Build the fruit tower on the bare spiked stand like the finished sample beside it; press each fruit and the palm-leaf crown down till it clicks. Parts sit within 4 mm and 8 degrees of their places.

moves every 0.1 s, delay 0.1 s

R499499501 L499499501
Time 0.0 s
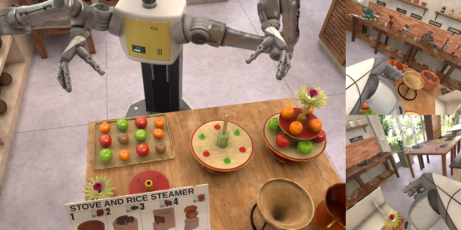C549 R426674442549563440420504440104t509490633i525612635m507613635r489613631e345665518 L578678461446559440425498566104t509510633i525388635m506387635r489387631e623718543

R499498502 L499497501
R499494502e500496499 L499494502e500495500
R499489502e500490499 L499489502e500490500
R499484501e500485499 L499483502e500485500
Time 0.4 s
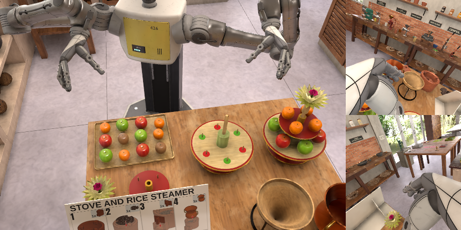C549 R426672442549563440420504440104t509490633i525612635m507613635r489613631e345663518 L578676461446559440425498566104t509510633i525388635m506387635r489387631e623716543

R499480501e501481499 L499479502e500480500
R499475501e501478499 L499475501e500476499
R499471502e502475499 L499471501e501472499
R499472502e501476499 L499471501e500473499
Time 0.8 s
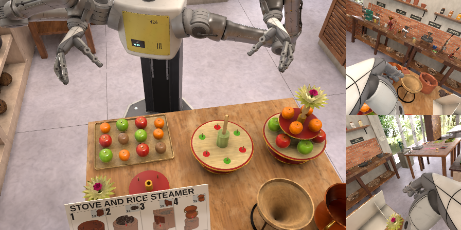C549 R426662442549563440420504440104t509490633i525612635m507613635r489613631e346654518 L578666461446559440425498566104t509510633i525388635m506387635r489387631e623706542

R499474502e501476499 L499473502e500475499
R500476501e501477499 L499476502e500478500
R500477501e501478499 L499477501e500478500
R499478501e500479499 L500478501e500479501
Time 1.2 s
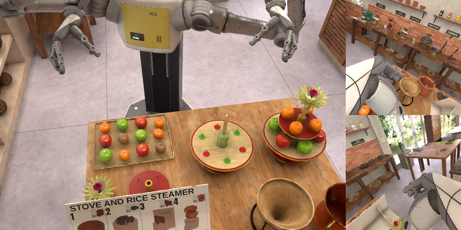C549 R426652442549563440420504440104t509490633i525612635m507613635r489613631e346644518 L578656461446560440425498566104t509510633i525388635m506387635r489387631e623696542

R499476502e500478500 L500476502e500477500
R499479502e500480499 L499478502e500479500
R499478502e500480499 L499478502e500479500
R499478501e500479499 L499477501e500478500
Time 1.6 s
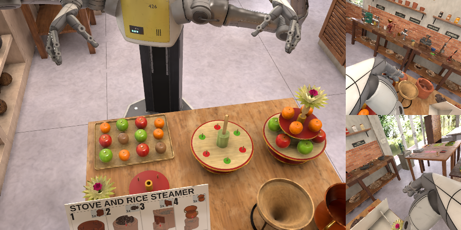C549 R426643442549563440420504440104t509490633i525612635m507613635r489613631e346635518 L579647461446560440425498566104t509510633i525388635m506387635r489387631e623687542

R499476501e501478499 L499476501e500477499
R499478502e500479499 L499478502e500479500
R499477502e500478499 L499477502e500478500
R499477502e500478499 L499476502e500477500
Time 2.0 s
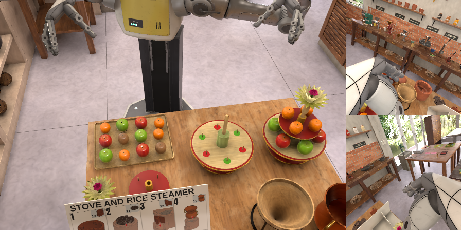C549 R426634442549563440420504440104t509490633i525612635m507613635r489613631e346626518 L579638461446559440425498566104t509510633i525388635m506387635r489387631e623678542

R499476502e500478499 L499476502e500477500
R499476502e501478499 L499476502e500477500
R499477501e501478499 L499476501e500477500
R499478501e500479499 L499477501e500478500
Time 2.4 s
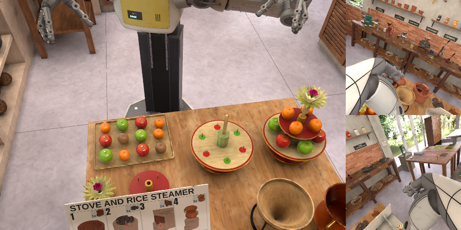C549 R426624442549563440420504440104t509490633i525612635m507613635r489613631e346616518 L579628461446559440425498566104t509510633i525388635m506387635r489387631e623668542

R499478501e500479499 L499478501e500478500
R499480502e500480499 L499480502e500481500
R499485502e499483499 L499484502e499485501
R499490502e499489499 L499489502e500490501
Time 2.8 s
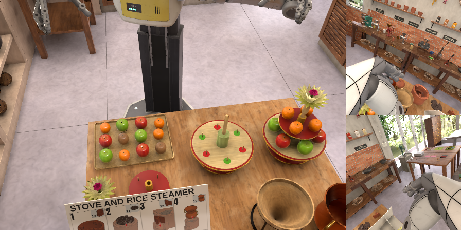C549 R426616442549563440420504440104t509490633i525612635m507613635r489613631e345608518 L579621461446559440425498566104t509510633i525388635m506387635r489387631e623661543

hold
hold
hold
hold
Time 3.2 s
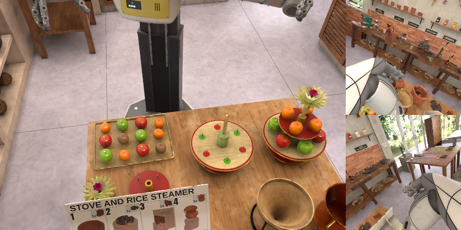C549 R426616442549563440420504440104t509490633i525612635m507613635r489613631e345607518 L579620461446560440425498566104t509510633i525388635m506387635r489387631e623660543

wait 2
Lr500502500
Lr499521500
Li501500500r499555485
Lr500563458
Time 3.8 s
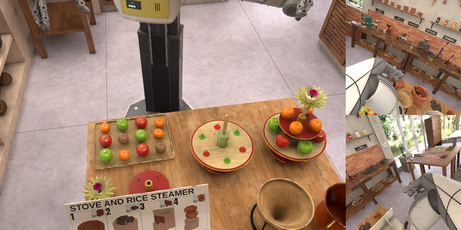C549 R426616442549563440420504440104t509490633i525612635m507613635r489613631e345607518 L579620461446559440425498566104t509510633i525388635m506387635r488413630e623660543

Lr501544444
Lr502516457
hold
Lr501500494
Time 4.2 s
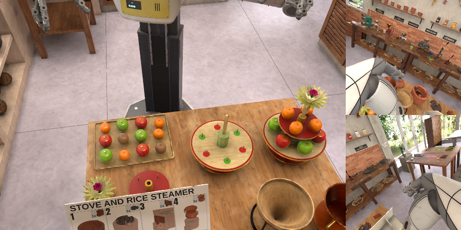C549 R426616442549563440420504440104t509490633i525612635m507613635r489613631e345607518 L579620461446559440425498566104t509510633i526388635m506387635r489457573e623660543

hold
L496499501500501501500
L491501499500502504500
L483503497501504509500
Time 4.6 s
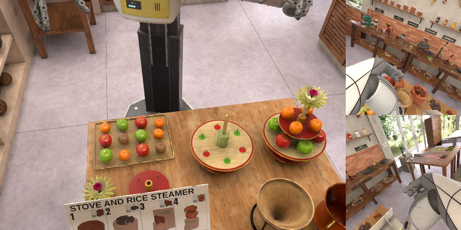C549 R426616442549563440420504440104t509490633i525612635m507613635r489613631e345607518 L577620460444558441426497567104t509510633i526388635m506387635r490457572e623660542

L475505495502506515500
L466505493503508520500e498504494
L459506493506509526500e497506491
L452505495509510532500e496509488
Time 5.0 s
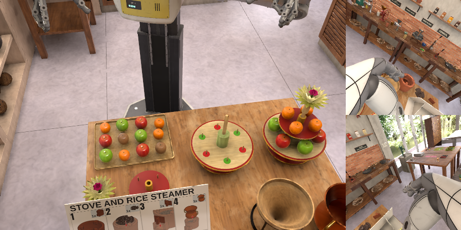C549 R426616442548563440420504440104t509490633i525612635m507613635r489613631e345607518 L563622457425543450437474573104t509510633i526388635m506387635r490457572e622662539

L448503496513511538500e495512486
L445501497518512543500e494514484
L446498498524512548500e493515484
L448494498531511552500e491516481
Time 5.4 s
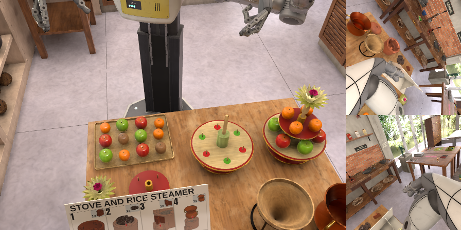C549 R426616442548563440420504440104t509490633i525612635m507613635r489613631e345607518 L541621456405501469477430567104t509510633i526388635m506387635r490457572e620666533

L452491495538510554500e490516480
L457491491546510555500e487516476
L463493484555510554500e487516476
L468499475562510553500e486517476
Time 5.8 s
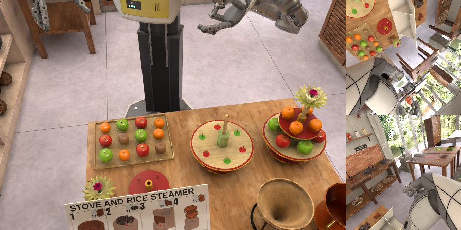C549 R426616442548563440420504440104t509490633i525612635m507613635r489613631e345607518 L524616452420452464548413511104t509510633i526388635m506387635r490457572e616672525

L471508466569509550500e484515474
L471520459573509547500e483515474
L470533454577509543500e483514475
L467549453580508539500e482513475
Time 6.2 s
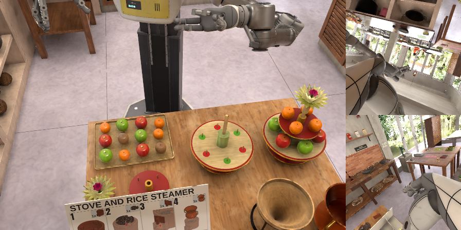C549 R426616442548563440420504440104t509490633i525612635m507613635r489613631e345607518 L513624433445466424583489445104t509510633i526388635m506387635r490457572e610677515

L463563456581507535500e482511476
L460575462581505531500e482509477
L458584471579502526500e483507478
L459591482577500522500
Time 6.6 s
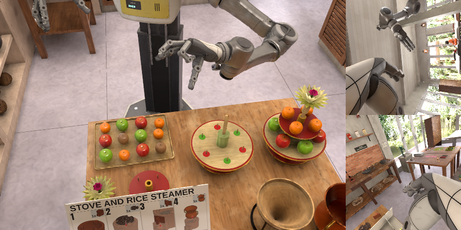C549 R426616442548563440420504440104t509490633i525612635m507613635r489613631e345607518 L497656416440533427563575482104t509510633i526388635m506387635r490457572e602681505

L461594493573497517500
L465593503568495512500
L470589512562493508500
L476583518556491504500
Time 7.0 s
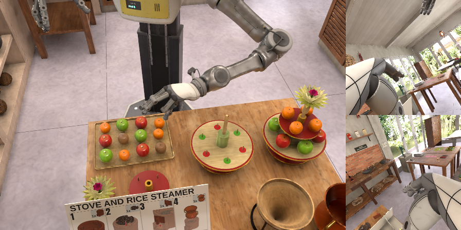C549 R426616442548563440420504440104t509490633i525612635m507613635r489613631e346607518 L482696418431569477545566560104t509510633i526388635m506387635r490457572e596683499

L482574522549490501500e488498486
L487563523541491498500
L493552522533492497500
L495540520525493497500e493499491
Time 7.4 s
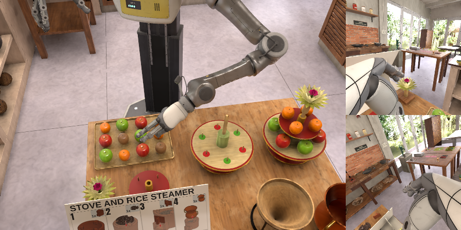C549 R426616442549563440420504440104t509490633i525612635m507613635r489613631e345606518 L476723428431572512535518592104t509510633i526388635m506387635r490457572e593683495

L498528516518495497500e494498492
L499515509510497497500e496497494
L499505505504499498500
hold
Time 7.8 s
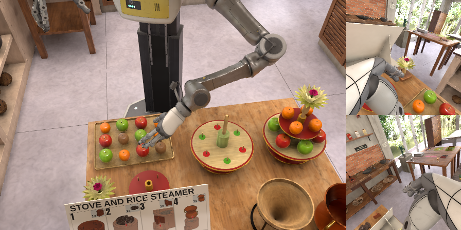C549 R426615442549563440420504440104t509490633i525612635m507613635r489613631e345606518 L476731432433571521530500595104t509510633i526388635m506387635r490457572e591683493

L500499501500500500500
hold
L500499501t500497501i500502501m500501500
L498503502t501493501i500506501m500505500
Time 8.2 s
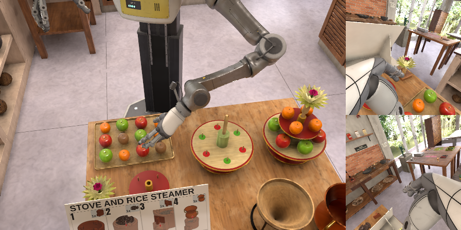C549 R426616442549563440420504440104t509490633i525612635m507613635r489613631e345606518 L476731432433571521530500595104t509510633i526388635m506387635r490457572e591683493

L496508503t502490501i500509501m500508500
L493515504t502489500i500508499m500510500
L490520504t502491499i500503498m500511500
L488527504t501491500m500511500
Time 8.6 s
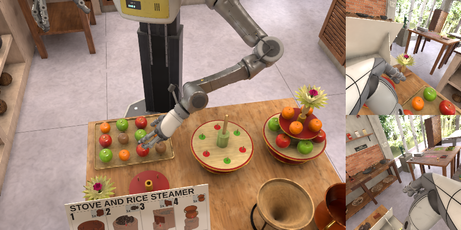C549 R426616442549563440420504440104t509490633i525612635m507613635r489613631e345606518 L473737433433571522530500595081t511496634i525400636m506399635r490457572e589688494

L487532505t501496500i500503499m500510500
L488532505t501495500i500504500m500505500
L491527505i500505500m500503500
L495520503i500505500
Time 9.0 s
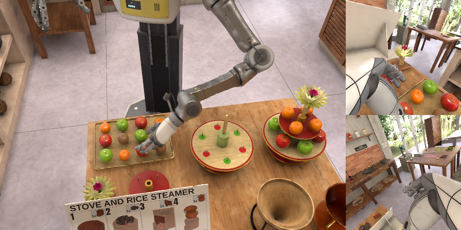C549 R426616442549563440420504440104t509490633i525612635m507613635r489613631e345606518 L468750435433571522531500595068t512490634i525404636m506408635r490457572e583698497

L498514502i500504500
L500507501t500497500i500501500m500502500
Lt500501500i500502500m501500500
L499499501t500501500
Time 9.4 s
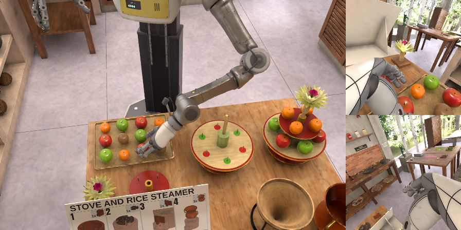C549 R426616442549563440420504440104t509490633i525612635m507613635r489613631e345606518 L468754435433571522530500595064t512488634i525407635m507409635r490457572e581701498

hold
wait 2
L500498501
L500497502
hold
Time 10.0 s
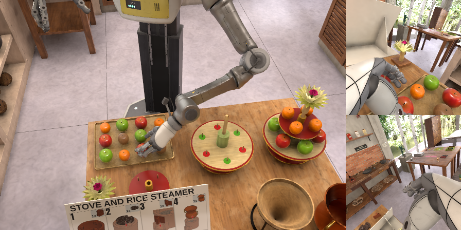C549 R426616442549563440420504440104t509490633i525612635m507613635r489613631e345607518 L468754435433571521530500595065t512489634i525409635m507409635r490457572e581701498

hold
hold
L500508500
L499516500
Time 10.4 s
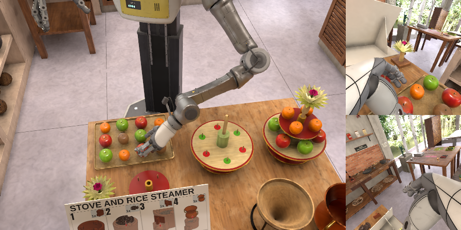C549 R426616442549563440420504440104t509490633i525612635m507613635r489613631e345606518 L468755435433571521530500595065t512489634i525409635m507409635r490457572e581701498

L499521501
L500520501
L500515501
L500510501
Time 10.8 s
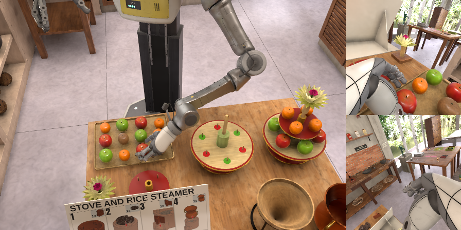C549 R426616442549563440420504440104t509490633i525612635m507613635r489613631e345606518 L468763435433571522530500595065t512489634i525409635m507409635r490457572e578705499

hold
hold
hold
Lt501496500i500503500m499504500
Lt501493500i500507500m499507500
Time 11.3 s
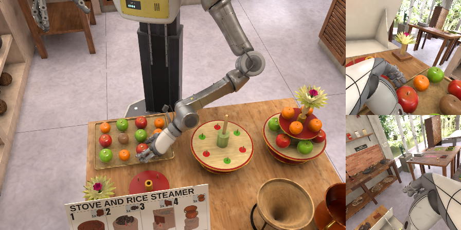C549 R426616442549563440420504440104t509490633i525612635m507613635r489613631e345606518 L468764435433571521530500595065t512489634i525409635m507409635r490457572e578706500

Lt502490500i500510500m500510500
Lt502489500i500511500m500511500
Lt502490500i500510500m500510500
Lt500495499i500501499m500502499r500500499
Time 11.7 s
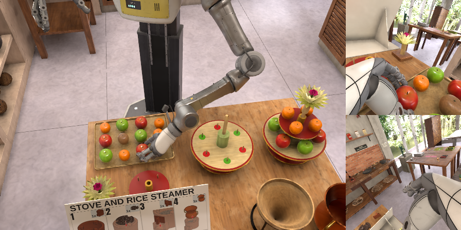C549 R426616442549563440420504440104t509490633i525612635m507613635r489613631e345606518 L468764435433571521530500595047t513482634i526419636m507418636r490457572e578706500

Lt501485497i499504498m500505497r500500497
Lt502475494i499508498m500509496
L500496501t502476495i499510499m500511497r500500497
L500489501t502475495i499513498m499514497r500500497
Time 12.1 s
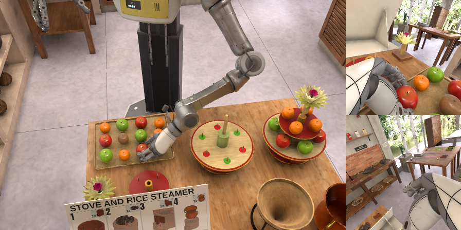C549 R426616442549563440420504440104t509490633i525612635m507613635r489613631e345607518 L468764435433571521530500595045t514479633i526419635m507418635r490457569e578706500

L504481503500499500500t502476495i499514498r500500497
L513476506500497500500t501476494m499515496r500500497e516491505
L526474511500493500500t502476494r500500497e525495519
L539475516500489500500t502475494r500499497e531501535
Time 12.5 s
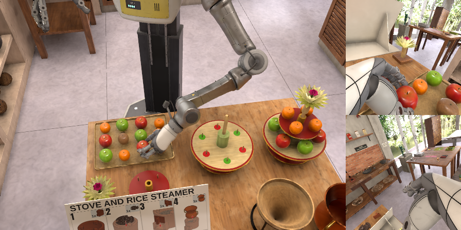C549 R426616442549563440420504440104t509490633i525612635m507613635r489613631e345607518 L471757436432571519527500596044t514479634i526420636m506418635r490457565e584703503

L547479520500486501500t502475494r500499497e532504547
L550481520500485501500t501475494
L551481520500485500500t501475494r499499498
L550482520500485500500t501475494m500514496
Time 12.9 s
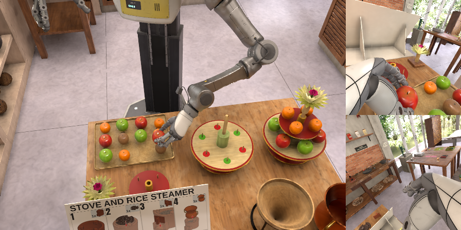C549 R426615442549563440420504440104t509490633i525612635m507613635r489613631e345607518 L490748443429571505508500600044t514479634i526420636m506418635r490456562e598704524

L550482521500485500500t501475494r500499499
L551483521500484500500t501475494r500498499
L551483520500484500500t501475494e519489550
L551483519500485501500t501475494e517486547
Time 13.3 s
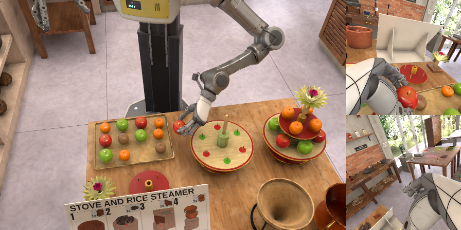C549 R426616442549563440420504440104t509490633i525612635m507613635r489613631e345607518 L511741450430571490486500599044t514479634i526420636m507418635r489454560e607701545

L551483517500485500500t501475494e515484545
L551483515500485500500t501475494e512485544
L552483512500485500500t501475494e509484540
L553483508500484500500t501475494e507484535
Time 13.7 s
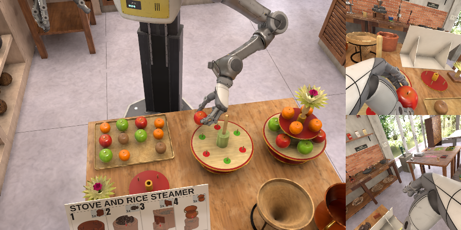C549 R426616442549563440420504440104t509490633i525612635m507613635r489613631e345607518 L533734456433571476465500594044t514479634i526420636m507418635r489453560e612693564

L552484500500484500500t501475494e506485526
L551485491499484500500t501475494e504489514
L545489478499484499500t501475494e501498498
L536493465500484499500t501475494e497510480
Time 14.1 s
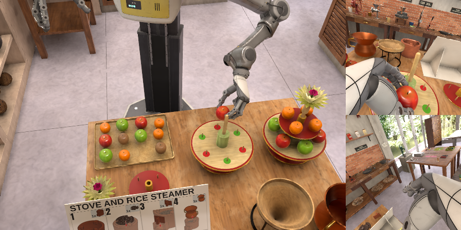C549 R426616442549563440420504440104t509490633i525612635m507613635r489613631e345607518 L554727454440570461446500584044t514479634i526420636m507418635r489453560e615688570

L526497455500484500500t501475494e492520465
L520501450500484500500t501475494e487526458
L514508454500485500500t501475494e482529460
L509517465500487500500t501475494e478531469
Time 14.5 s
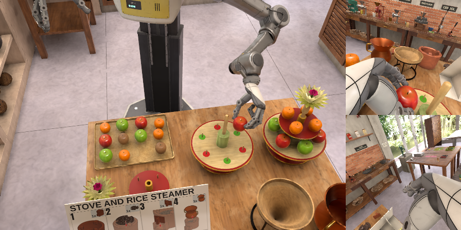C549 R426616442549563440420504440104t509490633i525612635m507613635r489613631e345607518 L565727434450570450429499570044t514479634i526420636m507418635r489453560e610697556

L506521480500490499500t501475494e479528482
L502520492500494499500t501475494e484522492
L500513499t501475494e490513498
L499506501t501475494e495507499
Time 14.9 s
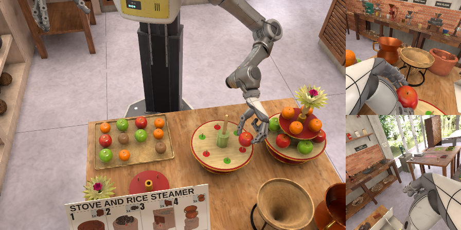C549 R426616442549563440420504440104t509490633i525612635m507613635r489613631e345607518 L568735427456571445421499562044t514479634i526420636m507418635r489453560e604705552

Lt501475494e498502499
Lt501475494
Lt501475494
L499501501t501475494
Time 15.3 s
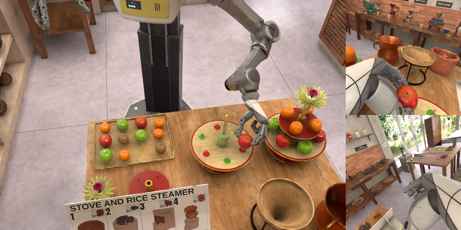C549 R426616442549563440420504440104t509490633i525612635m507613635r489613631e345607518 L568736426456571444421500561044t514479634i526420636m507418635r489453560e604706552

L498505502500499500500t501475494
L498510502t501475494
L499513502t501475494
L499514501t501475494
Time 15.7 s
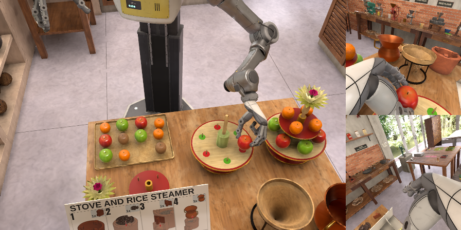C549 R426616442549563440420504440104t509490633i525612635m507613635r489613631e345607518 L567739427457571444421499561044t514479634i526420636m507418635r489453560e601709553

L499515501t501475494e494507501
L499514501t501475494e494506501
L500514502t501475494i498512497e494507501
L499516501t501475494e493508501
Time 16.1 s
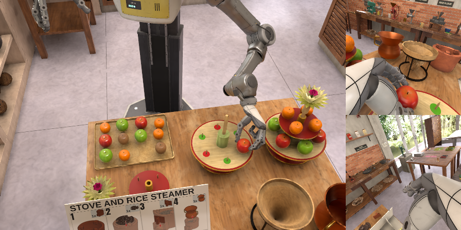C549 R426615443549563440420504440104t509490633i525612635m507613635r489613631e345607518 L568744427457570443421500561044t514479634i527420636m507419635r489453560e599711554

L500516501501500500500t502475494m499513496e495506500
L500511500t502475494
L500503500t502476495
L500498500t502476495
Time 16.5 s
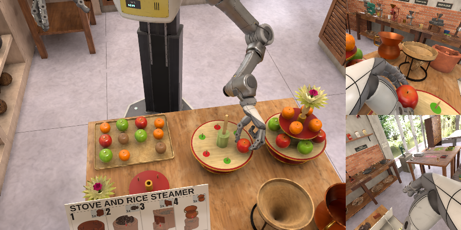C549 R425616443549563440420504440104t509490633i525612635m507613635r489613631e345607518 L567744427457570443421501561044t514479634i526419635m508418635r489453560e599711554

L500495500t502475494
L499494501t502475494
L499494501t502474494
Lt502474494
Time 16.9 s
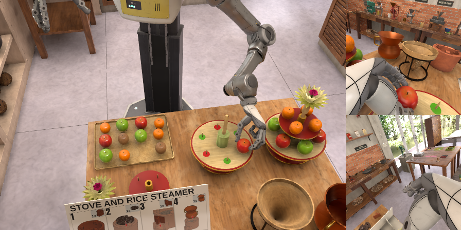C549 R426616442549563440420504440104t509490633i525612635m507613635r489613631e345607518 L568744427457571444421500561044t514480634i526420635m507419635r489453560e600710554

Lt502474494i499511498
Lt502474493
L499496501t501486498i500506500m500506499
L499497501t500500501i499500500m500501500
L499498501t500501500i500499500m500499500
hold
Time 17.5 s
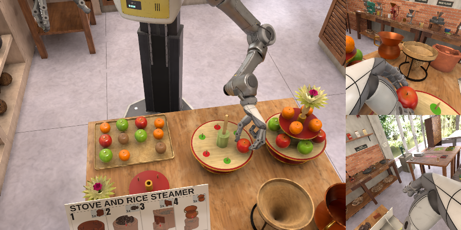C549 R426615442549563440420504440104t509490633i525612635m507613635r489613631e345607518 L568743427457570444421500561047t513482635i525420635m507418636r489453560e600710554

L499496501t500500499i500499499m500499499
L500489501t500501500i500499500m500499500
L500479502500501500500t499505500i500495500m500495500e512486495
L499470504500503500500t499507500i500491501m500492500r500502505
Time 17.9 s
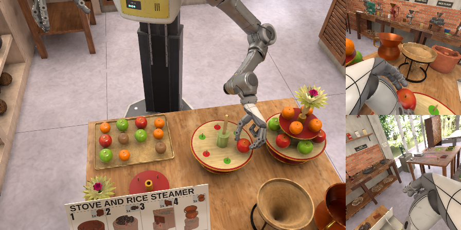C549 R426616442549563440420504440104t509490633i525612635m507613635r489613631e345607518 L568739427456570444421500561051t513483634i525417635m507415635r489453560e602708553

L495470516500508500500t499507500i500492500
L490481534499512500500i500495500r500501506
L485494549499515501500t500502500r500501506
L482503554499517501500r500501505e513477543
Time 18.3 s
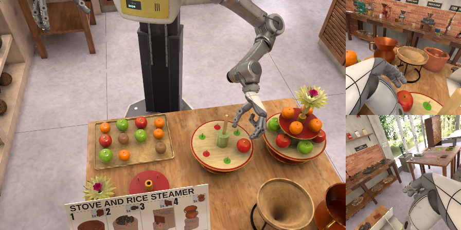C549 R426616442549563440420504440104t509490633i525612635m507613635r489613631e345607518 L564731438448570450431500572064t512490634i526409635m507409635r489455567e609698562

L476508550499517501500r500501504e509480536
L468510542499517501500r500501502e504488526
L459510532500517501500
L451510523500517501500
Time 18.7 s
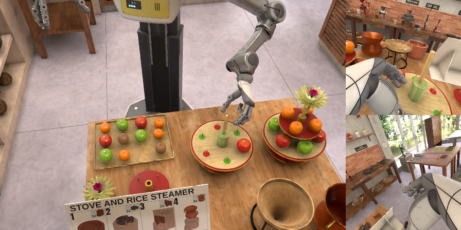C549 R426615442549563440420504440104t509490633i525612635m507613635r489613631e345607518 L551735456438569463450500586065t512490634i526409635m507409635r489457571e612693574

L446508515500517502500
L444507508500517502500
L444506503500517501500e499508463
L443506499499517501500e497508456
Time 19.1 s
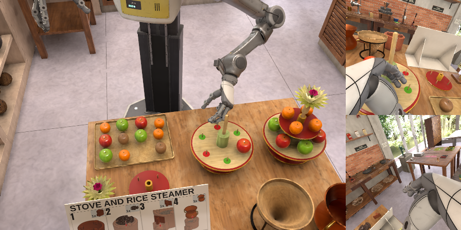C549 R426616442549563440420504440104t509490633i525612635m507613635r489613631e345607518 L528738461430568479471500596065t512490634i526409635m507409635r489457571e610697565

L443505495500517501500e495508450
L443504493500517501500e491509446
L443504492500517501500
L443505491500517501500
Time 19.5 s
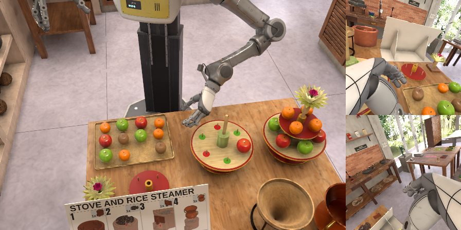C549 R426616442548563440420504440104t509490633i525612635m507613635r489613631e346607518 L505741459426567495494500600065t512490634i526409635m507409635r489457571e607701545

L443505491500517501500
L443506491500517501500
L443507491500517501500
L442508490500517501500e470497438
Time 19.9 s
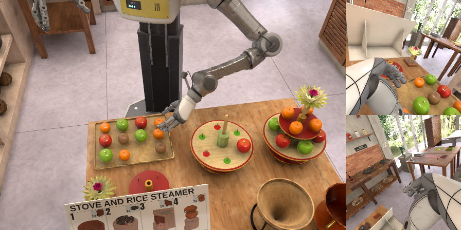C549 R426616442548563440420504440104t509490633i525612635m507613635r489613631e346607518 L482743456425565513518500598065t512490634i526409635m507409635r489457571e597704523

L449512491500516501500
L460518493500514500500
L474520496500510500500
L487518498500505500500
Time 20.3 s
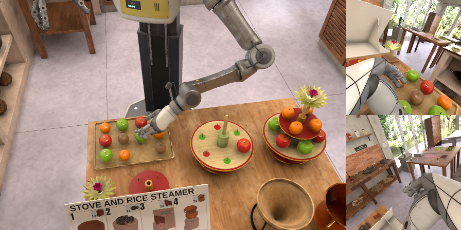C549 R426616442549563440420504440104t509490633i525612635m507613635r489613631e345606518 L465750453429564528536500593065t512490634i526409635m507409635r489457571e587702505

L496513500500502500500
L499507501
hold
hold
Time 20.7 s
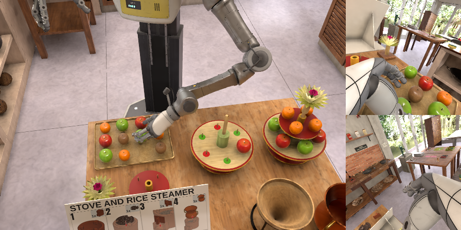C549 R426615442549563440420504440104t509490633i525612635m507613635r489613631e345606518 L464754453429564529538500592065t512490634i526409635m507409635r489457571e585703504

hold
hold
L501507501499500500500
L501515502
L501520502
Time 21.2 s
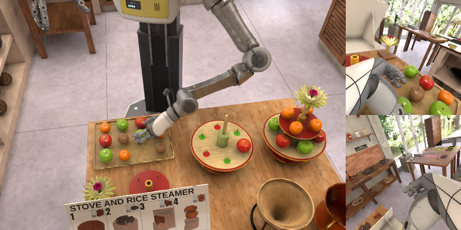C549 R426616442549563440420504440104t509490633i525612635m507613635r489613631e345607518 L464757453429564529538500592065t512490634i526409635m507409635r489457571e584705505

L500518502
L500515501
L500510501
L500504501
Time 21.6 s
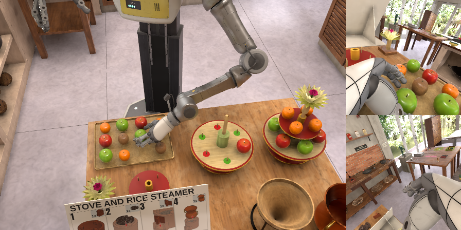C549 R426616442549563440420504440104t509490633i525612635m507613635r489613631e345607518 L464764453429564529538501592065t512490634i526409635m507409635r489457571e582708506

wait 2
Lt500498500i500502500m500502500
Lt501495500i500505500m500505500
Lt501492500i500509500m500508500
Lt502490500i500510500m500510500
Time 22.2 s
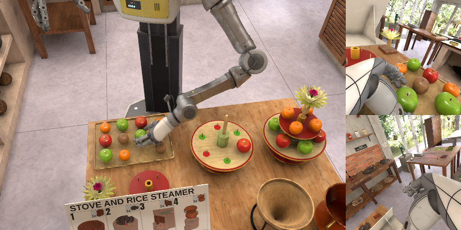C549 R426616442549563440420504440104t509490633i525612635m507613635r489613631e345607518 L464764453429564529538500592055t513485634i526414635m507413635r489457571e582708506

Lt502489500i500511500m500511500
Lt501495500i500505500m500505500
Lt500492499i499503499m500502499r500500499
Lt501482496i499506498m500506497r500500497
L500499501t502473494i499511498m499511497
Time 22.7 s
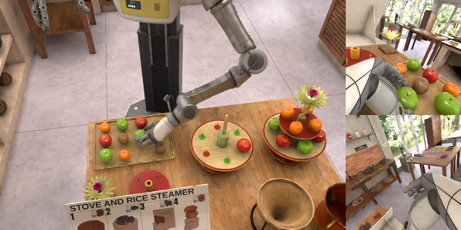C549 R426616442549563440420504440104t509490633i525612635m507613635r489613631e345607518 L464764453429564529538500592047t513482634i526420635m507418635r489457571e582708506

L500493501t502476495i499512498m499512497r500500497
L501485501t502475494i499515497m499514496r500500497
L505479500500498500500t502475494m500515496r500500497
L510476500500494500500t502475494m500514496r500499497
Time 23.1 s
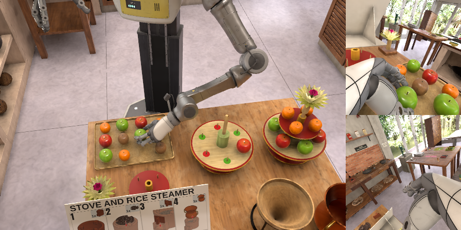C549 R426616442549563440420504440104t509490633i525612635m507613635r489613631e345607518 L465760453429564529538500593044t514480634i526420635m506419635r489457566e584706506

L518480501500488500500t502474494r500499497
L523484500500484500500t502474494r500499497
L526487500500481501500t502474494r500499497
L526487499499480501500t502474494e500523546
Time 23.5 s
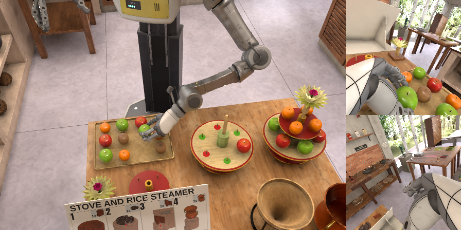C549 R426615442549563440420504440104t509490633i525612635m507613635r489613631e345607518 L472753452425565516521500598044t514480634i526421635m507419635r489455563e588712521

L526489499499480500500t502474494r500499498
L526489499500480500500t502474494r500498499
L527489499500480500500t502474494
L527489499499480500500t502474494
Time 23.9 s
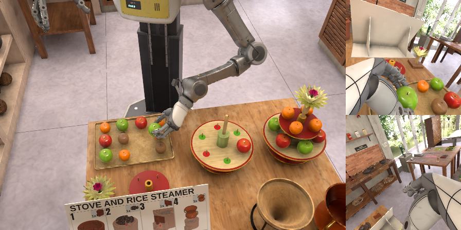C549 R426616442549563440420504440104t509490633i525612635m507613635r489613631e345607518 L484748450424565494493500600044t514480634i526421635m507419635r489454560e586720539

L526490499499480500500t502474494
L526490499500480501500t502474494
L526490499500480500500t502474494e481515526
L525490499500480500500t502474494e480514522
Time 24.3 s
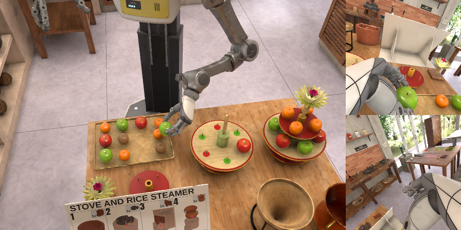C549 R426616442549563440420504440104t509490633i525612635m507613635r489613631e345607518 L495744449428564473465500594044t514480634i526421635m507419635r489453560e580726552

L525490498499480500500t502474494e477514520
L525490498499480500500t502474494e475513517
L525489498500480500500t502474494e474513513
L525490498500480500500t502474494e474512510
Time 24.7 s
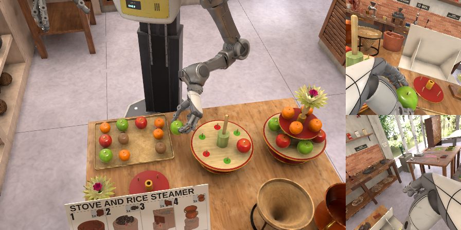C549 R426616442549563440420504440104t509490633i525612635m507613635r489613631e345607518 L506740447439564454441501580044t514480634i526421635m507419635r489453560e571731560

L524490498500480500500t502474494e474511506
L524490498500480500500t502474494e474511503
L524490497499480500500t502474494e473510499
L524491497499480500500t502474494e474509496
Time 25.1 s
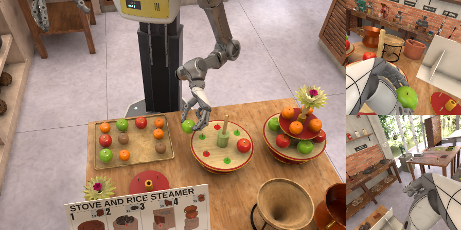C549 R426616442549563440420504440104t509490633i525612635m507613635r489613631e345607518 L518736445453564439421500561044t514480634i526421635m507419635r489453560e562735563

L522493497500482499500t502474494
L518495498500485499500t502474494
L513501498500490500500t502474494
L508505499t502474494
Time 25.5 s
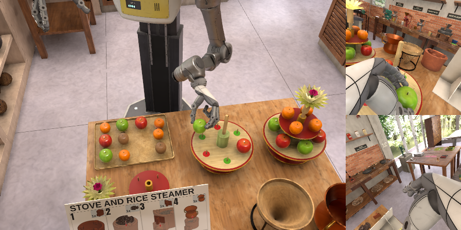C549 R426616442549563440420504440104t509490633i525612635m507613635r489613631e345607518 L527733444469564430409501541044t514480634i526421635m507419635r489453560e554738562

L505504500t502474494i498513497
L502501501t502474494
Lt502474494
L500499501500499500500t502474494
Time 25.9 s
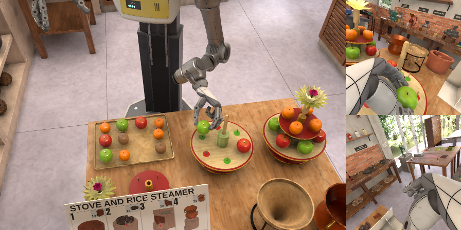C549 R426616442549563440420504440104t509490633i525612635m507613635r489613631e345607518 L529735443470564429408501539044t514480634i526421635m507419635r489453560e554738562

L500499501t502474494
Lt502474494
L500500501t502474494
L500505501t502474494
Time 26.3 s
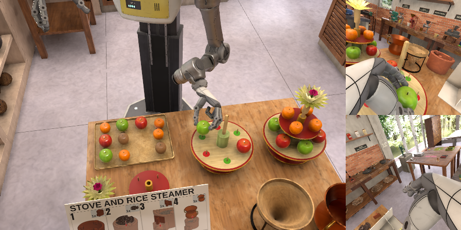C549 R426616442549563440420504440104t509490633i525612635m507613635r489613631e345607518 L529735443471564429408501538044t514480634i526421635m507419635r489453560e554738562

L499511500500501500500t502474494
L499515500t502474494e503499504
L500516501t502474494e503499504
L500516501t502474494e501499504
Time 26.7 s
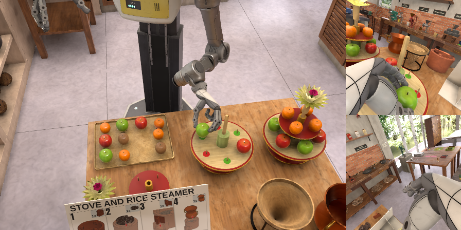C549 R426616442549563440420504440104t509490633i525612635m507613635r489613631e345607518 L528740443470564429408501539044t514480634i526421635m507419635r489453560e554738564

L500515501t502474494e499500504
L500514501t502474494e499500504
L500517501t502474494e499500503
L500517500t502474494e499501502
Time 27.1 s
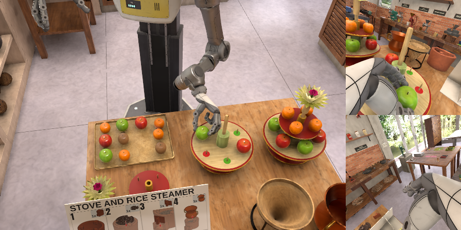C549 R426615443549563440420504440104t509490633i525612635m507613635r489613631e345607518 L528744443470563428408501539044t514479634i527420635m508419635r489453560e554737566

L500514500t502475494e499501501
L501508500t502475494e500501499
L501501500t502475494e500501497
L501497500t502475494e500501496
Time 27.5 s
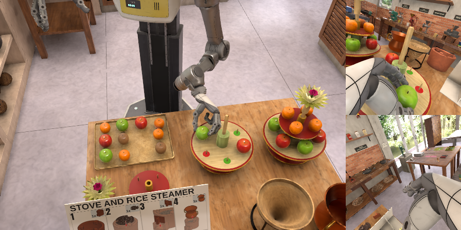C549 R425616442549563440420504440104t509490633i525612635m507613635r489613631e345607518 L528744443471563428408501539044t514479634i527419635m508418635r489453560e554738565

L500495500t502475494e500500496
L500495501t502475494
Lt502474494i498513498
L500496501t502474494
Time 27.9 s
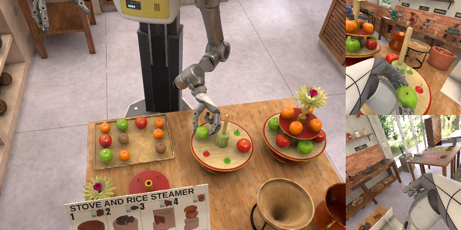C549 R426616442549563440420504440104t509490633i525612635m507613635r489613631e345607518 L528744443471564429408501539044t514480634i526421635m507419635r489453560e554738565

Lt502474494
Lt501480496i499510498m500510497
L500498501t500493499i500503499m500503499
L500499501t500500499i500499500m500499500
Lt500500499
L499498501t500500499i500499500m500499500
L500493501t500500501i500499500m500499500
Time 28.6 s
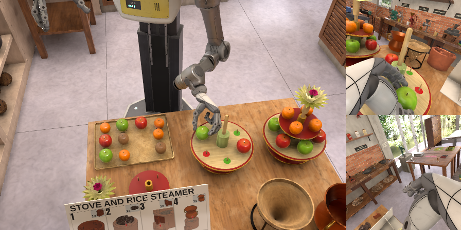C549 R426615442549563440420504440104t509490633i525612635m507613635r489613631e345607518 L528743443470564429408501539048t513482633i526419635m507417635r489453560e554737565

L500485501t500502501i500497500m500497500
L498475502500502500500t499506500i500494500m500494500r500501503e503500488
L492471503501505499500t499508500i500491500m500491500r500503506e505500485
L475479508503509498500t499506500m500494500r500503507e501500487
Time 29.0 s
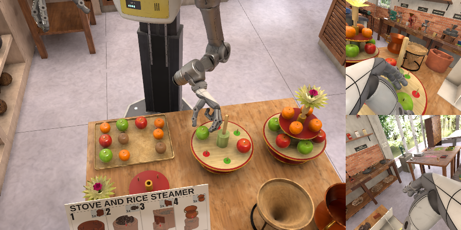C549 R426616442549563440420504440104t509490633i525612635m507613635r489613631e345607518 L527734443469564430409501542059t512487634i526413635m507411635r489454563e555738561

L458492513504513498500m500498500r500502507e494502492
L449502516504515498500e491503496
L448507517504515498500r500500503e491503497
L448509517504515498500e491502496
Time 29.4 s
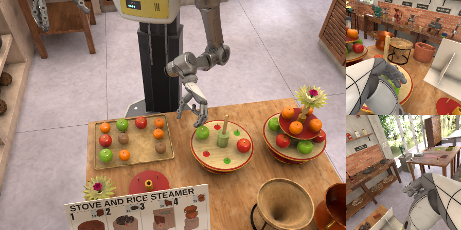C549 R426616442549563440420504440104t509490633i525612635m507613635r489613631e345607518 L507734449459569441419501558065t512490634i526409635m507409635r489456570e552738559

L449511516503515498500e491502495
L448512516503516497500e490502493
L448512516504516497500e489502491
L449512516504515497500e488502490
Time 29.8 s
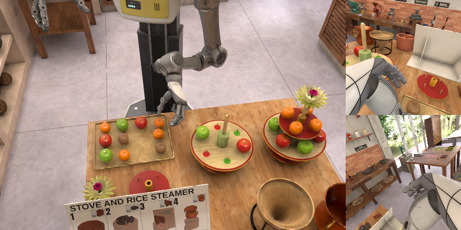C549 R426616442549563440420504440104t509490633i525612635m507613635r489613631e345607518 L486739456451574454433501574065t512490634i526409635m507409635r489456571e548739557

L449513516503515497500e487502489
L448514516503516497500e488502485
L448513516503516497500e495500472
L449513516503516497500e494499470
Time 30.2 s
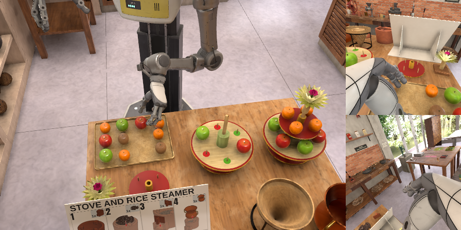C549 R426616442549563440420504440104t509490633i525612635m507613635r489613631e345607518 L464745463446578468450501587065t512490634i526409635m507409635r489456571e543740551

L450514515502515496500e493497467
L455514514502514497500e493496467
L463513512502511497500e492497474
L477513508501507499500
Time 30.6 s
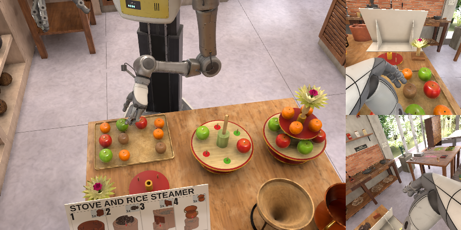C549 R426616442549563440420504440104t509490633i525612635m507613635r489613631e345607518 L445751469446582481467501594065t512490634i526409635m507409635r489456571e540739539

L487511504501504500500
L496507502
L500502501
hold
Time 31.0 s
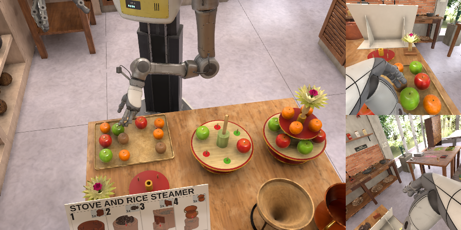C549 R426616442549563440420504440104t509490633i525612635m507613635r489613631e345607518 L442754470445582483471500596065t512490634i526409635m507409635r489456571e538739538

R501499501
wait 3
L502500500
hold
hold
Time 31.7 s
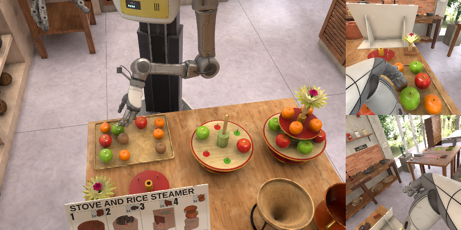C549 R425615442549563440420504440104t509490633i525612635m507613635r489613631e345607518 L442754470445582483471500596065t512490634i526409635m507409635r489456571e539739538

hold
L500492501
L500485500
L499481494499503500500
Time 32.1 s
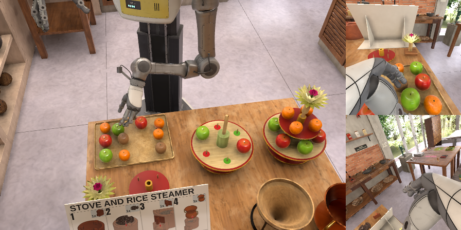C549 R426615442549563440420504440104t509490633i525612635m507613635r489613631e345607518 L442751470445582483470500596065t512490634i526409635m507409635r489456571e538739538

L497482486499506501500e502495477
L494489474499512503500e510490466
L492496465500516504500e517486459
L491500461500518505500e519482456
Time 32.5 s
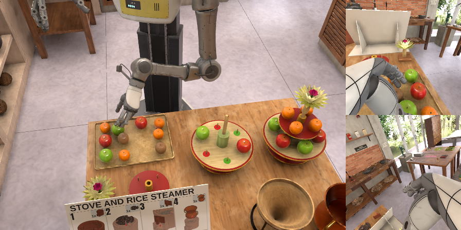C549 R425615442549563440420504440104t509490633i525612635m507613635r489613631e345607518 L439747461441580491485500599065t512490634i526409635m507409635r489456571e541735526

L491502461500519505500e519479455
L491503461500519505500e517476454
L491503460500519506500e514472453
L491504460500519506500e510467451
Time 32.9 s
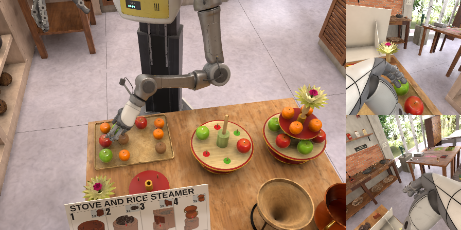C549 R426615442549563440420504440104t509490633i525612635m507613635r489613631e345607518 L434749445436576508512500599065t512490634i526409635m507409635r489456571e548726507

L491504462501518505500
L492505465501516504500
L494505471501513504500
L497508480500508503500
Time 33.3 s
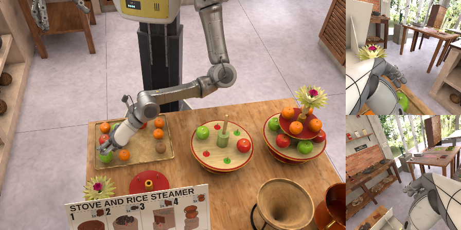C549 R426616442549563440420504440104t509490633i525612635m507613635r489613631e345606518 L430751431435572525535500594065t512490634i526409635m507409635r489456571e549711489

L499509489500504501500
L500507497
L500502500500500500500
hold
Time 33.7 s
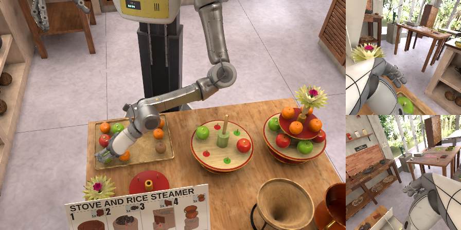C549 R426615442549563440420504440104t509490633i525612635m507613635r489613631e345606518 L430754428435571527539500592065t512490634i526409635m507409635r489456571e547709486

hold
hold
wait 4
L500507502
L500515502
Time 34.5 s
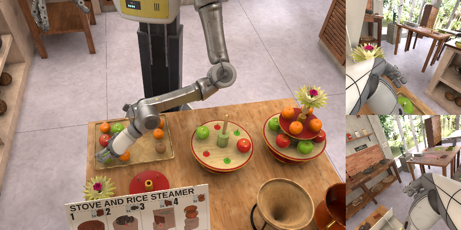C549 R426615442549563440420504440104t509490633i525612635m507613635r489613631e345606518 L430755428435571527538500592065t512490634i526409635m507409635r489456571e547709486

L500520501
L501520500
L501515501
L500510502
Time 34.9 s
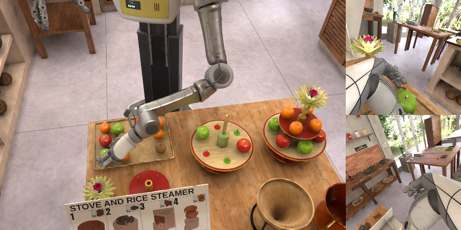C549 R426616442549563440420504440104t509490633i525612635m507613635r489613631e345606518 L430763428435571527538500592065t512490634i526409635m507409635r489456571e545711488

L500504501
hold
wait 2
Lt501497500i500504500m500504500
Lt501493500i500507500m500507500
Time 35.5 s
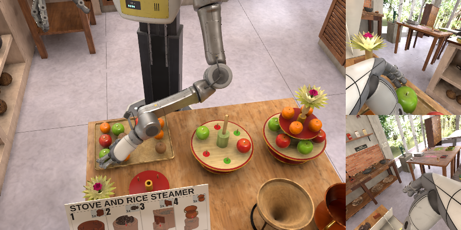C549 R426615442549563440420504440104t509490633i525612635m507613635r489613631e345606518 L430764428435571527538500592065t512490634i526409635m507409635r489456571e544712488

Lt502490500i500510500m500510500
Lt502489500i500511500m500511500
Lt502490500i500505500m500505500
Lt500497499i500501499m500502499
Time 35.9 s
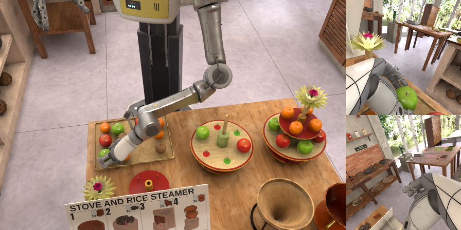C549 R426615442549563440420504440104t509490633i525612635m507613635r489613631e345606518 L430764428435571527538500592047t513482634i526420636m507419636r489456571e544712488

Lt501487498i499505499m500506498r500500498
Lt501478495i499511498m500511496r500500497
L501495501t502475494i499512498m500513496r500500497
L501489501t502474494i499514497m499514496r500500497
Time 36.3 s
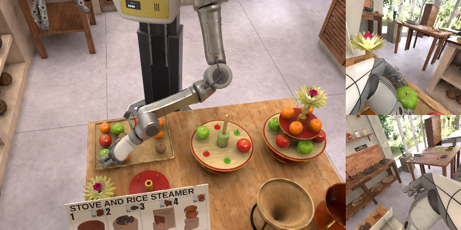C549 R426616442549563440420504440104t509490633i525612635m507613635r489613631e345606518 L430764428435571527538500592045t514480634i526420635m507419635r489456569e544712488

L504482500t502475494m499515496r500500497
L510476498t502475494r500500497
L523474493t502474494i498512498r500499497e524479487
L537475487t502474494m500514496r500499497
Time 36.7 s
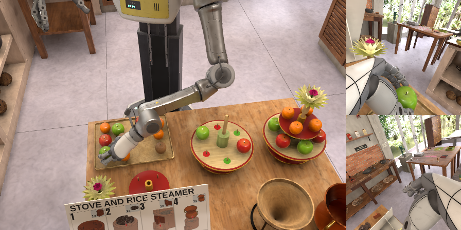C549 R425616442549563440420504440104t509490633i525612635m507613635r489613631e345606518 L433757427435571527538500592044t514480634i526421635m506419635r489456565e550708486

L546478484500501501500t502474494r500499497
L548480483t502474494r500499497
L548481483t502474494
L548481483t502474494r500499499
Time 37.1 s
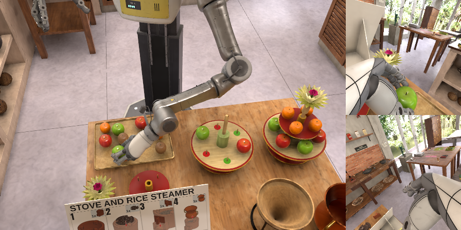C549 R426615442549563440420504440104t509490633i525612635m507613635r489613631e345607518 L451748421435571527539501592044t514480634i526421635m506419635r489455561e566694482

L548481483500499500500t502474494r500499499
L548481483500496500500t502474494
L549482484500494499500t502474494e527469501
L549482485500493499500t502474494e526473505
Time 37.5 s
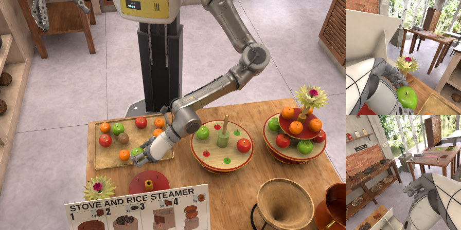C549 R426616442549563440420504440104t509490633i525612635m507613635r489613631e345607518 L471741413433571524535501594044t514480634i526421635m506419635r489454560e579681481

L549482486500492500500t502474494e525477508
L549484488501492500500t502474494
L549483489500492500500t502474494
L549483490500491500500t502474494
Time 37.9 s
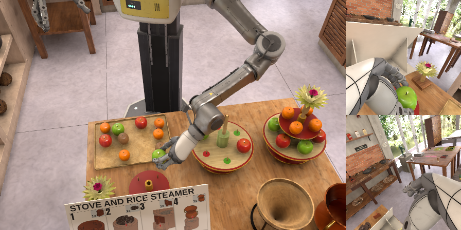C549 R426615442549563440420504440104t509490633i525612635m507613635r489613631e345606518 L492734406431571517524500597044t514480634i526421635m506419635r489454560e591671486

L550485493500491500500t502474494
L551486495500492500500t501474494
L551487498500492500500t501474494
L552489503500491500500t501474494
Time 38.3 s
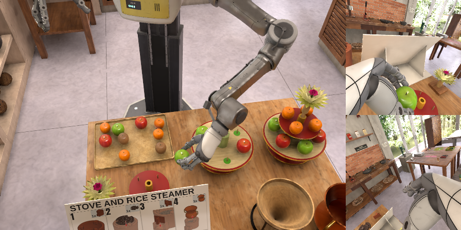C549 R426615442549563440420504440104t509490633i525612635m507613635r489613631e345607518 L513728402430571508512501599044t514480634i526421635m506419635r489454560e601663494

L551492509500491500500t501474494
L551494515500492500500t501474494
L548498520500492500500t501474494
L548502523500491500500t501474494
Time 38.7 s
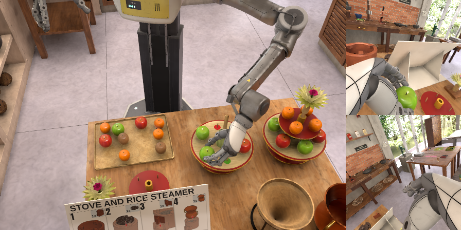C549 R426615442549563440420504440104t509490633i525612635m507613635r489613631e345607518 L535725406429571500500501600044t514480634i526421635m506419635r489454560e611658506

L541510522500492500500t501474494
L531518517500493500500t501474494
L517521510500495500500t501474494
L506520505t501474494
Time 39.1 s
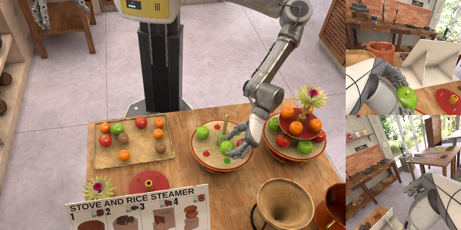C549 R426615442549563440420504440104t509490633i525612635m507613635r489613631e345607518 L551731413430571492489500599044t514480634i526421635m506419635r489454560e615663518

L500513502500499500500t501474494
Lt501474494
Lt501474494
L499498502t501474494
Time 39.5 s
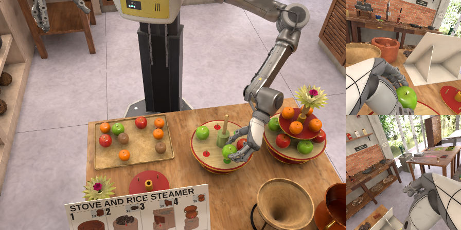C549 R426616442549563440420504440104t509490633i525612635m507613635r489613631e345607518 L551736413430571491487500599044t514480634i526421635m506419635r489454560e615667519

Lt501474494
Lt501474494
Lt501474494
L498499501t501474494
Lt501474494
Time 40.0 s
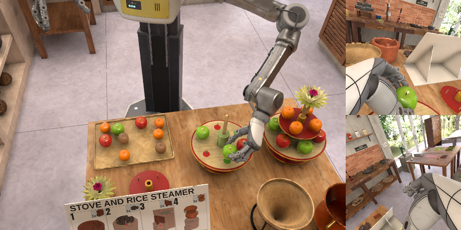C549 R426615442549563440420504440104t509490633i525612635m507613635r489613631e345607518 L551736413430571491487500599044t514480634i526421635m506419635r489454560e615667519

L498498502t501474494
Lt501474494
Lt501474494
L499499501t501474494
L499504501t501474494
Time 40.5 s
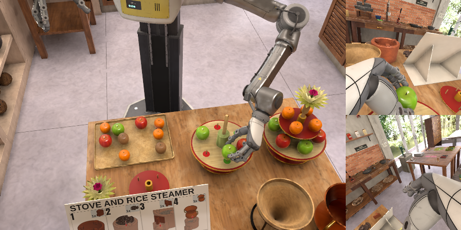C549 R426615442549563440420504440104t509490633i525612635m507613635r489613631e345607518 L551736413430571491487500599044t514480634i526421635m506419635r489454560e615667519

L499509502t501474494
L499513502t501474494
L500514502t501474494
L500515501t501474494i498513497
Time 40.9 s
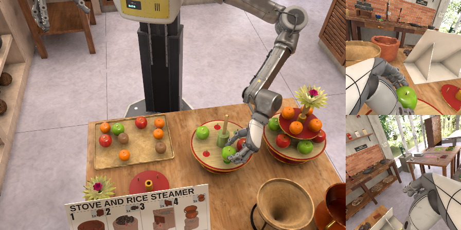C549 R426615442549563440420504440104t509490633i525612635m507613635r489613631e345607518 L551740413430571491487500599044t514480634i526421635m506419635r489454560e614671518

L499515502t501474494
L499514502t501474494
L500515503t501474494m500513497
L500516502t502474494
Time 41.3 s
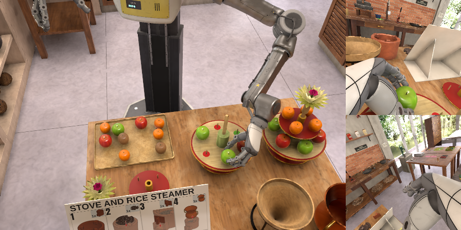C549 R426615443549563440420504440104t509490633i525612635m507613635r489613631e345607518 L551744413429570490487501599044t514480634i527421635m507419635r489454560e612673518

L500514502t502474494
L500507502t502474494
L500500502t502474494
L500497502t502474494
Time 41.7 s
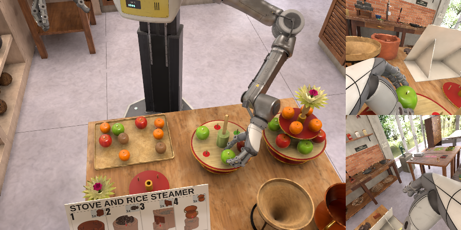C549 R426616442549563440420504440104t509490633i525612635m507613635r489613631e345607518 L551744413430570490487501599044t514480634i527421635m507419635r489454560e613673518

L500494502t502474494
Lt502474494i498512498
Lt502474494
Lt502474494
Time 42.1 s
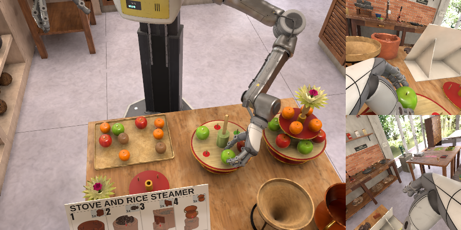C549 R426616442549563440420504440104t509490633i525612635m507613635r489613631e345607518 L551744413430571491487500599044t514480634i526422635m507420635r489454560e613673518

L499495502t502474494
Lt502474494
Lt501480496i498509498m500510497
L499497502t500493499i499503499m500504499
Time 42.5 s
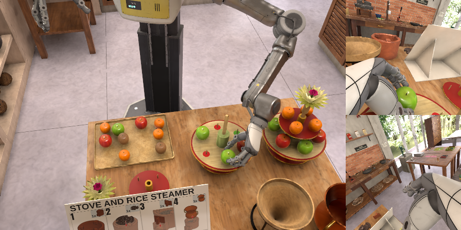C549 R426615442549563440420504440104t509490633i525612635m507613635r489613631e345607518 L551743413430571491487500599044t513481634i526422635m507419636r489454560e613673519

L499498501t500501500i500499500m500499500
hold
L499497502i500499500m500499500
L499492502t500499500i500499500m500499500
L498485501t500502500i500497500m500497500
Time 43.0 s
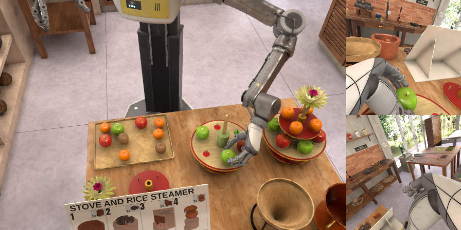C549 R426615442549563440420504440104t509490633i525612635m507613635r489613631e345607518 L551743413430571491487500599048t513483634i526420635m507417636r489454560e613672518

L492478498500502500500t499506500i500492500m500494500r500501503
L482474495500504500500t499508500i500490500m500491500r500501506
L468473487500506500500t499505500i500492500m500494500r500501507
L456477483500508501500r500501506
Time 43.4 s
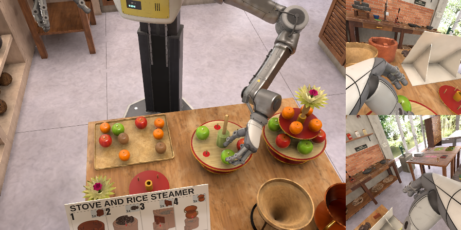C549 R426615442548563440420504440104t509490633i525612635m507613635r489613631e345607518 L546734411429571493491500600062t512489634i526411636m507410636r489455564e613665513

L449479481500510501500r500501505e479479455
L448481485500510501500i499499500r500501504e478480458
L447482497500510500500
L447486511500510500500r500501501
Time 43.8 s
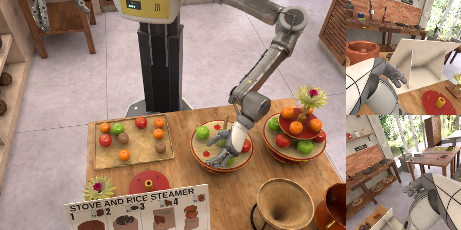C549 R426616442548563440420504440104t509490633i525612635m507613635r489613631e345607518 L526726404428569503504500600065t512490634i526409636m507409636r489456571e605659498

L449488523500510501500
L452492532500510502500
L456495538500510501500
L458496541500510501500
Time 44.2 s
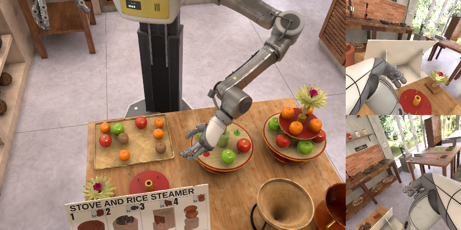C549 R426615442549563440420504440104t509490633i525612635m507613635r489613631e345607518 L506722414429569513518500598065t512490634i525409636m507409636r489457571e603664497

L462497543501510501500
L463498546501511502500
L465498547500511502500
L467499548500510501500
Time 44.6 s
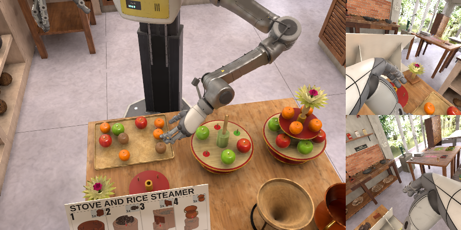C549 R426615442549563440420504440104t509490633i525612635m507613635r489613631e345607518 L490722432430568524532500595065t512490634i525409636m507409636r489457571e602670498

L467502548501510501500
L467504547501510501500
L467506547501511501500
L468510547501511501500e487519496
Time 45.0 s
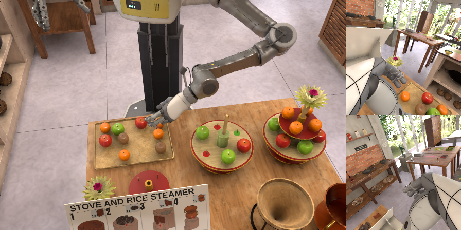C549 R426615442549563440420504440104t509490633i525612635m507613635r489613631e345607518 L477723451434567534545500589065t512490634i525409636m507409636r489457571e599679499

L470518544501510501500e485522496
L472526540501510501500
L479538529501510501500
L487546518501510501500
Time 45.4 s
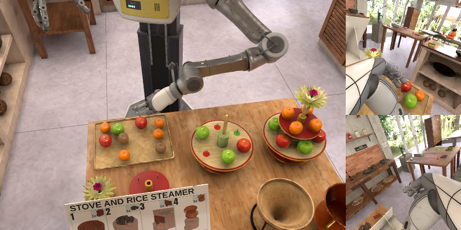C549 R426615442549563440420504440104t509490633i525612635m507613635r489613631e345607518 L465731469438565544558500582065t512490634i525409636m507409636r489457571e592688498

L494547508500508501500
L498542503500506501500
L500530500500504500500
L501520500500503499500
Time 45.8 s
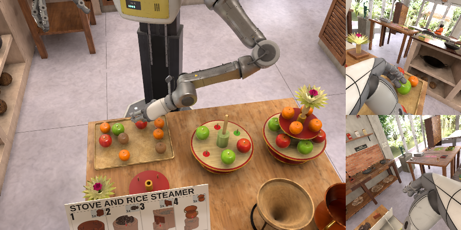C549 R426616442549563440420504440104t509490633i525612635m507613635r489613631e345607518 L463750472442564551566500575065t512490634i525409636m507409636r489457571e587689492

L500510501
L500503501
L500499501
hold
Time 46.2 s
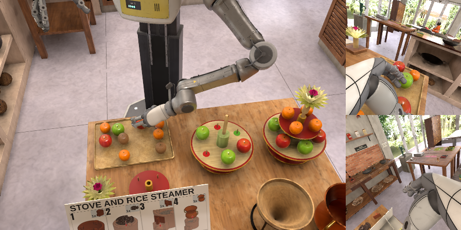C549 R426615442549563440420504440104t509490633i525612635m507613635r489613631e345607518 L463754472444564552568500574065t512490634i525409636m507409636r489457571e586688491

hold
hold
L500507501500500501500
L500514501
L500519501
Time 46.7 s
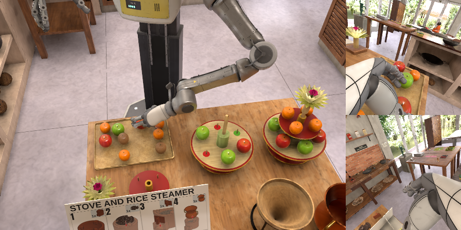C549 R426615442549563440420504440104t509490633i525612635m507613635r489613631e345607518 L463756472444564552568500573065t512490634i525409636m507409636r489457571e585689490

L500519501
L500515501
L499509501
L500504501
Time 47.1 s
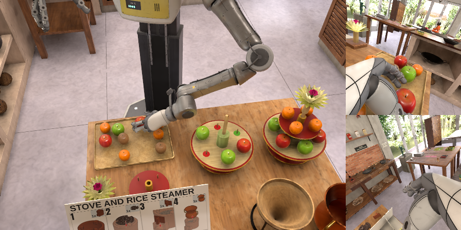C549 R426616442549563440420504440104t509490633i525612635m507613635r489613631e345607518 L463763472443564552568500573065t512490634i525409636m507409636r489457571e582691489

hold
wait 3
Lt500498500i500501500m500502500
Lt501495500i500505500m500506500
Lt501492500i500508500m500509500
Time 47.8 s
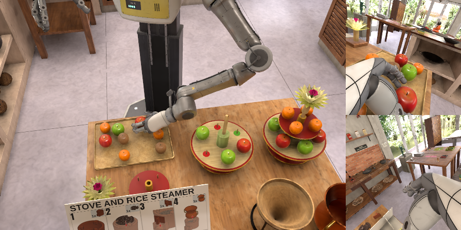C549 R426615442549563440420504440104t509490633i525612635m507613635r489613631e345607518 L463764472443564552568500574063t512489634i525409636m507410636r489457571e582691490

Lt502490500i500510500m500510500
Lt502489500i500511500m500511500
Lt500499500i500505500m500501500
Lt500503500i500505500m500500499
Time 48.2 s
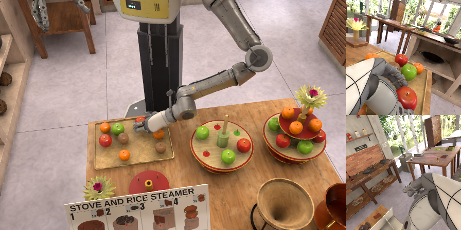C549 R426615442549563440420504440104t509490633i525612635m507613635r489613631e345607518 L463764472443564552568500574046t513482634i525421636m507419637r489457571e582691490

Lt501491498i500504499m500506497r500500499
Lt502479496i499508498m500511497r500500497
Lt503471493i499511497m499514496
Lt502473494r500500497
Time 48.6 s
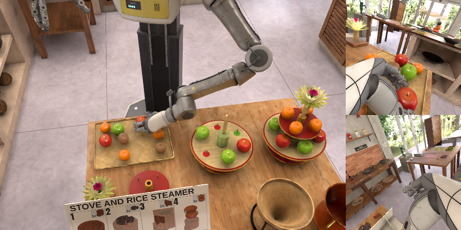C549 R426616442549563440420504440104t509490633i525612635m507613635r489613631e345607518 L463764472443564552568500574044t513481634i525422635m507420635r489457569e582691490

L499493501t502473494i499512497m499515496r500500497
L501486501t502474494r500500497
L508478500499498500500t502474494r500499497
L517475499499495500500t502473494i499511498r500499497
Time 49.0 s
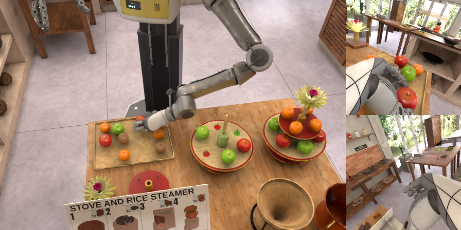C549 R426616442549563440420504440104t509490633i525612635m507613635r489613631e345607518 L464760471443564552568500574043t514480634i526423635m506420635r489457565e585690492

L531475497500490500500t502473494r500499497
L542477494501486500500t502473494r500499497
L549479493500484501500t502473494
L550480493500484501500t502474494r500499498
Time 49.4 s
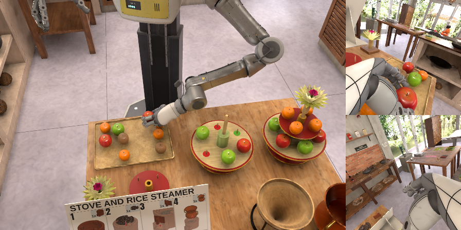C549 R426615442549563440420504440104t509490633i525612635m507613635r489613631e345607518 L477750469436564542555500583043t514480634i526423635m507420635r489455562e600690509

L550481493500484501500t502474494r500498499
L549481493500484501500t502474494
L550482493500483501500t502474494
L550482493500483500500t502474494
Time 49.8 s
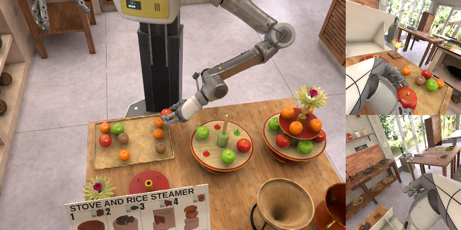C549 R426615442549563440420504440104t509490633i525612635m507613635r489613631e345607518 L498743465428564526535501594043t514480634i526423635m507420635r489453560e612686529

L550482493500483500500t502474494
L549482493500483501500t502474494
L550483492500483501500t502474494
L550484492500484500500t502474494
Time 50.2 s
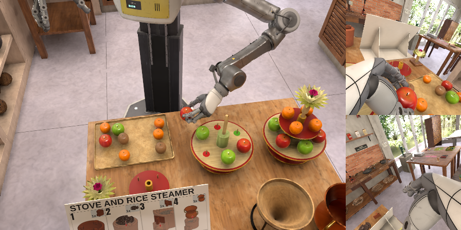C549 R426615442549563440420504440104t509490633i525612635m507613635r489613631e345607518 L519735460423564509511500599043t514480634i526423635m507420635r489453560e618682547

L550486492500484500500t502474494
L549489493500483500500t502474494
L542497494500484501500t502474494
L532506496500487501500t502474494
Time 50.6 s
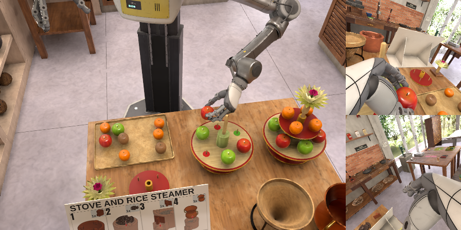C549 R426615442549563440420504440104t509490633i525612635m507613635r489613631e345607518 L539730456424564491489500599043t514480634i526423635m507420635r489453560e619680561

L518513498500492500500t502474494
L506515499t502474494
L500510500t502474494
L499503501500499500500t502474494
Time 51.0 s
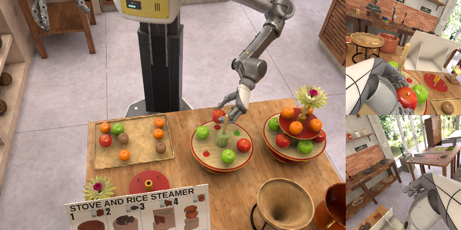C549 R426615442549563440420504440104t509490633i525612635m507613635r489613631e345607518 L546735455425564484479500598043t514480634i526423635m507420635r489453560e617685565

Lt502474494
Lt502474494
L500500501t502474494
L500505501t502474494
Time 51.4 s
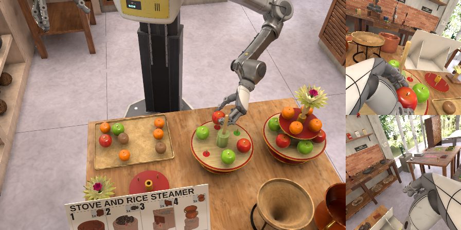C549 R426615442549563440420504440104t509490633i525612635m507613635r489613631e345607518 L546735455425564484479500598043t514480634i526423635m507420635r489453560e616686566

L500509500t502474494
L499512500t502474494i498512497
L499514501t502474494
L499515502t501474494
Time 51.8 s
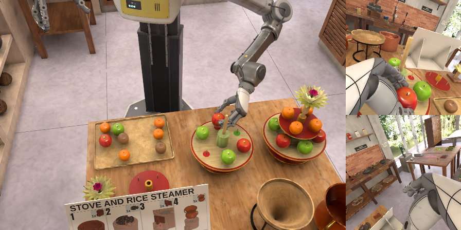C549 R426615442549563440420504440104t509490633i525612635m507613635r489613631e345607518 L546740454425564484479500598043t514480634i525423635m506420635r489453560e615689566

L500515502t501474494
L500514501t501474494
L500516502t501474494m500514496
L500516501t502474494
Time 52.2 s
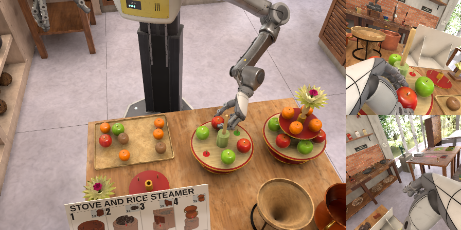C549 R426615443549563440420504440104t509490633i525612635m507613635r489613631e345607518 L546744454424563483479501598043t514480634i526423635m507420635r489453560e613691565

L500514501t502474494
L500507501t502474494
L500500501t502474494
L499497501t502474494
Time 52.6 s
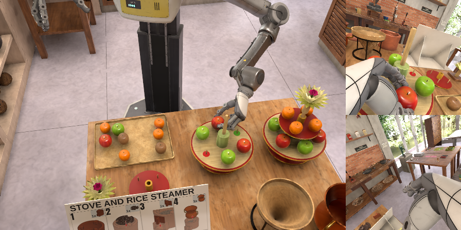C549 R426616442549563440420504440104t509490633i525612635m507613635r489613631e345607518 L546744454424563483479500598043t514480634i526423635m508420635r489453560e614691565

L499495502t502474494
L499494502t502473494i499511498
Lt502473494
Lt502473494
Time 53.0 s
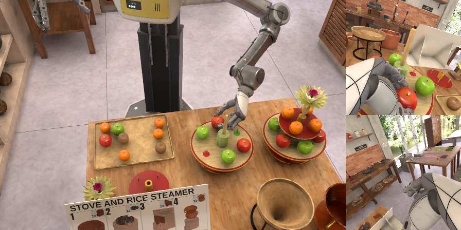C549 R426616442548563440420504440104t509490633i525612635m507613635r489613631e345607518 L546743454425564484479500598043t513481634i526423635m507420635r489453560e614691566

Lt502473494
L499496501t501480496i499509498m499511497
L499497501t500493499i500503499m500504499
L500498501t500501500i500499500m501500500
Lm501499500
L500498502i500499500m500499500
L499493502t500500499i500498500m500499500
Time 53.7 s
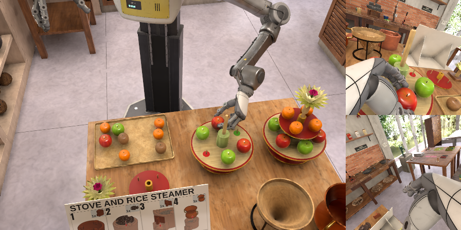C549 R426615442549563440420504440104t509490633i525612635m507613635r489613631e345607518 L546743454425564483479500598046t513483634i526422635m507419636r489453560e614690566

L499486501t500502500i500497500m500497500e506489496
L498475502500502499500t499505500i500492500m500494500r500501503e511478492
L494469503500505498500t499507500i500489500m500491499r500503506
L477477509500509497500i500490500r500503507
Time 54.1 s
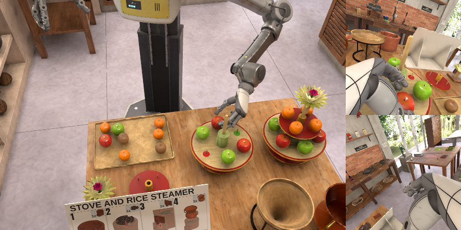C549 R426615442549563440420504440104t509490633i525612635m507613635r489613631e345607518 L545736455425564485480500598054t513486634i526417635m507414636r489454562e618683563

L460490514500512497500r500502507
L450503517501514496500t500501500i500498500
L448509516500514496500r500500503
L447511513500514496500
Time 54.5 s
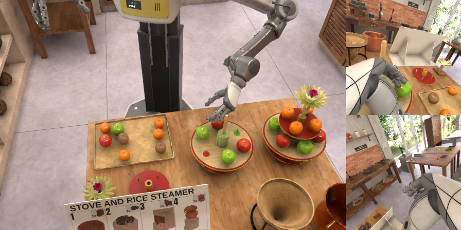C549 R426615442548563440420504440104t509490633i525612635m507613635r489613631e345607518 L529733460427568498497500600065t512490634i526409635m507409635r489457570e617684555

L446512509500515496500r500500501
L445510503500515495500
L444509499499515495500
L443508496499515495500
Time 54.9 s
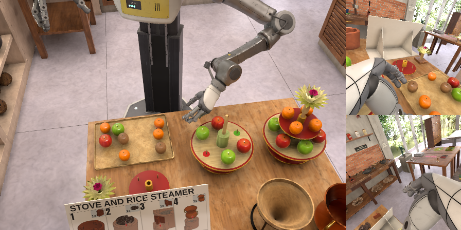C549 R426615442548563440420504440104t509490633i525612635m507613635r489613631e345607518 L508738463432573512517500599065t512490634i526409635m507409635r489457571e611692538

L444508494499515496500
L444507491498514496500
L444507490498514496500e464512444
L444506489498514495500
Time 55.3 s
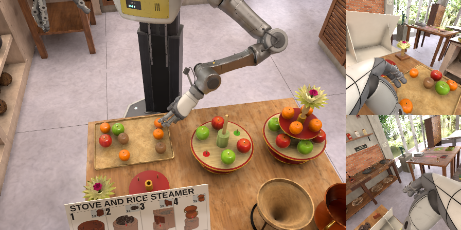C549 R426616442548563440420504440104t509490633i525612635m507613635r489613631e345607518 L485742461440577523537500593065t512490634i526409635m507409635r489457571e598699517

L444506488498515495500
L444506488497515496500
L445505487497514496500
L445505487497514496500
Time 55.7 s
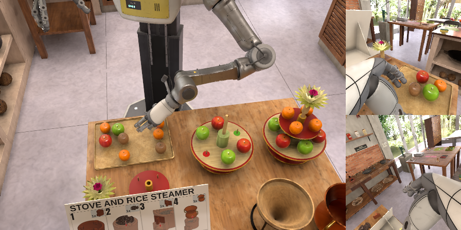C549 R426616442548563440420504440104t509490633i525612635m507613635r489613631e346607518 L463745456451581533556500583065t512490634i526409635m507409635r489457571e580700496

L445505487497514497500
L445506488496514497500
L447507488496513497500
L452507489496512497500
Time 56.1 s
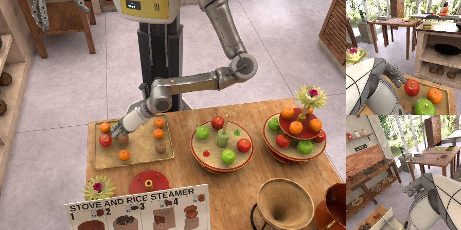C549 R426616442548563440420504440104t509490633i525612635m507613635r489613631e345607518 L441749451462584538571500570065t512490634i526409635m507409635r489457571e558697479

L461507491497510498500
L474508494498506499500
L487509497
L496506500499500500500
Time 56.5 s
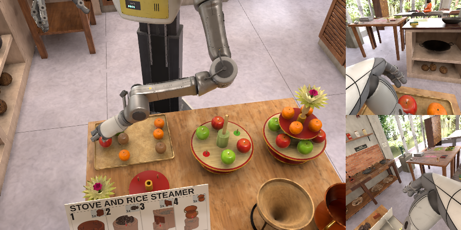C549 R425616442549563440420504440104t509490633i525612635m507613635r489613631e345606518 L426752447470586540580500561065t512490634i526409635m507409635r489457571e544694474

hold
hold
hold
hold
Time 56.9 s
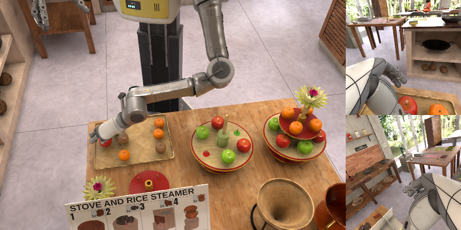C549 R426615442549563440420504440104t509490633i525612635m507613635r489613631e345607518 L426754447470587540579500561065t512490634i526409635m507409635r489457571e543695474

hold
L501499501
L502499501
hold
hold
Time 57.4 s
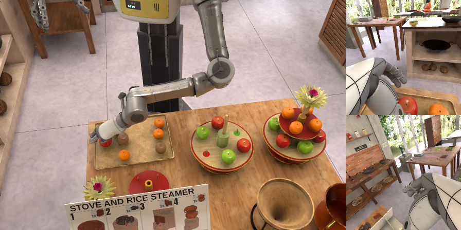C549 R426615442549563440420504440104t509490633i525612635m507613635r489613631e345607518 L426754447469587540579500561065t512490634i526409635m507409635r489457571e544695474

hold
L500507501e495498498
L500515501500501500500e493501499
L500519501
L501519501
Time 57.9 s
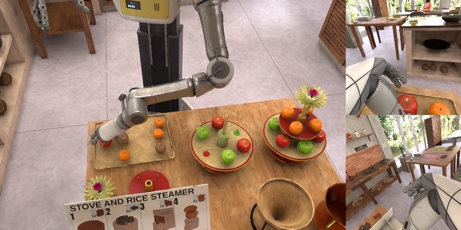C549 R426616442549563440420504440104t509490633i525612635m507613635r489613631e345607518 L426758447470587540580500560065t512490634i526409635m507409635r489457571e542696474

L501515501
L501510501
hold
L500501501
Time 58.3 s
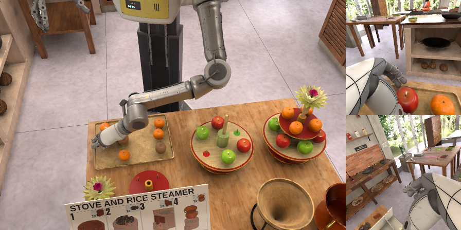C549 R426615442549563440420504440104t509490633i525612635m507613635r489613631e345607518 L426764447470587540580500560065t512490634i526409635m507409635r489457571e541698475

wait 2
Lt500498500i500502500m500501500
Lt501494500i500505500m500505500
Lt501491500i500509500m500508500
Lt502489500i500510500m500511500
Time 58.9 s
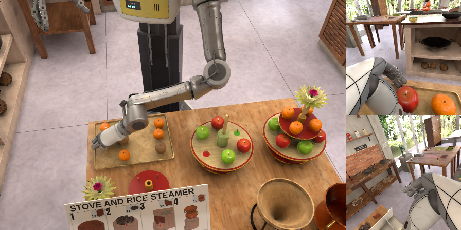C549 R426615442549563440420504440104t509490633i525612635m507613635r489613631e345607518 L426764447470587540580500560058t513486634i526412635m507411635r489457571e541698475

Lt502489500i500511500m500511500
Lt500499500i500501500m499500500
Lt500490499i499502500m499503499r500500498
L501499501t501480496i499506498m499507497r500500497
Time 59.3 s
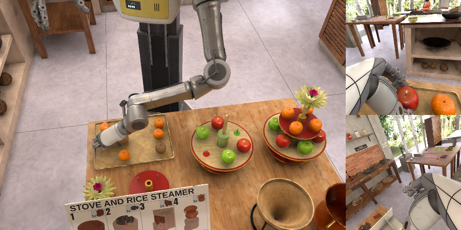C549 R426615442549563440420504440104t509490633i525612635m507613635r489613631e345607518 L426764447470587540580500560047t513482634i526419636m507417635r489457571e541698475

L501498501t502475495i499511498m500511497r500500497
L501492501t501477495r500500497
L502485501t502475494i499514498m500514497r500500497
L509478498t501475494r500500497
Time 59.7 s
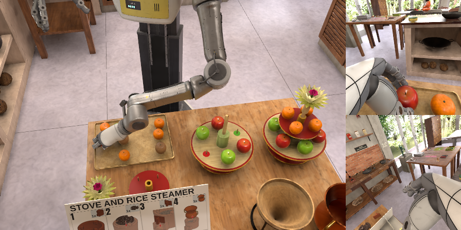C549 R426616442549563440420504440104t509490633i525612635m507613635r489613631e345607518 L426762447470587540580500560044t514479634i526420635m507417635r489456567e542697475

L521476496500499500500t501475494r500499497
L536478492t501475494m499514496r500499497
L548482489500499500500t501474493r500499497
L554484487501499500500t501474493r500499497
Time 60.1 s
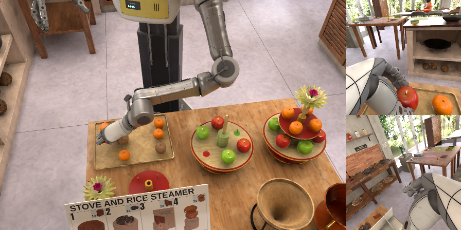C549 R425615442549563440420504440104t509490633i525612635m507613635r489613631e345607518 L436753444469587539579500561044t514479634i526421636m507418635r489455563e554691474

L556485487501499500500t501474493e541472501
L555486487501499500500t501475494r500499499e539471503
L555486487500499500500t501475494r500499499e536473505
L555487487500499500500t501474494
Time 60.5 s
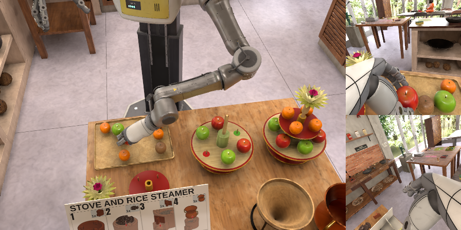C549 R426615442549563440420504440104t509490633i525612635m507613635r489613631e345607518 L459748438468587539578500563044t514479634i526421636m507418635r489454561e572680476

L555486487t501474494
L555487487501499500500t501474494
L555487486t501474494
L554487487500499499500t501474494
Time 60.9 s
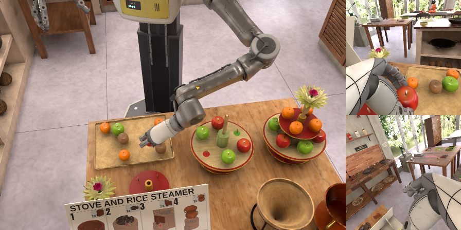C549 R426615442549563440420504440104t509490633i525612635m507613635r489613631e345607518 L482743433467586538577501564044t514479634i526421636m507418635r489454560e585672482

L554486487500499499500t501474493
L555487487t501474493
L555487486501499500500t501474494e517488513
L554488487501498500500t501474494e514489511
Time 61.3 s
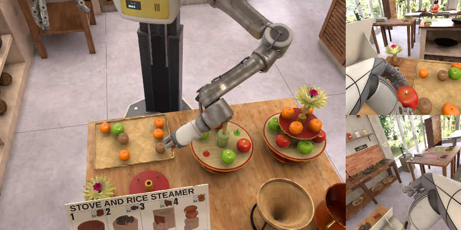C549 R426615442549563440420504440104t509490633i525612635m507613635r489613631e345607518 L505738427467587538576500565044t514479634i526421636m507418635r489454560e595666488

L553489487t500474494e512492511
L547492489500499499500t500474494e508495507
L540494490t500474493e505496505
L526499494t500474493
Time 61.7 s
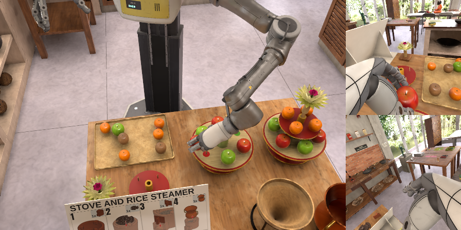C549 R426616442549563440420504440104t509490633i525612635m507613635r489613631e345607518 L525734421466587537574500567044t514479634i526421636m507418635r489454560e600663492

L515504497t500474493m500513496
L505504500500500500500t500474494
Lt500475494i498513497
Lt500475494
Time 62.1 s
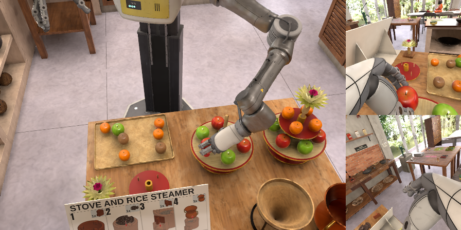C549 R426616442549563440420504440104t509490633i525612635m507613635r489613631e345607518 L531735420466587537574500567044t514479634i526421636m507418635r489454560e600664493

Lt500474494
Lt500474493
Lt500474493
Lt500474493
L498498501t500474493
Lt500474493
Lt499474494
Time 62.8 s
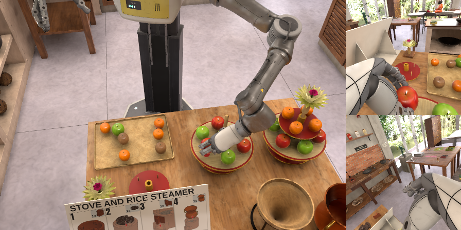C549 R426615442549563440420504440104t509490633i525612635m507613635r489613631e345607518 L531735420466587537574500567044t514479634i525421636m507418635r489454560e600664493

Lt499474494
Lt499474494
L500500502t499474493
L501503503500499500500t499474493i499512497
L501505504t499474493
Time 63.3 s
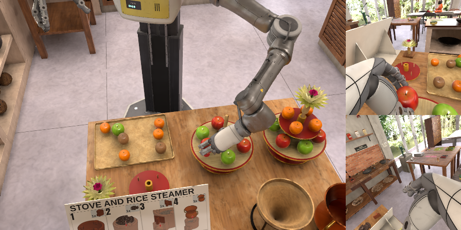C549 R426615442549563440420504440104t509490633i525612635m507613635r489613631e345607518 L531736420466587537574500567044t514479634i525421635m507418635r489454560e600664493

L500506503t499474493
L499508502t499474494
L499511501t499474494
L499514501t499474494
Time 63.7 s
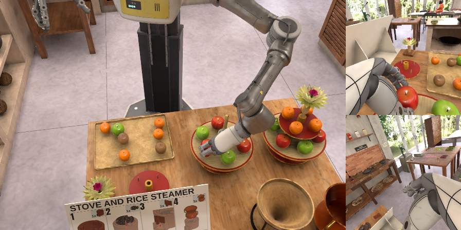C549 R426615442549563440420504440104t509490633i525612635m507613635r489613631e345607518 L531740420466586537574500568044t514479634i526421635m507418635r489454560e599666493

L500515501t499474494
L500515501t499474494
L500514502t499474494
L500515502t499474494
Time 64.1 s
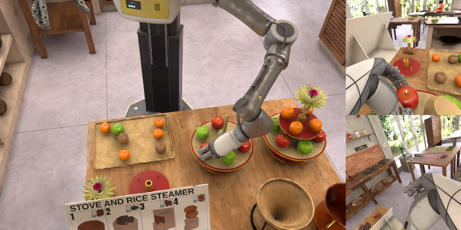C549 R426615443549563440420504440104t509490633i525612635m507613635r489613631e345606518 L531744420466586537574501568044t514479634i526421635m508419635r489454560e598670493

L500515502t502474494
L500511502t502474494i498513498
L500503502t502474494
L499498501t502473494
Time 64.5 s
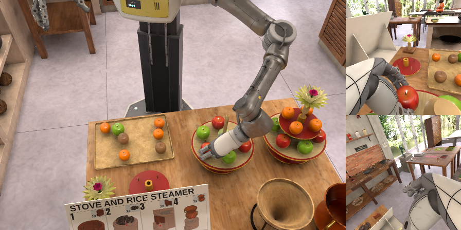C549 R426615443549563440420504440104t509490633i525612635m507613635r489613631e345607518 L532744420466587537574500568044t514480634i526422635m508419634r489454560e597670493

L499495501t502473494
L500493502t502473494
Lt502472494
L499494501t502473494
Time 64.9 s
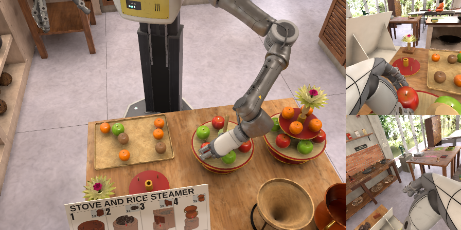C549 R426616442549563440420504440104t509490633i525612635m507613635r489613631e345607518 L532743420466586537574500567044t514480634i526422635m507419635r489454560e599669493

Lt502473494
Lt502473493
L499496501t501486498i499506499m500506499
L499497501t500500499i501500500m500501500
L499498501t500501500i500499500m500499500
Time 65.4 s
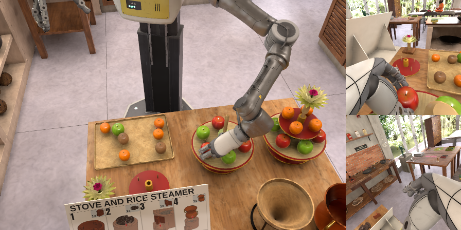C549 R426615442549563440420504440104t509490633i525612635m507613635r489613631e345606518 L532743420466586537574500568045t513481634i526421636m507419635r489454560e599669493

hold
L500495502t500499500i500499500m500499500e499496497
L500489502t500499500i500498500m500499500
L498480502t499504500i500495500m500495500r500500501
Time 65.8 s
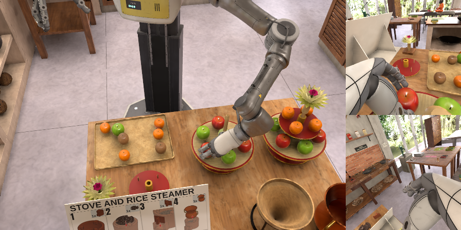C549 R426616442549563440420504440104t509490633i525612635m507613635r489613631e345607518 L531741420466587537574500568048t513482634i526420636m507418635r489454560e599667493

L496471503t499507500i500491500m500492500r500502505
L484473508500501500500t499507500i500491500m500491500r500501506
L466485517500502500500m500495500r500501506
L452498523500503500500i500497500m500499500r500501506e494499493
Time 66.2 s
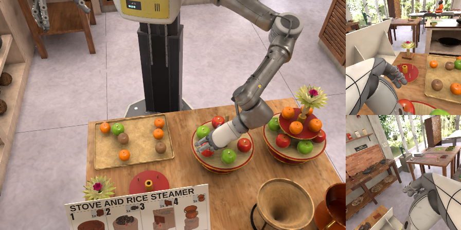C549 R426615442549563440420504440104t509490633i525612635m507613635r489613631e345607518 L525732423467587537575500567064t512489634i526410636m507408635r489455566e601662494

L447503523500503500500r500501505e489502488
L447506523500503500500
L448508524500503500500
L449509524t500499500
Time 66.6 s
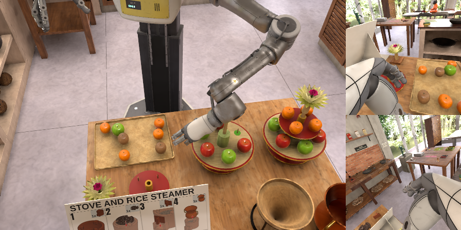C549 R426616442549563440420504440104t509490633i525612635m507613635r489613631e345607518 L504735433469587539577499563065t512490634i526409636m507409635r489456571e596663489

L449509524500502501500
L448510524500503501500
L448511523499503500500e475517484
L449511523499502500500
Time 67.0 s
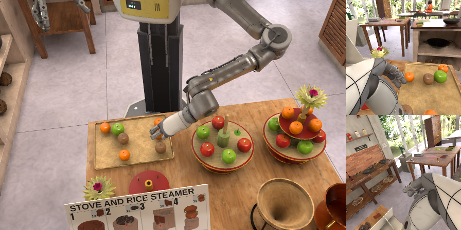C549 R426615442548563440420504440104t509490633i525612635m507613635r489613631e345606518 L483740442470587540580499560064t512489634i526409636m507409635r489456571e588670483

L449510524500502500500
L450511524500502500500
L449512524499503501500
L449512524499503501500
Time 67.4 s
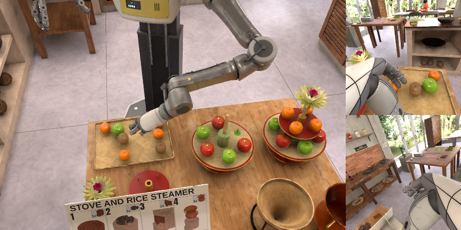C549 R426615442549563440420504440104t509490633i525612635m507613635r489613631e345606518 L462744451472587541582500557064t512489634i526409636m507409635r489456571e576680479

L450512523500502500500
L454512521500502500500
L459512519
L470511515499501501500
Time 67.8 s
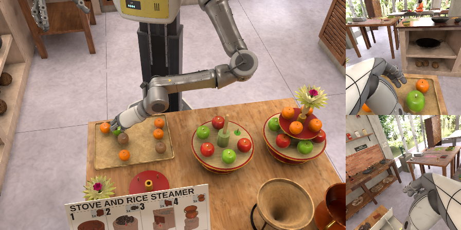C549 R426616442549563440420504440104t509490633i525612635m507613635r489613631e345606518 L442750460473586543584499555064t512489634i526409636m507409635r489456571e561692478

L482512509499501500500
L492509505
hold
hold
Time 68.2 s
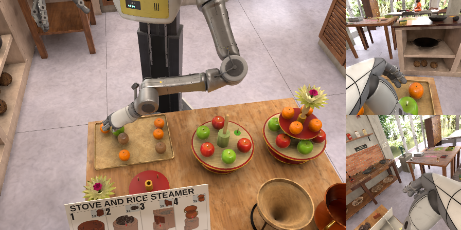C549 R426615442549563440420504440104t509490633i525612635m507613635r489613631e345606518 L437754462474587542584499554064t512489634i526409636m507409635r489456571e556696478

hold
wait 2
L501500500
L502500500
hold
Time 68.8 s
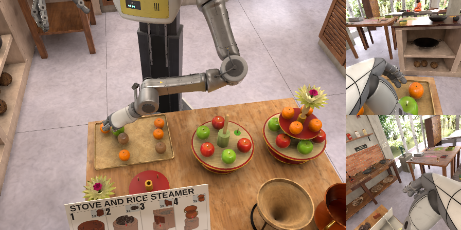C549 R426615442549563440420504440104t509490633i525612635m507613635r489613631e345606518 L438754462474587542584500554064t512489634i526409636m507409635r489456571e557696478

hold
hold
L500506503500500501500
L500514503
L501519503
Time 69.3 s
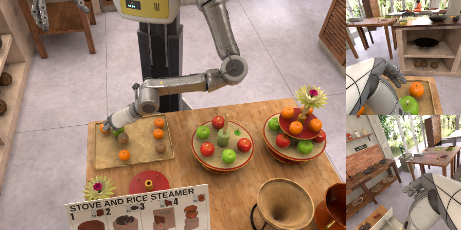C549 R426615442549563440420504440104t509490633i525612635m507613635r489613631e345606518 L438755462473586542584500554064t512489634i526409636m507409635r489456571e556697479

L501519501
L500515501
L500510501
L500504501
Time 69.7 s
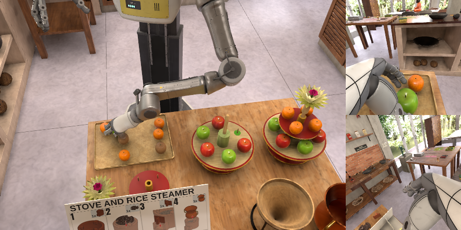C549 R426616442549563440420504440104t509490633i525612635m507613635r489613631e345606518 L438763462473586542584500554064t512489634i526409636m507409635r489456571e555700481

hold
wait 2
Lt501497500i500503500m500504500
Lt501494500i500507500m500507500
Lt502491500i500510500m500510500
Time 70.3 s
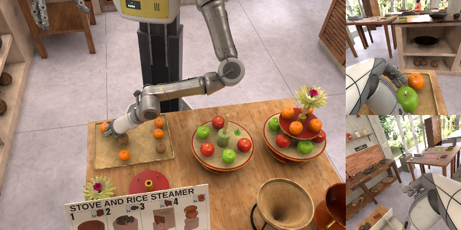C549 R426615442549563440420504440104t509490633i525612635m507613635r489613631e345606518 L438763462473586542584500554061t512488634i526411636m507411635r489456571e555700481

Lt502489500i500511500m500511500
Lt502490500i500505500m500505500
Lt500502500i500506500m500499500
Lt500492498i499504499m499505498r500500499
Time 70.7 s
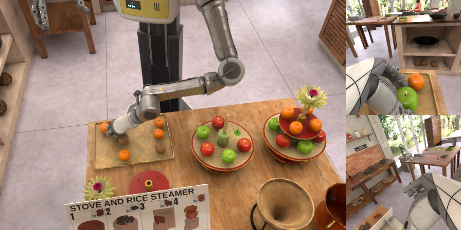C549 R426615442549563440420504440104t509490633i525612635m507613635r489613631e345606518 L438763462473586542584500554046t513481635i526420636m507418636r489456571e555700481

Lt501482496i499509498m499511497r500500497
Lt502472494i498512497m499513496
Lt502474494r500500497
L500496501t502473494i499513497m500513496r500500497
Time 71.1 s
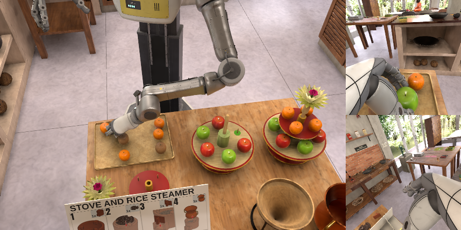C549 R426616442549563440420504440104t509490633i525612635m507613635r489613631e345606518 L438763462473586542584500554044t514480634i525422635m506420635r489456568e555700481

L500489501t502474494r500500497
L505481502500499500500t502474494r500499497e507490495
L513475502500497500500t502474494r500499497
L526473503500492500500t502474494r500499497
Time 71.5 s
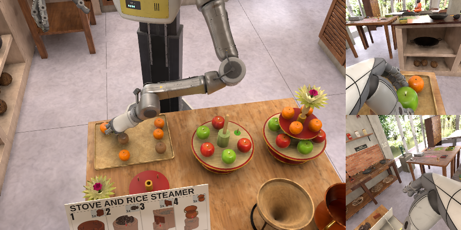C549 R425616442549563440420504440104t509490633i525612635m507613635r489613631e345606518 L439758462472587542584500555043t514480634i526422635m507420635r489455564e559697480

L539474505500487500500t502474494r500499497
L549476506500484500500t502474494
L553477507501482500500t502474494r500499498
L552478507501482500500t502474494r500499499
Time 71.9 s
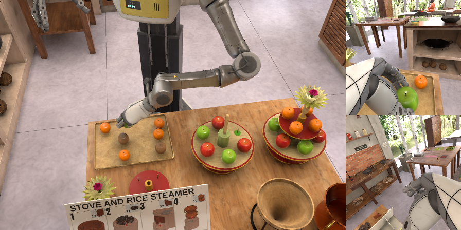C549 R426615442549563440420504440104t509490633i525612635m507613635r489613631e345606518 L455748464465587535572500570043t514480634i526422635m507420635r489454561e578699493

L552479506501482500500t502474494
L552480506500482500500t501474494
L552480506500482500500t501474494
L553481505500482500500t501474494
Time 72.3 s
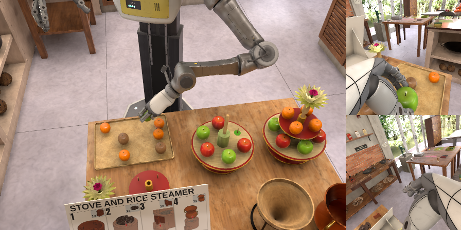C549 R426616442549563440420504440104t509490633i525612635m507613635r489613631e345607518 L476739465457586525551500586043t514480634i526422635m507420635r489453560e596696510

L553482504501482500500t501474494
L553483502501482500500t501474494e534476537
L553484501500482500500t501474494
L554486499500482500500t501474494
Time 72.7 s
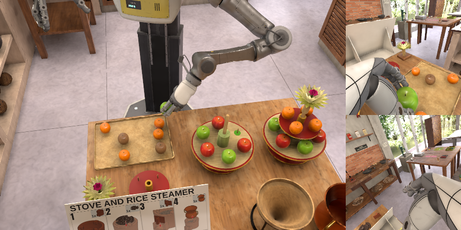C549 R426615442549563440420504440104t509490633i525612635m507613635r489613631e345607518 L498732466451586514528500596043t514480634i526422635m507420635r489453560e610687527

L554488497500482499500t501474494
L553489495500482499500t501474494
L553491492500482500500t501474494
L554494489500482500500t501474494e513477529
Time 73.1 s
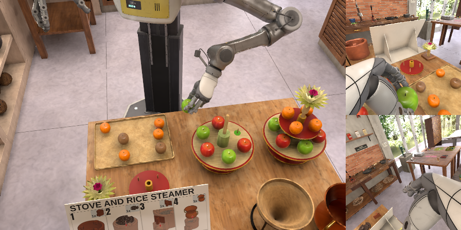C549 R426615442549563440420504440104t509490633i525612635m507613635r489613631e345607518 L520727463449586501503500600043t514480634i526422635m507420635r489453560e619676542

L554496487500482499500t501474494e509482525
L553498485500481499500t501474494e506489523
L552500483500481499500t501474494e503495519
L551503482500481500500t501474494e501501516
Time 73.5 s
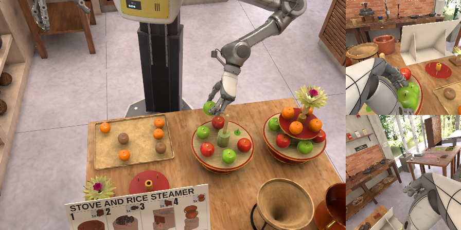C549 R426615442549563440420504440104t509490633i525612635m507613635r489613631e345607518 L542725457450586489477500597043t514480634i526422635m507420635r489453560e622670552

L551505482500481500500t501474494e499505513
L546510485500482499500t501474494
L536517489500484499500t501474494
L522521493500488499500t501474494
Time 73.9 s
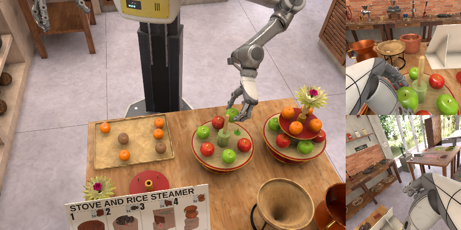C549 R426615442549563440420504440104t509490633i525612635m507613635r489613631e345607518 L561728449455586477454499589043t514480634i526422635m507420635r489453560e621674557

L510520497t501474494
L502514500t501474494
L500506502499499500500t501474494
Lt501474494
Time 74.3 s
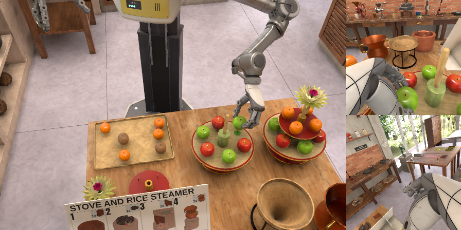C549 R426616442549563440420504440104t509490633i525612635m507613635r489613631e345607518 L565736447457586474447500585043t514480634i526422635m507420635r489453560e619681559

Lt501474494m500513497
Lt501474494
L499499501t501474494
Lt501474494
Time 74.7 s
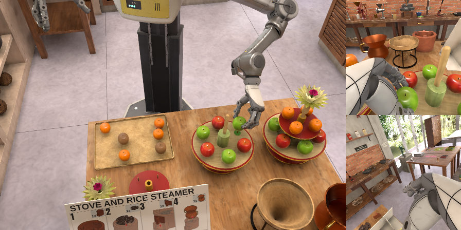C549 R426615442549563440420504440104t509490633i525612635m507613635r489613631e345607518 L565736447457586473447500585043t514480634i526422635m508420635r489453560e618681559

L498499501t501474494
Lt501474494
Lt501474494
Lt501474494
Lt501474494
Lt501474494
L500503501t501474494
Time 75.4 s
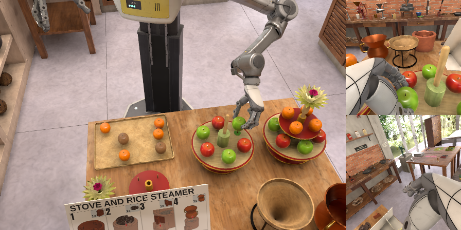C549 R426615442549563440420504440104t509490633i525612635m507613635r489613631e345607518 L565736447457586473447500585043t514480634i526422635m508420636r489453560e618682559

L500507501t501474494
L500511501t501474494
L500513501t501474494
L500515501t501474494e495510498
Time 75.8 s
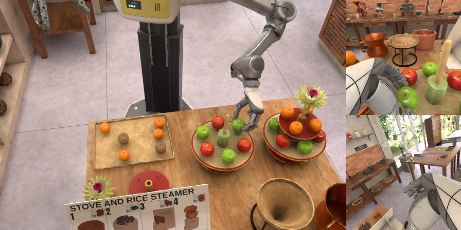C549 R426615442549563440420504440104t509490633i525612635m507613635r489613631e345607518 L565740447457586473447500585043t514480634i526422635m508420636r489453560e617685560

L499515501t501474494
L499514501t501474494
L499515502t501474494
L500516502t502474494m498514496
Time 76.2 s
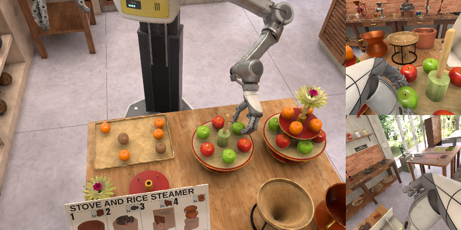C549 R426615443549563440420504440104t509490633i525612635m507613635r489613631e345607518 L565744447457586472447501585043t514480634i526422635m508420635r489453560e615688560

L500514502t502474494
L500507502t502475494
L500500502t502475494
L500497502t502475494
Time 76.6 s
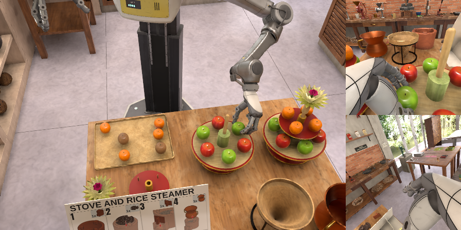C549 R426616442549563440420504440104t509490633i525612635m507613635r489613631e345607518 L565743447457586473447500585043t514480634i526422635m507420635r489453560e616688560

L500494502t502474494
L499494502t502474494m500513496
Lt502474494
Lt502474494
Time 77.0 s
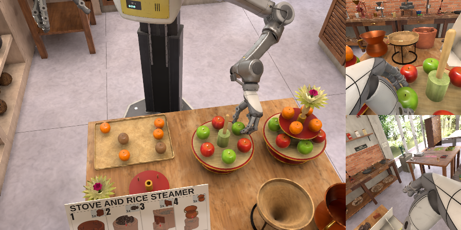C549 R426616442548563440420504440104t509490633i525612635m507613635r489613631e345607518 L565743447457586473447500585043t514480634i526422635m507420635r489453560e616687560

Lt502474494m499514496
Lt501480496i499509498m499510497
L499496502t500493499i500503499m500504499
L500498501t500501500i500499500m501500500
Lm501500500
L500497502i500499500m500499500
L499491502t500500499i500499500
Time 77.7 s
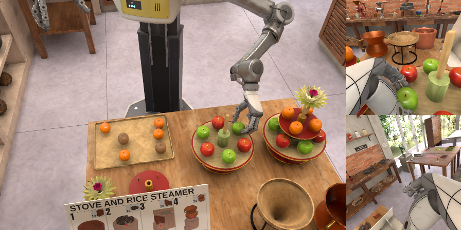C549 R426615442549563440420504440104t509490633i525612635m507613635r489613631e345607518 L565743447457586473447500585047t513482634i526421635m508418636r489453560e616687560

L499484501t500502500i500497500m500497500e507486494
L498474502t499506500i500492500m500494499r500501503
L494467505500501500500t499507500i500490500m500491499r500501506
L479473515500503501500t499505500m499494499r500501506
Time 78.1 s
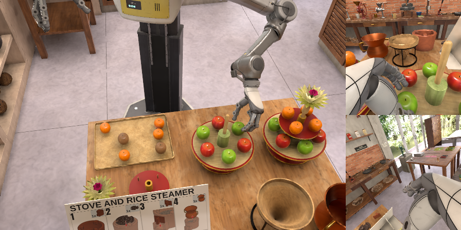C549 R426616442549563440420504440104t509490633i525612635m507613635r489613631e345607518 L565735447457586473447500585055t513485634i526416635m507414635r489454562e619680558

L463485525499504501500m499497500r500501506e499503504
L452496527499504502500r500501505
L448502520499505502500i499499500r500502504
L447506504499505502500
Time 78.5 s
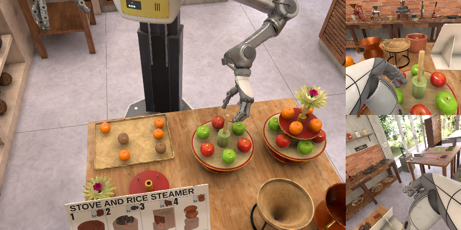C549 R426615442549563440420504440104t509490633i525612635m507613635r489613631e345607518 L550730456454585474451500587064t512489634i526410635m507409635r489456570e616686559

L447506488499505502500
L449505475500505502500e476533452
L453503469500505502500e475527449
L456502465499505502500e472523450
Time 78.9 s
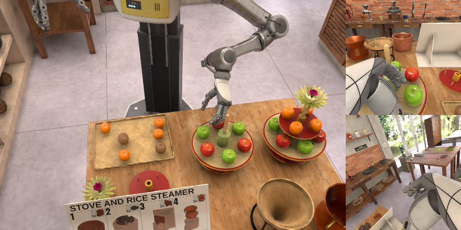C549 R426616442548563440420504440104t509490633i525612635m507613635r489613631e346607518 L528732450451584476457500590064t512489634i525410635m506409635r489457571e606701542

L458502463499505503500e470520452
L460501460499504503500e469516453
L461502459499504502500e467514455
L462502458499504502500e466511456
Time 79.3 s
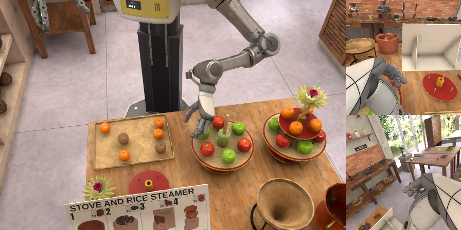C549 R426615442548563440420504440104t509490633i525612635m507613635r489613631e345607518 L511734434446582479463499593064t512489634i525410635m506409635r489457571e594708523

L462502458499504502500e466508459
L463503457499504502500e465506460
L463504457499504502500e463504463
L464507458499504502500e462503465
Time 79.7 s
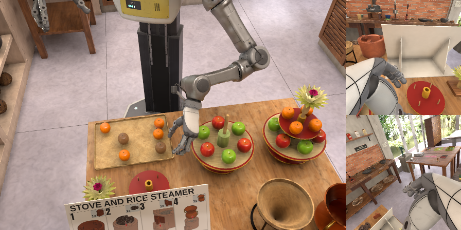C549 R426616442548563440420504440104t509490633i525612635m507613635r489613631e345607518 L495735416443580482469499595064t512489634i525410635m506409635r489457571e579710506

L464510459498504502500e461501468
L467518461499504503500
L471525465499504503500
L482533477499503502500
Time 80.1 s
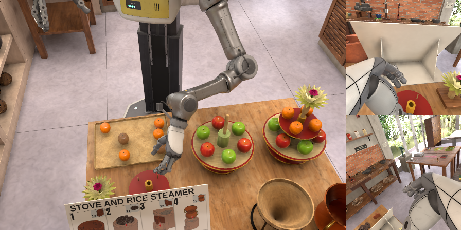C549 R426615442548563440420504440104t509490633i525612635m507613635r489613631e345606518 L480741399439578486476499597064t512489634i525409635m506409635r489457571e564711495

L492536489
L500530497499501501500
L502521500
L502511501
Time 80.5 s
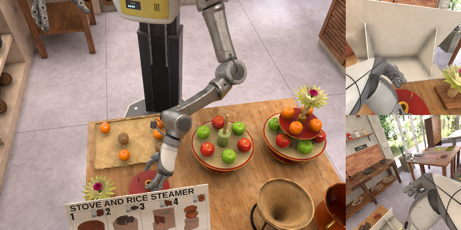C549 R426615442549563440420504440104t509490633i525612635m507613635r489613631e345606518 L476754394438577487479499598064t512489634i525409635m506409635r489457571e558714496

hold
hold
hold
hold
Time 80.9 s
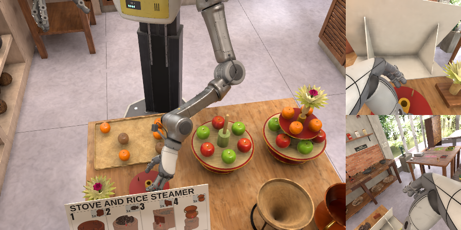C549 R426615442549563440420504440104t509490633i525612635m507613635r489613631e345606518 L476756395438577487479499598064t512489634i525409635m506409635r489457571e557715496

hold
L501499502
L502499501
hold
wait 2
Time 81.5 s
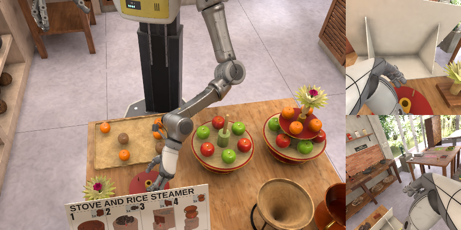C549 R426615442549563440420504440104t509490633i525612635m507613635r489613631e345606518 L476756395438577487479499598064t512489634i525409635m506409635r489457571e558715496

L499505502499500501500t501496500i500504500m500503500
L499512502t501494500i500505500m500507500e495503501
L499517502i500505500m500510500
L500516501t501496500i500505500m500505500
L500513501t501496500i500504500m500504500
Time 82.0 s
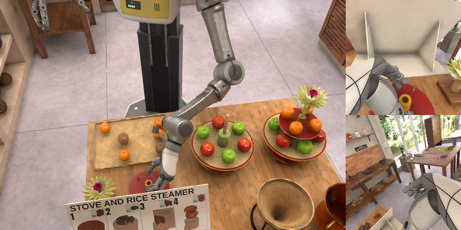C549 R426615442549563440420504440104t509490633i525612635m507613635r489613631e345606518 L476761395437576486479500598052t513484634i525414635m506417635r489457571e556717498

L500508501i500504500
Lt500501500i500499500m501500500
L500501501t500494500i500503500m500503500r500500499
L500499501t500499500i500501500m500501500r500500501
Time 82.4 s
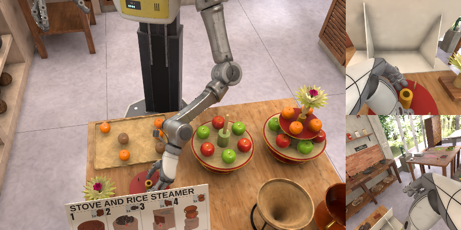C549 R426615442549563440420504440104t509490633i525612635m507613635r489613631e345606518 L476765395437576486479500598047t513482634i525417635m507419635r489457571e555717498

Lt500497500m500502500
Lm500501500r500500501
Lt501496500i500504500m500505500
Lt501493500i500507500m500508500
Lt502490500i500510500m500510500
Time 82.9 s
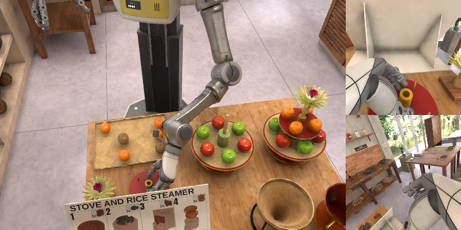C549 R426615442549563440420504440104t509490633i525612635m507613635r489613631e345606518 L476765395437576486479500598038t514477634i525421635m507423635r489457572e555718498

Lt502490500i500511500m500510500
Lt501492500i500506500m500505500
Lt499503500i500504500m500499500
Lt500497499i500501500m500503499
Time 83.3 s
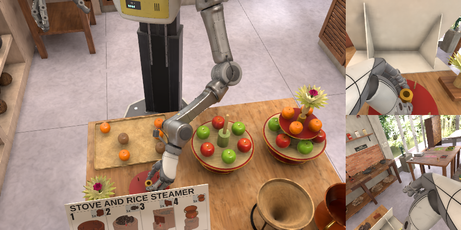C549 R426615442549563440420504440104t509490633i525612635m507613635r489613631e345606518 L476765395437576486479500598024t515471634i525431636m507430636r489457572e555717498

Lt501490497i500504498m500506497r500500497
Lt502483496i499506498m500509497
L500498501t502483495i499507498r500500497
L500492501t501483495m499509497r500500497
L501485501t501484496r500500497
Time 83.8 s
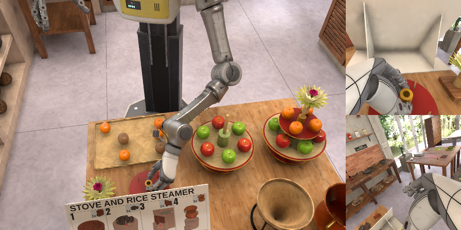C549 R426616442549563440420504440104t509490633i525612635m507613635r489613631e345606518 L476765395437576486479500598021t515469634i526432635m507432635r489457568e555717498

L504475503t501484496i499508498r500500497
L509468507t501484496r500499497
L516461513t501484495r500499497
L522458517t501484495r500499497e536483502
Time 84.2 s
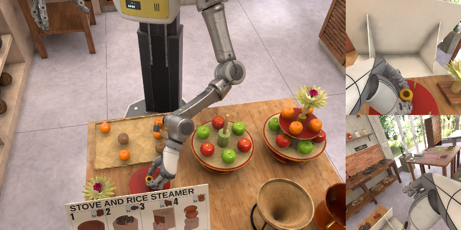C549 R426616442549563440420504440104t509490633i525612635m507613635r489613631e345606518 L478754396437576486478500598021t515469634i526432635m506432635r489456564e563714498

L526457520500501500500t501484495r500499497e539480503
L527457520t501484495e539479504
L527458521t501484495r500499498e537478506
L527459521t501484495r500498499e536476506
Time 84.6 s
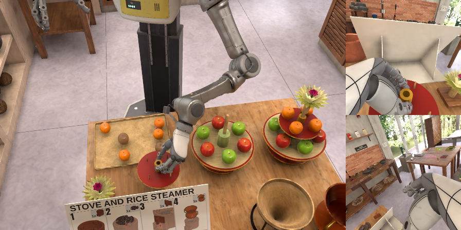C549 R426616442549563440420504440104t509490633i525612635m507613635r489613631e345607518 L489737404437576486479501598021t515469634i526432635m506432635r489455561e579707501

L527458521t501484496e535473507
L528459521t501484496
L529459520t501484496
L530460521t501483495
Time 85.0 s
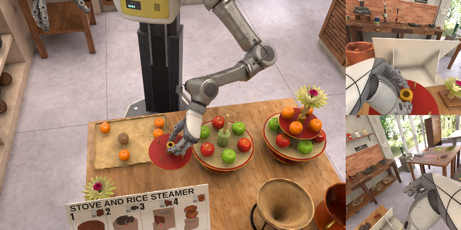C549 R426615442549563440420504440104t509490633i525612635m507613635r489613631e345607518 L500720412437576486479501598021t515469634i526432635m506432635r489453560e593696505

L531461521t501483495
L532462521500501500500t501483495
L535465521t501484495e535456521
L538468522t501484495
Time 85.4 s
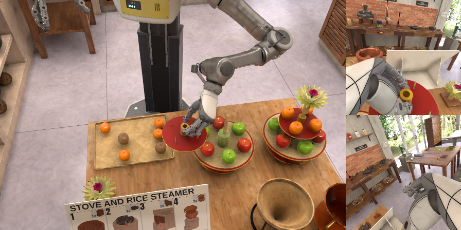C549 R426615442549563440420504440104t509490633i525612635m507613635r489613631e345607518 L513705421437576486479501598021t515469634i526432635m506432635r489453560e607681513

L542473521t501484495
L544478520t501484495
L547487519t501484495
L547495518t501484496
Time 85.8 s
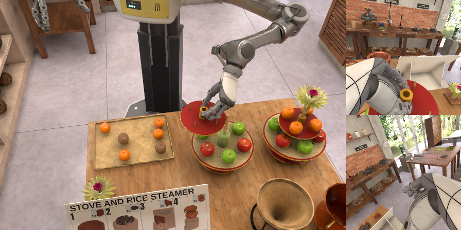C549 R426615442549563440420504440104t509490633i525612635m507613635r489613631e345607518 L531695429437576486479501598021t515469634i526432635m506432635r489453560e620660529

L542500515500501500500t501484496
L535503512t501484496
L523507508t501483495
L511509505t501483495
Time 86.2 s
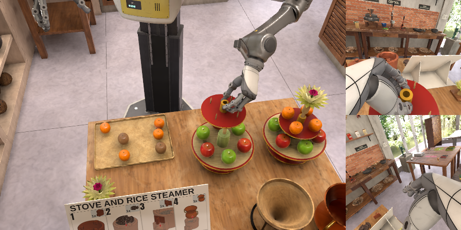C549 R426615442549563440420504440104t509490633i525612635m507613635r489613631e345607518 L547696434436576487480501598021t515469634i526432635m506432635r489453560e624649541

L504506503t501483495
L501502502t501484495
Lt501484495
Lt501484495
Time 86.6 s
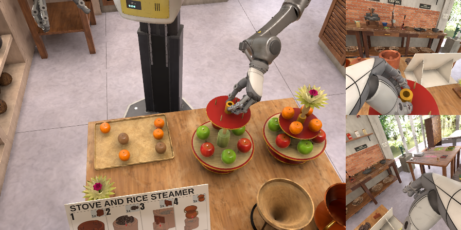C549 R426616442549563440420504440104t509490633i525612635m507613635r489613631e345607518 L549699435437576487480501598020t515469634i526432635m506432635r489453560e624650541

Lt501484495
Lt501484495
Lt501484496m500508497
L498498502t501484496
Lt501484496
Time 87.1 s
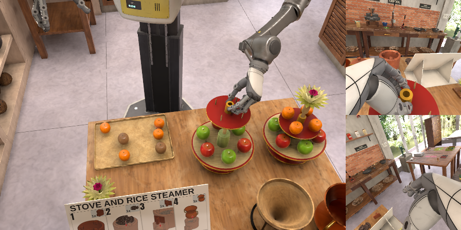C549 R426615442549563440420504440104t509490633i525612635m507613635r489613631e345607518 L549699435437576487480500598021t515469634i526432635m507432635r489453560e624650541

Lt501483495
Lt501484495
Lt501484495
L500500501t501484495i498508497
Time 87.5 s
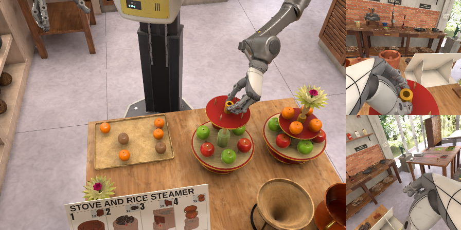C549 R426615442549563440420504440104t509490633i525612635m507613635r489613631e345607518 L549699435437576487480501598021t515469634i526432635m507432636r489453560e624650541

L501502500500501500500t501484495
L501506500t501484495
L500509501500501500500t501484496
L499514501t501484496
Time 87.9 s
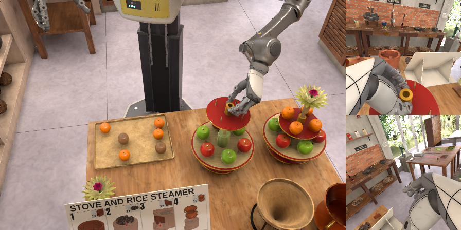C549 R426616442549563440420504440104t509490633i525612635m507613635r489613631e345607518 L549701434436576488481500598021t515469634i525432635m507432636r489453560e624652541

L499520502t501484495
L499526502t501483495i499507498
L499531502t501483495
L499533502t501484495e495528500
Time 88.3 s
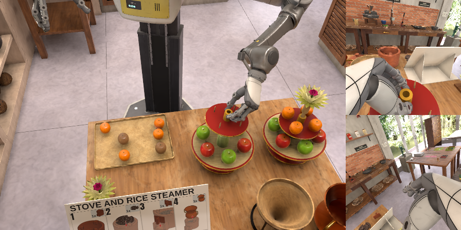C549 R426615442549563440420504440104t509490633i525612635m507613635r489613631e345607518 L549712434436576488482500598021t515469634i525432635m507432636r489453560e623662541

L500533502t501484496e494527500
L500528502t500484496
L500522502t500484496
L500514502t500484495
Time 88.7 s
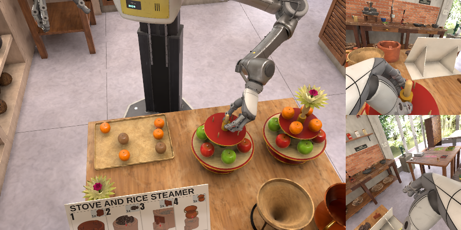C549 R426616442549563440420504440104t509490633i525612635m507613635r489613631e345607518 L549724434436576488482500598021t515469634i525432635m507432636r489453560e620672542

L500509501t500484495
L500504501t500484495
L500501502t500484495
Lt500484495
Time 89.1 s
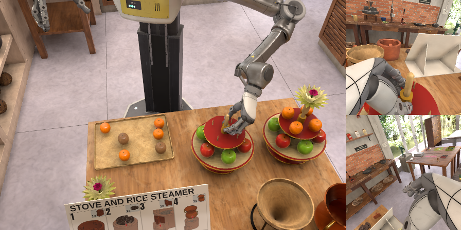C549 R426615442549563440420504440104t509490633i525612635m507613635r489613631e345607518 L549727434436576488482500598021t515469634i525432635m507432636r489453560e620674542

Lt500484496
Lt500484496
Lt500492498i500504499m500504499
Lt500500499i500500501m500501500
Lt500501500i500499500m500499500
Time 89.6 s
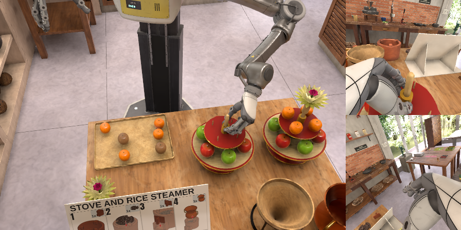C549 R426616442549563440420504440104t509490633i525612635m507613635r489613631e345607518 L549727434436576488482500598021t515469634i526432635m507432636r489453560e620674542

hold
L499498501t500501500i500499499m500499499
Lm500499500
Lt499505500i499495500m500495500
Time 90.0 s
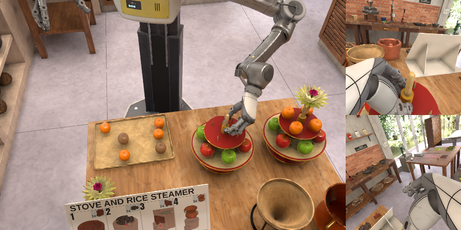C549 R426615442549563440420504440104t509490633i525612635m507613635r489613631e345607518 L549727434436576488482500598025t515471634i525430635m507430635r489453560e620674542

Lt499508500i500492500m500490500r500502505
Lt498510500i500489500m500488500
Lt498511500i501489500m500488500r500501506
Lt499507500i500492500m500492500r500501506
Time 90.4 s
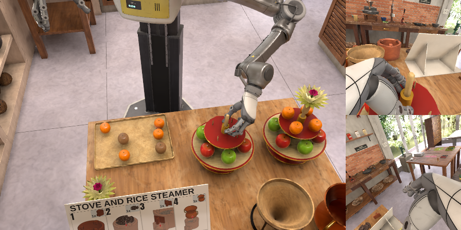C549 R426615442549563440420504440104t509490633i525612635m507613635r489613631e345607518 L549727434436576488482500598044t514480634i525420635m507419636r489455565e620674542

Li500495500r500501505
Lr500501504
hold
hold
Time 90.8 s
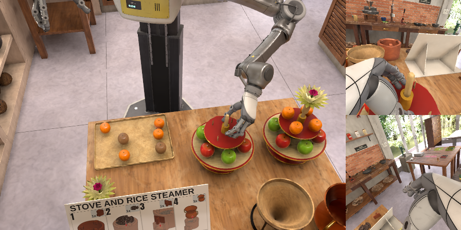C549 R426615442549563440420504440104t509490633i525612635m507613635r489613631e345607518 L549727434436576488482500598056t513485634i525413635m507413636r489456571e620674542

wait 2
L499498502
L499494502
L499488501
L499479501
L500468501500499501500
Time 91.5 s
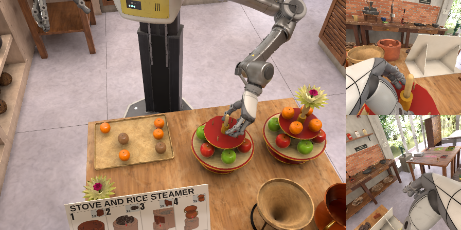C549 R426615442549563440420504440104t509490633i525612635m507613635r489613631e345607518 L549724434436576488482500598056t513485634i525413635m507413636r489456571e621671542

L499458501500498502500
L497450501499497502500
L484457501499497502500
L465474501499497503500
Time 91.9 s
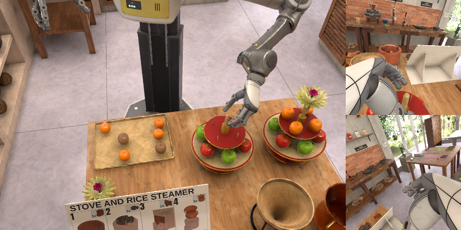C549 R426615442549563440420504440104t509490633i525612635m507613635r489613631e345607518 L549707434435575485478501598056t513485634i525413635m507413636r489456571e623662542

L452494500499497504500e485543478
L447509499499497504500e477557475
L447518499499496503500
L448521500499496503500
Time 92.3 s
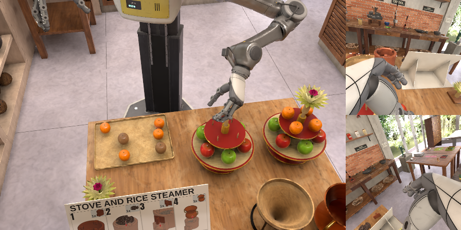C549 R426616442548563440420504440104t509490633i525612635m507613635r489613631e345607518 L529706433432571481474500596056t513485634i525413635m507413636r489456571e614683533

L449523501499497503500
L450524501499497503500
L450526500499497503500
L451527499499496503500e451547491
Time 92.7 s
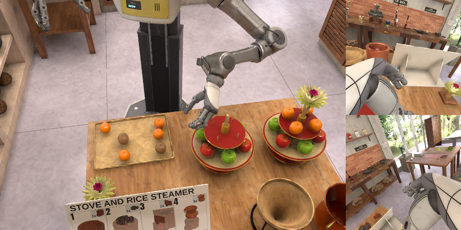C549 R426615442548563440420504440104t509490633i525612635m507613635r489613631e345607518 L509716433431568477469500595056t513485634i525413635m507413636r489456571e596707527

L451528500499496503500e450542495
L452528500499497503500e449539499
L452528500499497503500e448536501
L453528500498496503500e448531504
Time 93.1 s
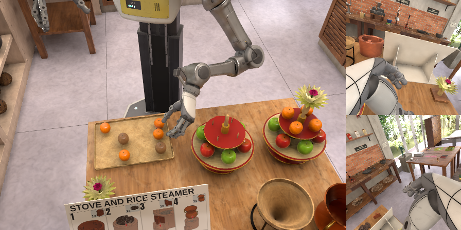C549 R426616442548563440420504440104t509490633i525612635m507613635r489613631e345607518 L488728432429565473464500593056t513485634i525413635m507413636r489456571e575724526

L453528500498496503500e448528506
L452528500499496504500e447524507
L452529500499496503500e448520508
L453529500498496503500e448516509
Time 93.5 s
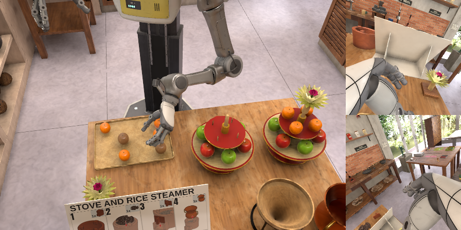C549 R426615442549563440420504440104t509490633i525612635m507613635r489613631e345607518 L468740431428561468459499591056t513485634i525413635m507413635r489456571e554734529

L457528501498497503500
L463525501499497503500e460509506
L474521500e478502497
L486517500e492499493
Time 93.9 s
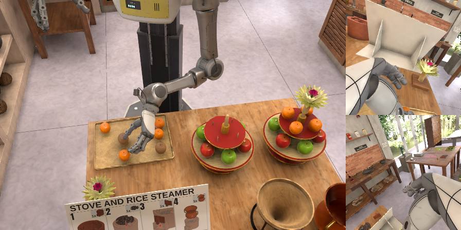C549 R425616442549563440420504440104t509490633i525612635m507613635r489613631e345607518 L451751431427558463455500589056t513485634i525413635m507413635r489456571e538737532

L495511500500499501500e498499496
L499505501
hold
L501499501
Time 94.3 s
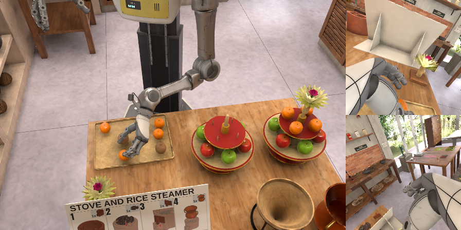C549 R426616442549563440420504440104t509490633i525612635m507613635r489613631e345607518 L448755431427557463454499589056t513485634i525413635m507413635r489456571e538737531

hold
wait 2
L502499500
hold
L502499500
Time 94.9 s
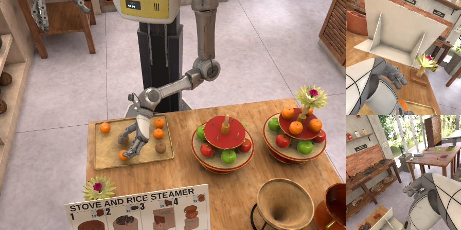C549 R426615442549563440420504440104t509490633i525612635m507613635r489613631e345607518 L449755430427557463454499589056t513485634i525413635m507413635r489456571e538737531

hold
hold
L500507501499500500500
L500515501e502499497
L500520501e506497492
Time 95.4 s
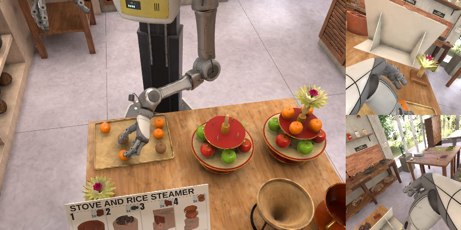C549 R426615442549563440420504440104t509490633i525612635m507613635r489613631e345607518 L449757430427557462454500589056t513485634i525413635m507413635r489456571e538737531

L501519500e504498493
L501515500
L501510501
hold
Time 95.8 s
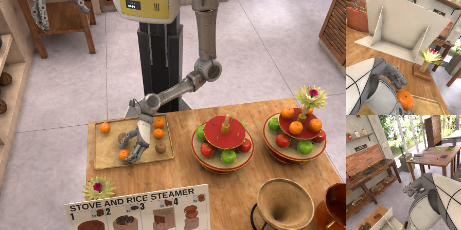C549 R426616442549563440420504440104t509490633i525612635m507613635r489613631e345607518 L449764430427557462454500589056t513485634i525413635m507413635r489456571e539737530

hold
L500499501
hold
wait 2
Lt501496500i500503500m500504500
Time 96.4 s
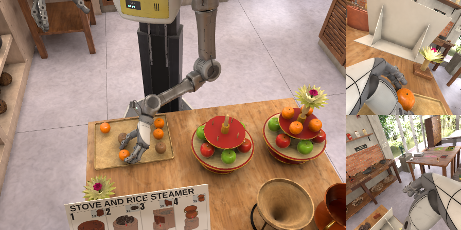C549 R426616442549563440420504440104t509490633i525612635m507613635r489613631e345607518 L449765430427557462454500589056t513485634i525413635m507413635r489456571e539737530

Lt501493500i500507500m500507500
Lt502490500i500510500m500510500
Lt502489500i500511500m500511500
Lt502490500i500511500m500507500
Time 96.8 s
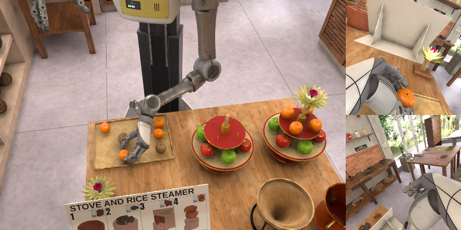C549 R426615442549563440420504440104t509490633i525612635m507613635r489613631e345607518 L449765430427557462454500589039t514477634i526423635m507422636r489456571e539737530

Lt500497499i500499500m500503499
Lt501487497i499501499m499507497r500500497
Lt502478493i499506497m499511495
L501496501t502477493i499509497m499513495r500500497
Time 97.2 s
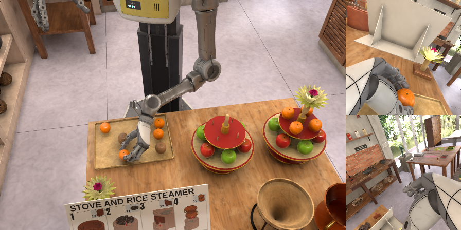C549 R426615442549563440420504440104t509490633i525612635m507613635r489613631e345607518 L449765430427557462454500589035t514475634i525426635m506422636r489456569e539737530

L501489501t502476494i499511498m500516495r500500497
L505480501499499500500t501477494r500500497
L513474503499496500500t501477494r500500497
L525471506500491500500t501476493r500499497e510500507
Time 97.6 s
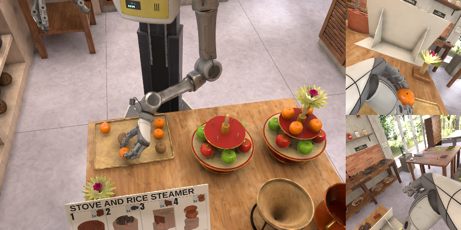C549 R426616442549563440420504440104t509490633i525612635m507613635r489613631e345607518 L451758431428557460452501588033t515474634i525427635m507423635r489456565e540737531

L538471508500486500500t501476493r500499497e510502514
L547472509500482500500t501476493r500499497e507504521
L550473510500480500500t501476493r500499497e503505523
L549473510500480500500t501476493e500504521
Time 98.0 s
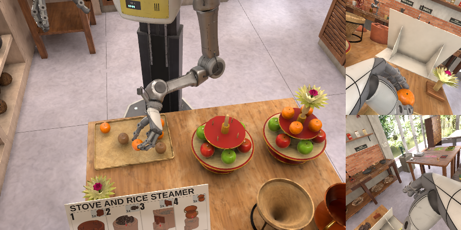C549 R426615442549563440420504440104t509490633i525612635m507613635r489613631e345607518 L469747433439557445433500575033t515474634i525427635m507423635r489455562e544738539

L549474510499480500500t501476493r500499499e498503519
L550474509499480500500t501476493e497502517
L550474509499480500500t501476493e496502513
L550475509500480500500t501476493e497501508
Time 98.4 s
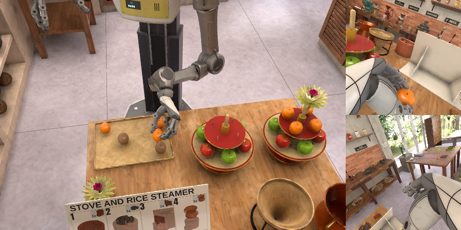C549 R426615442549563440420504440104t509490633i525612635m507613635r489613631e345607518 L490736436456557431416500554033t515474634i525427635m507423635r489454561e544739546

L550476509500479500500t501476493e501500501
L550475509500479500500t500476493e506498494
L550474509500479500500t500476493e505499492
L551474508500480499500t500476493e500500493
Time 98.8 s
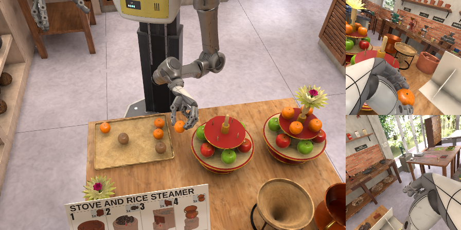C549 R426615442549563440420504440104t509490633i525612635m507613635r489613631e345607518 L511726440476557421404499528033t515474634i525427635m507423635r489454561e546739546

L550476508500480499500t500476493e496500493
L547478508500481500500t500476493e496500492
L542481508499482500500t500476493e497499491
L533488506499487499500t500476493e497500494
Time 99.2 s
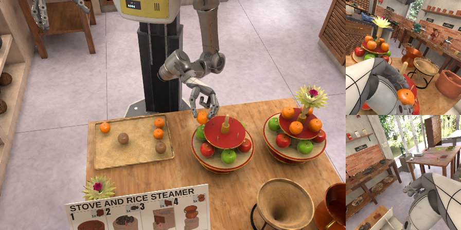C549 R426615442549563440420504440104t509490633i525612635m507613635r489613631e345607518 L531718443497557418400499503033t515474634i525427635m507423635r489454561e546739544

L522497503500492499500t500476493e495501501
L511503502t500476493e495501504
L504502502t500476493e497501503
Lt500476493
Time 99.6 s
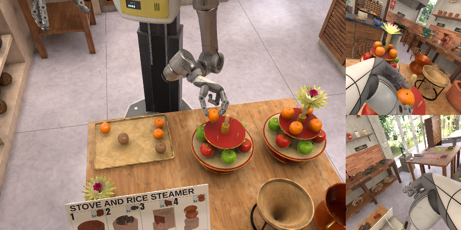C549 R426616442549563440420504440104t509490633i525612635m507613635r489613631e345607518 L537718443503557418400500497033t515474634i525427635m507423635r489454561e544739545

L501499501t500476493
Lt500476493
L501503501t499476493
L500509501500499500500t499476493
L500513501t499476493
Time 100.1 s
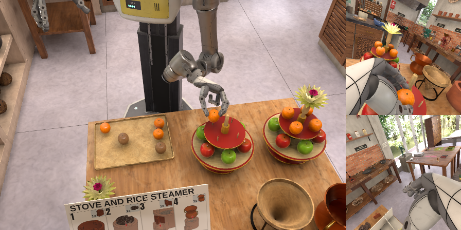C549 R426616442549563440420504440104t509490633i525612635m507613635r489613631e345607518 L537719443503557418400500496033t515474634i525427635m507423635r489454561e544739547

L500515501t499476493
L500515501t499476493
L500516501t499476493e504500507
L500515501t499476493e505499506
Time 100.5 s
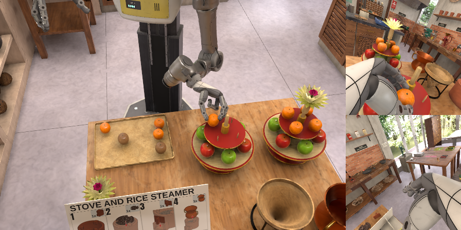C549 R426615442549563440420504440104t509490633i525612635m507613635r489613631e345607518 L537726443504557418400500495033t515474634i525427635m507423635r489454561e545740550

L501515501t499476493e504500506
L501516500t499477493
L501514500t502476493m498514495
L501510500t502476493
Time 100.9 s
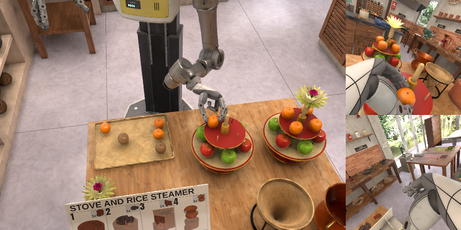C549 R425615443549563440420504440104t509490633i525612635m507613635r489613631e345607518 L537727444504555417400501496033t515473633i527427635m508422635r489454561e546739551

L502502500t502477493
L502497501t502477493
L502493501t502477493
L502493501t502477493
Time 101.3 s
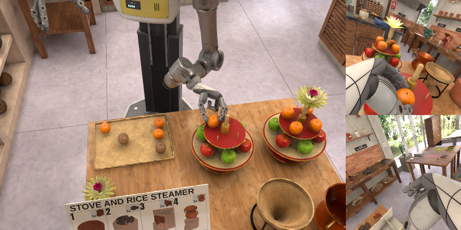C549 R426616442549563440420504440104t509490633i525612635m507613635r489613631e345607518 L537726443504557418400501496033t515473633i526427635m507422635r489454561e545740550

L501494502t502476493
Lt502476493
Lt502476493
Lt502476493
L501499502t501487497i500504499m500507498
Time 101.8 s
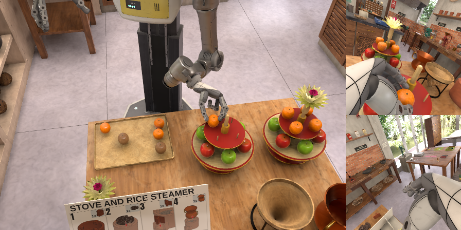C549 R426615442549563440420504440104t509490633i525612635m507613635r489613631e345607518 L537725443504557418400500496033t515474634i525427635m506423635r489454561e545740550

L501501501t500499500i500499500m501500500
Lt500501500m500499500
L500501500
L500500500i500499500m499499500
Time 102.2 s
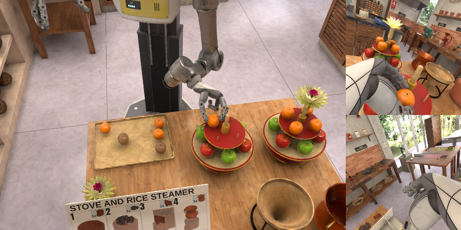C549 R426615442549563440420504440104t509490633i525612635m507613635r489613631e345607518 L537726443504557418400500496037t514477634i525426635m507421636r489454561e545740550

Lt500499500
L501495501t500503500i500494500m500495500
L501489501t499507499i500490500m500492499r500502505e501499492
L499480502500501500500t499509499i500490500r500503507e501499488
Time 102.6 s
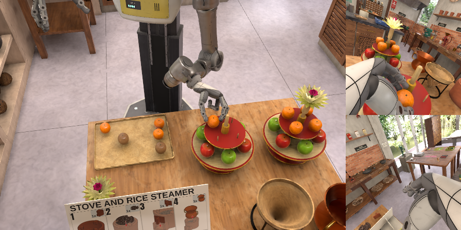C549 R426615442549563440420504440104t509490633i525612635m507613635r489613631e345607518 L537724443504557418400500496045t514480634i525420635m506416636r489454562e545740549

L497471503500503500500t499506500m501497500r500503507e500498484
L487475508501506500500i500497500r500501506e497500490
L471490517501510500500t500500501e494502505
L459505525501513500500e493503520
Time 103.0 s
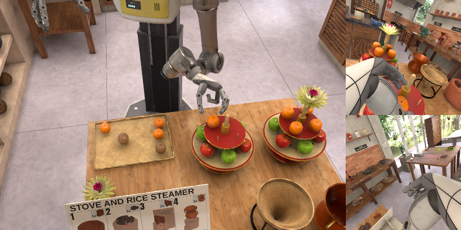C549 R426616442549563440420504440104t509490633i525612635m507613635r489613631e345607518 L531716446497558419400500504056t513486634i525414635m507413636r489457570e544739547

L456512527501514500500e496503526
L456516526502514500500e498501527
L456519526502514500500r500500501e499500526
L456521525502514500500e504499522
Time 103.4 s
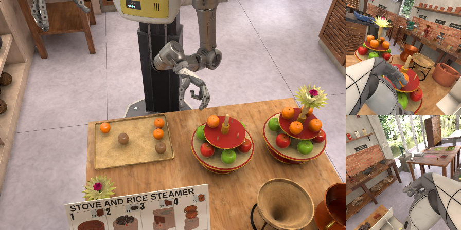C549 R426615442549563440420504440104t509490633i525612635m507613635r489613631e345607518 L512722457482560422403501523056t513485634i525413635m507413636r489457571e542740558

L457523525502514500500e515498510
L458524524502514500500e517497506
L459527524502515500500e512498510
L463531522502515500500e506498520
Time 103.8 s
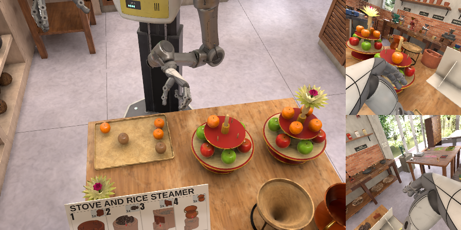C549 R426616442549563440420504440104t509490633i525612635m507613635r489613631e345607518 L494731467468562428409501541056t513485634i525413635m507413636r489457572e547739562

L467538520502515500500
L476541514502513500500
L488541508501511500500
L497535503501508500500e522495499
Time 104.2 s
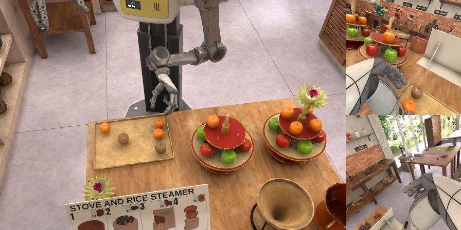C549 R425615442549563440420504440104t509490633i525612635m507613635r489613631e345607518 L483747473457563436417501556056t513485634i525413635m507413636r489457572e551738569

L501527501501506500500
L502516500
L501507501
hold
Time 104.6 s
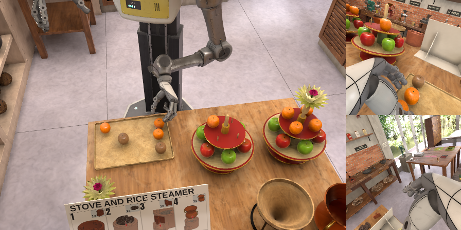C549 R426616442549563440420504440104t509490633i525612635m507613635r489613631e345607518 L483755473453564439420500561056t513485634i525413635m507413636r489457572e556737568

hold
hold
hold
L501507501
L501515502500501500500
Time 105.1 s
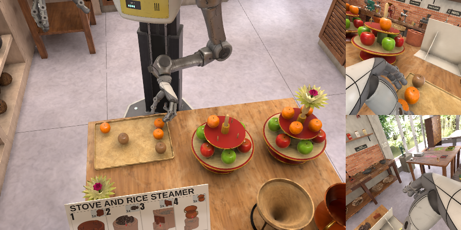C549 R426615442549563440420504440104t509490633i525612635m507613635r489613631e345607518 L483755473453564439421500561056t513485634i525413635m507413636r489457572e556737568

L502519502
L501519502
L501515501
L501510501e501500496
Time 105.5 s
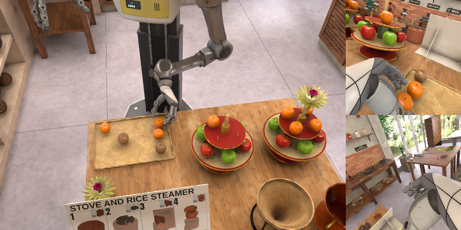C549 R426615442549563440420504440104t509490633i525612635m507613635r489613631e345607518 L483763474453564439421500561056t513485634i525413635m507413636r489457572e557736570

hold
hold
L500500501
hold
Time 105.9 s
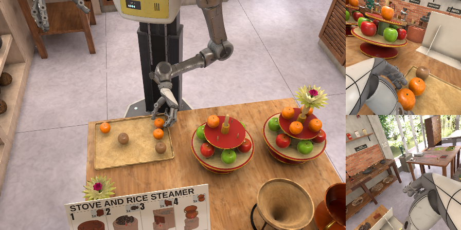C549 R426616442549563440420504440104t509490633i525612635m507613635r489613631e345607518 L483765474453564439421500561056t513485634i525413635m507413636r489457572e558736569

Lt500498500i500502500m500502500
Lt501495500i500505500m500506500
Lt501492500i500508500m500509500
Lt502490500i500510500m500511500
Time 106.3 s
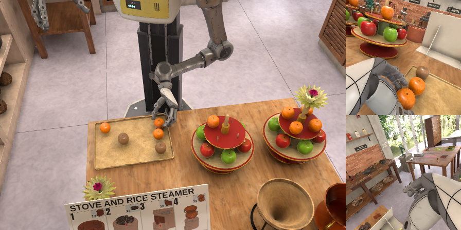C549 R426615442549563440420504440104t509490633i525612635m507613635r489613631e345607518 L483765474453564439421500561046t513481634i525418635m507419636r489457572e558736569

Lt502489500i500511500m500511500
Lt500497499i500501500m500502499
Lt501488497i499502499m499506497r500499497
Lt502478494i499506498m499510495r500500497
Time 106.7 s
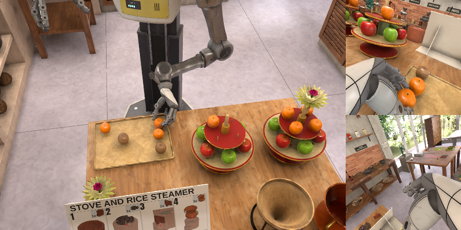C549 R426615442549563440420504440104t509490633i525612635m507613635r489613631e345607518 L483765474453564439421500561038t514477634i525424635m507422636r489457571e558736569

L501498500t502476493i499509497m499513495r500500497
L501492500t502476494i499511497m500516495r500500497
L501485501t501477494r500500497
L506477501500497500500t501477494r500500497
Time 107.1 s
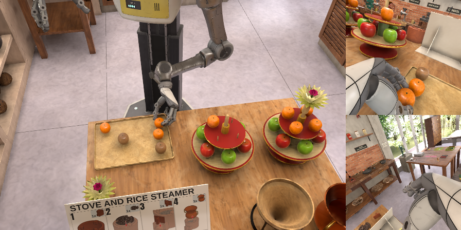C549 R426616442549563440420504440104t509490633i525612635m507613635r489613631e345607518 L483762473453564439421500561034t514475634i525426634m507423635r489456567e558736569

L514470499500494500500t501476493r500499497e496501502
L525465497500489500500t501476493i499509498r500499497e495501503
L535464496500484500500t501476493r500499497e492502504
L540464496499482500500t501476493r500499497e488502504
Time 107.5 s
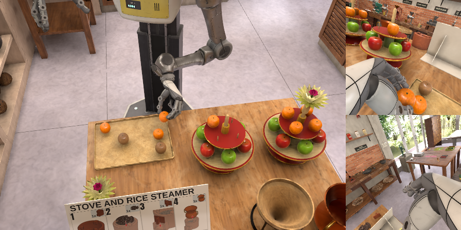C549 R426615442549563440420504440104t509490633i525612635m507613635r489613631e345607518 L493749472462564434413500550034t514475633i525426634m507423635r489455563e556737571

L541465496499481500500t501476494e486503501
L542465495500481499500t501476494r500499498e484504496
L542465494500481499500t501476494r500499499e482505491
L543466494499480500500t501476493e482506486
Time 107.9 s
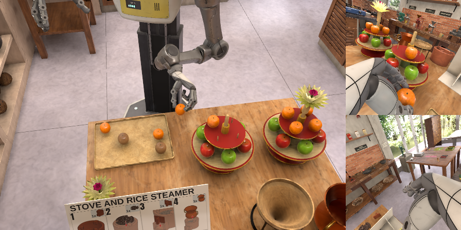C549 R426615442549563440420504440104t509490633i525612635m507613635r489613631e345607518 L511735470480565426403500526034t514475634i525426635m507423635r489454560e550738570

L542467493499480500500t501476493r500499500e483506479
L543468490499481500500t500476493e485505472
L544469488500483499500t500476493e490503468
L545472485500489499500t500476493e502500469
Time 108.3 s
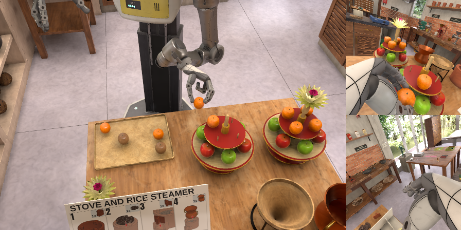C549 R426615442549563440420504440104t509490633i525612635m507613635r489613631e345607518 L529722465499564423400500501034t514475634i525426635m507423635r489453560e545740561

L545475480t500476493e505499475
L546481474t500476493e505499479
L543488469t500476493e507498478
L536495468t500476493e501499481
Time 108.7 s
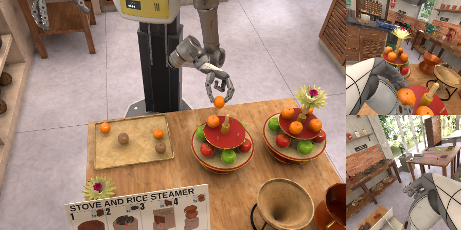C549 R426615442549563440420504440104t509490633i525612635m507613635r489613631e345607518 L548714455502565424400500497034t514475634i525426635m507423635r489453560e548739552

L529501471t500476493e498499486
L518507482t500476493
L509510491t500476493
L503508498499499500500t500476493
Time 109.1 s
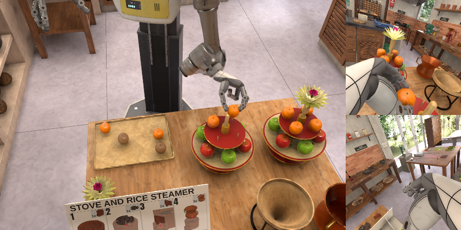C549 R426616442549563440420504440104t509490633i525612635m507613635r489613631e345607518 L556717446502564424400500497034t514475634i525426635m507423635r489453560e548739550

Lt500476493
Lt499476493
Lt499476493
Lt499476493
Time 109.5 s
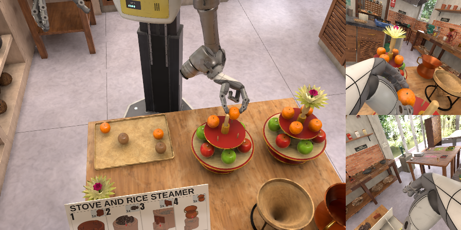C549 R426615442549563440420504440104t509490633i525612635m507613635r489613631e345607518 L556718446503564423400500496034t514475634i525426635m507423635r489453560e548739550

Lt499476493
Lt499476493
Lt499476493
L499499501t499476493
Lt499476493
L500499501t499476493
Lt499476493
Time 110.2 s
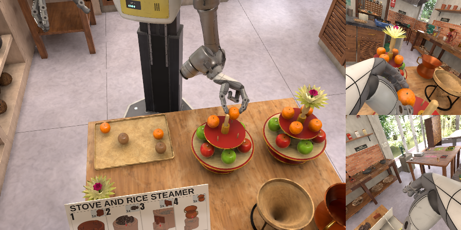C549 R426616442549563440420504440104t509490633i525612635m507613635r489613631e345607518 L556718446503564423400500496034t514475634i525426635m507423635r489453560e548739550

L500502501t499476493
L500508502t499476493
L500513502t498476493
L500515502t498476493i499508498
L500515501t498476493e503500509
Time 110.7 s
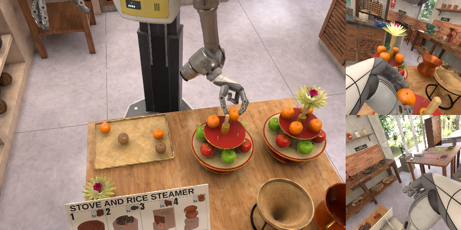C549 R426615442549563440420504440104t509490633i525612635m507613635r489613631e345607518 L556722446503564423400500496034t514475634i525426635m507423635r489453560e548739554

L500516502t498476493e504500509
L501515501t498476493
L501514501t498476493
L501515501t498476493
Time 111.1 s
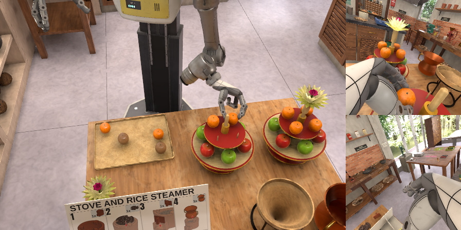C549 R426615442549563440420504440104t509490633i525612635m507613635r489613631e345607518 L556727446503563423400500496034t514475634i526426635m508423635r489453560e549739557

L501514500t502476494i498510498m498514496
L502508499t502477494
L502501499t502477494
L502495499t502477494
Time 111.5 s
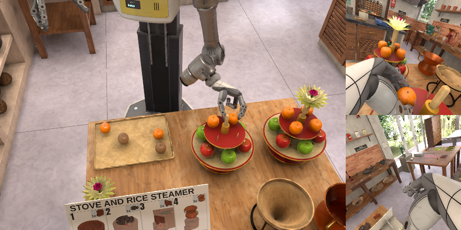C549 R425616443549563440420504440104t509490633i525612635m507613635r489613631e345607518 L556727447503563422400501496034t515474634i526425635m507423635r489453560e548739557

L502492500t502476494
L501491500t502476493i499509498e502499492
Lt502474493m500512496
Lt502474493
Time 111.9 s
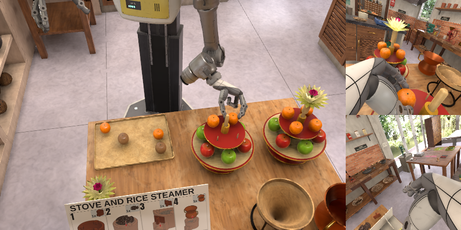C549 R426616442549563440420504440104t509490633i525612635m507613635r489613631e345607518 L556725446503564423400500497034t514476634i526427635m506424635r489453560e549739555

L501497501t502474493
Lt502474493
L501499501t501487497i499504499m500506498
L500501501t500499500i499500500m500501500
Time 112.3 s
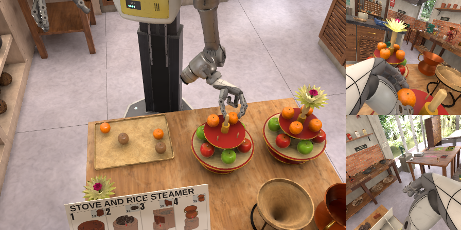C549 R426615442549563440420504440104t509490633i525612635m507613635r489613631e345607518 L556725446503564423400500497034t514476634i526427635m507424635r489453560e549739556

L500502501t500501500i500499500m500499500
hold
Lt500500499i500499500m500499500
L500499501i500499500m500499500
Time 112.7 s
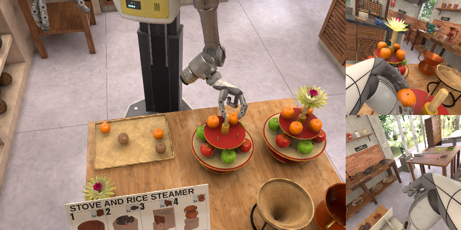C549 R426615442549563440420504440104t509490633i525612635m507613635r489613631e345607518 L556726446503564423400500496039t514478634i526425635m507422636r489453560e549739556

L500495501t499504500i500494500m500495500
L500489501t499507500i500491500m500491499r500502505
L500481501500501500500t499507500i500490500r500503507
L499472501501503500500t499504500m500496500r500503507e504498480
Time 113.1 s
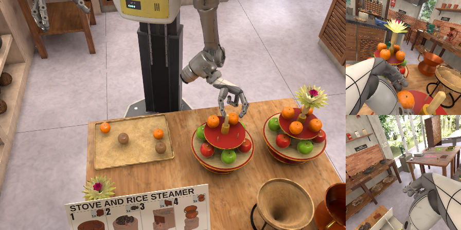C549 R426615442549563440420504440104t509490633i525612635m507613635r489613631e345607518 L556722446502564423400500497053t513484634i526416635m507414635r489455564e548739554

L490472503503507500500t500501500r500501506e504497478
L474480505506512500500e499498481
L461490507507515499500r500500503e494500487
L455496507507517498500e492501490
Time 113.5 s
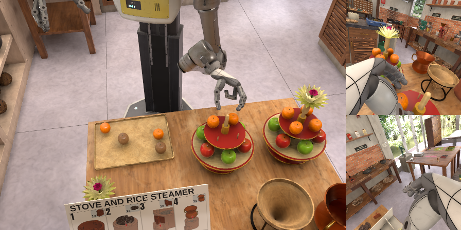C549 R426615442549563440420504440104t509490633i525612635m507613635r489613631e345607518 L546714448492569428401500511056t513485634i526414635m507413635r489456570e548739547

L454501507507517498500e492501493
L454503507507517499500e491500493
L455505506507517499500e491500493
L455506507507517498500e490501492
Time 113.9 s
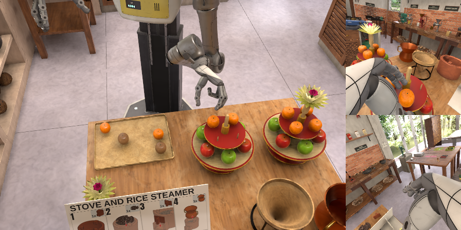C549 R426615442549563440420504440104t509490633i525612635m507613635r489613631e345607518 L527715451478576439406501534056t513485634i526414635m507413635r489457571e545739544

L454507507507518497500e490501491
L455507506507518497500e490500490
L455509506507517497500e490500491
L455511506506517497500e490500492
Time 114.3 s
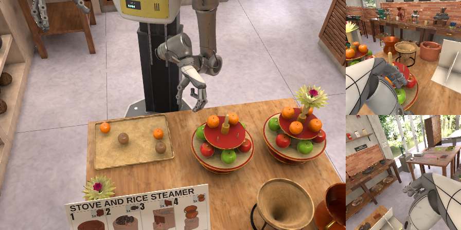C549 R426615442549563440420504440104t509490633i525612635m507613635r489613631e345607518 L508719454469583453417501556056t513485634i526414635m507413635r489457571e540739541

L456515507506517496500e491500494
L458518506506517496500e493500495
L462523505505517495500e499500498
L468530504505518495500e506500502
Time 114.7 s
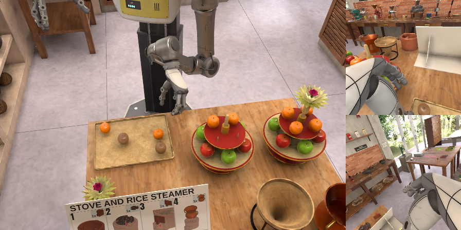C549 R426615442549563440420504440104t509490633i525612635m507613635r489613631e345607518 L490726456466588468433501574056t513485634i526414635m507413635r489457571e538739539

L477538503505517495500e514500505
L486543502504517495500e522498507
L494544501503516495500e526497507
L499541500503513496500e524497506
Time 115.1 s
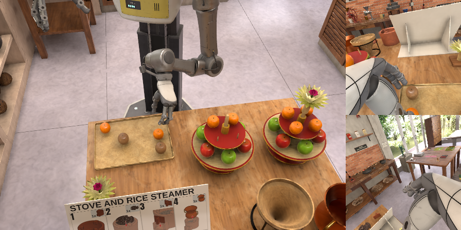C549 R426615442549563440420504440104t509490633i525612635m507613635r489613631e345607518 L482743458467593481452501588056t513485634i526414635m507413635r489457571e545738541

L501533500502509497500e519497504
L501524500501507498500
L501514501
L501506501
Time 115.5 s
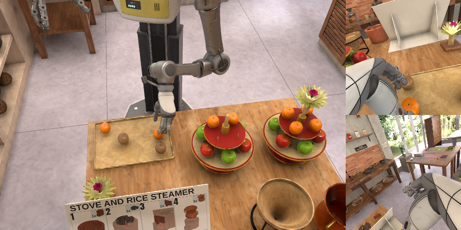C549 R426615442549563440420504440104t509490633i525612635m507613635r489613631e345607518 L482754458469594487462500592056t513485634i526414635m507413635r489457571e551737543

L501501501
L501500500500500500500
hold
L500503500
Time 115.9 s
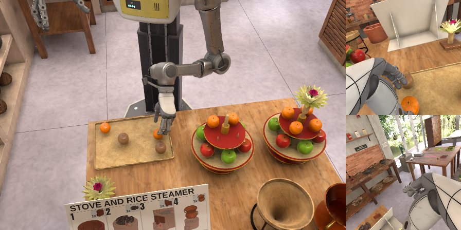C549 R426615442549563440420504440104t509490633i525612635m507613635r489613631e345607518 L483755458469594487462500592056t513485634i526414635m507413635r489457571e551737543

L500510501
L500516501500501501500
L501519501
L501517501
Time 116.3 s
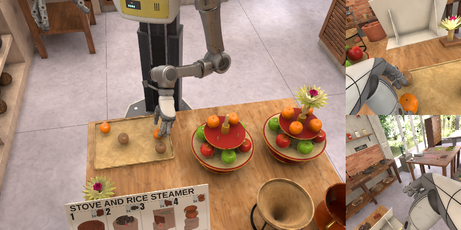C549 R426615442549563440420504440104t509490633i525612635m507613635r489613631e345607518 L482761457468594487463500593056t513485634i526414635m507413635r489457571e552738545

L501513501
L500507501
hold
hold
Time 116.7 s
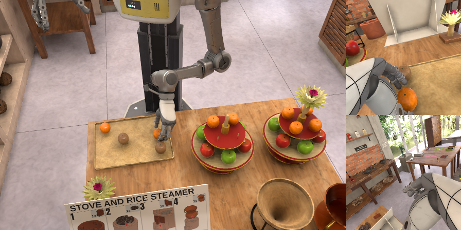C549 R426615442549563440420504440104t509490633i525612635m507613635r489613631e345607518 L482764458468594487463500593056t513485634i526414635m507413635r489457571e552738547

hold
Lt501496500i500503500m500504500
Lt501493500i500507500m500507500
Lt502490501i500510501m500510500
Lt502489500i500511500m500511499
Lt502490500i500510500m500510500
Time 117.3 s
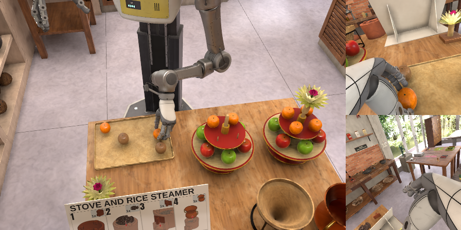C549 R426615442549563440420504440104t509490633i525612635m507613635r489613631e345607518 L483764458468594487463500593040t514478634i526422636m507421636r489457571e552738547

Lt500499499i499502499m500501499
Lt501489498i499504499m500504498r500500499
Lt502479494i498508497m500508496r500500497
Lt502473492i499512497m500512496
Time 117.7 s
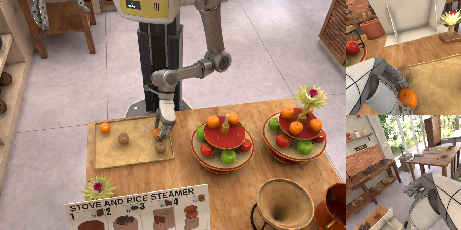C549 R426616442549563440420504440104t509490633i525612635m507613635r489613631e345607518 L483764458468594487463500593036t514476634i526424635m507423635r489457571e552738547

Lt502475493r500500497
L501495501t502476493i498513497m499514496r500500497
L501489501t502476494r500500497e500499493
L503481498t502476493r500500497e502499489
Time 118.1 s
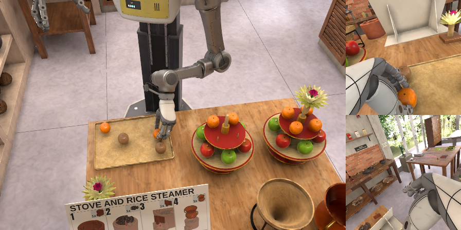C549 R426616442549563440420504440104t509490633i525612635m507613635r489613631e345607518 L483763458468594487463500593033t515474634i526425635m507424635r489457567e552738546

L509473495t502476493r500499497e503498486
L519467490t502476493r500499497e508495484
L529465484t502476493r500499497e516491480
L536465479t501476493i499512497r500499498e521489478
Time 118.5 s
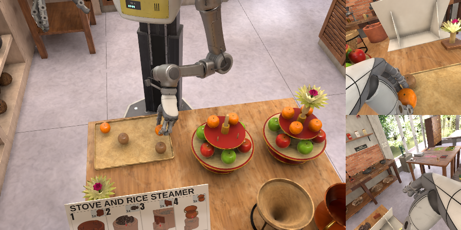C549 R426615442549563440420504440104t509490633i525612635m507613635r489613631e345607518 L488752454468594487463500593033t515474634i525426635m506424635r489456563e556736540

L539465478t501476493r500499498e522488477
L540465477t501476493r500499499e523486477
L539466478t501476493r500498499e523484477
L539465478t501476493e523483478
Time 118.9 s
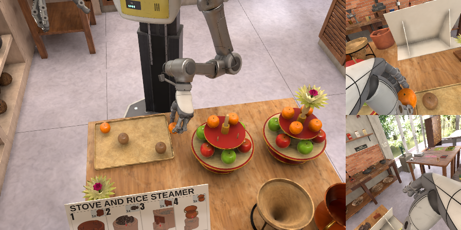C549 R426615442549563440420504440104t509490633i525612635m507613635r489613631e345607518 L504738445468594488463499593033t515474634i526426635m506424635r489454561e566730532

L540466478t501476493e522482478
L540466477500499499500t501476493e522480479
L540467477t501476493e522479480
L540468477t501476493e522478481
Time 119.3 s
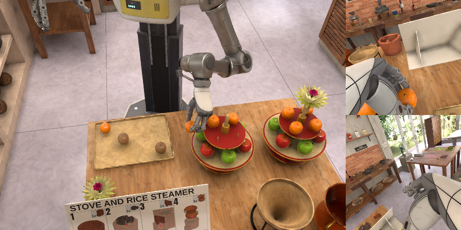C549 R426615442549563440420504440104t509490633i525612635m507613635r489613631e345606518 L520724435468594488462499593033t515474634i526426635m506424635r489453560e576722523

L541469477t501476493
L538475479t501476493
L532487482t500476493
L523500487t500476493
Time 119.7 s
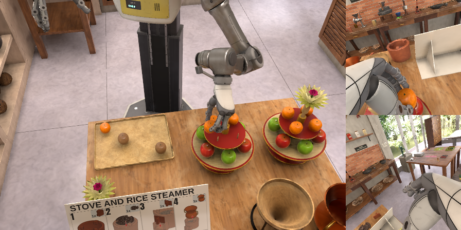C549 R426615442549563440420504440104t509490633i525612635m507613635r489613631e345607518 L536714426468594488462499593033t515474634i526426635m506424635r489453560e584714518

L511510495t500476493
L502511500t500476493
Lt500476493
L499500501t500476493
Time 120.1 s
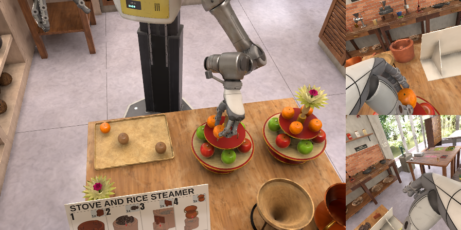C549 R426615442549563440420504440104t509490633i525612635m507613635r489613631e345607518 L541717423468594488462499593033t515474634i526426635m506424635r489453560e584715520

Lt500476493
Lt500476493
L499502502t500476493m500513495
L498507503t500476493
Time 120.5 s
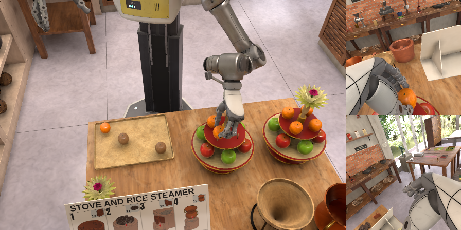C549 R426615442549563440420504440104t509490633i525612635m507613635r489613631e345607518 L541718423469594487462500593033t515474634i526426635m506424635r489453560e584715521

L498512503t500476493
L499514502t500476493
L500515502t500476493
L499515501t500476493
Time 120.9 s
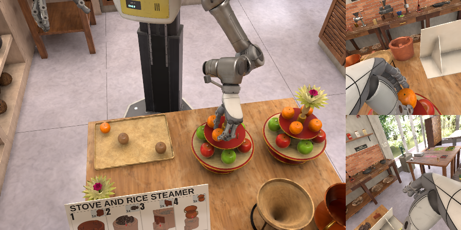C549 R426615442549563440420504440104t509490633i525612635m507613635r489613631e345607518 L540724423469594487462500593033t515474634i526426635m507425635r489453560e583717524

L499515501t500476493
L500514501t499476493
L500516502t499476493m500512496
L500516501t502475493i498512497
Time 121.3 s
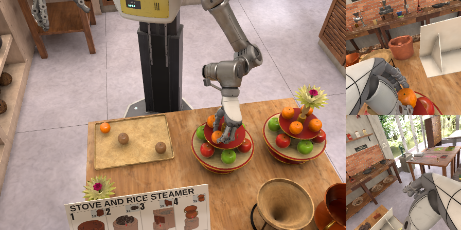C549 R425615443549563440420504440104t509490633i525612635m507613635r489613631e345607518 L540726423469594486462501592032t515474633i526426635m507425634r489453560e582719526

L500510501t502476494
L500503501t502476494m499512497
L499497501t502476494
L499493502t502476493
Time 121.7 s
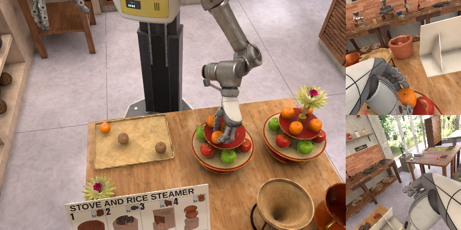C549 R426616442549563440420504440104t509490633i525612635m507613635r489613631e345607518 L540726423469594487462500592033t515474634i526426635m507425635r489453560e582719525

L499492502t502475493
Lt502475493
Lt502475493i498511497
Lt502475492
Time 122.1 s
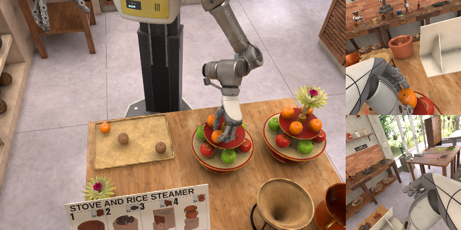C549 R426615442549563440420504440104t509490633i525612635m507613635r489613631e345607518 L540725424469594487462500593033t514474634i526427635m507425635r489453560e583718524

Lt502475492
L499498501t501487497i499506499m500506498
L500500502t500500501i501500500m500501500
Lt500501500i500499500m500499500
hold
Lt500500499i499499500m500499500
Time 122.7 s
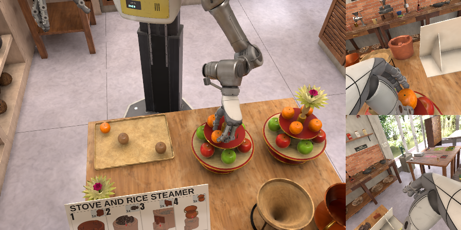C549 R426615442549563440420504440104t509490633i525612635m507613635r489613631e345607518 L540725424469594487462500593037t514477634i527425635m507423636r489453560e583718525

L500498501i500499500m500499500
L500494501t499503500i500495500m500495500
L500488501t499507500i500490500m500491499r500502505
L498480502500501501500t499508500i500490500
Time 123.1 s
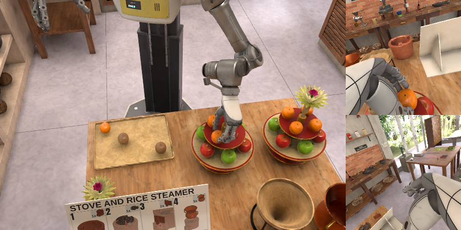C549 R426615442549563440420504440104t509490633i525612635m507613635r489613631e345607518 L540724424469594487462500593042t514479634i526422635m507420636r489453560e583718524

L495472503499503502500t499505500r500501506e506490487
L483476507499507504500m500499500r500501506
L465491514498511505500r500501505
L452504518498513507500i499500500r500502504
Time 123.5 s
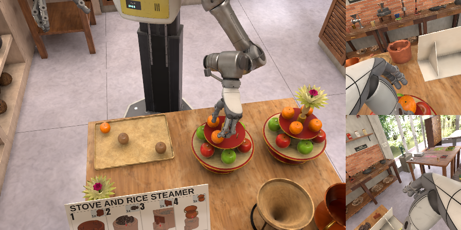C549 R426616442549563440420504440104t509490633i525612635m507613635r489613631e345607518 L535715425464593489468499595056t513485634i526413635m507413635r489455568e583716521

L448511520498514508500r500501502
L448514520499515508500
L449515519499515508500
L449516519499514508500
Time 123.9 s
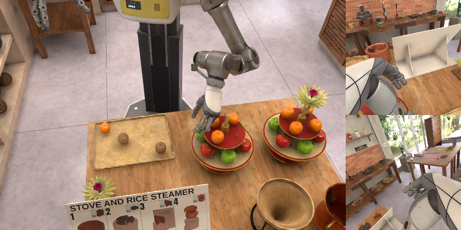C549 R426615442549563440420504440104t509490633i525612635m507613635r489613631e345607518 L514720433453588495488500599056t513485634i525413635m507413635r489457571e577722525

L450517519500514508500
L449518519500514508500
L450518518500514508500
L450518518501514508500
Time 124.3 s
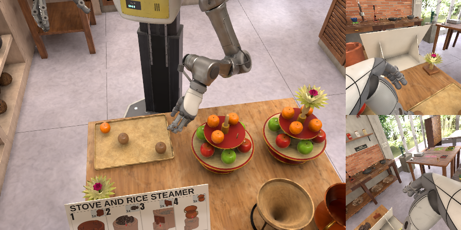C549 R426615442549563440420504440104t509490633i525612635m507613635r489613631e345607518 L493727441444583505508500600056t513485634i525413635m507413635r489457571e569728527

L450518518501514509500
L450518518502514509500
L450518518502515508500
L450518517502514507500
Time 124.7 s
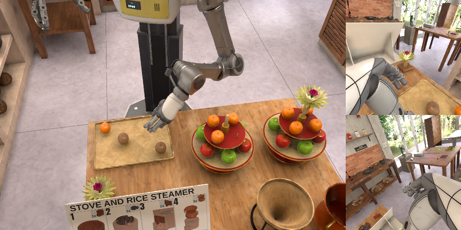C549 R426615442549563440420504440104t509490633i525612635m507613635r489613631e345607518 L471734449437576519528500596056t513485634i525413635m507413635r489457571e561731527

L449519517503514507500
L449519517503514508500
L449519517503514508500
L450520517504514507500
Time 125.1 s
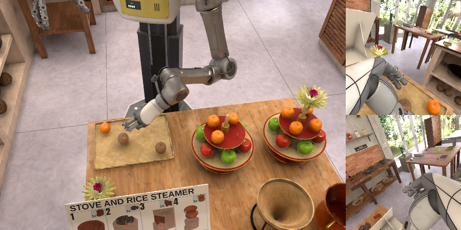C549 R426616442549563440420504440104t509490633i525612635m507613635r489613631e345607518 L450741456435568534547500588056t513485634i525413635m507413635r489457571e552732523

L450520517504514506500
L453519515504513506500
L459517514503511505500
L470516511503508504500
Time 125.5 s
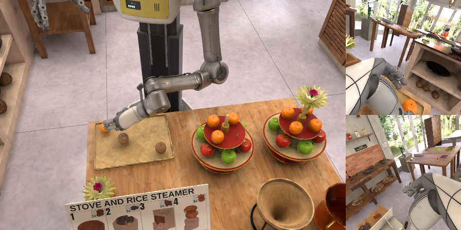C549 R426616442549563440420504440104t509490633i525612635m507613635r489613631e345607518 L430749463438560551564500577056t513485634i525413635m507413635r489457571e541732516

L483514506501504502500
L493511503
L498504501500500500500
hold
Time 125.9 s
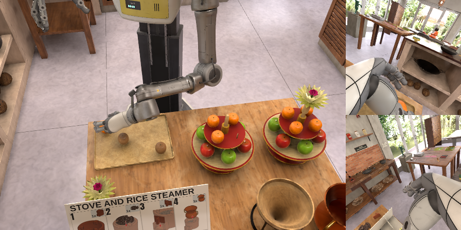C549 R425615442549563440420504440104t509490633i525612635m507613635r489613631e345607518 L423755466440557555568501574056t513485634i525413635m507413635r489457571e537732515

L501499500
hold
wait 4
L502508501
L503516500
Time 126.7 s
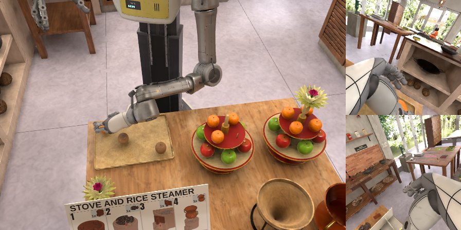C549 R426615442549563440420504440104t509490633i525612635m507613635r489613631e345607518 L423755466440557555568500574056t513485634i525413635m507413635r489457571e537732515

L502520500
L501519501
L501515502
L501510501
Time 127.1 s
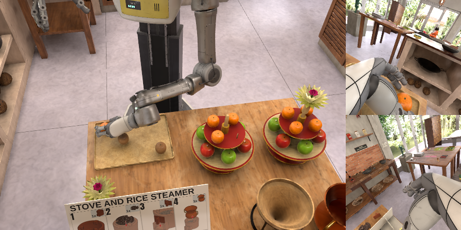C549 R426616442549563440420504440104t509490633i525612635m507613635r489613631e345607518 L424763466440557556568500573056t513485634i525413635m507413635r489457571e537732516

hold
L501501501
hold
hold
Lt500498500i500502500m500501500
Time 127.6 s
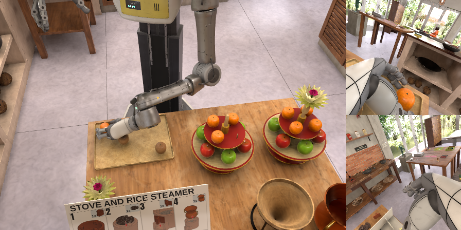C549 R426615442549563440420504440104t509490633i525612635m507613635r489613631e345607518 L424765466440557556568500574055t513485634i525414635m507414635r489457571e537732516

Lt501495500i500505500m500505500
Lt501492500i500508500m500508500
Lt502490500i500510500m500510500
Lt502490500i500511500m500511500
Lt500501500i500503500m501500500
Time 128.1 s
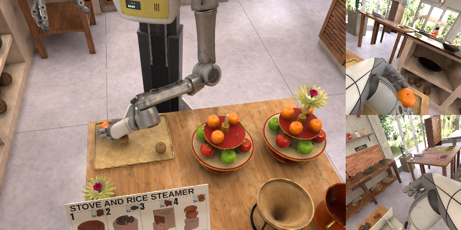C549 R426615442549563440420504440104t509490633i525612635m507613635r489613631e345607518 L424765466440557556568500574038t514477634i525425635m507421636r489457571e537732516

Lt500492498i500501499m500504498r500500499
Lt501482495i499504498m500508496r500500497
L500498501t502475493i499508497m499512496
L500492500t501478494i499509498r500500497
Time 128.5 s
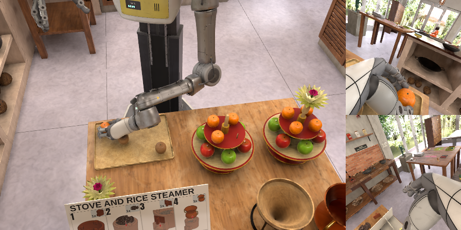C549 R426616442549563440420504440104t509490633i525612635m507613635r489613631e345607518 L424765466440557556568500574035t515475633i525426634m507421635r489457569e537732516

L502485500t501477494i499511498m499515496r500500497
L509477498500499500500t501478495r500500497
L519472496500497500500t501481495i499509498m500513496r500500497
L533470493500494500500t500483496i499507498m500510497r500499497
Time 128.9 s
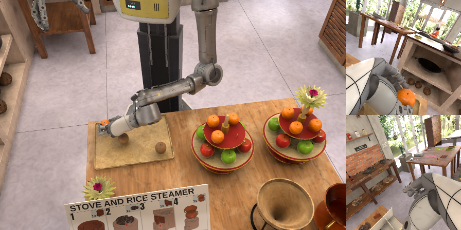C549 R425616442549563440420504440104t509490633i525612635m507613635r489613631e345607518 L427757465439557554566500575033t514475634i525427635m506423635r489457565e540732516

L544471490500491500500t501480495i499508498m500511496r500499497e530500513
L550471488500490500500t501478494i499509498m500513496r500499497e532499515
L551472488500490501500t501476494r500499498
L551472487500490501500t501477494r500499498
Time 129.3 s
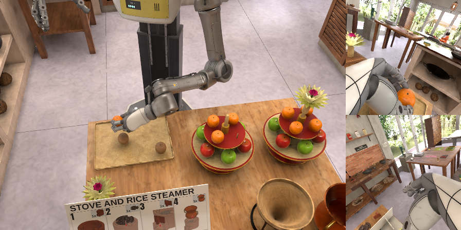C549 R426615442549563440420504440104t509490633i525612635m507613635r489613631e345607518 L446745459432558545555500583033t515474634i525427635m507423635r489455561e554731522

L550473487501490501500t501477493i499510497r500498499
L550473488501490500500t501477493m499514495
L550473488500490500500t501477493
L551473488500490500500t501477493
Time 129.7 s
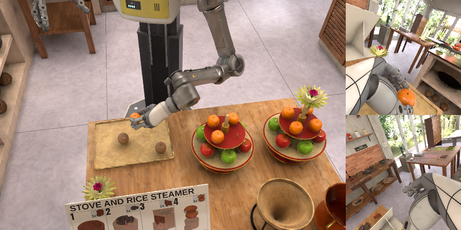C549 R426616442549563440420504440104t509490633i525612635m507613635r489613631e345607518 L467734453426558534542500591033t515474634i525427635m506423635r489453560e567728527

L550473488500490501500t500477494
L550473488500490501500t500477494e526489509
L550474488500490500500t500477494e524488508
L549474487500490500500t500477494i499509498e524486507
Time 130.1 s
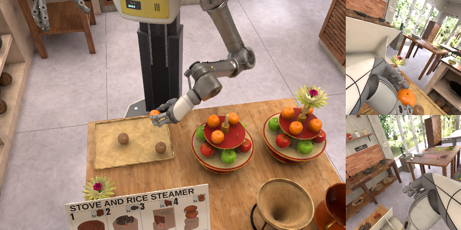C549 R426616442549563440420504440104t509490633i525612635m507613635r489613631e345607518 L488723448421557523528500596033t514474634i525427635m506423635r489453560e579724532

L549474488500490500500t500477494e524485507
L550474488500490500500t500477494e524484507
L550474488500490500500t500477493e523484506
L550475488500490500500t500477493e521484506
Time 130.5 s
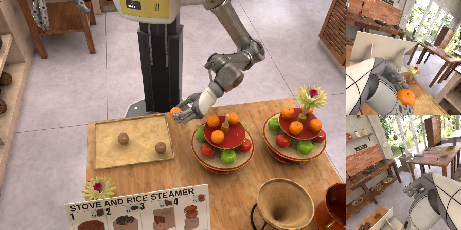C549 R426615442549563440420504440104t509490633i525612635m507613635r489613631e345607518 L508713441419557511514500599033t514474634i525427635m506423635r489453560e589717536

L550476488500490500500t500477493e519484506
L550476487500490500500t500477493
L550477487500490500500t500477493
L551479487500490500500t499477493
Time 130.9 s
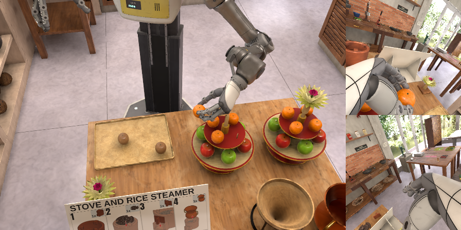C549 R426615442549563440420504440104t509490633i525612635m507613635r489613631e345607518 L529703435418557500500500600033t515474634i525427635m506423635r489453560e598710539

L552481487500490500500t499477493
L553485487500490500500t499477493
L551493488500489500500t499477493
L543512490499489500500t499481495i499508498m500512496
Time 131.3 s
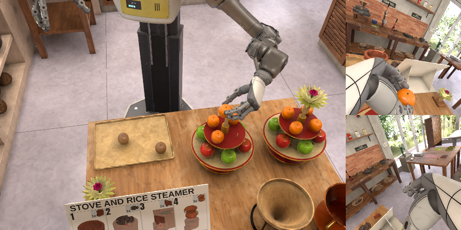C549 R426615442549563440420504440104t509490633i525612635m507613635r489613631e345607518 L551698429419557488485500599033t515474634i525427635m506423635r489453560e603704542

L532530493499490500500t499479494i499509497m500513495
L517540497500491499500t499477493e484522512
L505540500500493499500t499477493
L499531501500495500500t499477494i499509498
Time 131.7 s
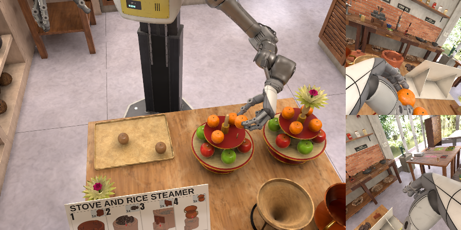C549 R426616442549563440420504440104t509490633i525612635m507613635r489613631e345607518 L561712426421557478473500596033t515474634i525427634m506423635r489453560e599711547

L498522502500497500500t499477494
L499510502t499477494
Lt499477494
Lt499477494m500513496
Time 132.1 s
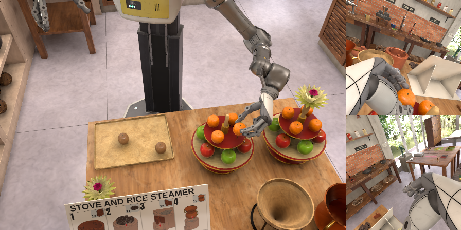C549 R426615442549563440420504440104t509490633i525612635m507613635r489613631e345607518 L561718426421557476471500596033t514475634i525428635m507423635r489453560e596714549

Lt497484496i499505499m500510497
Lt497484496m500509497
Lt497484496
L498498502t497484496
L497498502t497484496m500510497
Lt497484496
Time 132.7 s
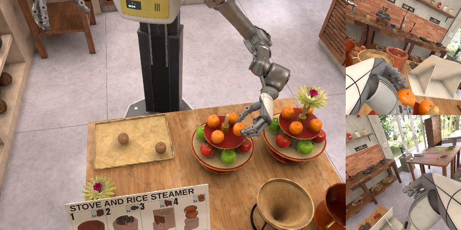C549 R426615442549563440420504440104t509490633i525612635m507613635r489613631e345607518 L560718427421557476471500596034t514475634i525427635m507423635r489453560e596714549

Lt497484496
Lt497484496
Lt497484496
L500501501t497484496
L500506501500499500500t497484496
L501511501t497484496
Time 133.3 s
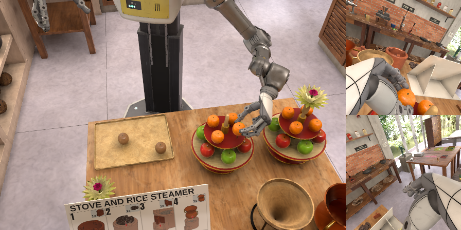C549 R426615442549563440420504440104t509490633i525612635m507613635r489613631e345607518 L560719426421557476471500596034t514475634i525427635m507423635r489453560e595715549

L500514501t497484496
L500515501t497484496
L499515501t497484496
L499514501t496484496
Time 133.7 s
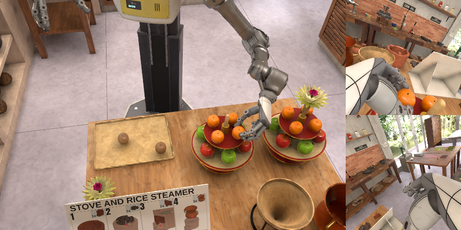C549 R426615442549563440420504440104t509490633i525612635m507613635r489613631e345607518 L560725426421557475470500595034t514475634i525427635m507423635r489453560e594716550

L499514501t496484496
L500515502t497481495i499507498m499511496
L499514501501500499500t502478495i499509498
L499509501t502476493i498510497m499513496
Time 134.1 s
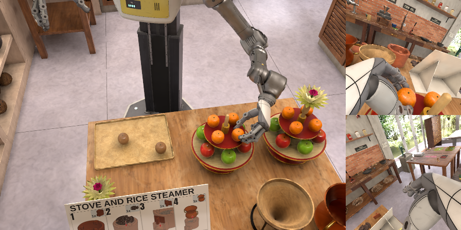C549 R425615443549563440420504440104t509490633i525612635m507613635r489613631e345607518 L560727426421556474470502595034t515474633i526426635m508423635r489453560e593717551

L499502501t502477494
L500496501t502477494
L500492501t502477494
L499491501t502476494
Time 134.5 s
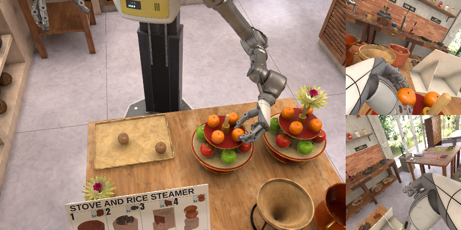C549 R426616442549563440420504440104t509490633i525612635m507613635r489613631e345607518 L560727426422557475470500595033t515474634i526427635m507423635r489453560e594716551

L499492502t502476493
Lt502475493i499508498
Lt502475492
Lt502475492
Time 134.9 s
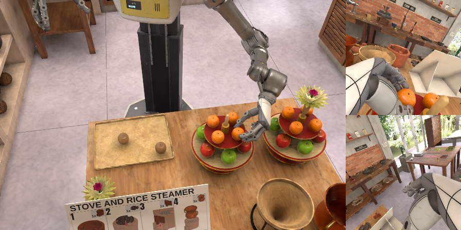C549 R426615442549563440420504440104t509490633i525612635m507613635r489613631e345607518 L560725426422557475470501595033t514475634i526427635m507423635r489453560e594716551

L500497501t501486497i499504499m500507498
L500500501t500499500i500501500m500501500
L500501501t500501500i500499500m500499500
hold
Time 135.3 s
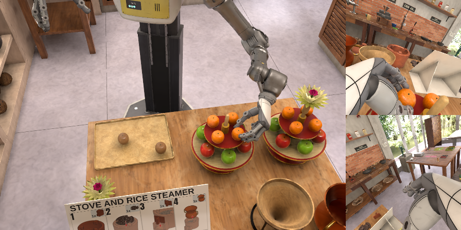C549 R426615442549563440420504440104t509490633i525612635m507613635r489613631e345607518 L560726426422557475470501595036t514477634i526427635m507423635r489453560e594716551

Lt500500499i500499500m500499500
L499499502i500499500m500499500
L499495502t499503500i500495500m500496500
L499490502t499508500i499491500m500491500r500502505
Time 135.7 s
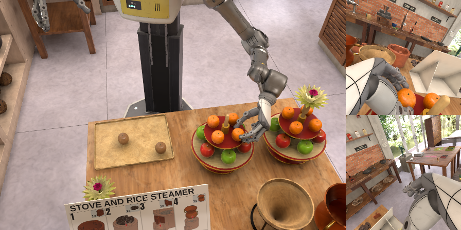C549 R426616442549563440420504440104t509490633i525612635m507613635r489613631e345607518 L560726426422557475470500595039t514477633i526425635m507420635r489453560e594716551

L499483501i500490501m500490500
L499477501t499505500m500495500r500501506
L500478501m500501500r500501506
L499487501m500502500r500501505
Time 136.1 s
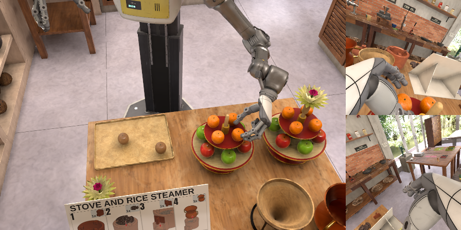C549 R426615442549563440420504440104t509490633i525612635m507613635r489613631e345607518 L560719426422557475470500595056t513485634i526414636m507411635r489455566e596714549

hold
Lr500501502
hold
hold
L500492502t500498500i500502499m500501500
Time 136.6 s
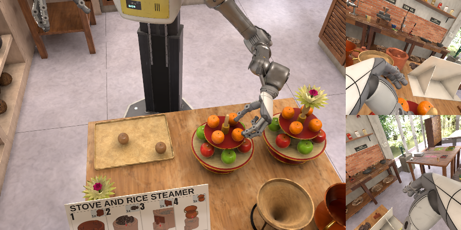C549 R426615442549563440420504440104t509490633i525612635m507613635r489613631e345607518 L560717426422557475470500595056t513485634i526414636m507413635r489457571e596714549

L500483502t501495500i500506499m500505500
L499472501i500505500
L497464500t501496500i500504500m500505500
L486463496499500501500t501496500i500502500m500504500
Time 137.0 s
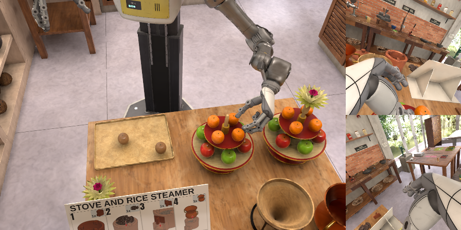C549 R426615442549563440420504440104t509490633i525612635m507613635r489613631e345607518 L560707426422557475470500595046t513481634i526420635m507418635r489457571e599710547

L472469492499500502500
L458484486499500502500t500495500i499503500r500500499
L450500483500500502500t500501500i500501500r500499500e472519470
L446510482499501502500t500498500i500501500m500502500
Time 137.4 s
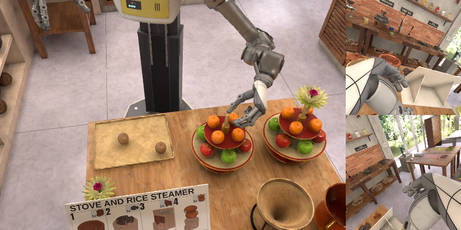C549 R426615442548563440420504440104t509490633i525612635m507613635r489613631e345607518 L545700421420555475470500595039t514477634i525422635m507421635r489457571e594714536

L446514483499500502500t500501500i500499500m500501500
L447516483499500502500
L448517483499500502500m500499500
L449518483499500502500
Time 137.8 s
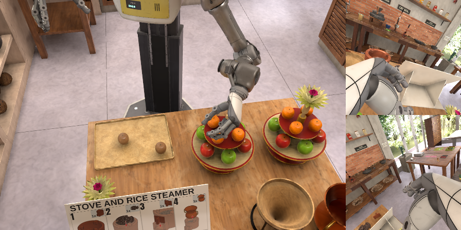C549 R426615442548563440420504440104t509490633i525612635m507613635r489613631e345607518 L523707413419552475470500595040t514478634i525421635m507422635r489456571e578722527

L449519483499500502500
L449520484499500502500
L449521484499500502500
L450522484499499502500
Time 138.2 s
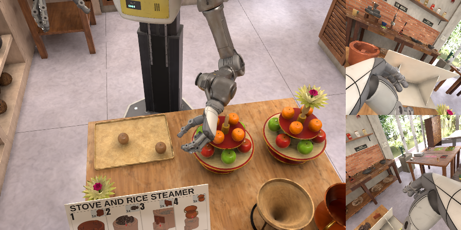C549 R426616442548563440420504440104t509490633i525612635m507613635r489613631e345607518 L502716405417550474471500596040t514478634i525421635m507421635r489456571e560729521

L451522484
L452523484500500502500
L452525484499500502500
L453528484499499502500e463500489
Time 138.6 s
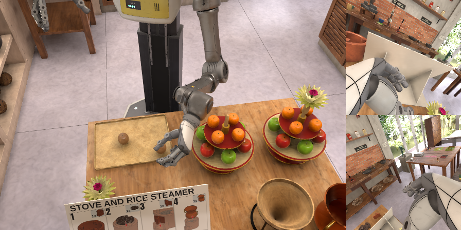C549 R426615442549563440420504440104t509490633i525612635m507613635r489613631e345607518 L482725398416547474471500596040t514478634i525421635m507421635r489456571e542731516

L455530485499499502500e476496486
L458534486e486493483
L463539487499499502500e482494485
L469544489
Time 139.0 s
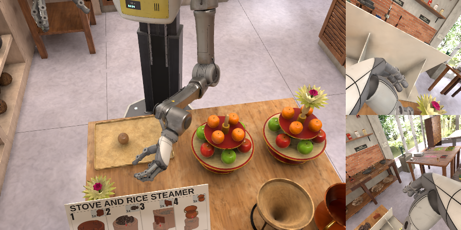C549 R426616442549563440420504440104t509490633i525612635m507613635r489613631e345607518 L463740392415545474471500596040t514478634i525421635m507421635r489456571e534729510

L474547492500500502500
L481545494500500502500
L487540496
L493530497
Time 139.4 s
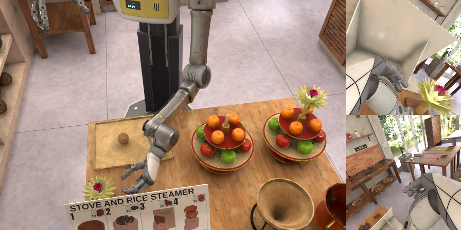C549 R425616442549563440420504440104t509490633i525612635m507613635r489613631e345606518 L454758389413543474471500596040t514478634i525421635m507421635r489456571e523728508

L496520499500499501500
L499509500
hold
hold
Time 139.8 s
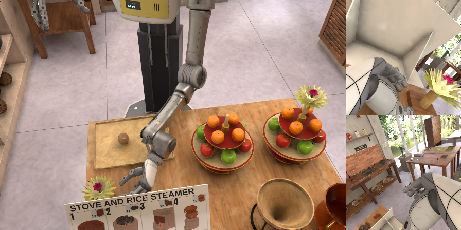C549 R426615442549563440420504440104t509490633i525612635m507613635r489613631e345606518 L452763388413542473470500596040t514478634i525421635m507421635r489456571e520727507

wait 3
L502500500
hold
L502499501
hold
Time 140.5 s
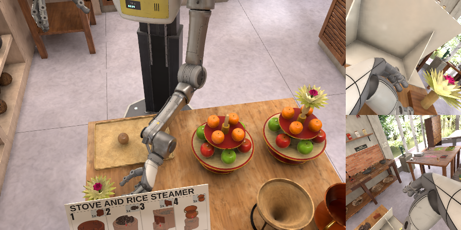C549 R426616442549563440420504440104t509490633i525612635m507613635r489613631e345607518 L453764388413542473470500595040t514478634i525421635m507421635r489456571e520727507

hold
L490499497
L479499494499500499500
L471500492
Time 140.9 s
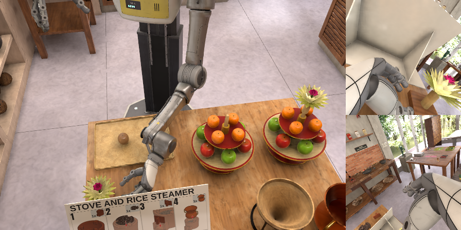C549 R426615442549563440420504440104t509490633i525612635m507613635r489613631e345606518 L450763387413542473470500596040t514478634i525421635m507421635r489456571e516725505

L470500492
L471500492
L476499493
L482499495
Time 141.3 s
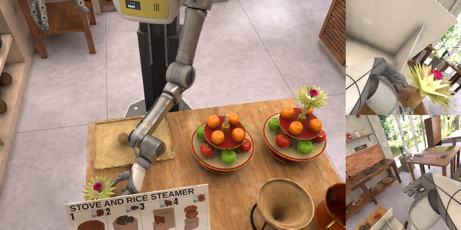C549 R425616442549563440420504440104t509490633i525612635m507613635r489613631e345606518 L438764383414542473471501596040t514478634i525421635m507421635r489456571e503719499

L488499498
L494499500
hold
hold
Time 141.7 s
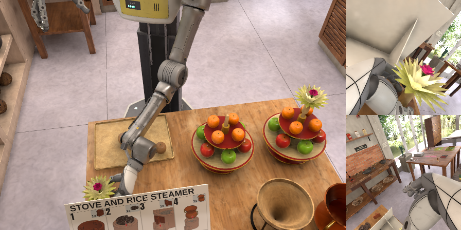C549 R425616442549563440420504440104t509490633i525612635m507613635r489613631e345606518 L433765382414543473470501596040t514478634i525421635m507421635r489456571e499716497

hold
L501498501
Lt500499500i500501500m500501500
Lt501496500i500504500m500505500
hold
Lt501496500i500504500m500505500
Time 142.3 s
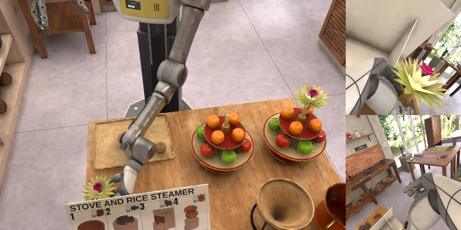C549 R425616442549563440420504440104t509490633i525612635m507613635r489613631e345606518 L433764382414543473470501595034t514475634i525424635m507425635r489456571e499716497

Lt500497500i500504500m500505500
Lt500497500i500504500m500505500
Lt500497500i500504500m500505500
Lt501497500i500504500m500505500
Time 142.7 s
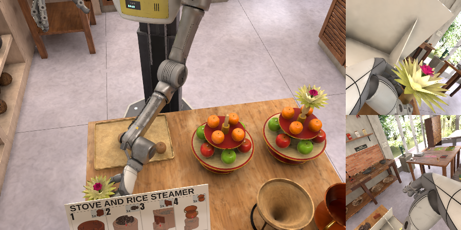C549 R425616442549563440420504440104t509490633i525612635m507613635r489613631e345606518 L433764382414543473470501595025t515471634i525429635m507431635r489456571e499716497

Lt501497500i500504500m500505500
Lt501497500i500504500m500505500
Lt500501500i500504500m500500499
Li500505500m500499499
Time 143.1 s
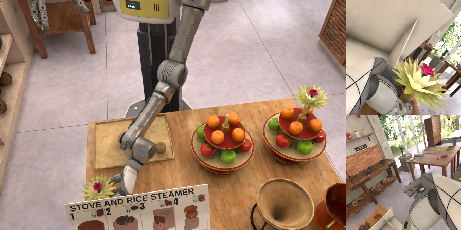C549 R425615442549563440420504440104t509490633i525612635m507613635r489613631e345606518 L433764382414543473470501595021t515470634i526433635m507434636r489456571e499716497

Lt500498500i500501500m500502500
Lt501496500m500503500r500500499
L501497502r500500498
L501491502
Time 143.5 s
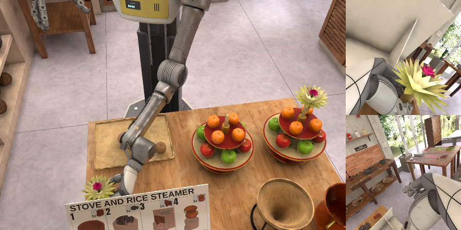C549 R425616442549563440420504440104t509490633i525612635m507613635r489613631e345606518 L433764382414543473470501595020t515470635i526434636m507435636r489456571e499716497

L501483502r500500498e507503500
L503473502e516507501
L508466504e525511503
L521463510
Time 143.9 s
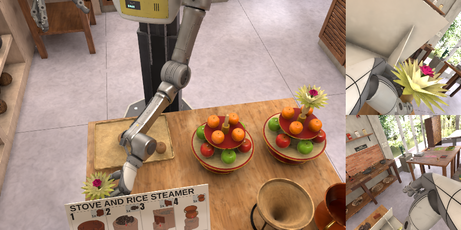C549 R425616442549563440420504440104t509490633i525612635m507613635r489613631e345607518 L435755382414543473470501595020t515470635i526434636m507435636r489456569e505720500

L536466517
L545469521
L547471523
L547473523
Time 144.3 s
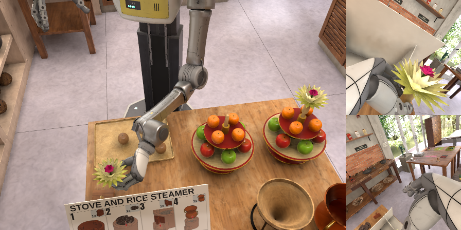C549 R426615442549563440420504440104t509490633i525612635m507613635r489613631e345607518 L451742390414543472469501595020t515470635i526434636m507435636r489456569e527728507

L547474522
L548474522
L548474522
L548474522
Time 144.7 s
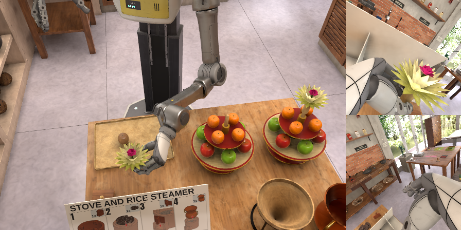C549 R426616442549563440420504440104t509490633i525612635m507613635r489613631e345607518 L470731399414543472470501595020t515470635i526434636m507435636r489456569e547729513

L549474522
L549475522
L549475522
L549475521
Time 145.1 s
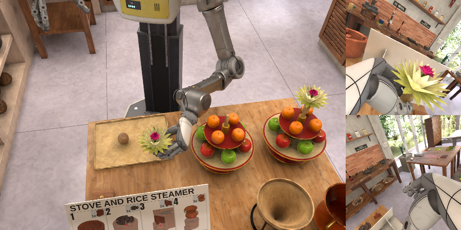C549 R426615442549563440420504440104t509490633i525612635m507613635r489613631e345607518 L490721408414543472470501595020t515470635i526434636m507435636r489456569e568725521

L548476522
L549476522
L549476522
L549475522
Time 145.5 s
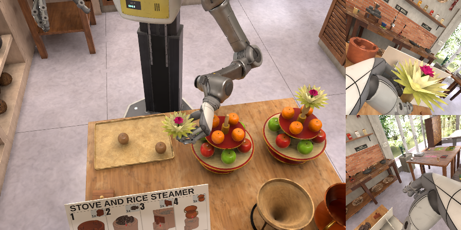C549 R426615442549563440420504440104t509490633i525612635m507613635r489613631e345607518 L510712417414543473470501595019t515470635i526434636m507435636r489456569e587717530

L549476522
L548477522e546459526
L548477522
L549478523
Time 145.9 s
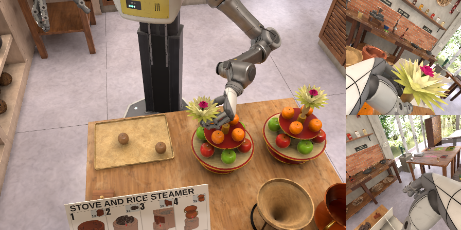C549 R426615442549563440420504440104t509490633i525612635m507613635r489613631e345607518 L530703426414543473470501595019t515470635i526434636m507435636r489456569e606701541

L547481523
L541489521
L532498516
L519508509
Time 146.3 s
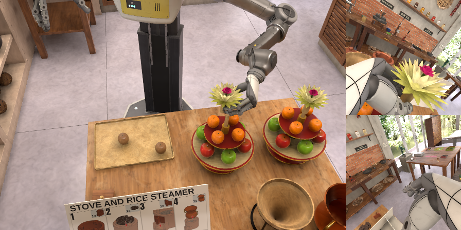C549 R426615442549563440420504440104t509490633i525612635m507613635r489613631e345607518 L547698434414543473470501595019t515470635i526434636m507435636r489456569e618682554

L507513504
L500510502
L499503501
hold
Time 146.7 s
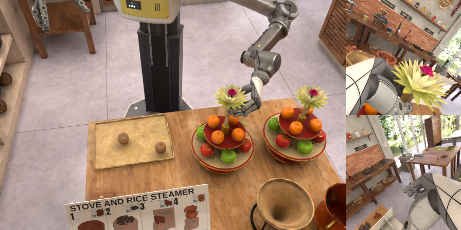C549 R426616442549563440420504440104t509490633i525612635m507613635r489613631e345607518 L549702434414542473470501595019t515470635i526434636m507435636r489456569e618682555

hold
hold
hold
hold
L498499502
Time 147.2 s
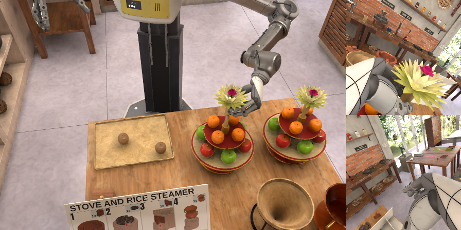C549 R426615442549563440420504440104t509490633i525612635m507613635r489613631e345607518 L549702434414542473470501595019t515470635i526434636m507435636r489456569e618682555

hold
hold
hold
L500502500
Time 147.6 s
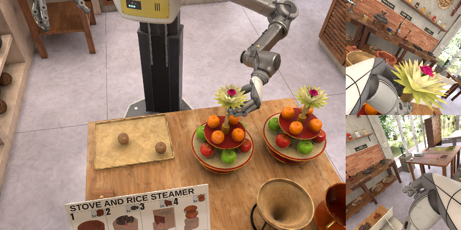C549 R426615442549563440420504440104t509490633i525612635m507613635r489613631e345607518 L549702435414542473470501595019t515470635i526434636m507435636r489456569e618682555

L500506499
L500508499
L500508501
L499507502
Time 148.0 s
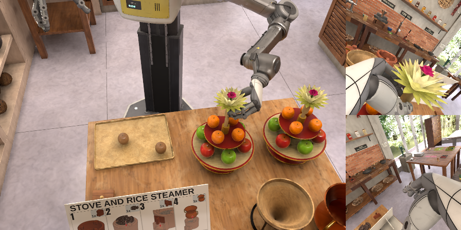C549 R426616442549563440420504440104t509490633i525612635m507613635r489613631e345607518 L549705434414543473470501596019t515470635i526434636m507435636r489456569e618683555

L499507502
L499507501
L500507501
hold
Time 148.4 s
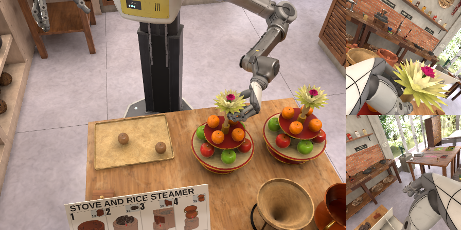C549 R426615442549563440420504440104t509490633i525612635m507613635r489613631e345607518 L549709434414542473470501595019t515469635i526434636m507435636r489456569e617685555

hold
hold
hold
L498503501499500499500
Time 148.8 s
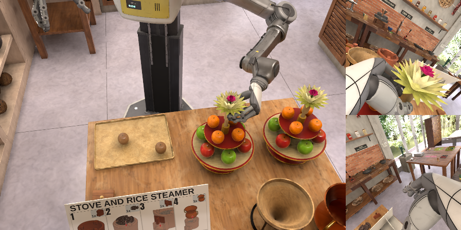C549 R426615442549563440420504440104t509490633i525612635m507613635r489613631e345607518 L550709434414543473470501595019t515469635i526434636m507435636r489456569e617685555

L498507501499500498500
L499508502
L499506502
hold
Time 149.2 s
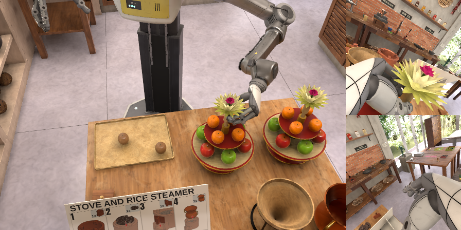C549 R426615442549563440420504440104t509490633i525612635m507613635r489613631e345607518 L549712434414544472470502595019t515469634i526434636m507435636r489456569e616687555

L499500501
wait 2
Lt500499500m500501500
Lt500499500i500500501m500500501
Lt500501500i500499500m500499500
Lt500501500
Lt500502500i500498499m500499499
Li500498500m500498500
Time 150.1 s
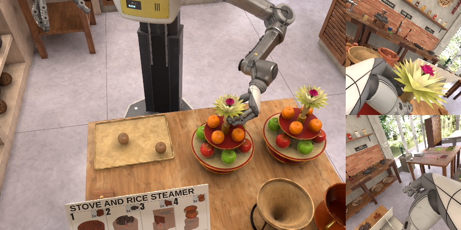C549 R426615442549563440420504440104t509490633i525612635m507613635r489613631e345607518 L549713434414544473470502595021t515470635i526433636m507434636r489456569e616688555

Lt499505500i500494500m500495500
Lt499507500i500491500m500490500r500500501
Lt499505500i500493500r500500502
Lt500501500
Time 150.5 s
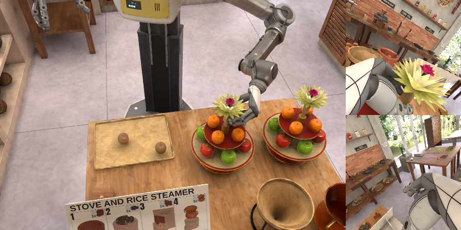C549 R426615442549563440420504440104t509490633i525612635m507613635r489613631e345607518 L549713434414544472470502595034t514476635i526425636m507426635r489456569e616688555

hold
hold
L502499502r500501501
L507499504
L516499507500500499500
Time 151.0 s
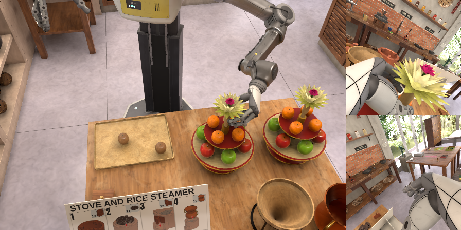C549 R426615442549563440420504440104t509490633i525612635m507613635r489613631e345607518 L550713434414544472470502595036t514476635i526424636m507423635r489457571e616686556

L526498510501500497500
L534493513502500495500
L539484514503500493500
L533470512503500493500
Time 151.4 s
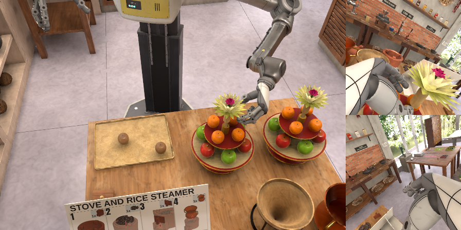C549 R426615442549563440420504440104t509490633i525612635m507613635r489613631e345607518 L562711438417548473470502595036t514476635i526424636m507423635r489457571e623666559

L518454507502500493500
L502445504502500494500
L492443502502499494500
L479451502502500494500e500476498
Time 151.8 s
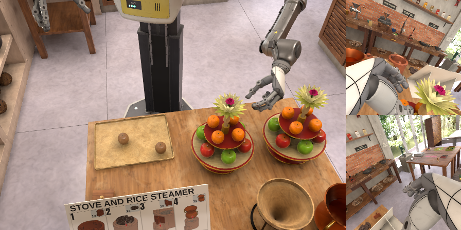C549 R426615442549563440420504440104t509490633i525612635m507613635r489613631e345607518 L569694441422557475470501595036t514476635i526424636m507423635r489457571e626643560

L463465503502500495500e500500491
L455481503502500496500
L456493501501500497500
L464500500500500498500
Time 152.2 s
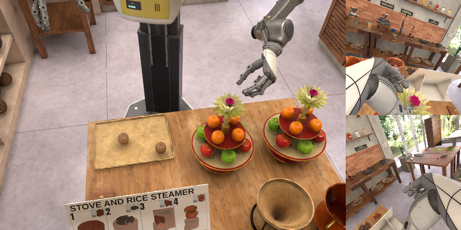C549 R426615442549563440420504440104t509490633i525612635m507613635r489613631e346607518 L555682441426563476469500595036t514476635i526423636m507423635r489457571e626646555

L474503499500500499500
L485503499
hold
L498500502
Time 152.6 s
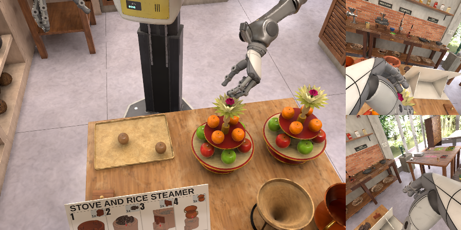C549 R426616442549563440420504440104t509490633i525612635m507613635r489613631e346607518 L545683440428565476469500595036t514476635i526423636m507423635r489457571e625651550

L499499502
hold
L500502501
L500507502
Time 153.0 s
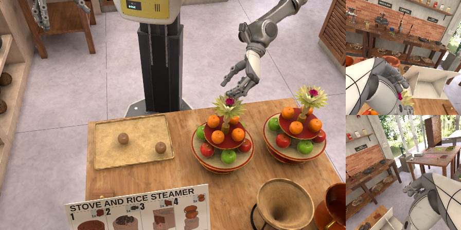C549 R426615442549563440420504440104t509490633i525612635m507613635r489613631e346607518 L545683440427564476469500595036t514476635i526423636m507423635r489457571e625651550

L500511502
L500512502
L499512502
L499516502
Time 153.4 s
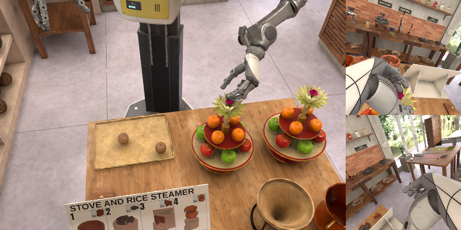C549 R426615442549563440420504440104t509490633i525612635m507613635r489613631e346607518 L546687440427564476469501595036t514476635i526423636m509424634r489457571e625656550

L500517501
L501517500
L501517500
Lm495499504
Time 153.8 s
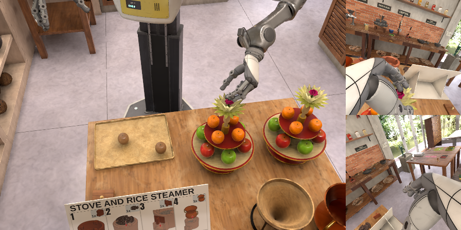C549 R426615443549563440420504440104t509490633i525612635m507613635r489613631e346607518 L545688441427564474470504595036t514476635i526423636m511424632r489457571e624659551

L501511500m494499505
L501503500
L500495500m494499505
L500488501m494499504
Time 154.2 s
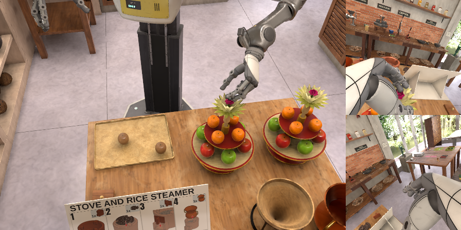C549 R426616442549563440420504440104t509490633i525612635m507613635r489613631e346608518 L545687440428564475469503595036t514476635i526423636m508424635r489457571e625656550

L499487502m495498503
L498490503m498499500e501484498
L498495503m503500498e500488496
Lm504501497e500495497
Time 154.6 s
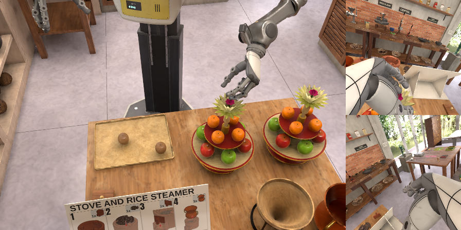C549 R426615442549563440420504440104t509490633i525612635m507613635r489613631e345606518 L545684440427564476469501595036t514476635i526423636m503423638r489457571e625650550

L500499501
Lm501500499
hold
hold
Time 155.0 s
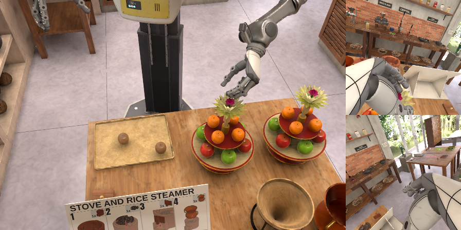C549 R426615442549563440420504440104t509490633i525612635m507613635r489613631e345607518 L546684440427564476469500595036t514476635i526423636m507424635r489457571e625650550

hold
L499498503
hold
hold
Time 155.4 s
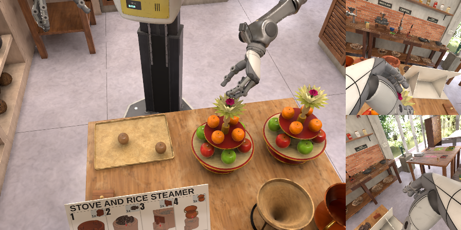C549 R426615442549563440420504440104t509490633i525612635m507613635r489613631e345607518 L545683441427564476469500595036t514476635i526423636m507423635r489457571e625650550

hold
L500492501t500502500i500497500m500497500
L499483501t499505500i500494500m500494500
L499472502t499509500i500491500m500491500
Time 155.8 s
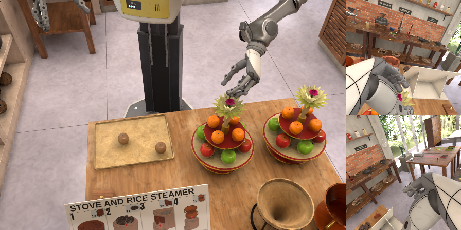C549 R426615442549563440420504440104t509490633i525612635m507613635r489613631e345607518 L546680440427564476469500595041t514477635i526421636m507421635r489457571e625648550

L499464502t498511500i500490500m500490500
L499458502t498511499i500489500m500489500
L498455502t499508499
L498458502
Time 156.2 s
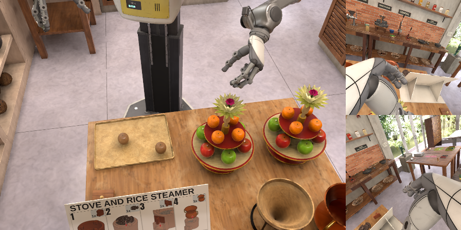C549 R426615442549563440420504440104t509490633i525612635m507613635r489613631e345607518 L546665441427564476469500595066t512490634i526408636m507408635r489457571e625639551

L499463502
L499472501
L499481501
L499490502
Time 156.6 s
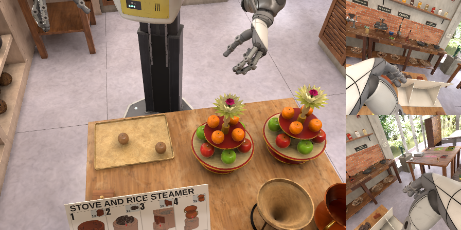C549 R426615442549563440420504440104t509490633i525612635m507613635r489613631e345607518 L545653441427565476469500595069t512492634i526407636m507407635r489457571e625637550

L499496502
hold
hold
hold
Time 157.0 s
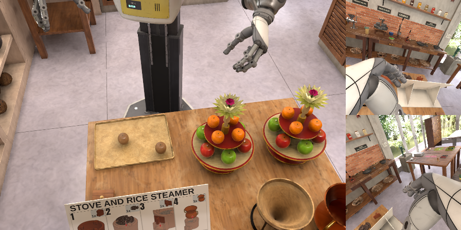C549 R426615442549563440420504440104t509490633i525612635m507613635r489613631e345607518 L545652441427564476469500595069t512492634i526407636m507407635r489457571e625637550

hold
L499499501
hold
hold
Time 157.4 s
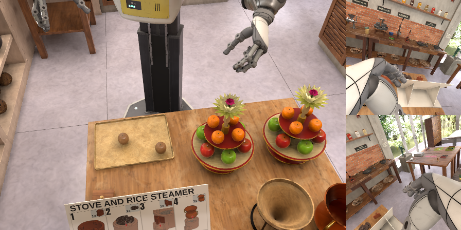C549 R426615442549563440420504440104t509490633i525612635m507613635r489613631e345607518 L545652441427564476469500595069t512492634i526407636m507407635r489457571e625636550

hold
hold
hold
hold
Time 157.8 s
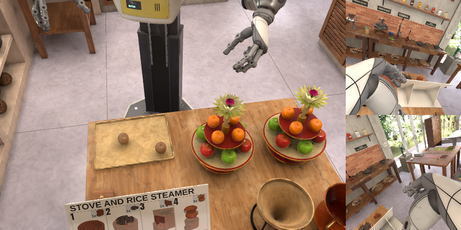C549 R426615442549563440420504440104t509490633i525612635m507613635r489613631e345607518 L545652441427564476469500595069t512492634i526407636m507407635r489457571e625636550

done
